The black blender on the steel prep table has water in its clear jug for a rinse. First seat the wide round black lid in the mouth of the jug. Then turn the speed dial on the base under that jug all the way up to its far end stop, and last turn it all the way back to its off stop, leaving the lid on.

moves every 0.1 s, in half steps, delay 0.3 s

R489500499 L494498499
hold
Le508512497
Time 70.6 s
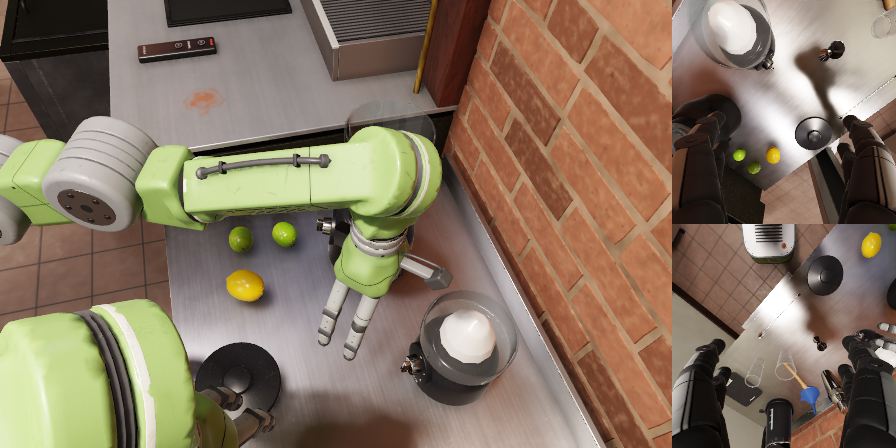C555 R476620267500600500549500587126t518426647i518574647m482574647r482426647e400576267 L515651328500600500451500413126t518574647i518426647m482426647r482574647e440607341

hold
L486506498498498495500t500494500i500506500m500506500r500494500
L464522497493494486500t500489500i500511500m500511500r500489500
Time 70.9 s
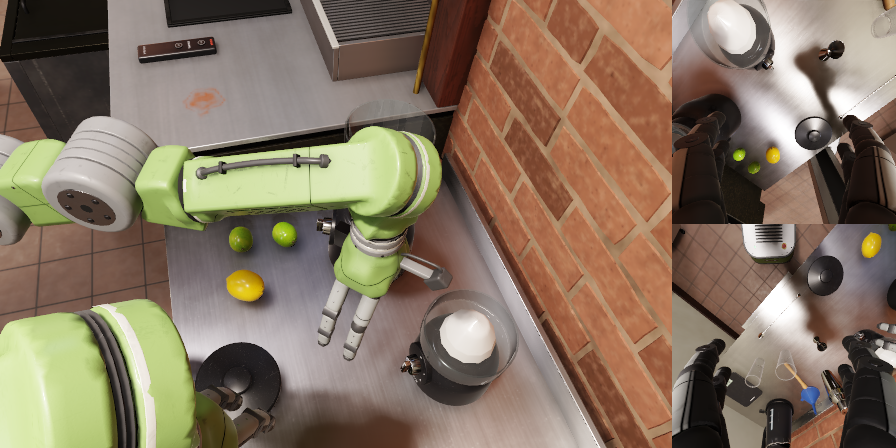C555 R476620267500600500549500587126t518426647i518574647m482574647r482426647e400577267 L515651328500600500451500413126t518574647i518426647m482426647r482574647e440607341

L444536497489492480500t500488500i500512500m500512500r500488500e433598511
R487498499 L435542497488490477500t500491500i500511500m500511500r500489500
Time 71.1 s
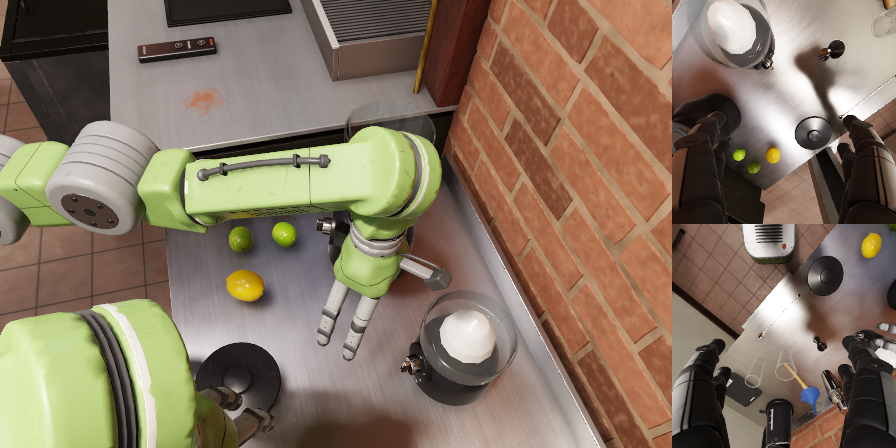C555 R476620267500600500549500587126t518426647i518574647m482574647r482426647e400576267 L515652328500600500451500413126t518574647i518426647m482426647r482574647e441608340

L436546495487490476500t500494500i500511500m500511500r500489500
L434552494487490474500t500495500i500511500m500511500r500489500e413610513
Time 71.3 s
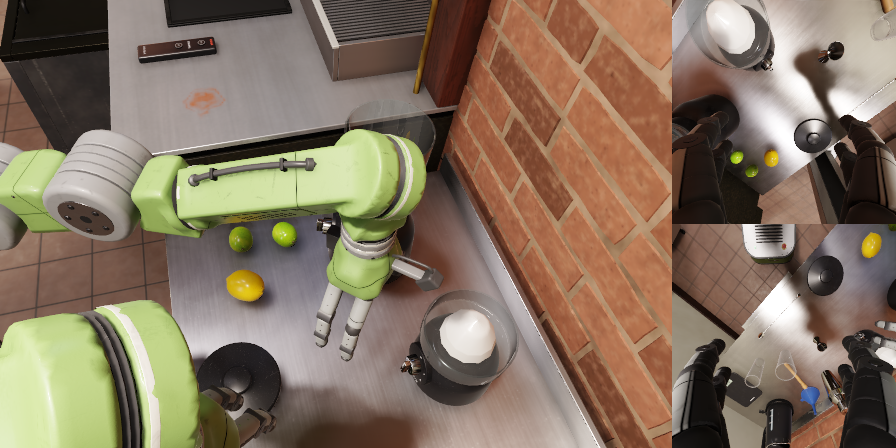C555 R476620267500600500549500587126t518426647i518574647m482574647r482426647e400576267 L513654328505600498452500412120t518568647i518432647m482432647r482568647e436614341

L429560492486488472500t500495500i500511500m500511500r500489500e399620513
L425568492485486469500t500493500i500511500m500511500r500489500
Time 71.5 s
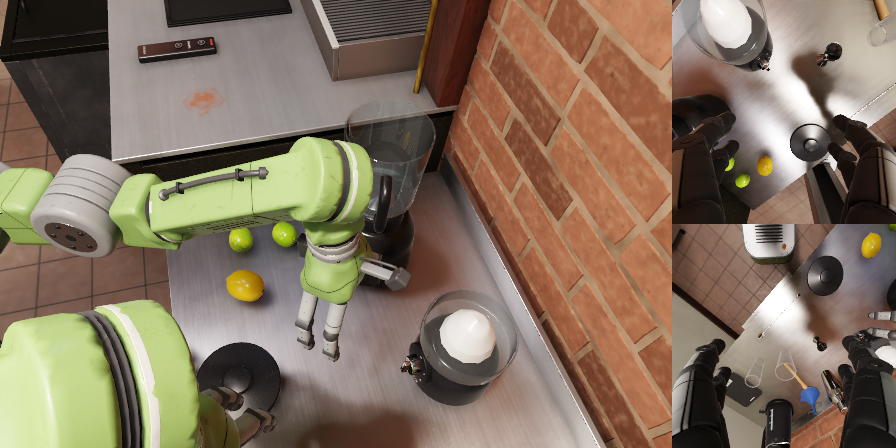C555 R476620267500600500549500587126t518426647i518574647m482574647r482426647e400576267 L506659327514599494455501410106t518561647i518439647m482439647r482561647e427626343

L418578491485486465500t500492500i500511500m500511500r500489500
L412586491487484461500t500492500i500511500m500511500r500489500
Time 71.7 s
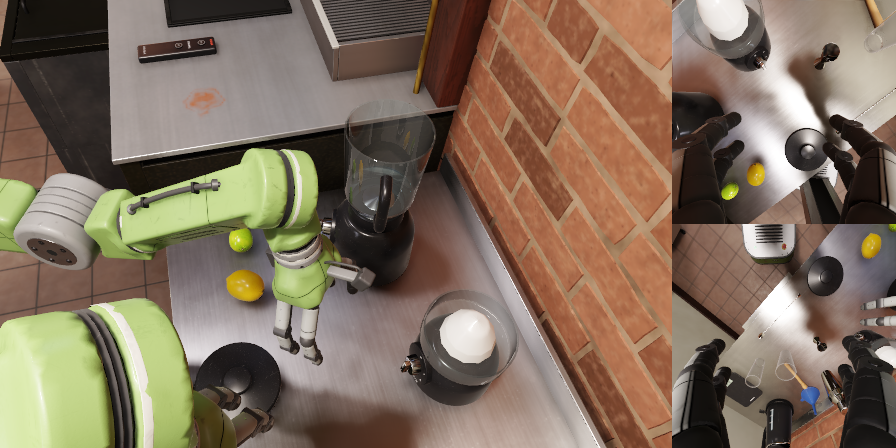C555 R475620267500600500549500587126t518426647i518574647m482574647r482426647e400576267 L500664327524597490459501409096t518558647i518446647m482446647r482554647e417638344

L410592490486484458500t500492500i500505500m500505500r500495500
L411594488487484457500t500491500i500504500m500504500r500496500
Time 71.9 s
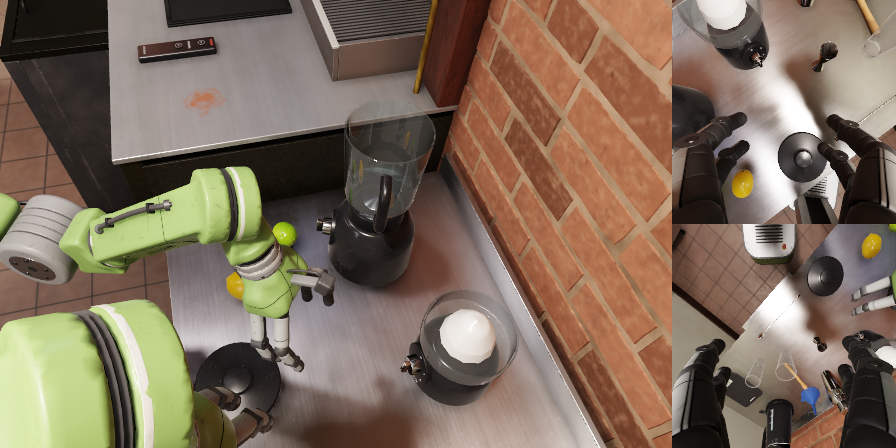C555 R475620267500600500549500587126t518426647i518574647m482574647r482426647e400577267 L493671326536592486464500407086t518554647i518452647m482452647r482548647e404651346

L422586488491486461500t500491500i500502500m500502500r500498500e345548546
L436574491493488466500t500497500i500510499m500510499r500490499e384530548
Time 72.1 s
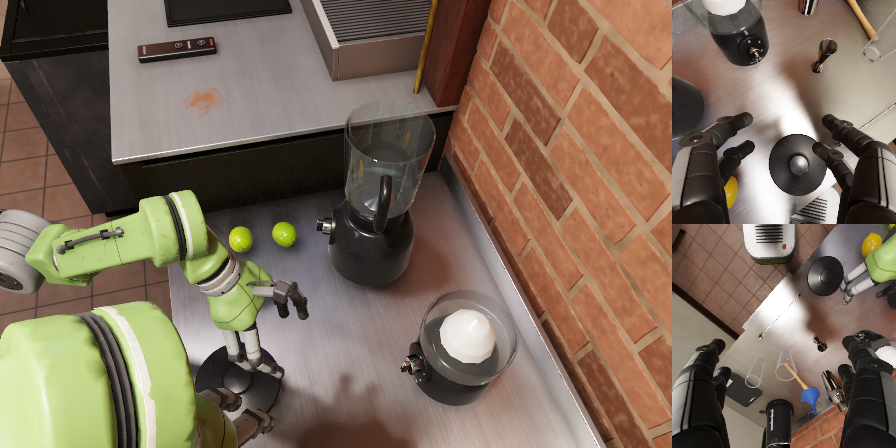C555 R476620267500600500549500587126t518426647i518574647m482574647r482426647e400577267 L484680325550585484469500405074t518549647i518459647m482459647r482541647e386663349

L455554493494492475500i500501500m500501500r500499500e423514539
L470538493496496485500t500498500
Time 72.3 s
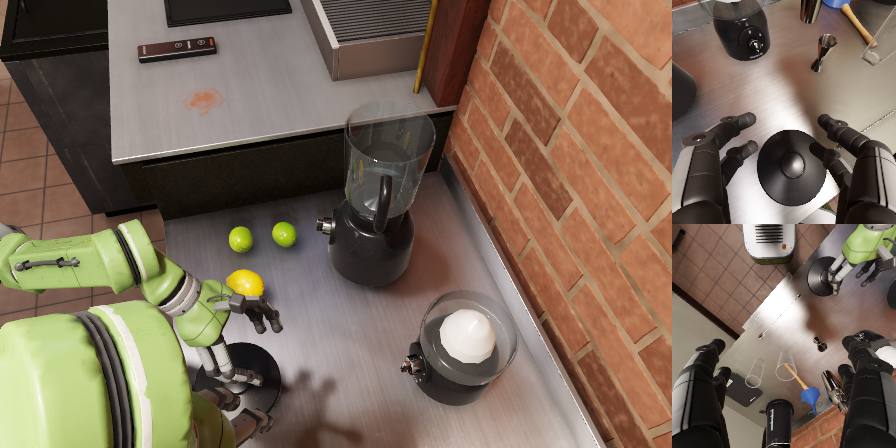C555 R475620267500600500549500587126t518426647i518574647m482574647r482426647e400577267 L475690323563576484475500403067t518544647i518461647m482461647r482539647e365670353

L485520495498496490500
L490510498
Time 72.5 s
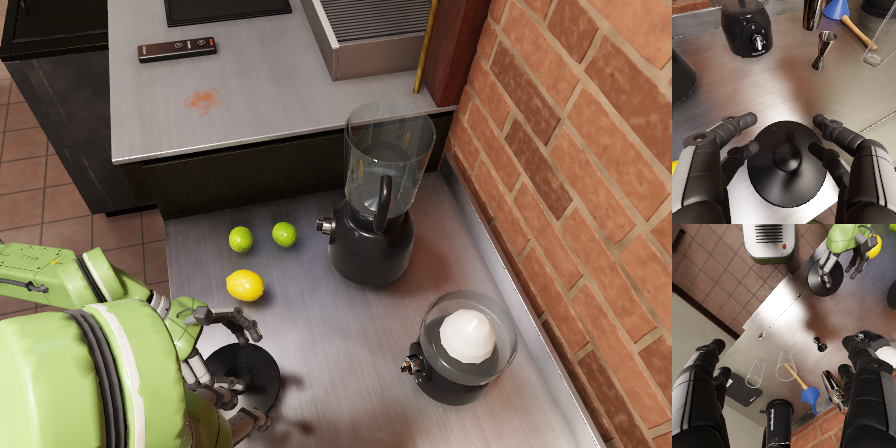C555 R475620267500600500549500587126t518426647i518574647m482574647r482426647e400577267 L468698323573567485480500402060t518539647i518463647m482463647r482537647e352674358

hold
L496500498
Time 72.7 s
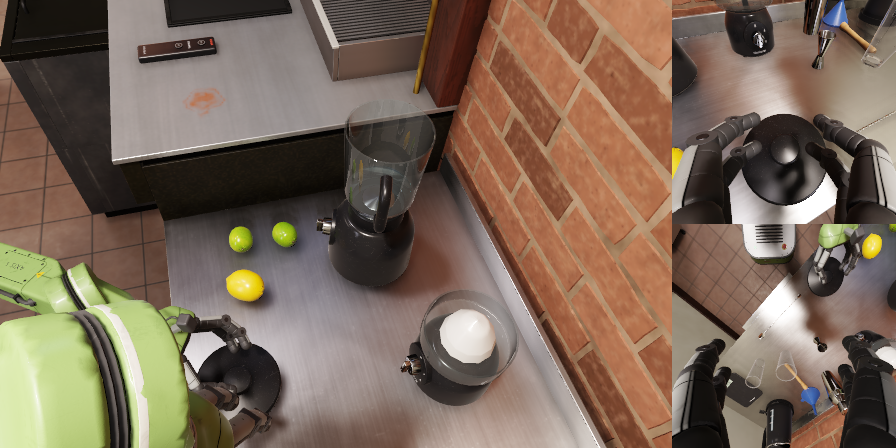C555 R475620267500600500549500587126t518426647i518574647m482574647r482426647e400577267 L465702322577562486482500402059t518540647i518465647m482465647r482535647e347674362

hold
hold
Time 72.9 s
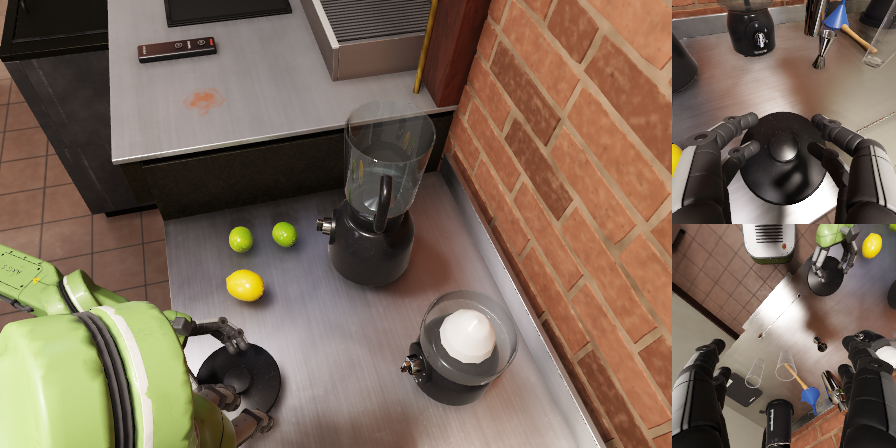C555 R475620267500600500549500587126t518426647i518574647m482574647r482426647e400577267 L464703322579560486483500401059t518538647i518463647m482463647r482537647e345674363

hold
hold
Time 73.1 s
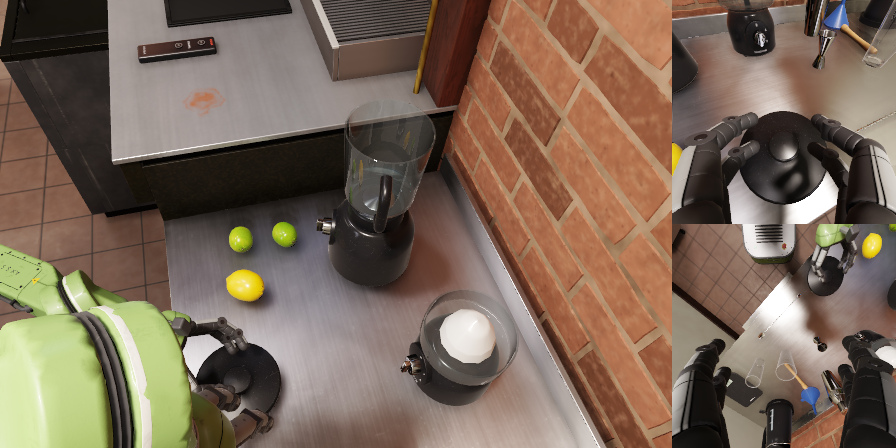C555 R475620267500600500549500587126t518426647i518574647m482574647r482426647e400577267 L464704322579560486483500401059t518538647i518463647m482463647r482537647e345674363

hold
L494496499
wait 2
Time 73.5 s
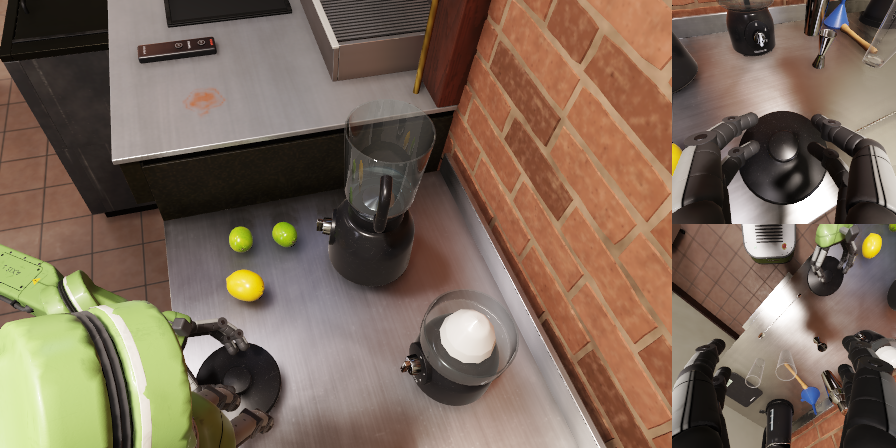C555 R475620267500600500549500587126t518426647i518574647m482574647r482426647e400577267 L464704322579560486483500401059t518538647i518463647m482463647r482537647e345674363

hold
L506520496
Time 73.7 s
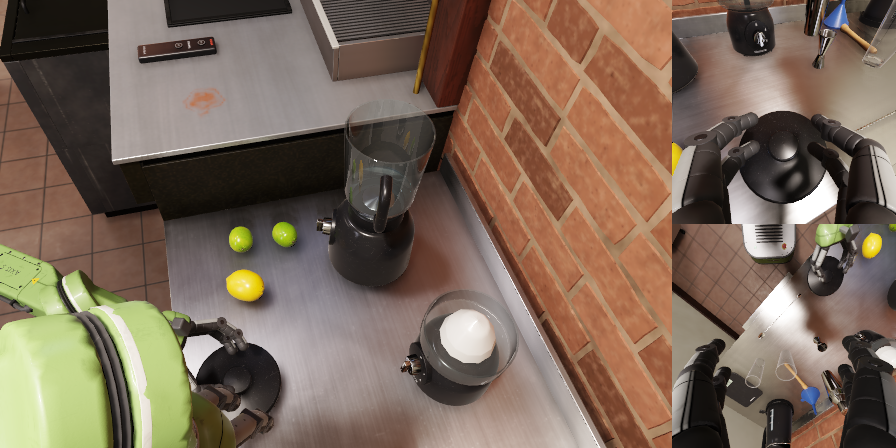C555 R475620267500600500549500587126t518426647i518574647m482574647r482426647e400577267 L464703322579560486483500401059t518537647i518463647m482463647r482537647e345674363

L513540495i500501500m500501500r500499500
L513542495t500495499i500507499m500507499r500493499
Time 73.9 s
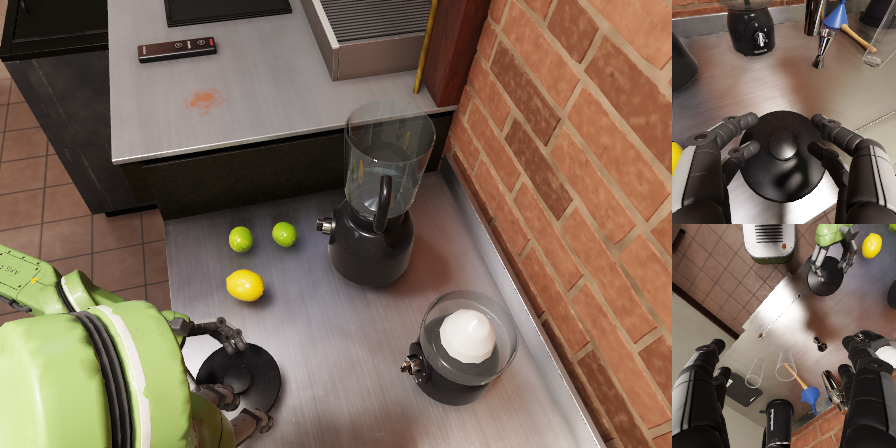C555 R475620267500600500549500587126t518426647i518574647m482574647r482426647e400577267 L464703322579560486483500401059t518538647i518463647m482463647r482537647e345674363

L508532497t500497500i500502500m500502500r500498500
L503520499t500495500i500505500m500505500r500495500
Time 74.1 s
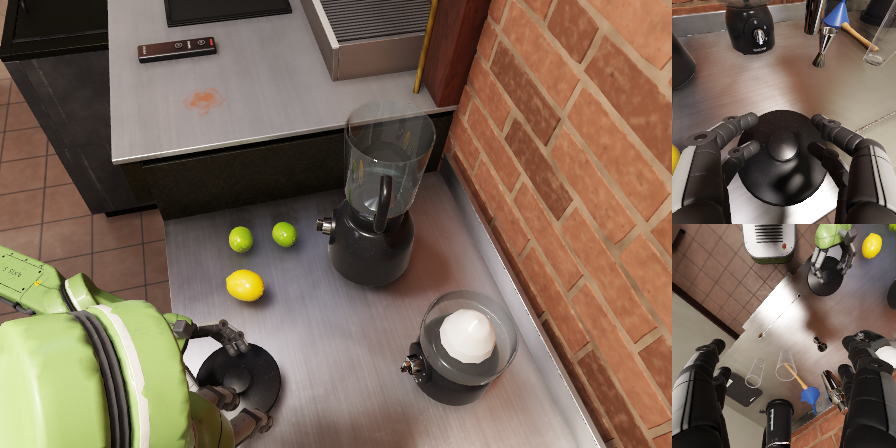C555 R475620267500600500549500587126t518426647i518574647m482574647r482426647e400577267 L465707322579560486483500401059t518537647i518463647m482463647r482537647e346674363

L501508498t500495500i500505500m500505500r500495500
Lt500495500
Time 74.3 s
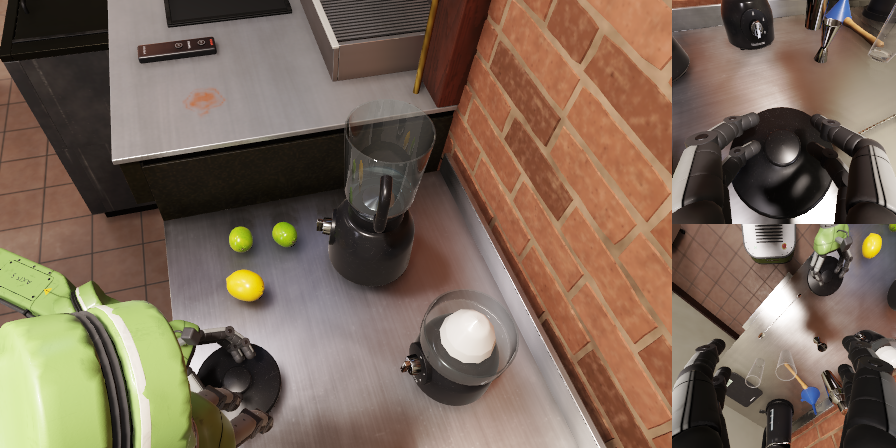C555 R475620267500600500549500587126t518426647i518574647m482574647r482426647e400577267 L467710321579560486483500401056t518537647i518464647m482464647r482536647e347675362

Lt500498500i500502500m500501500r500499500
Lt500489497i500516496m500518496r500482496
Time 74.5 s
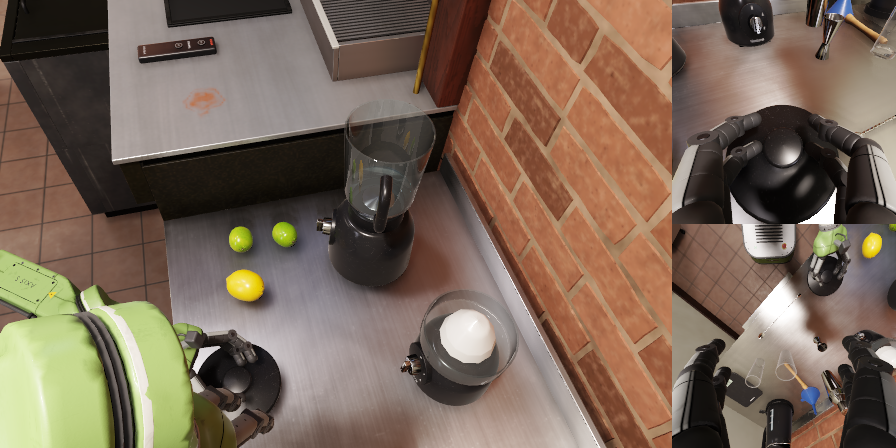C555 R475620267500600500549500587126t518426647i518574647m482574647r482426647e400577267 L467713321579560486483500401050t518533647i518467647m482467647r482533647e347676362

Lt500478492i500531488m500534488r500466488
Lt500473489i500537483m500542482r500459482
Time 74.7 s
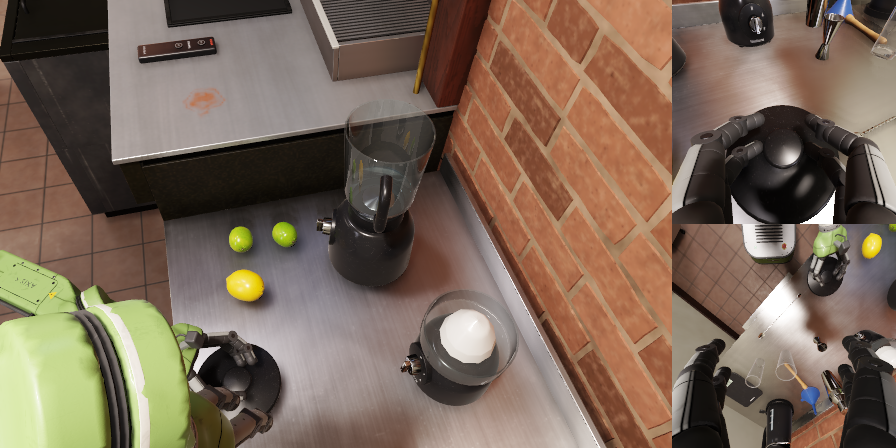C555 R475620267500600500549500587126t518426647i518574647m482574647r482426647e400577267 L467713321579560486483500401043t518530647i518471647m482468647r482532647e348676362

L496502500t500508503i500489504m500504500r500497500
L496498500m500504500
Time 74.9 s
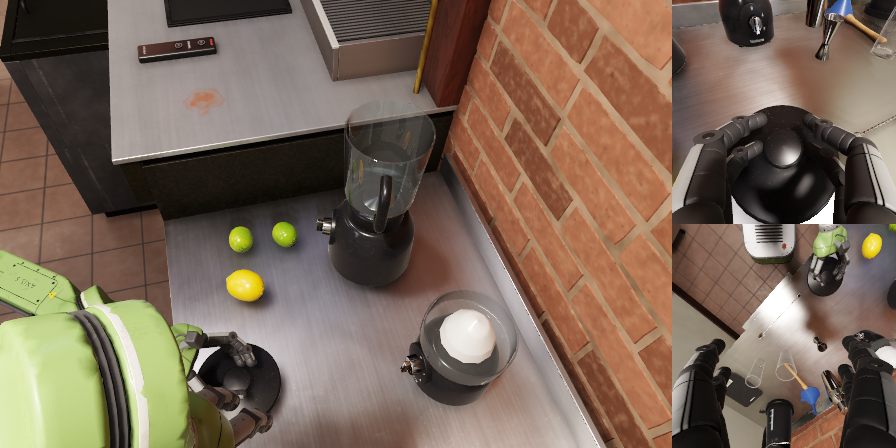C555 R475620267500600500549500587126t518426647i518574647m482574647r482426647e400577267 L467713321579560486483500401031t518524645i518478645m482469647r482530647e348676362

L496480500i500476509m500505500r500496500
L497454501m500507500
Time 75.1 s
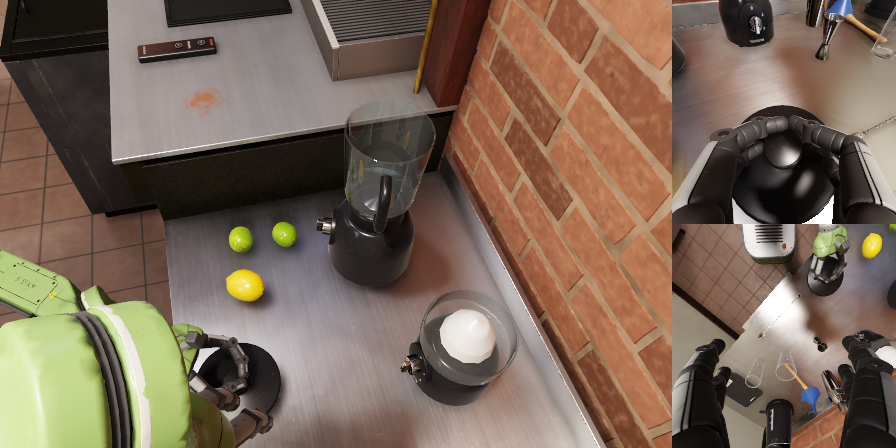C555 R475620267500600500549500587126t518426647i518574647m482574647r482426647e400577267 L468713321579560486483500401000t518509640i518498637m482469646r482530646e348676362

L501414503r500493499
L502386505501498498500m500509499
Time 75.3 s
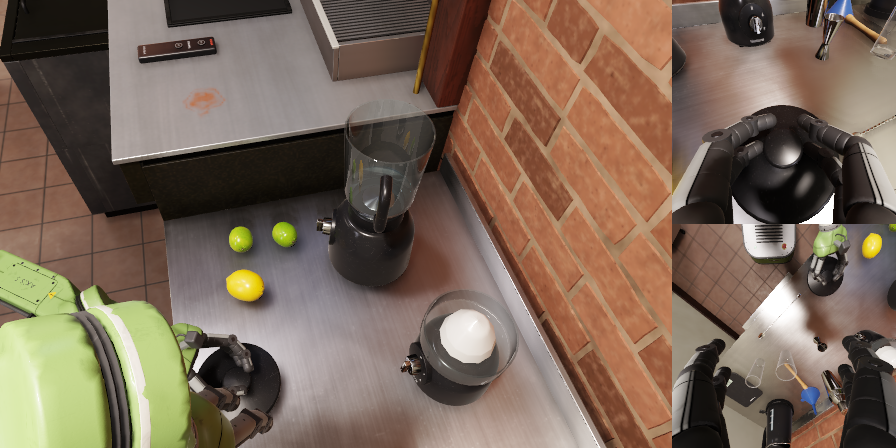C555 R475620267500600500549500587126t518426647i518574647m482574647r482426647e400577267 L467712321579560486483500401029t518524646i518479646m482468647r482531647e348676362

L505372509500496500500r500492499
L509370513500496500500m500510498r500491499
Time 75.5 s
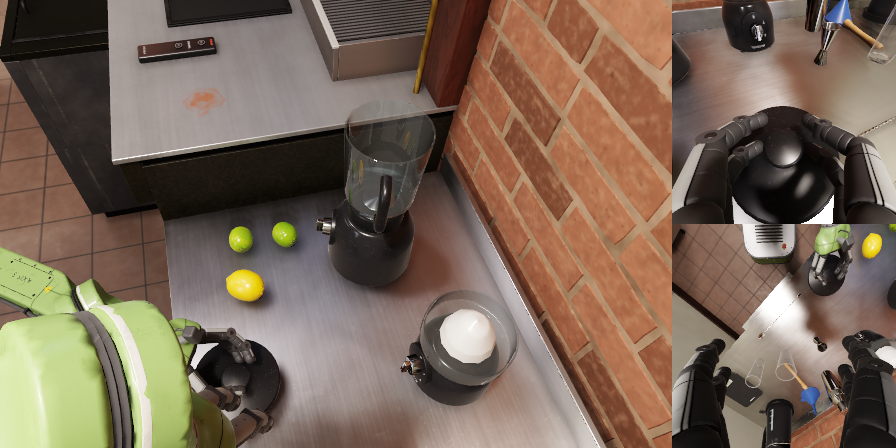C555 R475620267500600500549500587126t518426647i518574647m482574647r482426647e400577267 L467706321579560486483500401038t518527647i518474647m482468647r482531647e348675362

L516372518500494500500m500510498r500490499
L520376524500492500500m500511498r500489498e570492468
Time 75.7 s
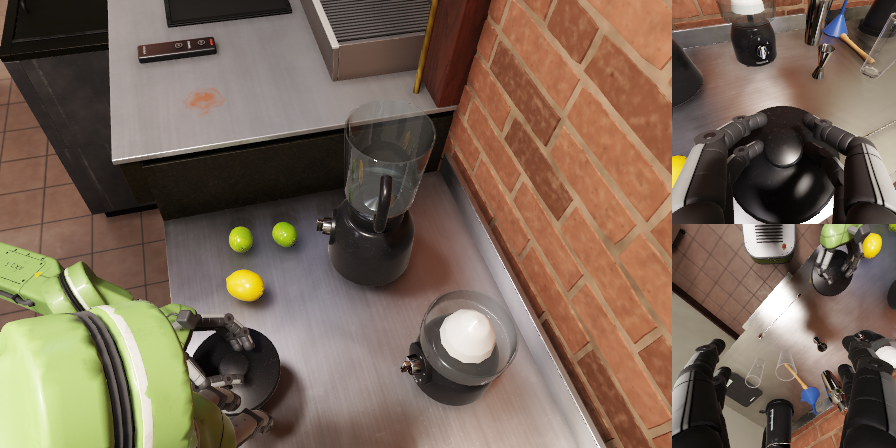C555 R475620267500600500549500587126t518426647i518574647m482574647r482426647e400577267 L468693322579560487484500401038t518527647i518473647m482469648r482531647e349674361

L525378531500490500500m500512497
L529382537500490500500r500488497
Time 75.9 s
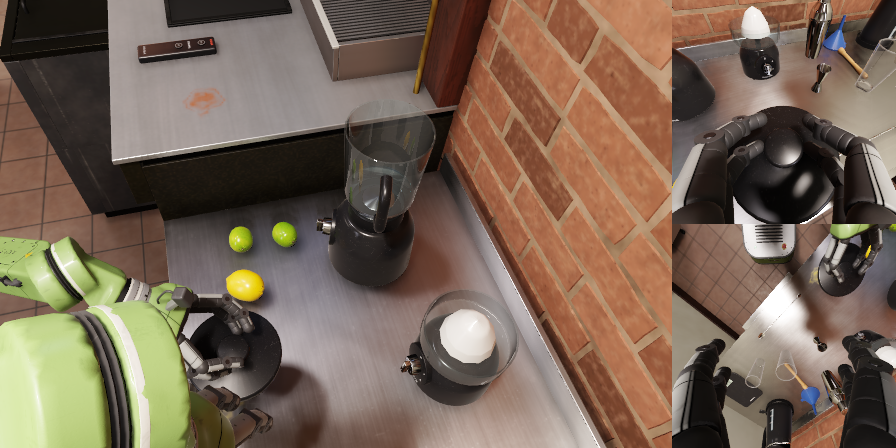C555 R475620267500600500549500587126t518426647i518574647m482574647r482426647e400577267 L469683323579560488485500401039t518527647i518473647m482469648r482531647e353673359

L535388544500488500500m500513497r500487497
L538392551500488500500m500513497
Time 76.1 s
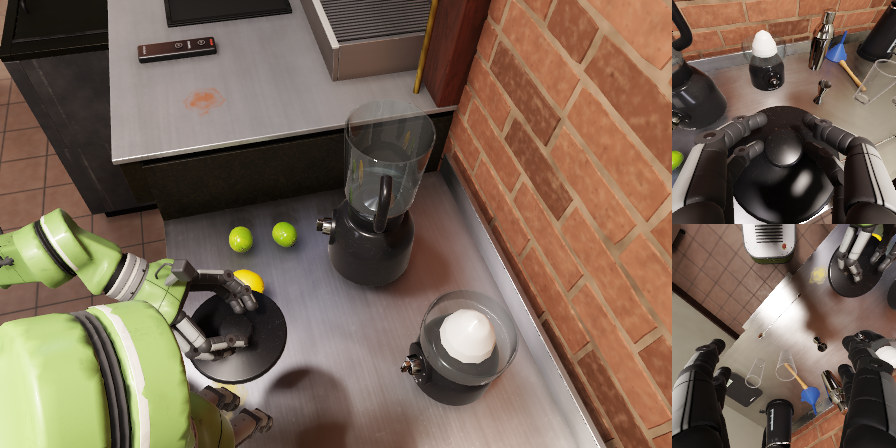C555 R475620267500600500549500587126t518426647i518574647m482574647r482426647e400577267 L472666327579560491488500401039t518527647i518473647m482469648r482531648e360672356

L545398560501486498500m500514497r500486497
L551406567501484498500m500515496
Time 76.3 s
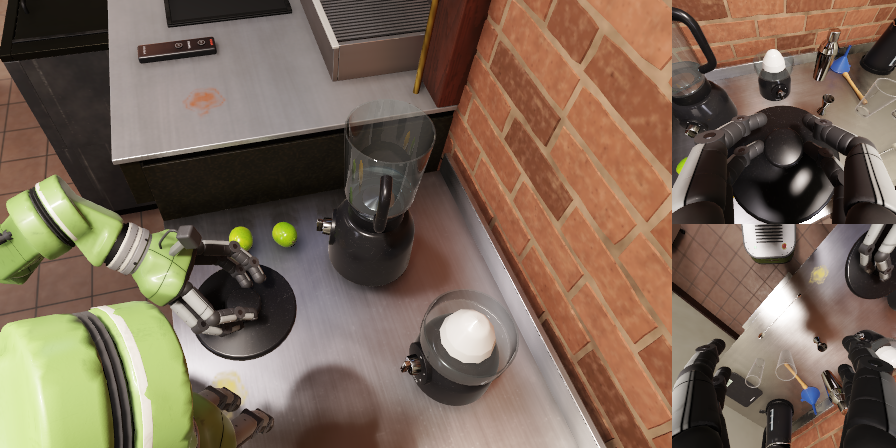C555 R475620267500600500549500587126t518426647i518574647m482574647r482426647e400577267 L476654331580560493492500400039t518527647i518473647m482469647r482531647e369669352

L557418572502484501500r500485496
L562426577500484500500m500516496r500484496
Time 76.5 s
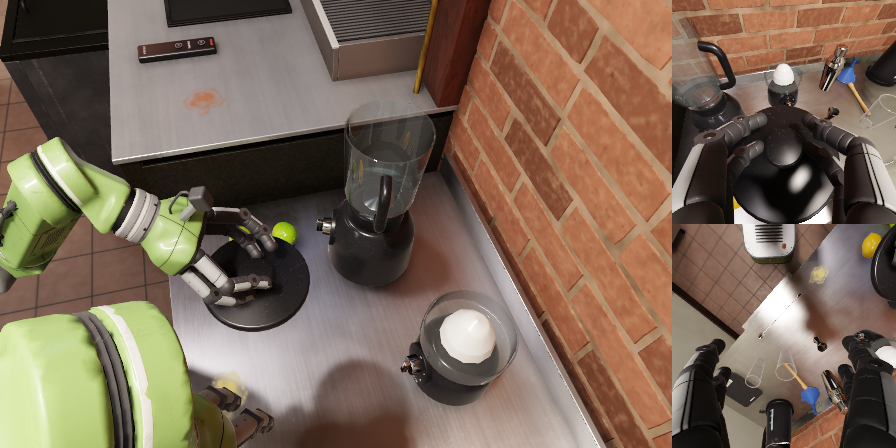C555 R475620267500600500549500587126t518426647i518574647m482574647r482426647e400577267 L479646336580560496496499400039t518527647i518473647m482469647r482531647e378664350

L566436583501484498500m500516496e583450520
L568446586501484498500m500517495r500483495e579456525
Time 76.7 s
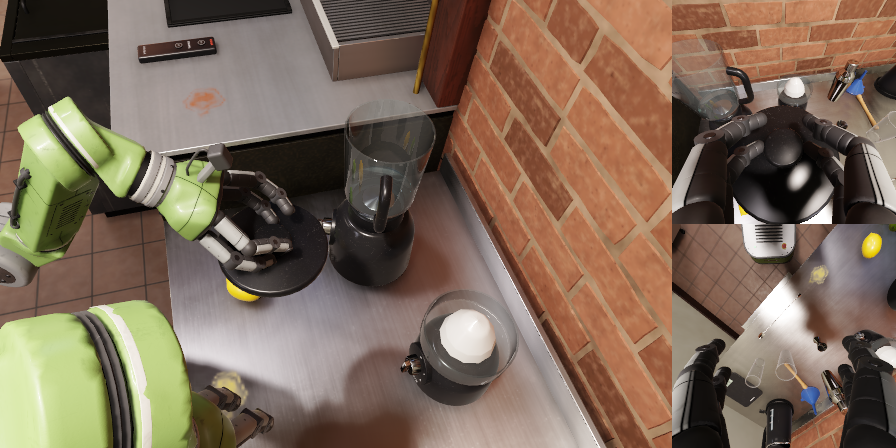C555 R475620267500600500549500587126t518426647i518574647m482574647r482426647e400577267 L485636343580560501501500400039t518527647i518473647m482469647r482531647e388659350

L573458591501484498500r500482495e572458531
L572468592501484498500m500518495e566460533
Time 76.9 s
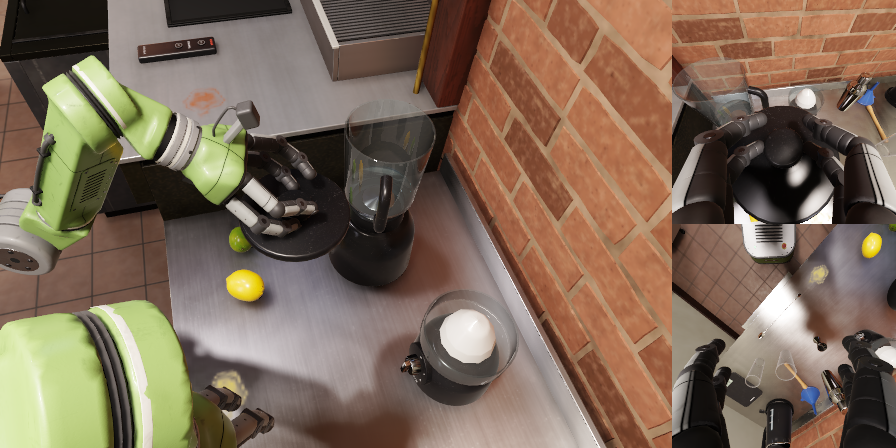C555 R476620267500600500549500587126t518426647i518574647m482574647r482426647e400577267 L494626354579561506508500400039t518527647i518473647m482469647r482531647e397652351

L574476593501484498500m500519495r500481495
L575484591501486498500
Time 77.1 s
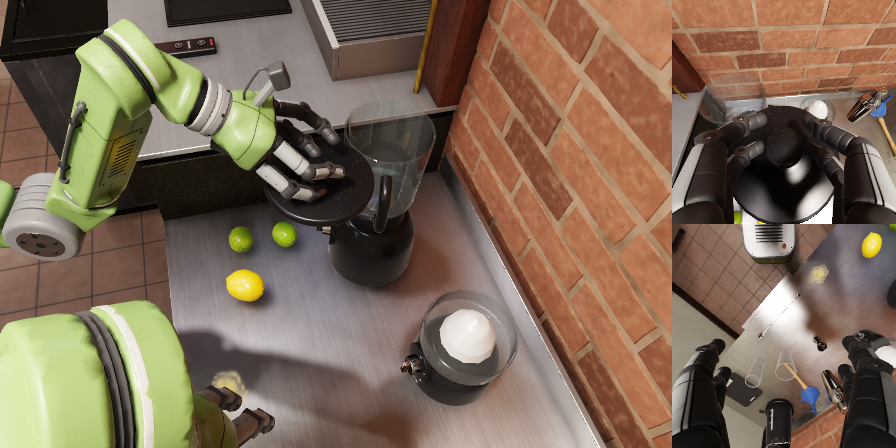C555 R476620267500600500549500587126t518426647i518574647m482574647r482426647e400577267 L502621364579561511514500401039t518527647i518473647m482469647r482531647e406646354

L565496580502488496500m500520494r500480494
L552504563502490496500m500521494
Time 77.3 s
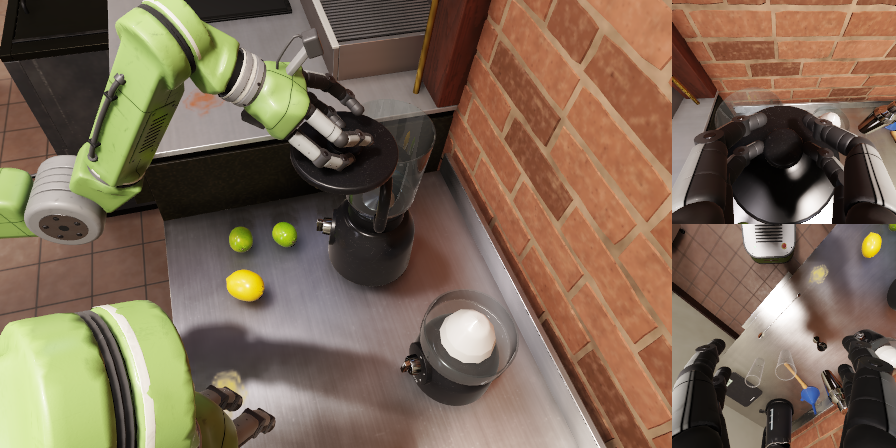C555 R476620267500600500549500587126t518426647i518574647m482574647r482426647e400577267 L510618374578561516520500402039t518527647i518473647m482469647r482530647e413641358

L535510544501492498500r500479494
L520512524m500522493
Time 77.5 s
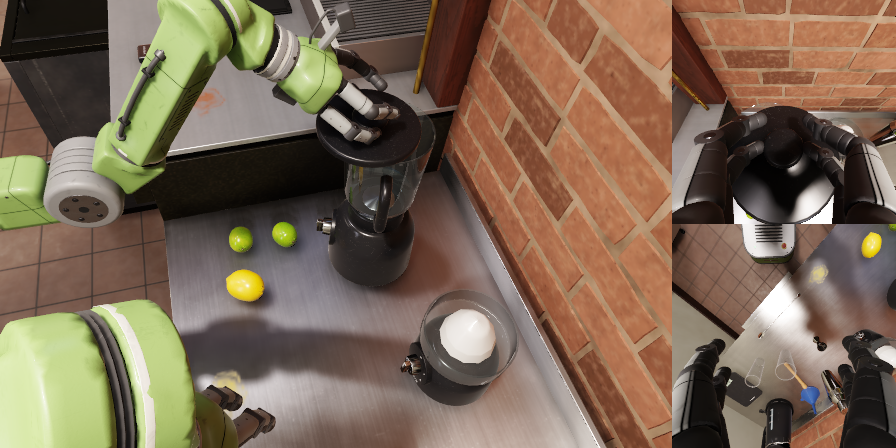C555 R476620267500600500549500587126t518426647i518574647m482574647r482426647e400577267 L517617382577561519524500403039t518527647i518473647m482469647r482530647e419637362

L507512508501498498500r500478494
L499508502m500523493
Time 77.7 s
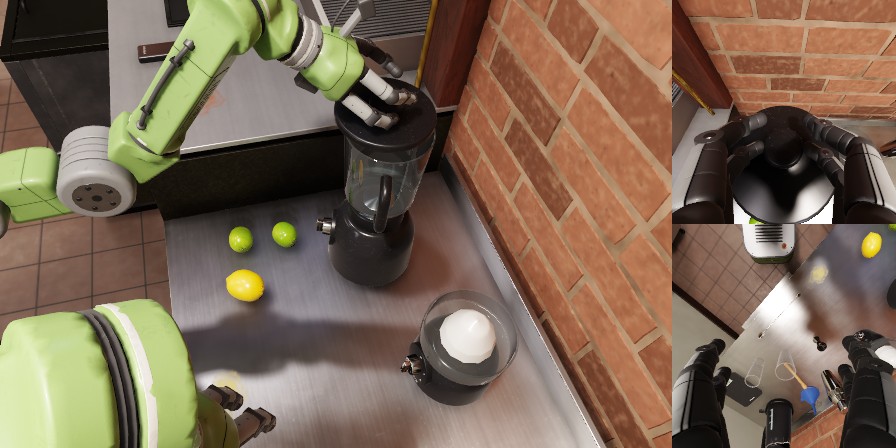C555 R476620267500600500549500587126t518426647i518574647m482574647r482426647e400577267 L523617390576561521527500404039t518527647i518473647m482469647r482530647e423634365

Lr500477493
Lm500524493
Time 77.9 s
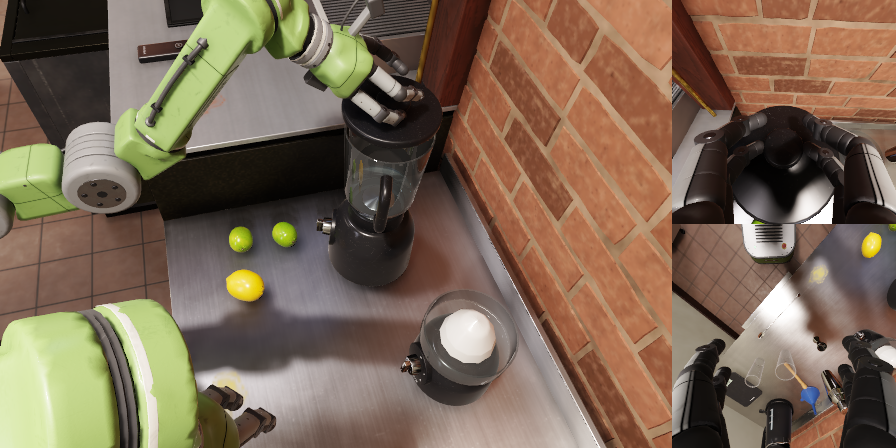C555 R476620267500600500549500587126t518426647i518574647m482574647r482426647e400577267 L526619393576561523529500404039t518527647i518473647m482469647r482530647e424634366

Lm500524492r500476493
Lm500525492
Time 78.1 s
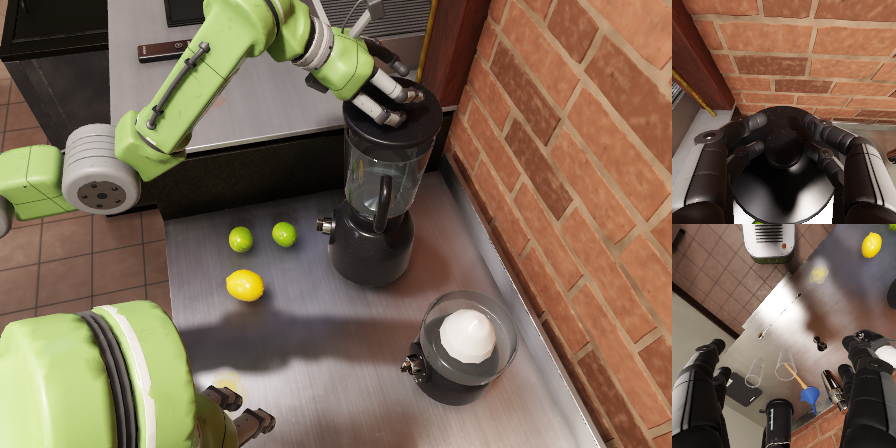C555 R476620267500600500549500587126t518426647i518574647m482574647r482426647e400577267 L526619393576560523529500404039t518527647i518473647m482470647r482530647e424635366

Lr500475493
Lm500526492r500475492
L496500498r500474492
L496508498m500527491
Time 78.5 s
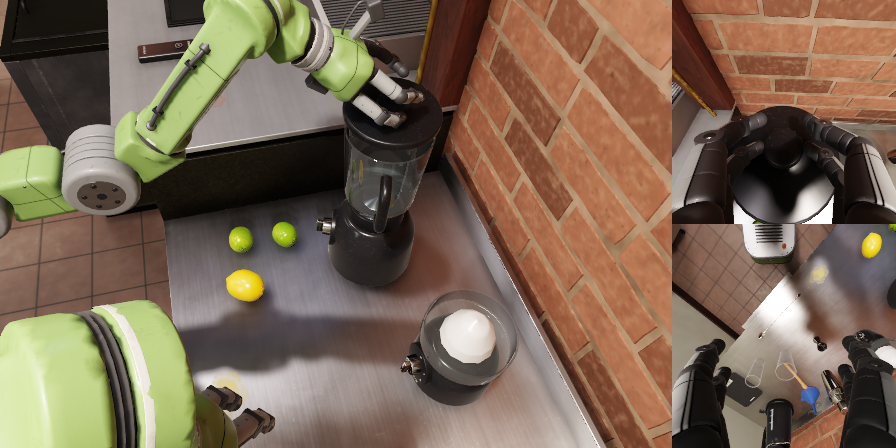C555 R476620267500600500549500587126t518426647i518574647m482574647r482426647e400577267 L526620393576560523529500404039t518527647i518473647m482470647r482530647e424635366

L496518498r500473492
L496518498m500528491
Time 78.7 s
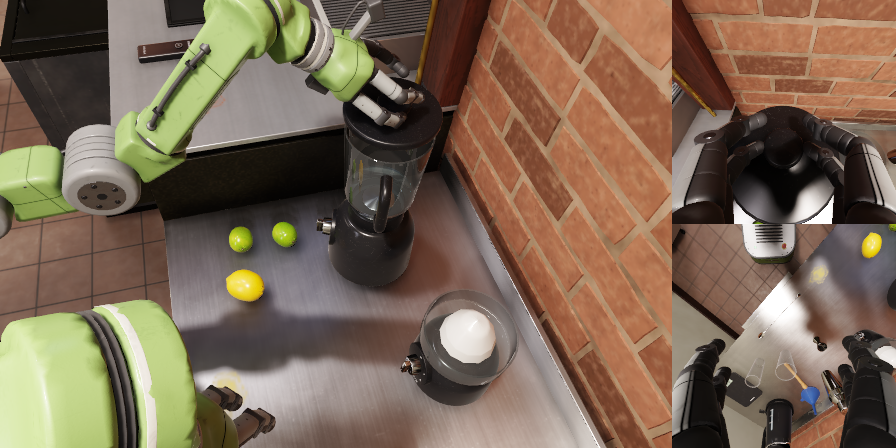C555 R476620267500600500549500587126t518426647i518574647m482574647r482426647e400577267 L526620393576560523529500404039t518527647i518473647m482470647r482530647e424635366

L496514498r500472491
L496508498m500529490
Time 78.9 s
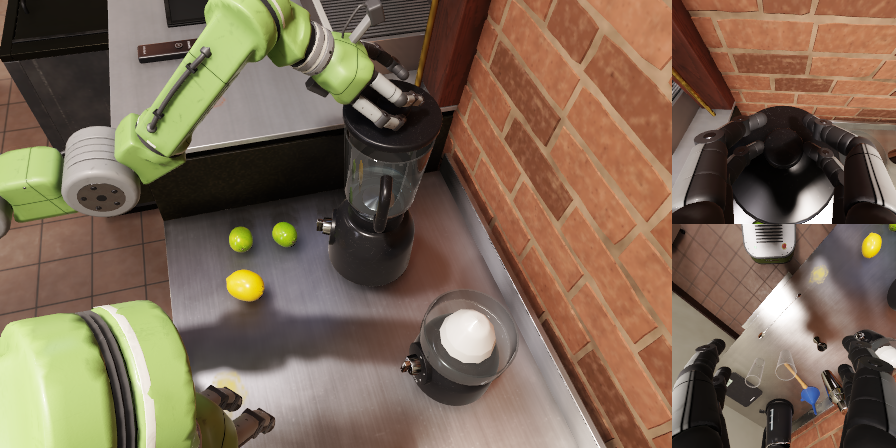C555 R476620267500600500549500587126t518426647i518574647m482574647r482426647e400577267 L526621393576560523529500404039t518527647i518473647m482470647r482530647e423636366

L496502498t500504500i500495500m500525492r500476492
Lt500510500i500490500m500519493r500482494
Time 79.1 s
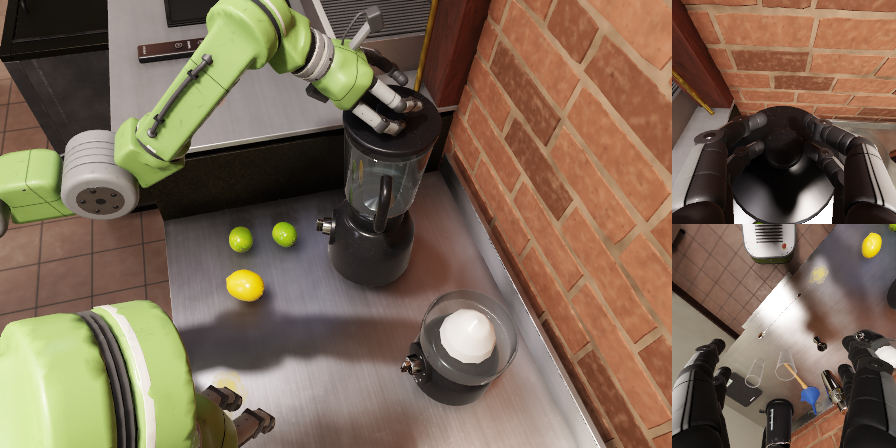C555 R476620267500600500549500587126t518426647i518574647m482574647r482426647e400577267 L526624393576560523529500404039t518527647i518473647m482470647r482530647e423637366

Lt500513500i500487500m500514495r500487495
Lm500512495r500489496
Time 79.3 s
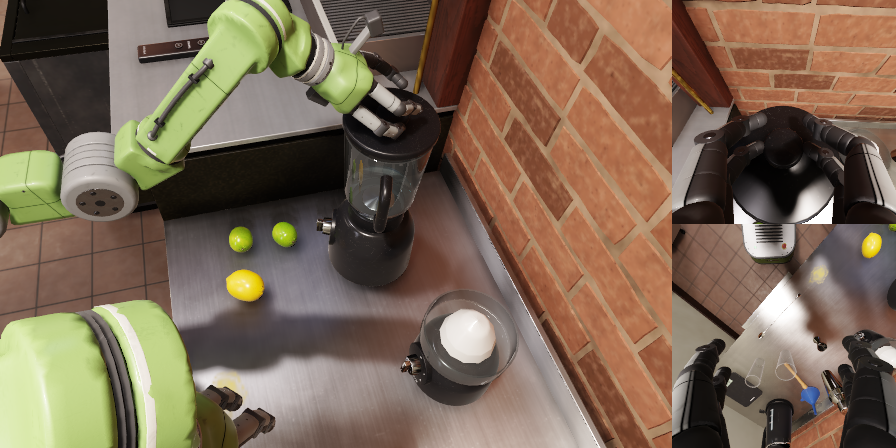C555 R476620267500600500549500587126t518426647i518574647m482574647r482426647e400577267 L527625393576560523529500404039t518528647i518473647m482470647r482530647e422638366

L496498500m500510497r500490497
Lm500508497r500492497
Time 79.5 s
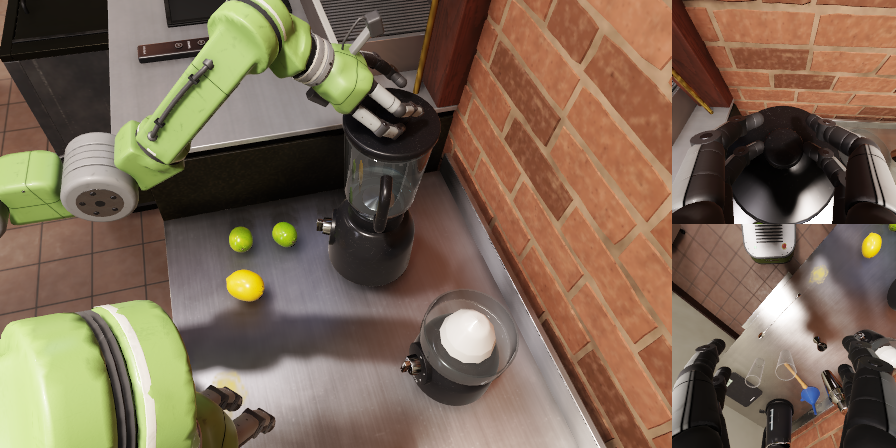C555 R476620267500600500549500587126t518426647i518574647m482574647r482426647e400577267 L527625393576560523529500404051t518534647i518467647m482470646r482531646e422638365

Lm500506498r500494498
Lm500504499r500496499
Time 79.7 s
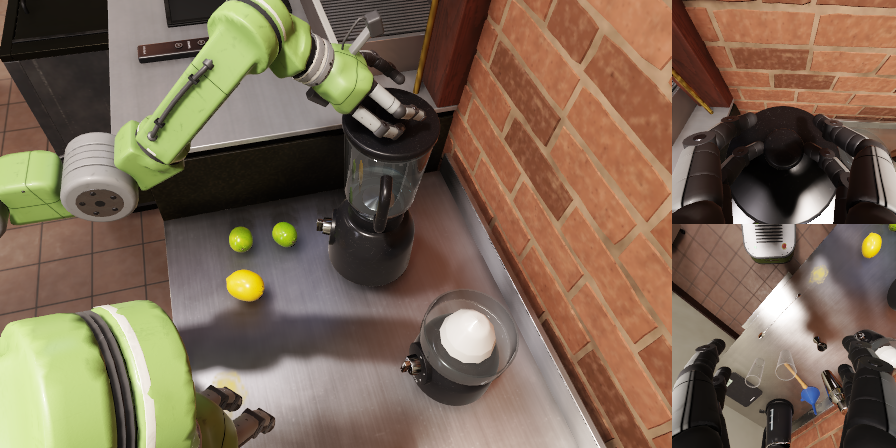C555 R476620267500600500549500587126t518426647i518574647m482574647r482426647e400577267 L527625393576560523529500404064t518540647i518461647m482470645r482531646e422638365

Lm500503500r500497500
Lm500501500r500499500
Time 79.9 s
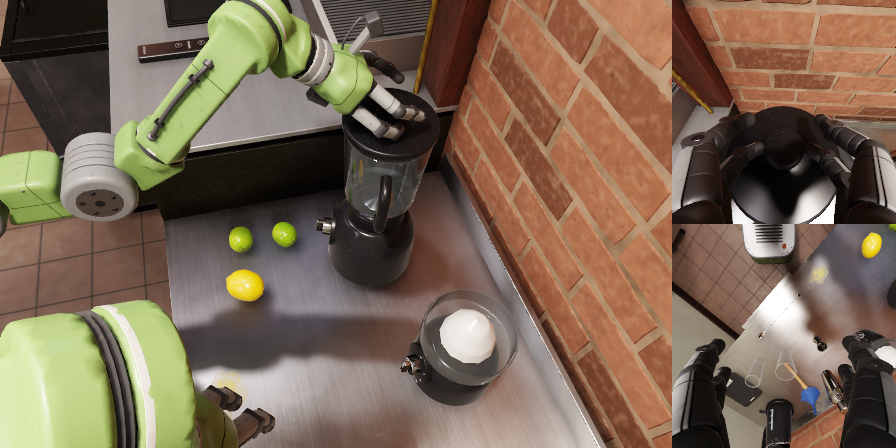C555 R476620267500600500549500587126t518426647i518574647m482574647r482426647e400577267 L527625393576560523529500404065t518541647i518460647m482469645r482531645e422638366

Lm500499500r500501500
Lm500498500r500502500
Lm500496501r500503501
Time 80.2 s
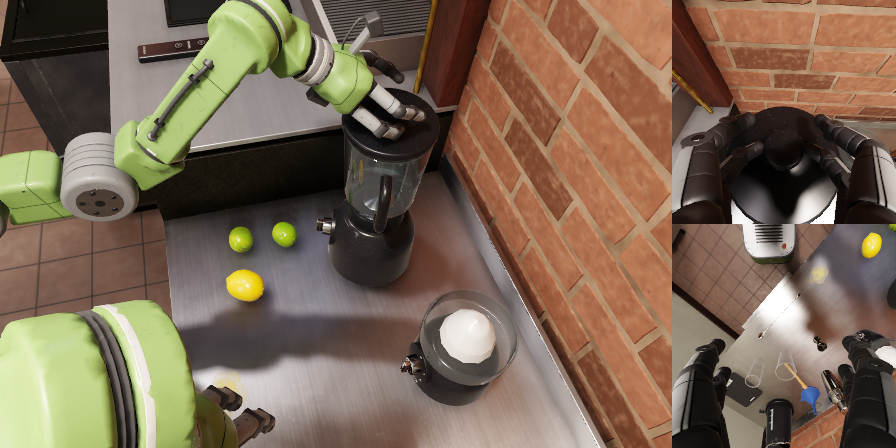C555 R476620267500600500549500587126t518426647i518574647m482574647r482426647e400577267 L527625393576560523529500404065t518541647i518460647m482469645r482532645e422638366

Lm500494501r500505501
Lm500493501r500506501
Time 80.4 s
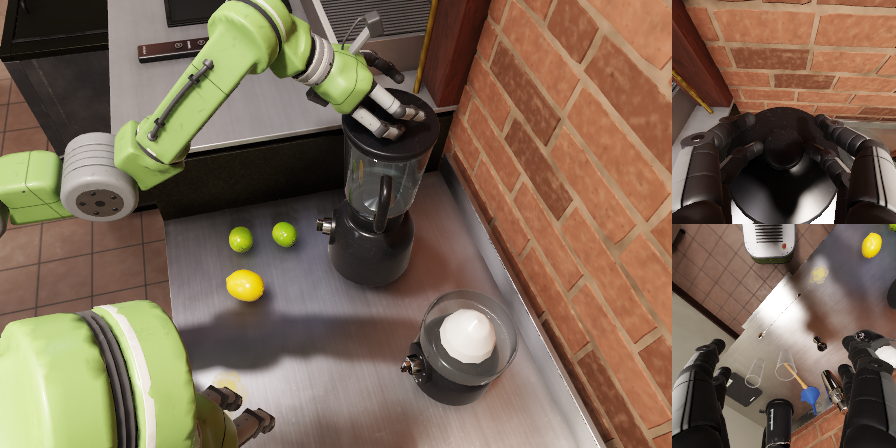C555 R476620267500600500549500587126t518426647i518574647m482574647r482426647e400577267 L527625393576560523529500404065t518541647i518460647m482468645r482533645e422638366

Lr500506501
Lr500504500
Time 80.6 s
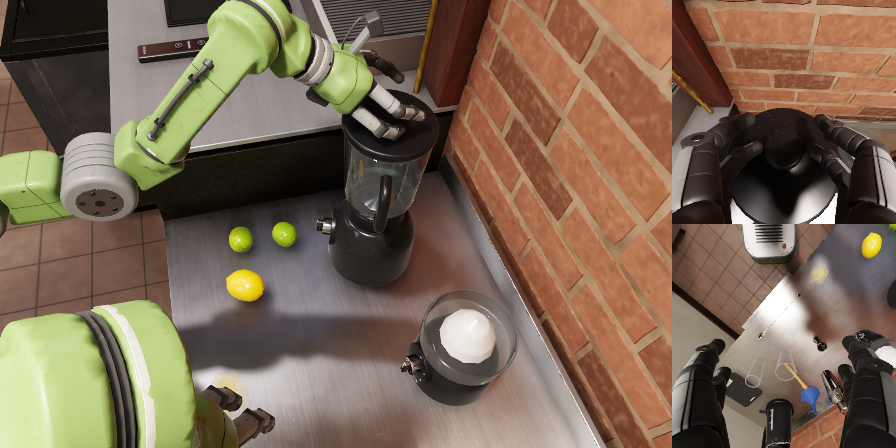C555 R476620267500600500549500587126t518426647i518574647m482574647r482426647e400577267 L527625393576560523529500404065t518541647i518460647m482467645r482533645e422638366

Lm500498500
hold
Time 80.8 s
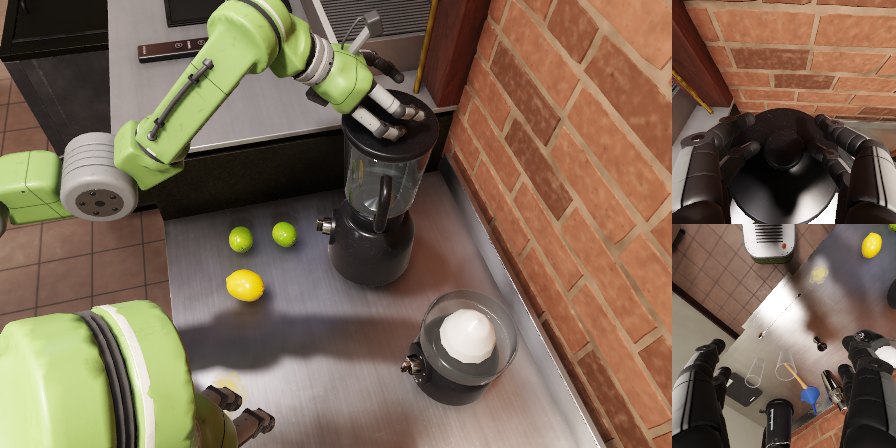C555 R476620267500600500549500587126t518426647i518574647m482574647r482426647e400577267 L526625393576560523529500404065t518541647i518460647m482463646r482537646e422638366

hold
hold
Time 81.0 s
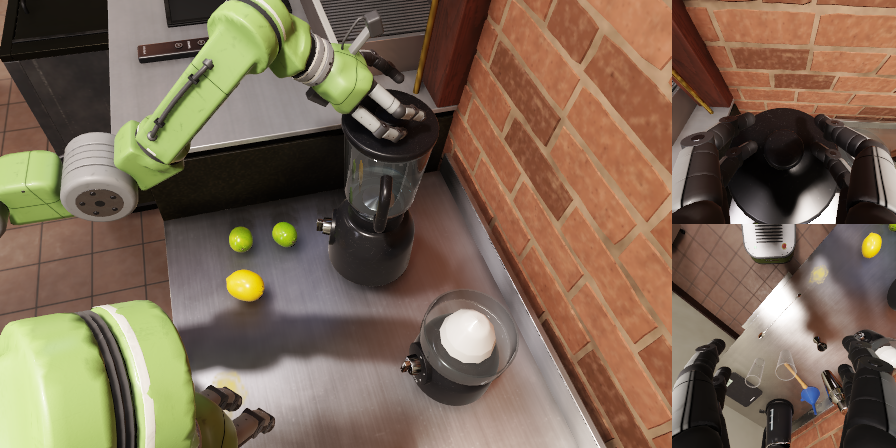C555 R476620267500600500549500587126t518426647i518574647m482574647r482426647e400577267 L527625393576560523529500404065t518541647i518460647m482460646r482541647e422638366

hold
L495496498
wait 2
L496510500
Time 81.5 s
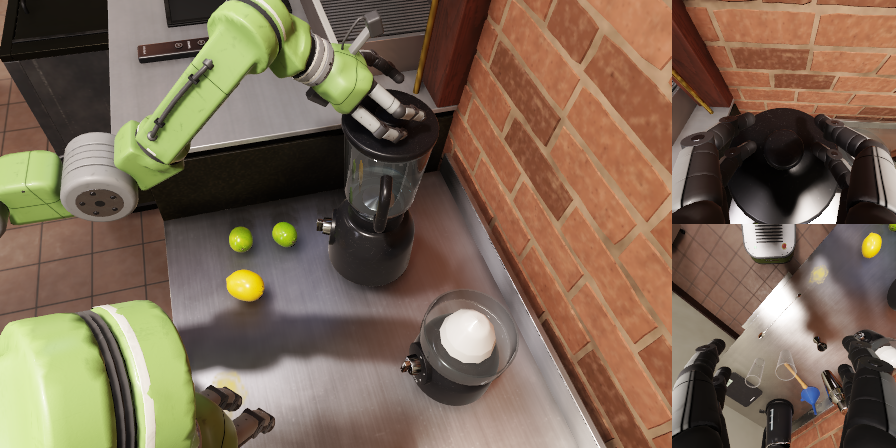C555 R476620267500600500549500587126t518426647i518574647m482574647r482426647e400577267 L526625393576560523529500404065t518541647i518460647m482459646r482541646e422638366

L497522501
L497526501
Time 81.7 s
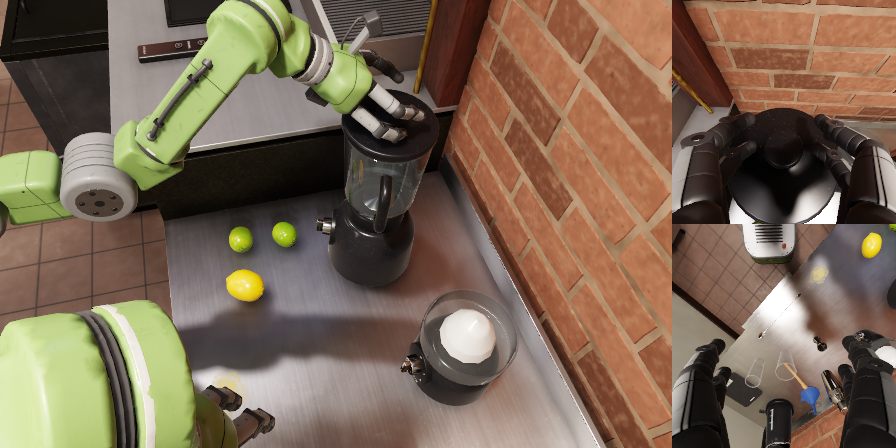C555 R476620267500600500549500587126t518426647i518574647m482574647r482426647e400577267 L526625393576560523529500404065t518541647i518460647m482459646r482541646e422638365

L500536500
L501542503
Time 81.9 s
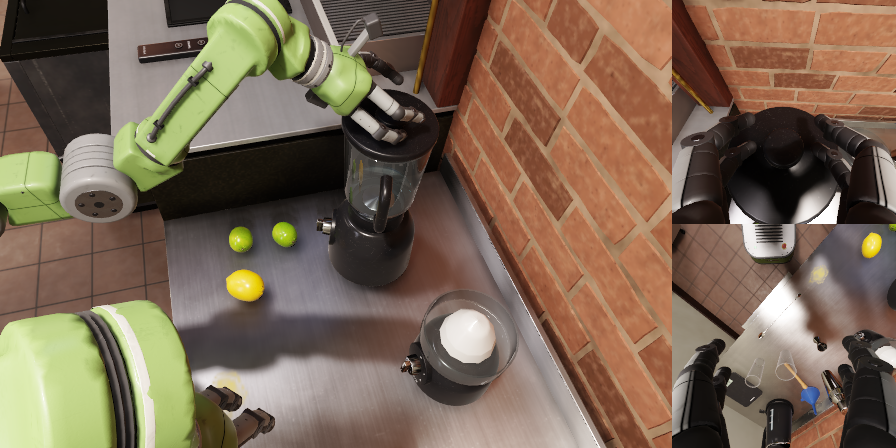C555 R476620267500600500549500587126t518426647i518574647m482574647r482426647e400577267 L526625393577560523529500404065t518541647i518460647m482459646r482541646e422639365

L503548503m500499501
Lr500500501
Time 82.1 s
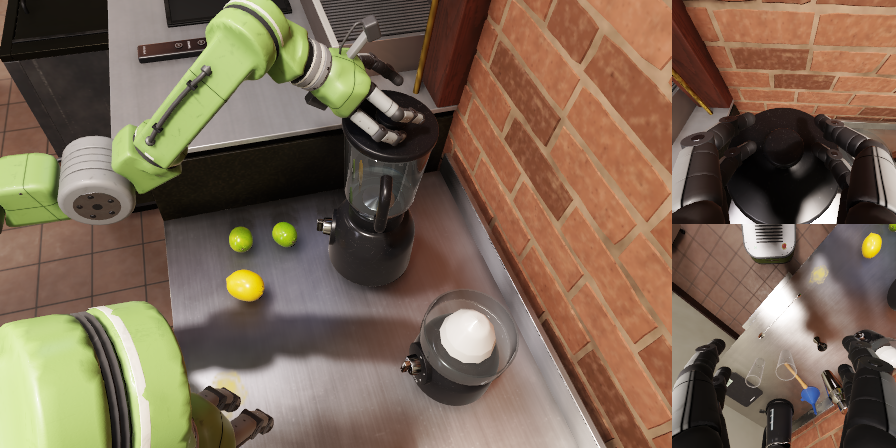C555 R475620267500600500549500587126t518426647i518574647m482574647r482426647e400577267 L526626393578559524529500404065t518541647i518460647m482460646r482541646e421640365

L501542503
hold
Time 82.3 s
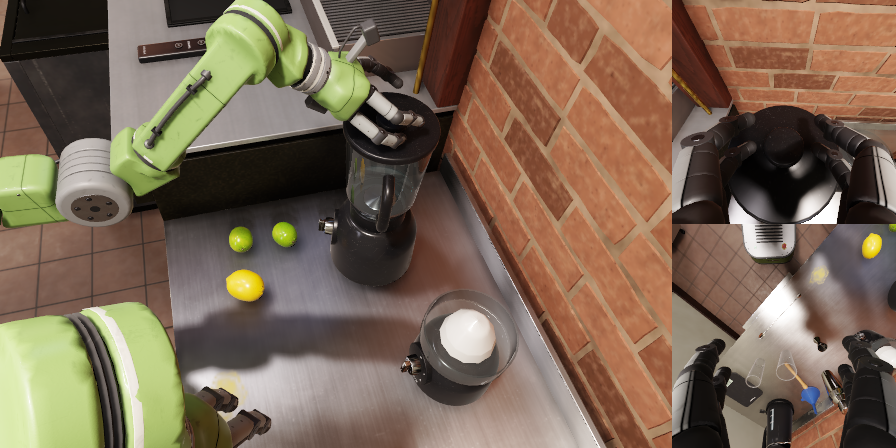C555 R475620267500600500549500587126t518426647i518574647m482574647r482426647e400577267 L526627393578558524529500404065t518541647i518460647m482460646r482541646e421641365

hold
L497516501m500498501
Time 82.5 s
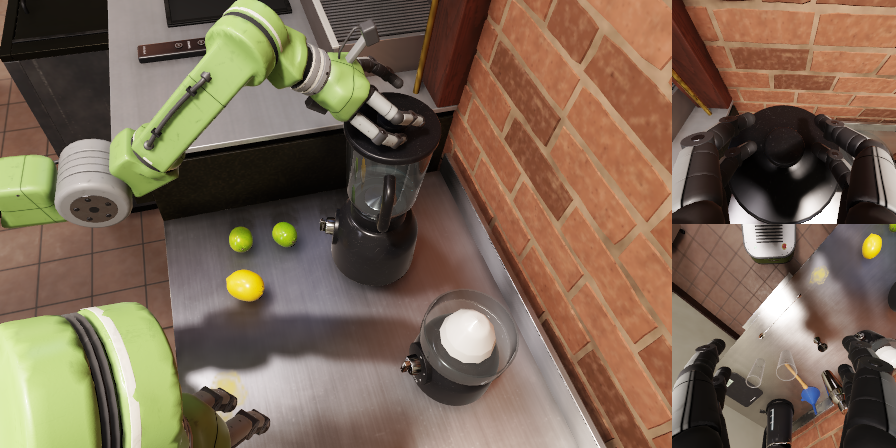C555 R475620267500600500549500587126t518426647i518574647m482574647r482426647e400577267 L527627393578557524529500404065t518541647i518460647m482460646r482541646e421641365

L492492498r500500501
L480472495498500504500m500498501
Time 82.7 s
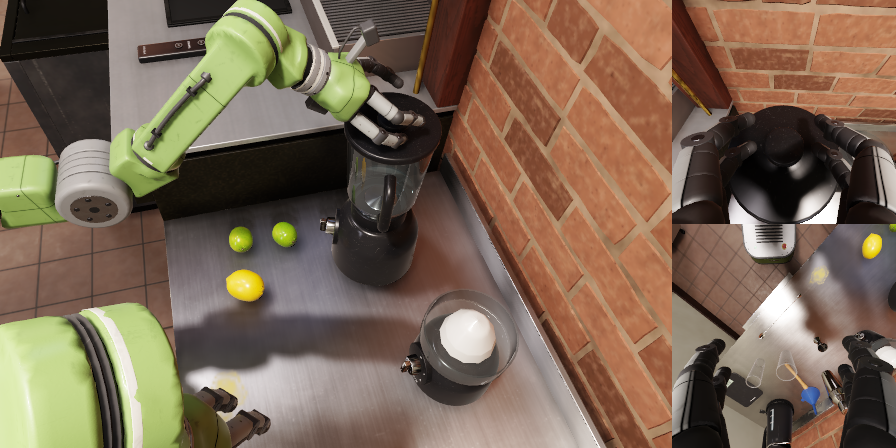C555 R475620267500600500549500587126t518426647i518574647m482574647r482426647e400577267 L527627393578557524529500404065t518541647i518460647m482460646r482541646e421641365

L460454491
L421460479500502496500m500501500e471514491
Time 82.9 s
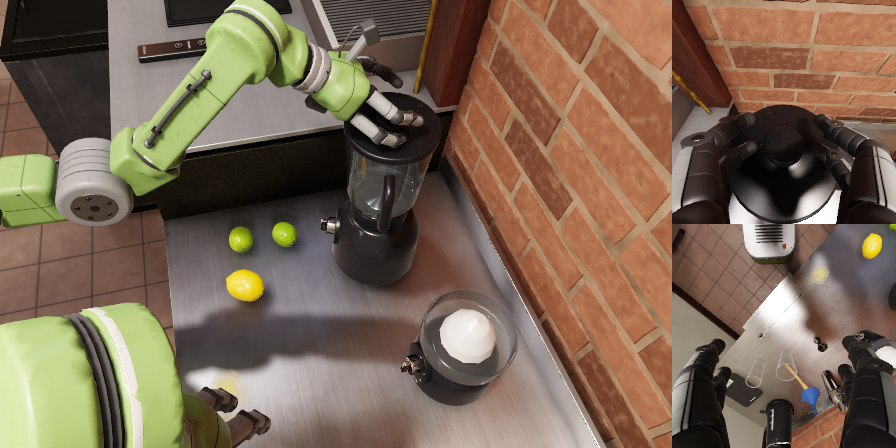C555 R475620267500600500549500587126t518426647i518574647m482574647r482426647e400577267 L526627393578558524529500404065t518541647i518460647m482460646r482541646e421641365

L389478469501502494500t500497500i500503500m500502500r500497500
L378510468501504494500t500492500i500508500m500508500r500492500
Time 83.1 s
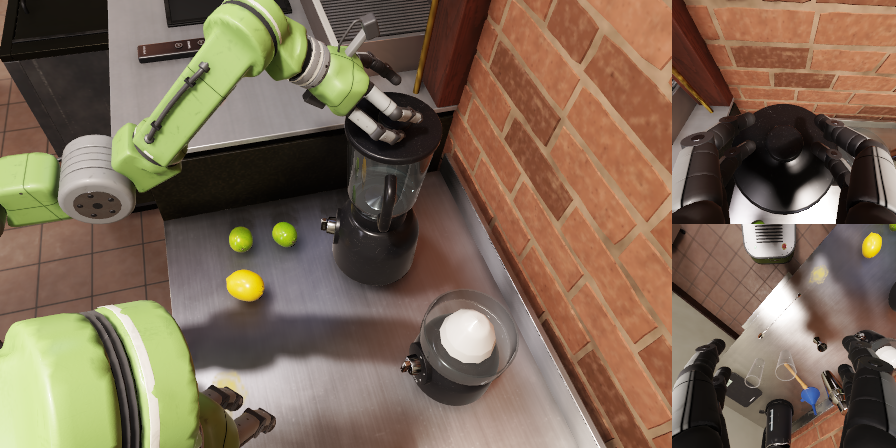C555 R476621267500600500549500587126t518426647i518574647m482574647r482426647e400577267 L525624393577560523529500404065t518541647i518460647m482458647r482541647e421639365

L385542474501506494500t500488500i500512500m500512500r500488500
L401572486502506492500t500488500i500512500m500512500r500488500
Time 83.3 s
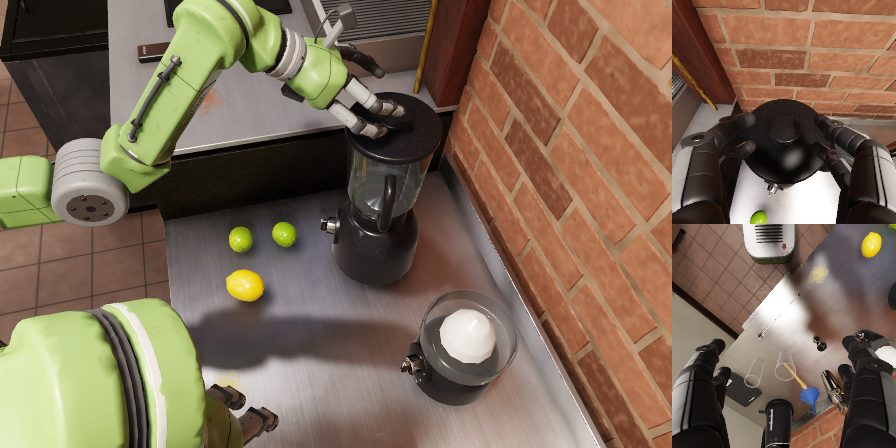C555 R476620267500600500549500587126t518426647i518574647m482574647r482426647e400577267 L516621390578558523528499404065t518541647i518460647m482458647r482541647e418640365

L419590494501508489500t500495500i500505500m500506500r500494500
L437608504499508488500t500496500i500504500m500506500r500495500e386586479
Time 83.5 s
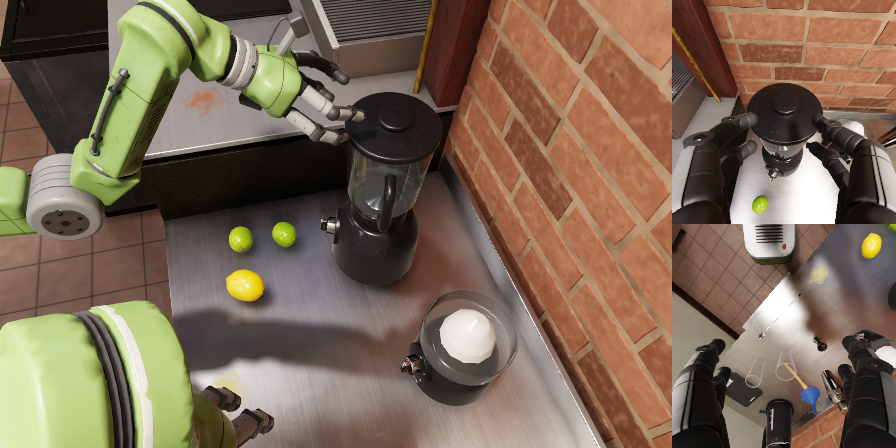C555 R475620267500600500549500587126t518426647i518574647m482574647r482426647e400577267 L502623387580556522527499404056t518536647i518464647m482462647r482537647e409646363

L453616511500510487500t500494499i500509498m500510498r500490498
L468622516500510485500t500498500i500502500m500503500r500498500
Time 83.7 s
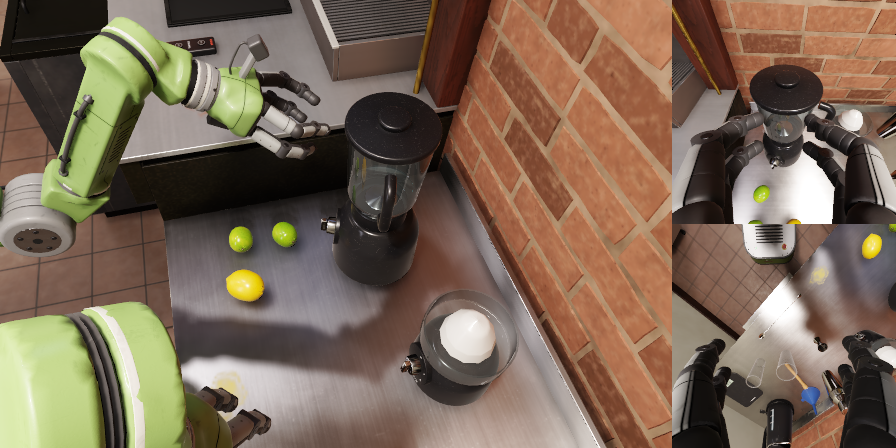C555 R475620267500600500549500587126t518426647i518574647m482574647r482426647e400577267 L493631385583552520525499403042t518529647i518471647m482469647r482530647e397655361

L480622519500510485500m500501500
L488622521500508487500m500498500r500503500
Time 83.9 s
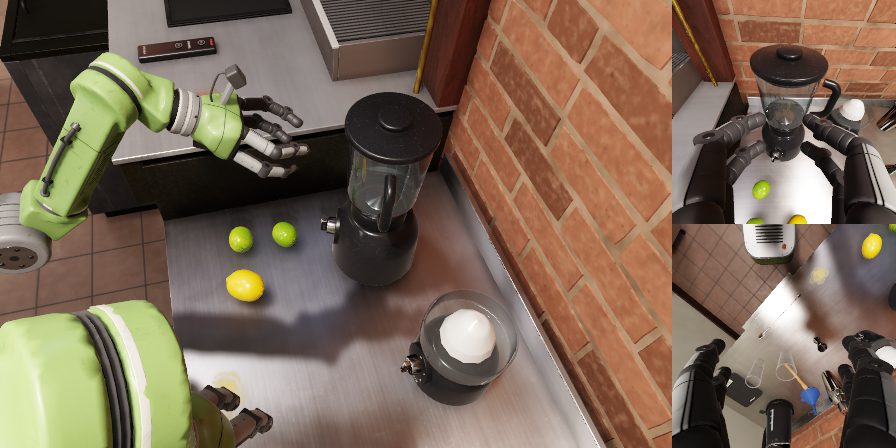C555 R475620267500600500549500587126t518426647i518574647m482574647r482426647e400577267 L488639386585550518522498403040t518528647i518472647m482470647r482528647e384664358

L494624519500508487500t500501500
L498624514500508485500
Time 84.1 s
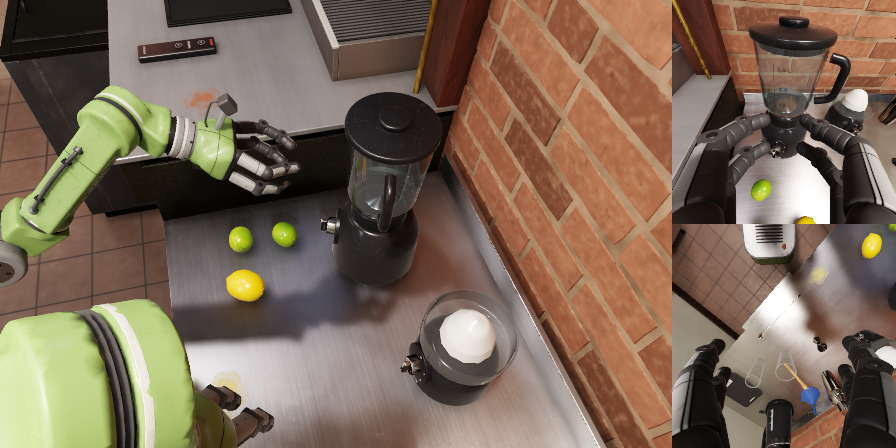C555 R475620267500600500549500587126t518426647i518574647m482574647r482426647e400577267 L485656388589544514517496402032t518525647i518476646m482476647r482524647e373671355

L499620513500508487500
L500604509499506488500
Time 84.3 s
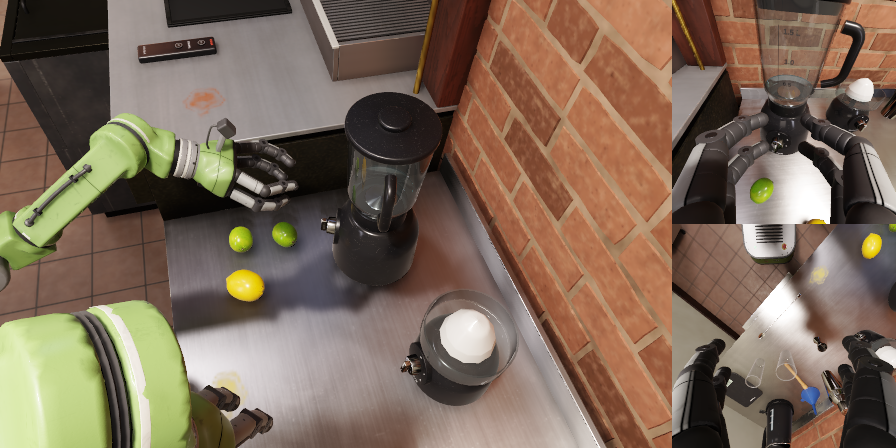C555 R475620267500600500549500587126t518426647i518574647m482574647r482426647e400577267 L484669390591539511514495401035t518526647i518474647m482475647r482526647e365674352

L504584506500506491500
L505558502501504494500
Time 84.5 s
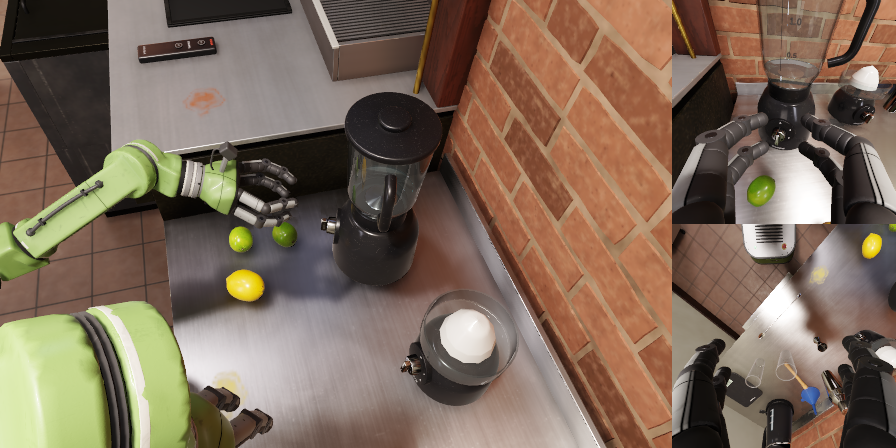C555 R475620267500600500549500587126t518426647i518574647m482574647r482426647e400577267 L484679391593536508511495401036t518526647i518474647m482474646r482526646e361677349

L506534501
L503518497
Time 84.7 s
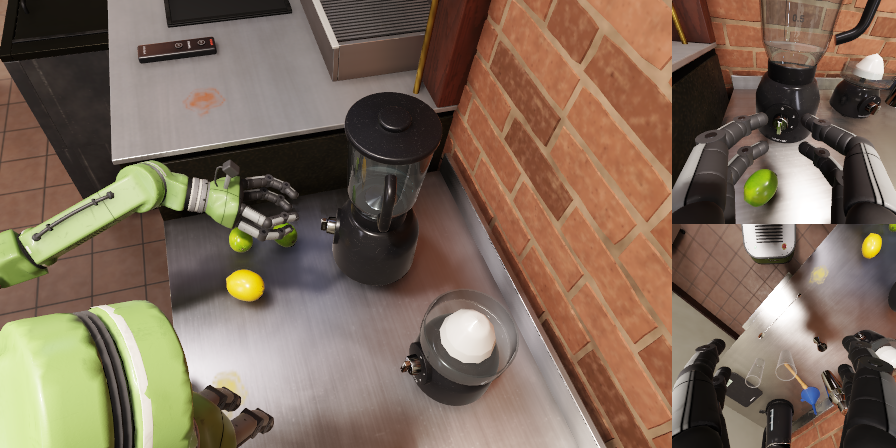C555 R475620267500600500549500587126t518426647i518574647m482574647r482426647e400577267 L485693392595531505508493401036t518526647i518474647m482474646r482526646e360679348

L501506498
hold
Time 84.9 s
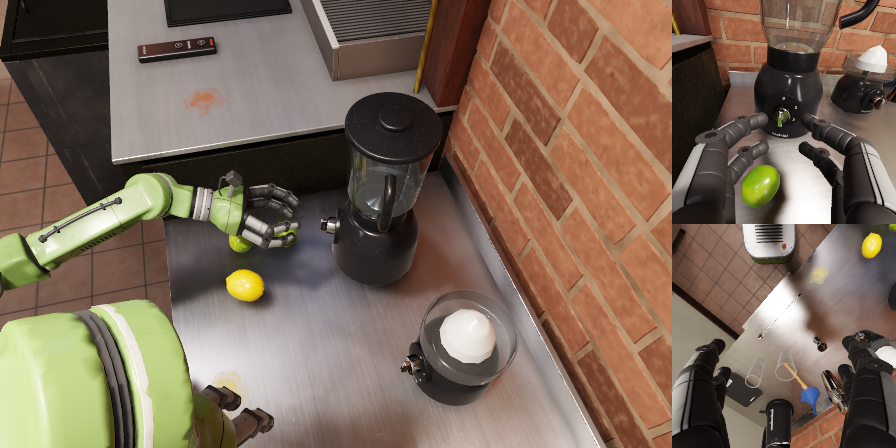C555 R475620267500600500549500587126t518426647i518574647m482574647r482426647e400577267 L486699393596529504507493400036t518526647i518474647m482474646r482526646e360680348

hold
hold
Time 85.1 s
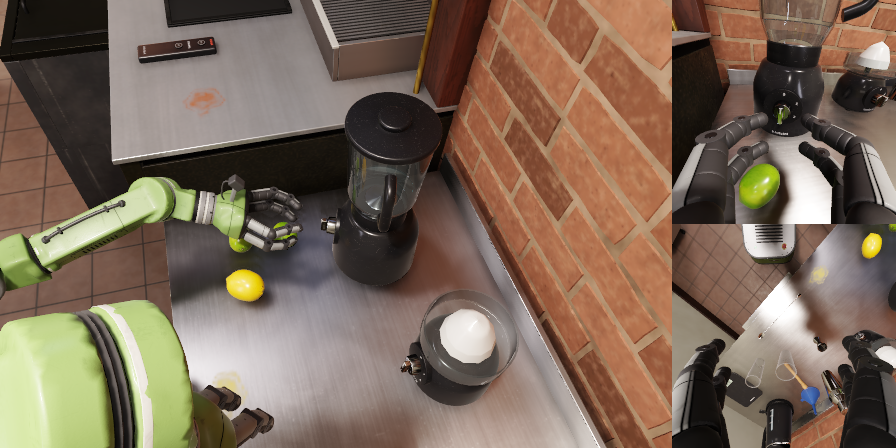C555 R475620267500600500549500587126t518426647i518574647m482574647r482426647e400577267 L486701393596529504507493400036t518526647i518474647m482474646r482526646e361680349

L534506507500506496500t500499500i500501500m500501500r500499500
L568514514501508494500t500491498i500513497m500512497r500488497
L569514512501506494500t500497500i500503500m500502500r500498500
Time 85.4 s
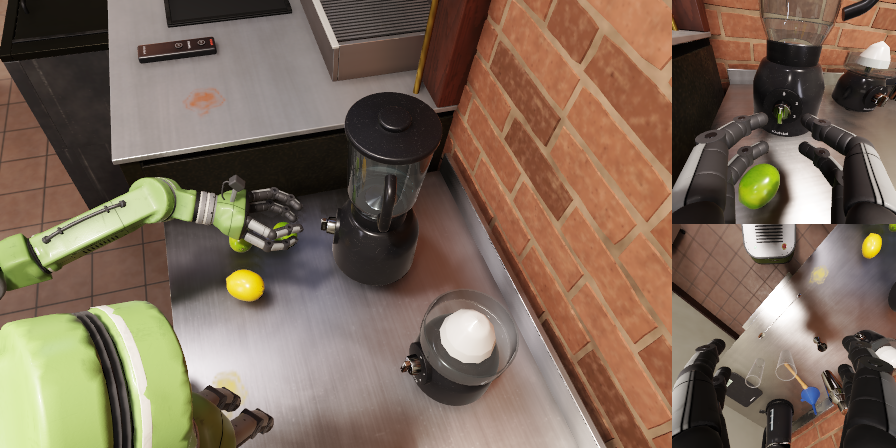C555 R475620267500600500549500587126t518426647i518574647m482574647r482426647e400577267 L486701393596529504507493400036t518526647i518474647m482474646r482526646e361680349

L549512503t500494498i500509497m500508498r500492498
L529508500t500501501i500497501m500497502r500502502
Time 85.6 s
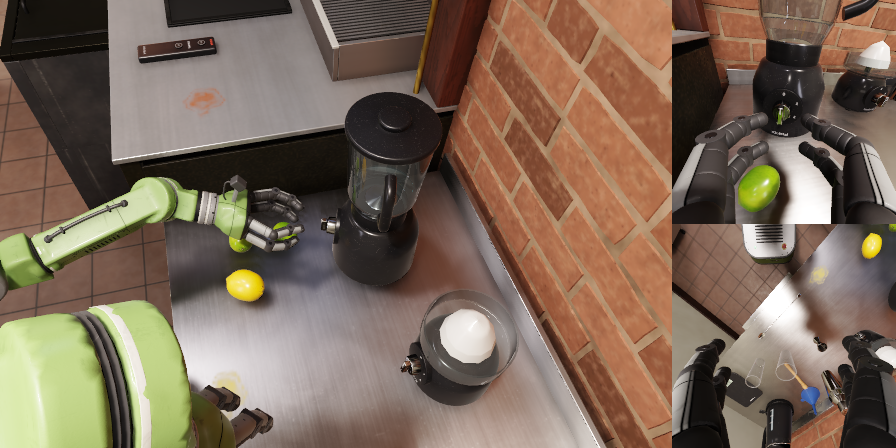C555 R475620267500600500549500587126t518426647i518574647m482574647r482426647e400577267 L489701393596528503505493400036t518526647i518474647m482474646r482526646e363681351

L514502498t500499501i500501501m500500501r500500501
L505498498t500494501i500501501m500502501r500498501
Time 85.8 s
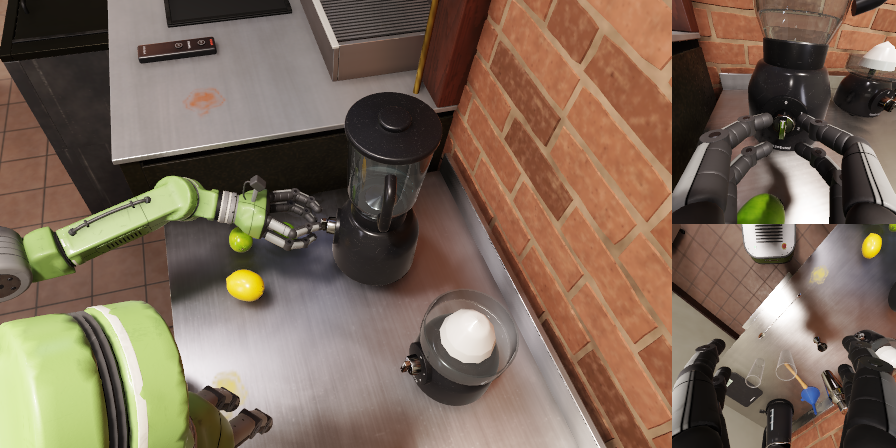C555 R475620267500600500549500587126t518426647i518574647m482574647r482426647e400577267 L498703395597525500502493400024t518521646i518481645m482481645r482520645e371681355

Lt500496500m500504500r500496500
Lt500495500i500504500m500505500r500495500
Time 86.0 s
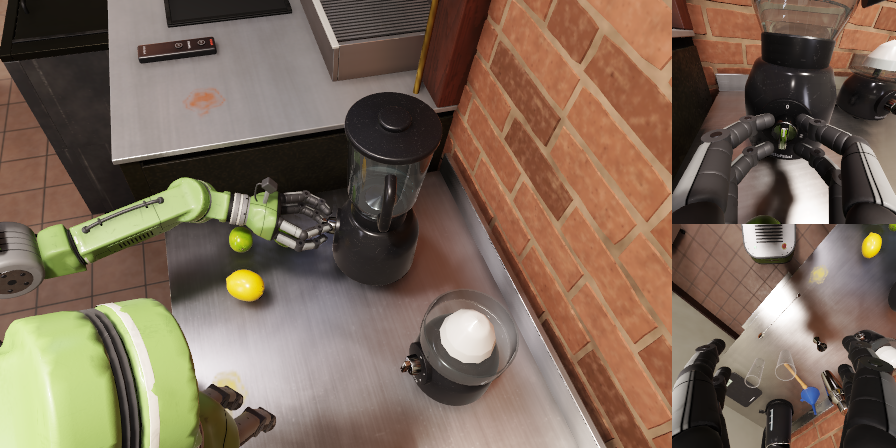C555 R476620267500600500549500587126t518426647i518574647m482574647r482426647e400577267 L502704395597525500502493400022t518520645i518482645m482481645r482519645e373681356

L499500502t500496500i500504500m500504500r500496500
Li500504500m500504500r500496500
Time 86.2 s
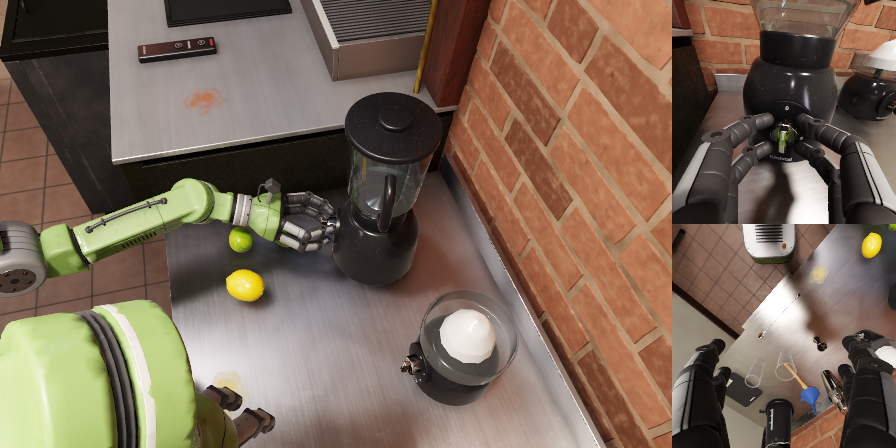C555 R476620267500600500549500587126t518426647i518574647m482574647r482426647e400577267 L503704395597525500502493400022t518519647i518481646m482480646r482520646e374681357

Lt500499500i500502500m500501500r500499500
Lt500487494i500517493m500517493r500483493
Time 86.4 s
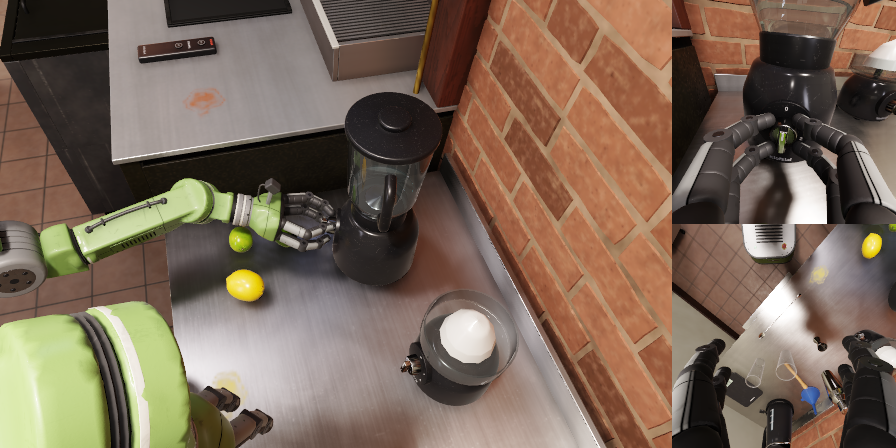C555 R475620267500600500549500587126t518426647i518574647m482574647r482426647e400577267 L503704395597525500502493400018t518516647i518482646m482482646r482518646e375681357

L498498499t500476487i500532482m500531482r500469482
Lt500474486i500533480m500532481r500468481
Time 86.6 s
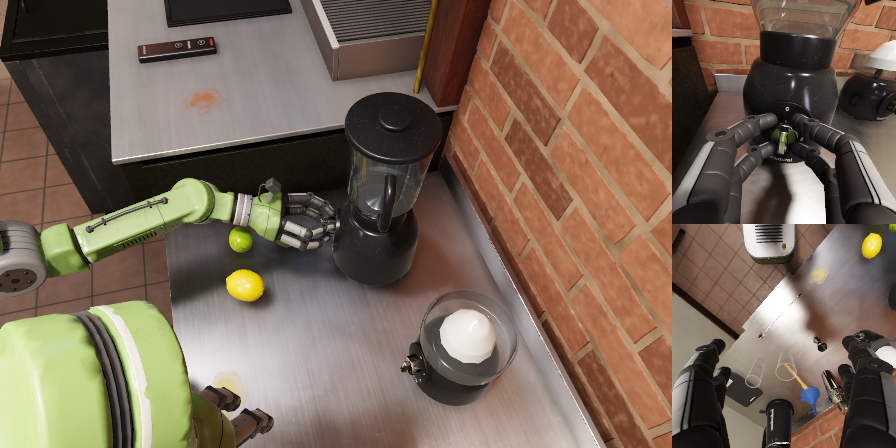C555 R475620267500600500549500587126t518426647i518574647m482574647r482426647e400577267 L503704395597525500502493400014t519515647i518485646m482485646r482515646e375681357

Lt499479489i500529483m500527484r500474485
Lt498484492i500526486m500524487r500476487
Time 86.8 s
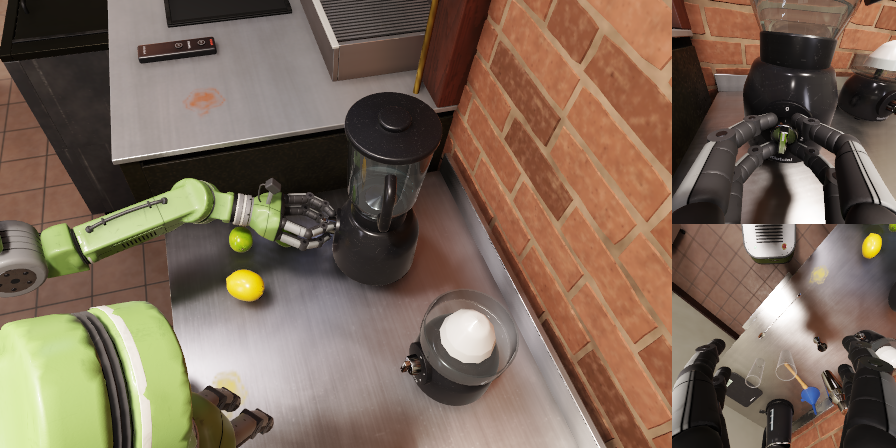C555 R475620267500600500549500587126t518426647i518574647m482574647r482426647e400577267 L503704395597525500502493400012t519514647i518486646m482488646r482512646e375681357

Lt498490495i500519491m500517491r500483491
L496498498514504502500t498491496i500517492m500515493r500485493
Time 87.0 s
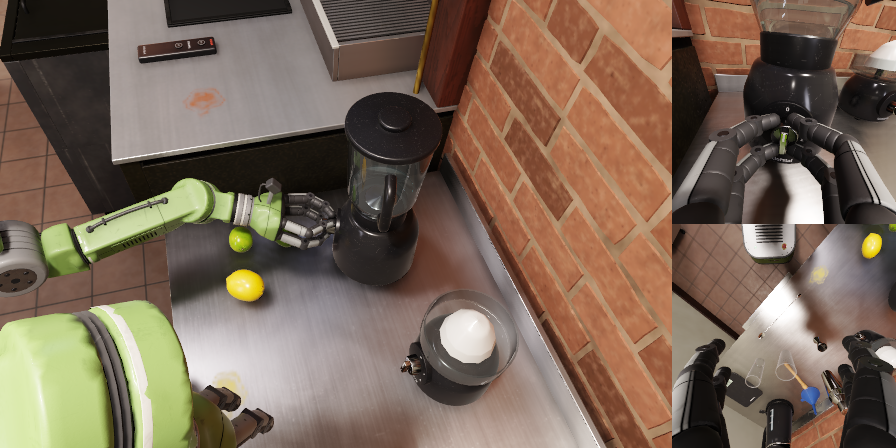C555 R475620267500600500549500587126t518426647i518574647m482574647r482426647e400577267 L503704395597525500502493400005t520509644i518488645m482490645r482510644e375681357

L496498498541512501500m500516492r500484492
L496500498570520501500t498489495i500520491m500518491r500481491
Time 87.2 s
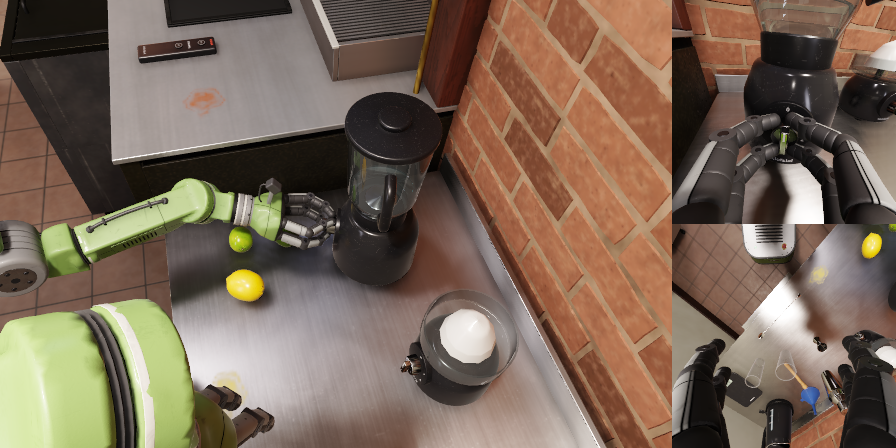C555 R475620267500600500549500587126t518426647i518574647m482574647r482426647e400577267 L503704395597525501502493400005t520509644i518488645m482490645r482510645e375681357

L496500498591524502500t498488494i500521490m500519490r500480490
L496500498603528501500t498489494i500520490m500518490r500481490
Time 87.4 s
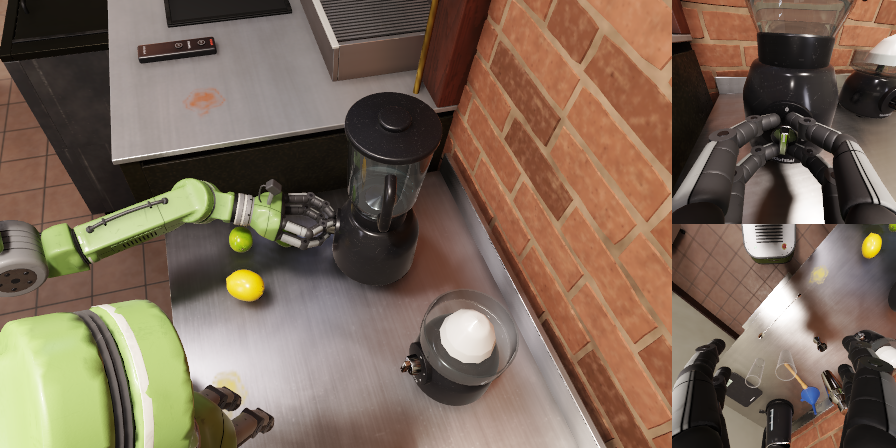C555 R475620267500600500549500587126t518426647i518574647m482574647r482426647e400577267 L503704395597525501500502400005t521508644i518488645m482490645r482510645e375681357

L497500497607530503500i500519491m500516491r500481490
L497502497608528503500t498491496i500518492m500514493r500483492
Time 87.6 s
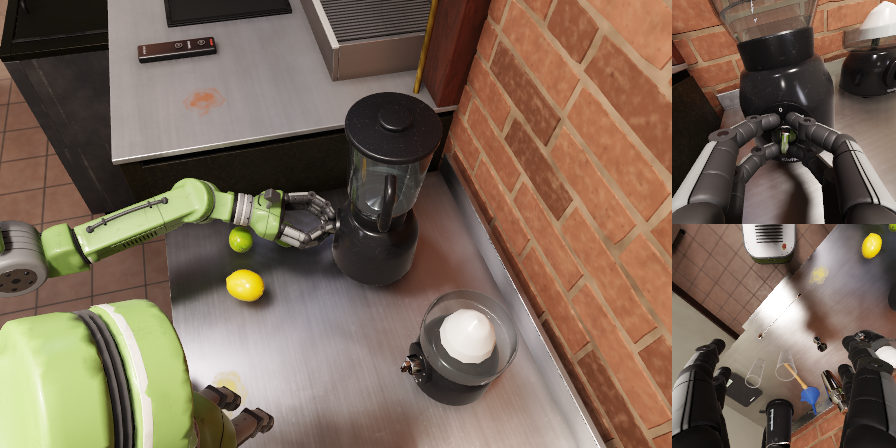C555 R475620267500600500549500587126t518426647i518574647m482574647r482426647e400577267 L503704395597525501493530405005t521509645i518488645m482491645r482511645e375681357

L497502497607528503500r500482491
L496502498606528504500t498491496m500514493
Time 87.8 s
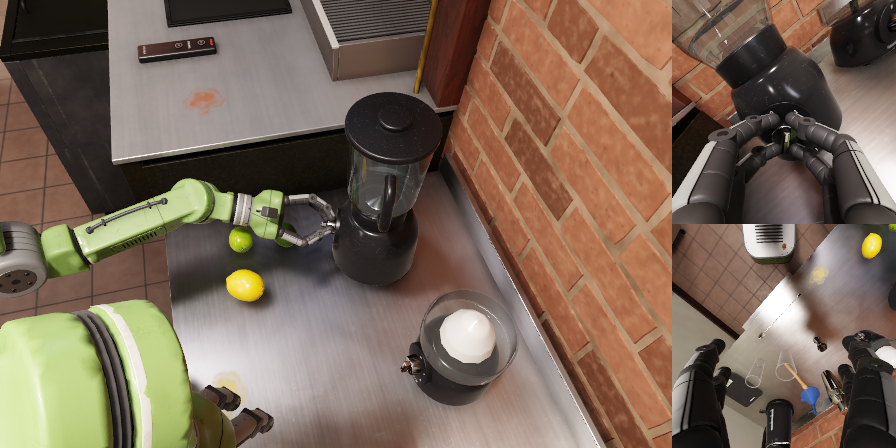C555 R475620267500600500549500587126t518426647i518574647m482574647r482426647e400577267 L503704395597524501484564425005t521508644i518487645m482491644r482512646e375682357

L496502498606528504500
L496504498606528504500t498492495i500517492m500512494r500484492
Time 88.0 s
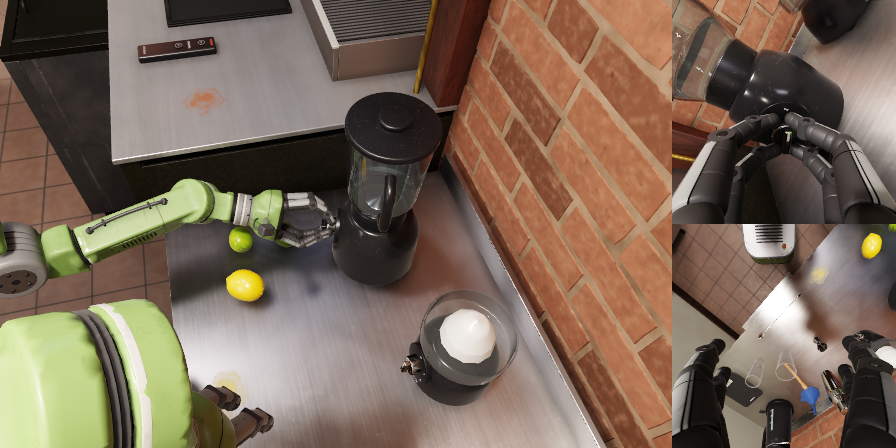C555 R475620267500600500549500587126t518426647i518574647m482574647r482426647e400577267 L503704395597524501479588458005t520508644i518487645m482492644r482512646e374682357

L496504498604528503500t498492495i500516493m500511495r500485493
L496504498578522503500t497492496i500515494m500510496r500487494
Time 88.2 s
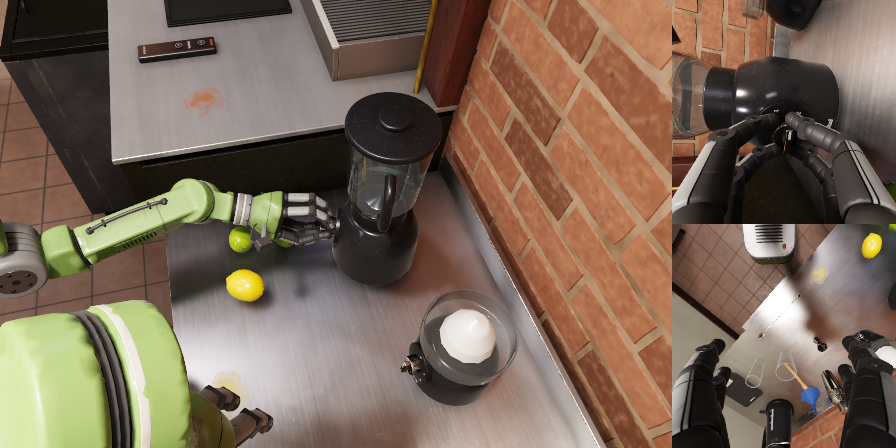C555 R475620267500600500549500587126t518426647i518574647m482574647r482426647e400577267 L503704395597524501476597497005t521509645i518487645m482492643r482512645e374682357

L496504498538512504500t497490495i500517493m500511496r500486494
Li500519491r500485493
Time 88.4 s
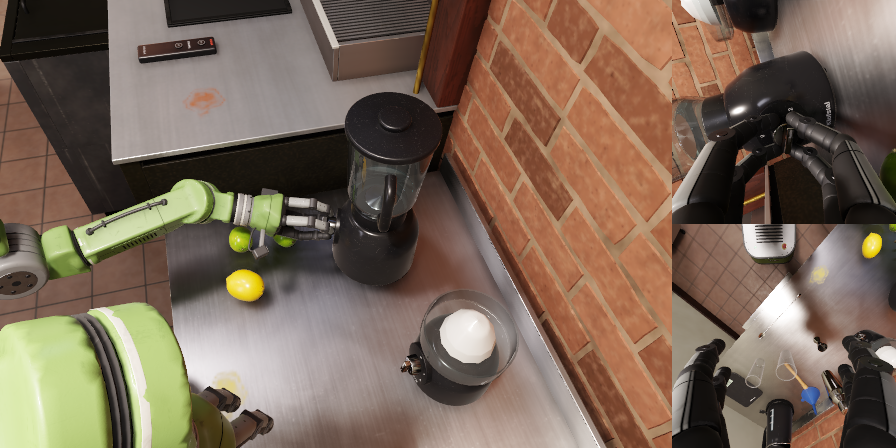C555 R475620267500600500549500587126t518426647i518574647m482574647r482426647e400577267 L503704395597524501477590536006t521510646i518487645m482492643r482510644e374683357

Lt496493496i500517493m500507497r500487494
Lt496494496i500515493m500505498r500490495
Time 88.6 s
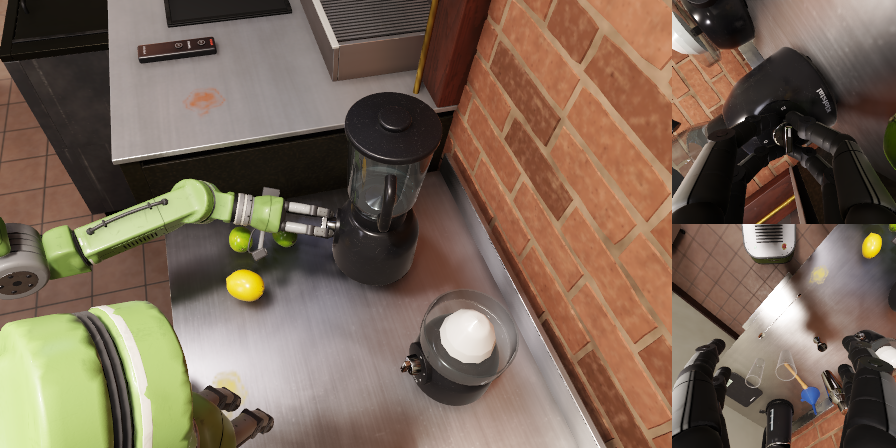C555 R475620267500600500549500587126t518426647i518574647m482574647r482426647e400577267 L503703395597524501480579558006t522508645i518487645m482495642r482509644e375683357

Lt496495497i500514494m500504499r500491496
L495506498497500503500m500503499r500492496
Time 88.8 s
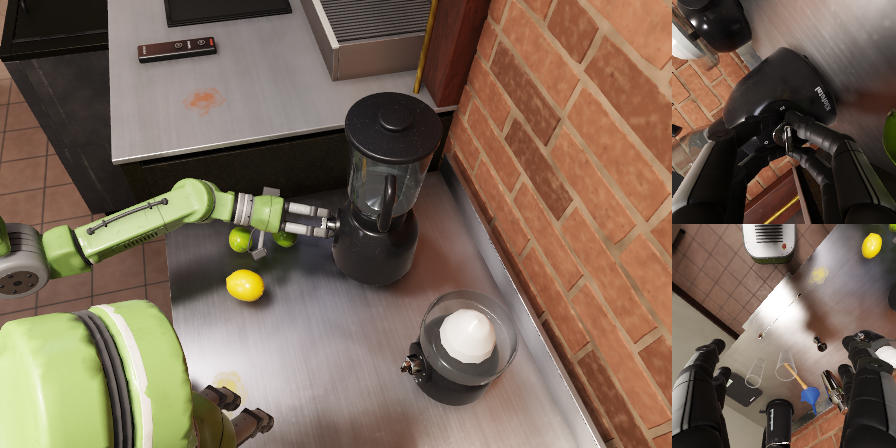C555 R475620267500600500549500587126t518426647i518574647m482574647r482426647e400577267 L503703395597524501480578560005t522508645i518487645m482496642r482508644e375683357

L495506498471494502500i500513494m500502499
L494506499437486502500
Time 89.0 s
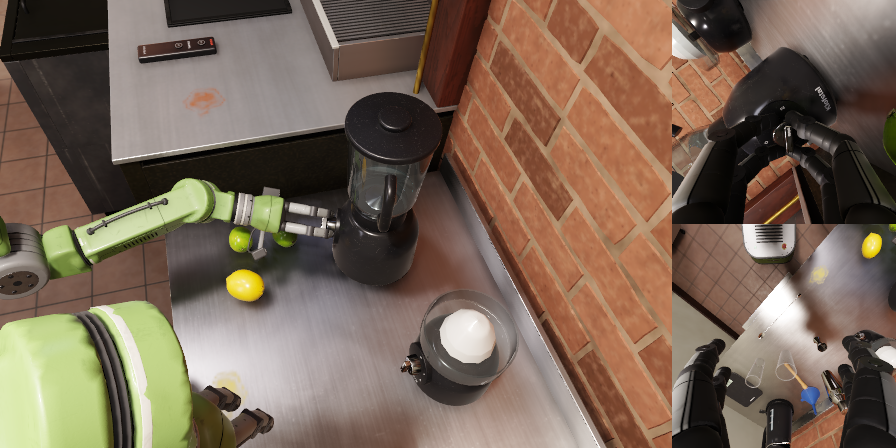C555 R475620267500600500549500587126t518426647i518574647m482574647r482426647e400577267 L503703395597524501480578560006t522508645i518487645m482496642r482508644e375683357

L494506499413478502500t497493496i500514494m500506497r500490495
L495504498398474502500t497491496i500517493m500509496r500487494
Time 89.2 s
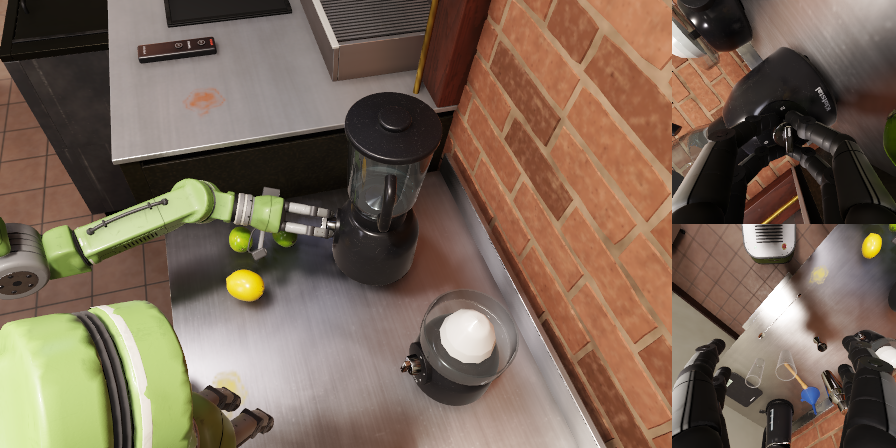C555 R475620267500600500549500587126t518426647i518574647m482574647r482426647e400577267 L503703395597524501480578559006t522509645i518487645m482496642r482508644e375683357

L495504498392472501500t497490495i500520492m500512494r500484492
L495504498389470502500t497489495i500522491m500513493r500482490
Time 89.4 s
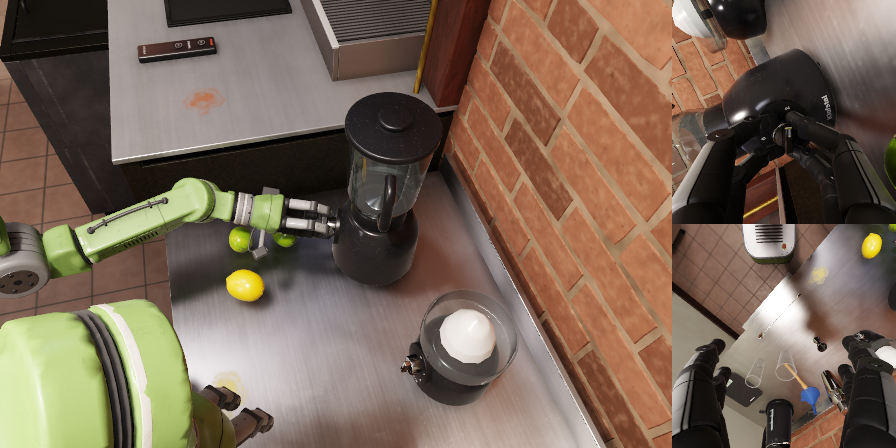C555 R475620267500600500549500587126t518426647i518574647m482574647r482426647e400577267 L503704395597525500477592533007t522509645i518486645m482495643r482508644e375683357

L495504498391468503500
L495500498392468501500t497492497i500521491m500513494r500483491
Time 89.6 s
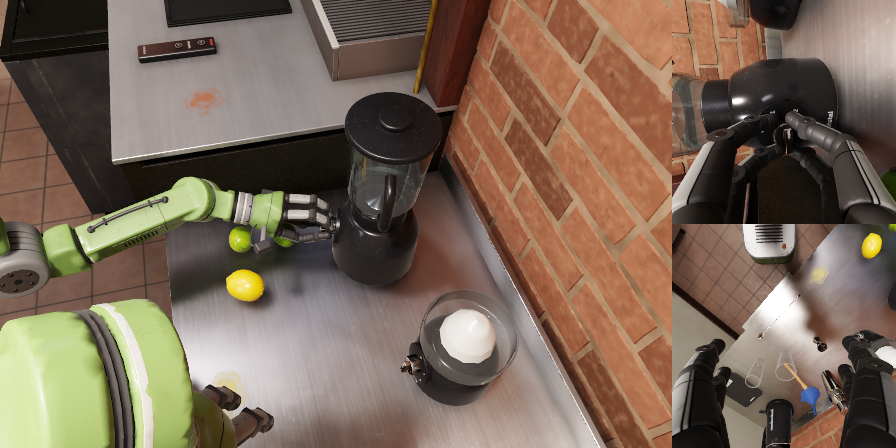C555 R475620267500600500549500587126t518426647i518574647m482574647r482426647e400577267 L503704395597525499475597494006t522508644i518486645m482495643r482509645e375682357

L496500498392470501500i500520492m500512494r500485492
L496498498392470501500t496494498i500519492m500511494e502502501
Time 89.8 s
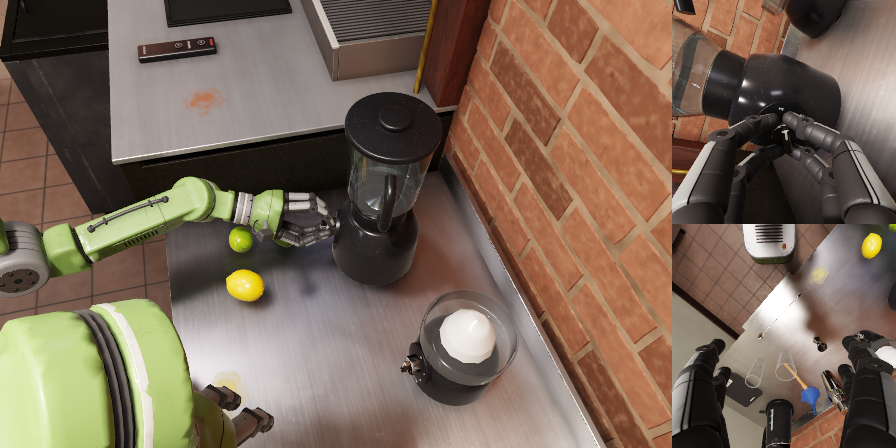C555 R475620267500600500549500587126t518426647i518574647m482574647r482426647e400577267 L503704395597525499477586454003t522505643i518487645m482495643r482508645e375682357

L497498501395468503500t496498501i500512496m500505498r500492496
L497496501400470503500t496500501i500511496m500503498r500494497
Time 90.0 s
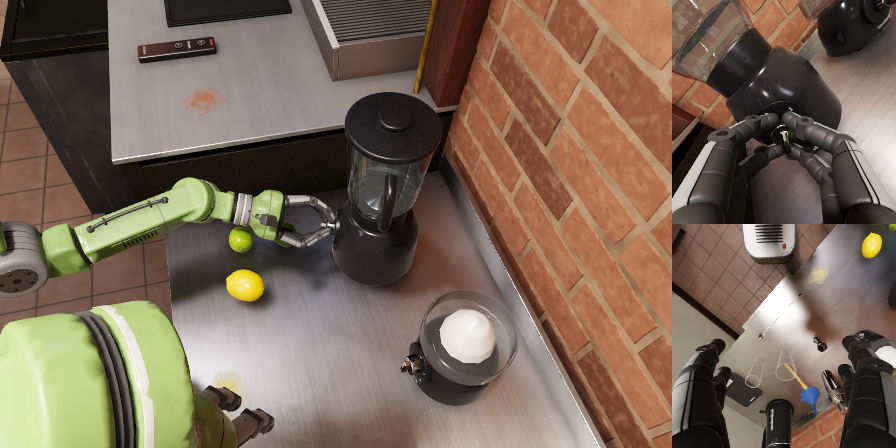C555 R475620267500600500549500587126t518426647i518574647m482574647r482426647e400577267 L503704395597525499484561423002t522505642i518487645m482495644r482508645e375682357

L497496501422476502500
L496498500446484502500t497498499i500506497m500504498r500495497
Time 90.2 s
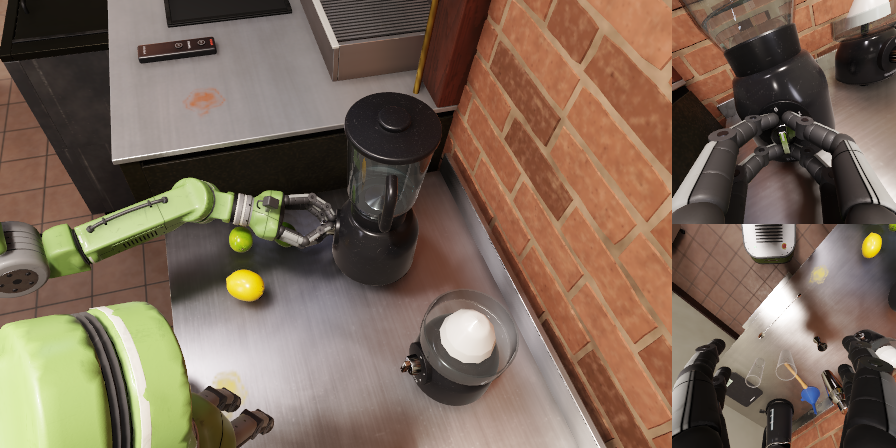C555 R475620267500600500549500587126t518426647i518574647m482574647r482426647e400577267 L503705394597525499492526404002t522505643i518486646m482494644r482508645e375682357

L496498500471492502500t498497499i500505498m500504499r500498498
L497496501488496501500t498494499i500507497m500506498r500497498
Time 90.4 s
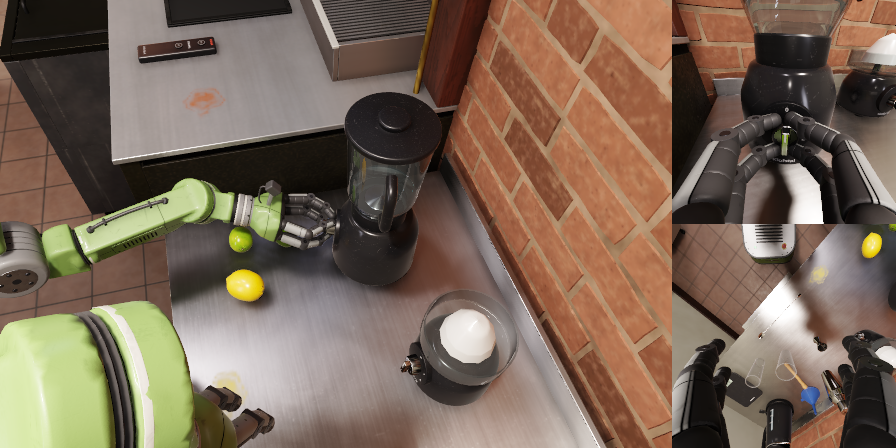C555 R476620267500600500549500587126t518426647i518574647m482574647r482426647e400577267 L503704394597525500502491400004t521509645i518489646m482491645r482508646e375682357

Lt498491497i500511496m500510496r500493497
Li500511495m500511495r500493496
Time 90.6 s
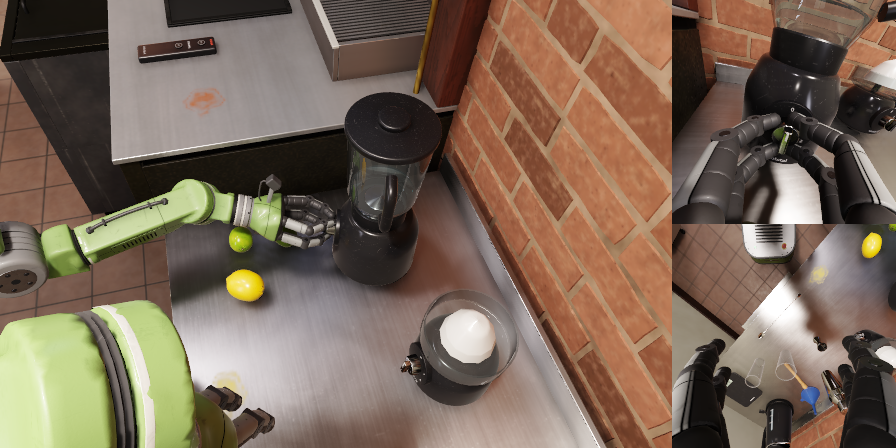C555 R476620267500600500549500587126t518426647i518574647m482574647r482426647e400577267 L503705394597525500506476403008t520512646i518488646m482489645r482507645e374681357

hold
Lt499495498i500507497m500506497r500498498
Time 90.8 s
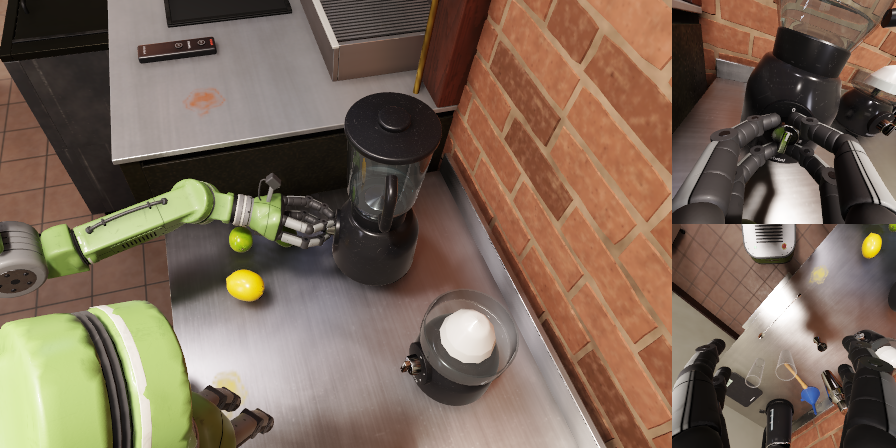C555 R475620267500600500549500587126t518426647i518574647m482574647r482426647e400577267 L503705394597525500507474404008t520512646i518488646m482489646r482507645e375681357

Lt499503499i500498499m500497499r500506500
Lt499509501i500491501m500490501r500513502
Lt499509501i500490501m500489501r500514502
Lt498509501i500491501r500514502
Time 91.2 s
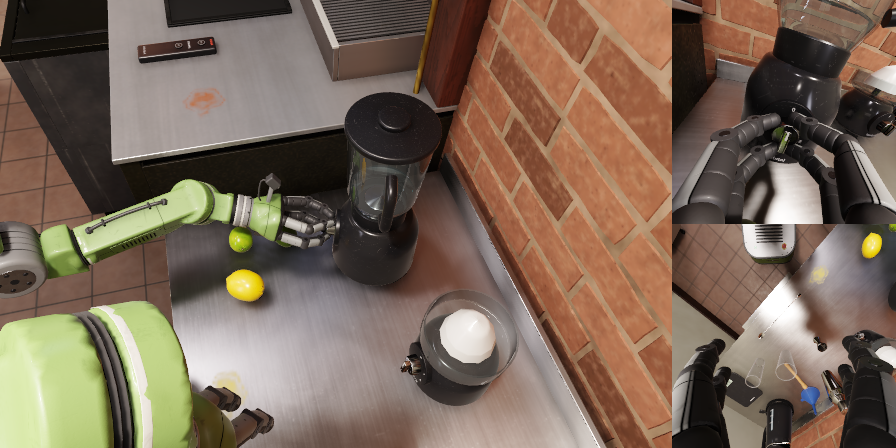C555 R475620267500600500549500587126t518426647i518574647m482574647r482426647e400577267 L503705394597525500507474404008t520512646i518488646m482489646r482508645e374681357

L498498499i500496501r500509501
Lt499501500i500499500m500499500r500503500
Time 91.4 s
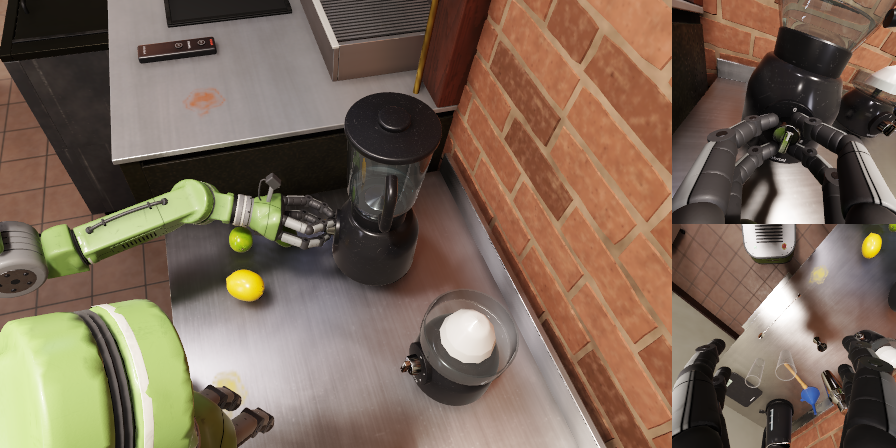C555 R475620267500600500549500587126t518426647i518574647m482574647r482426647e400577267 L503705395597525500507473404017t520517646i518484646m482484646r482514645e374681357

Lt500502500i500497500m500497500r500502500
L487496499t500503500i500496499m500496500r500502499
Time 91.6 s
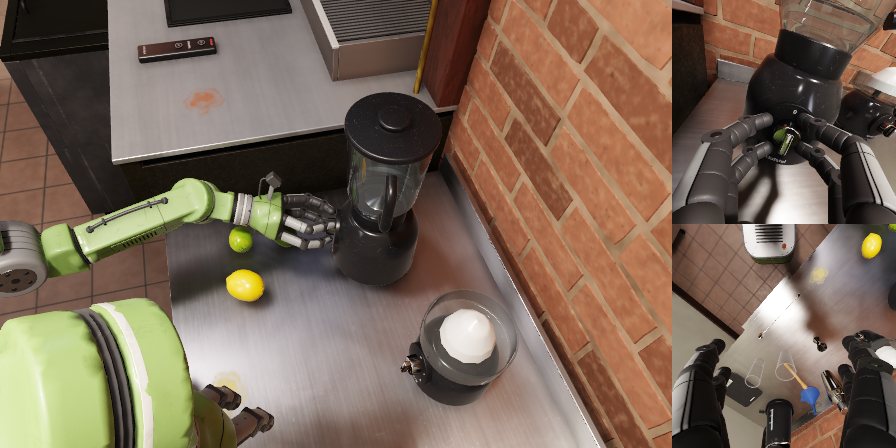C555 R475620267500600500549500587126t518426647i518574647m482574647r482426647e400577267 L503704395597525500507473404026t519521647i518480647m482480646r482521647e375681357

L476492500i500496500r500502500
L450484499
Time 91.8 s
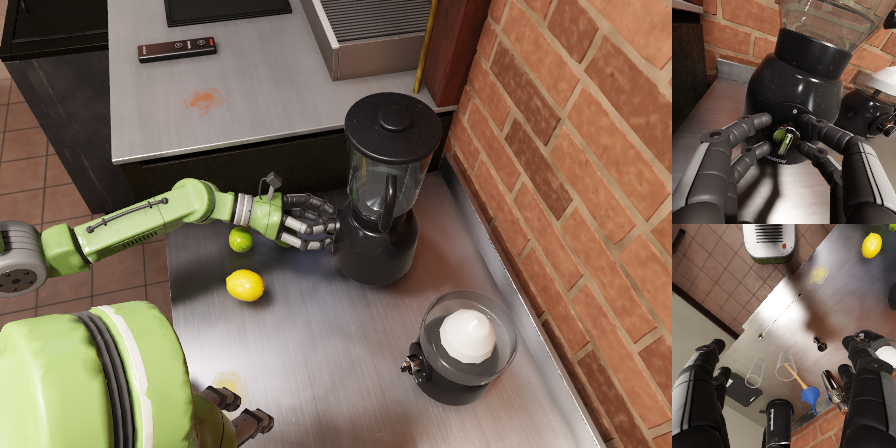C555 R475620267500600500549500587126t518426647i518574647m482574647r482426647e400577267 L503704395597525500507473404029t518523646i518478647m482478646r482524647e375681357

L428476498
L426472499
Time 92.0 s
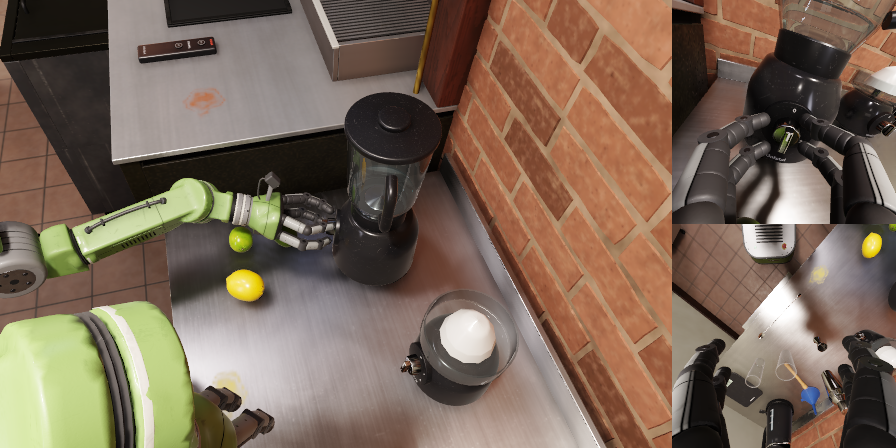C555 R476620267500600500549500587126t518426647i518574647m482574647r482426647e400577267 L502704395597526500507473404033t518525646i518476646m482476646r482525646e374681357

L437470498
L463480499
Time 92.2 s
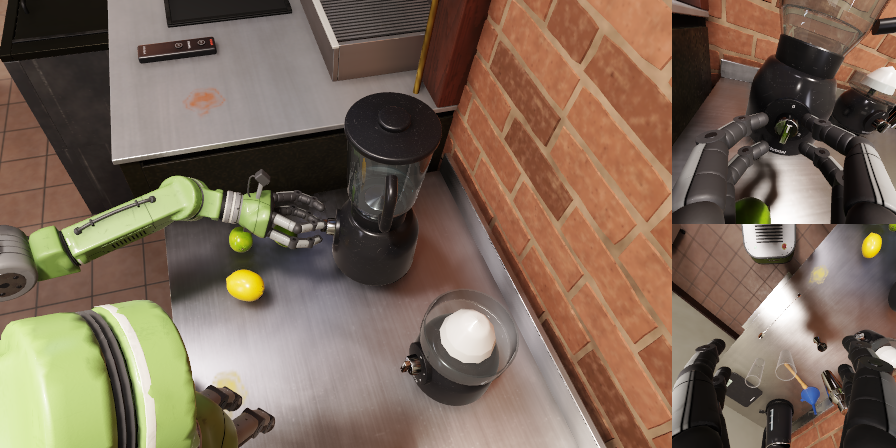C555 R476620267500600500549500587126t518426647i518574647m482574647r482426647e400577267 L496703395597526500508473404036t518526646i518474647m482475646r482526647e371681355

hold
hold
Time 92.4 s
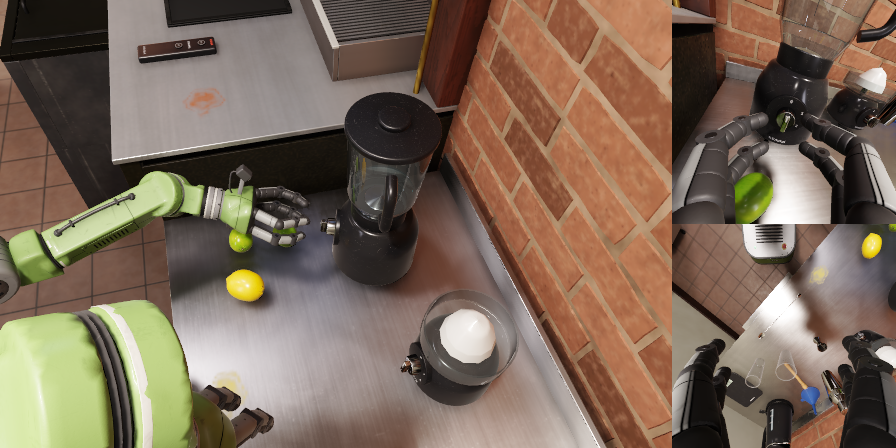C555 R475620267500600500549500587126t518426647i518574647m482574647r482426647e400577267 L488699395597526501508473404036t518526646i518474647m482474646r482526647e365681351

hold
L496498498
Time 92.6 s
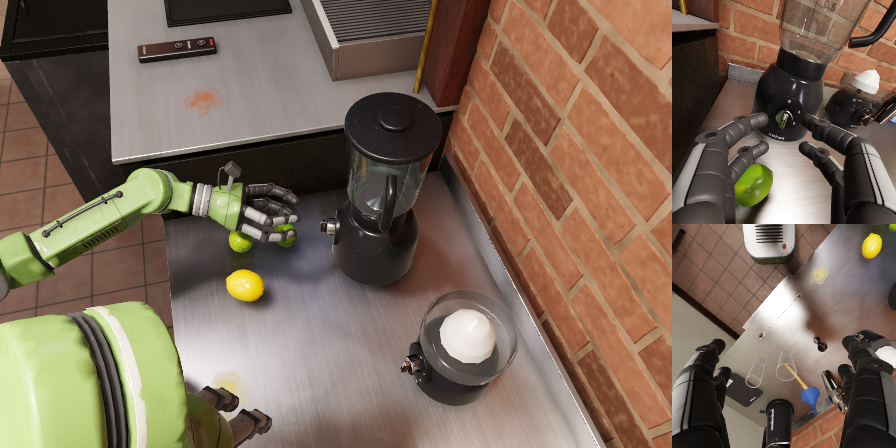C555 R475620267500600500549500587126t518426647i518574647m482574647r482426647e400577267 L485698395597526500508473404036t518526646i518474647m482474646r482526647e362681349

hold
hold
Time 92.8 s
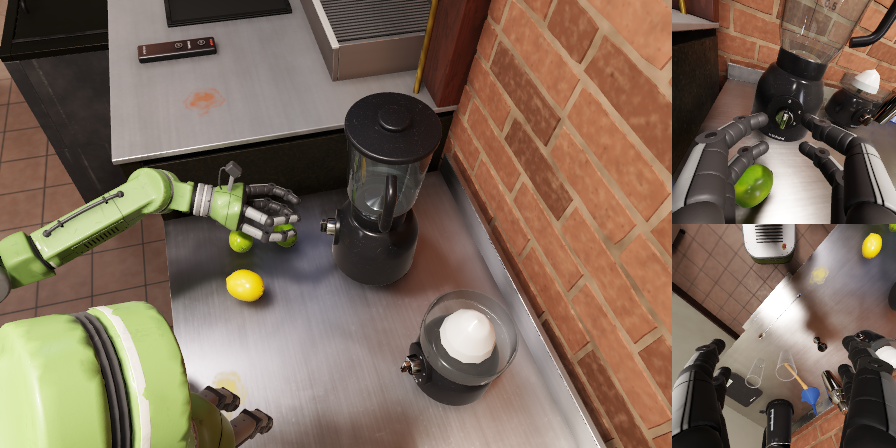C555 R475620267500600500549500587126t518426647i518574647m482574647r482426647e400577267 L486698395597526500507473404036t518526646i518474647m482474646r482526647e362681349

hold
hold
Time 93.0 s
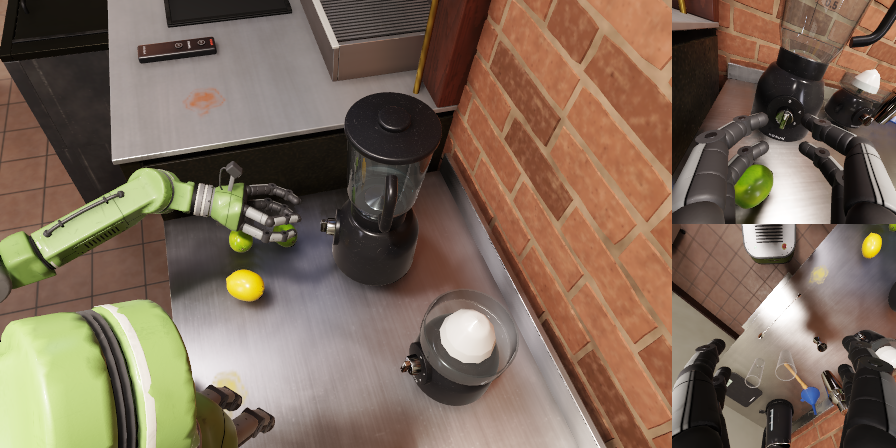C555 R476620267500600500549500587126t518426647i518574647m482574647r482426647e400577267 L486698395597526500507473404036t518526646i518474647m482474646r482526647e362681349

hold
hold
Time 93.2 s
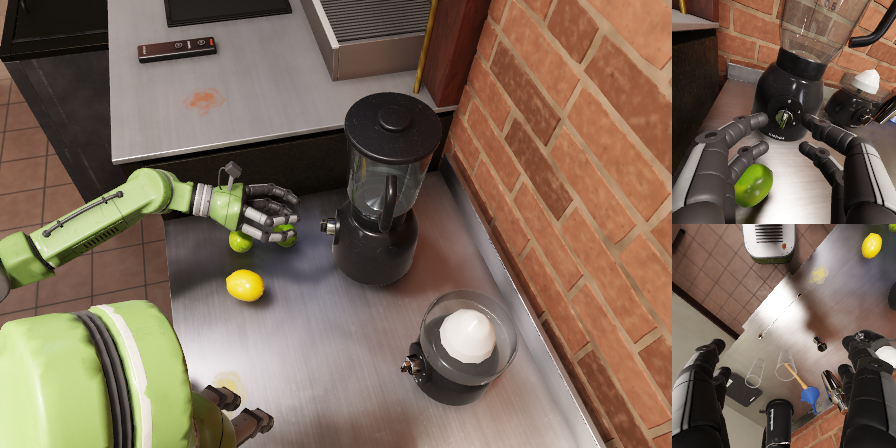C555 R475620267500600500549500587126t518426647i518574647m482574647r482426647e400577267 L485698395597526500507473404036t518526646i518474647m482474646r482526647e362681349

hold
hold
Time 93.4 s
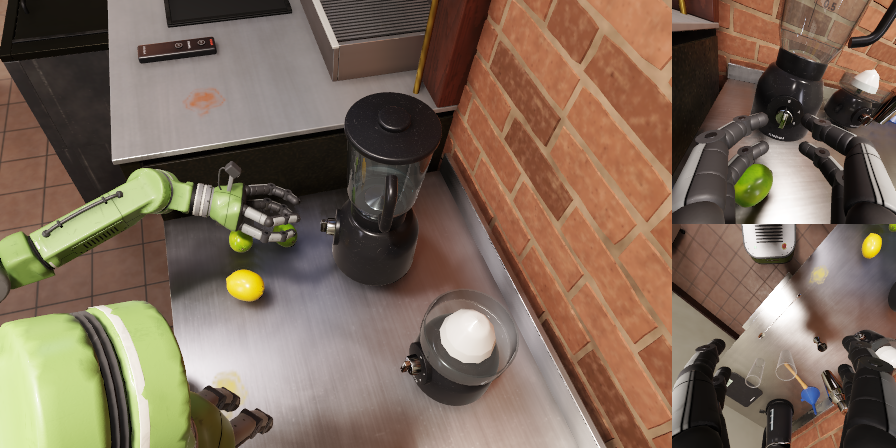C555 R475620267500600500549500587126t518426647i518574647m482574647r482426647e400577267 L485698395597526500507473404036t518526646i518474647m482474646r482526647e362681349

hold
hold
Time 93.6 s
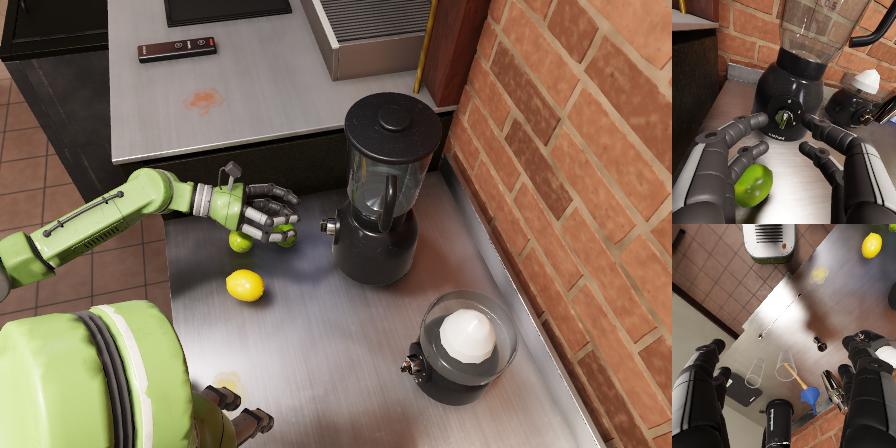C555 R475620267500600500549500587126t518426647i518574647m482574647r482426647e400577267 L485698395597526500507473404036t518526646i518474647m482474646r482526647e362681349

hold
hold
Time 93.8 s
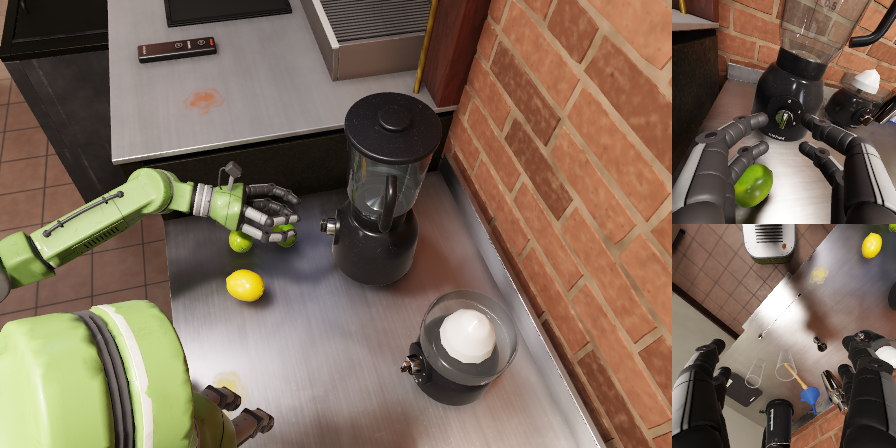C555 R475620267500600500549500587126t518426647i518574647m482574647r482426647e400577267 L485698395597526500507473404036t518526646i518474647m482474646r482526647e362681349

hold
hold
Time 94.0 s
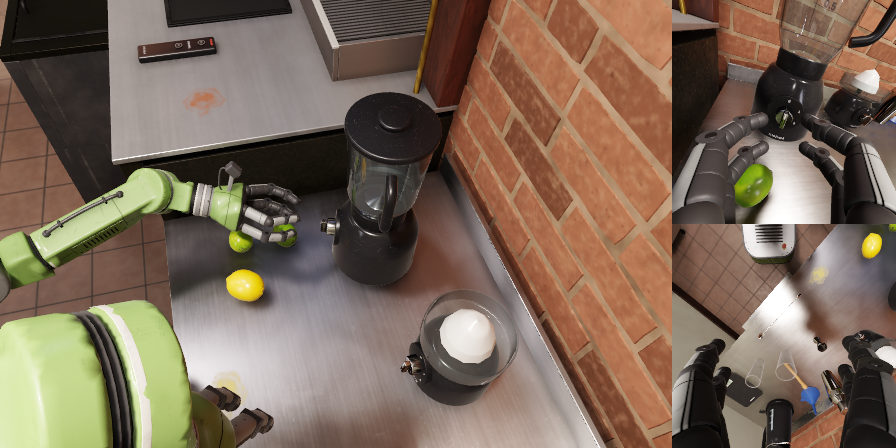C555 R475620267500600500549500587126t518426647i518574647m482574647r482426647e400577267 L485698395597526500507473404036t518526646i518474647m482474646r482526647e362681349

hold
hold
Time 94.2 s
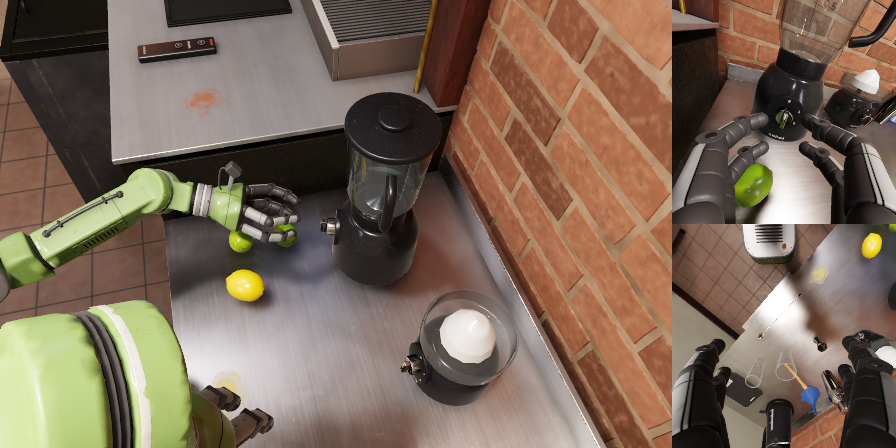C555 R475620267500600500549500587126t518426647i518574647m482574647r482426647e400577267 L485698395597526500507473404036t518526646i518474647m482474646r482526647e362681349

done
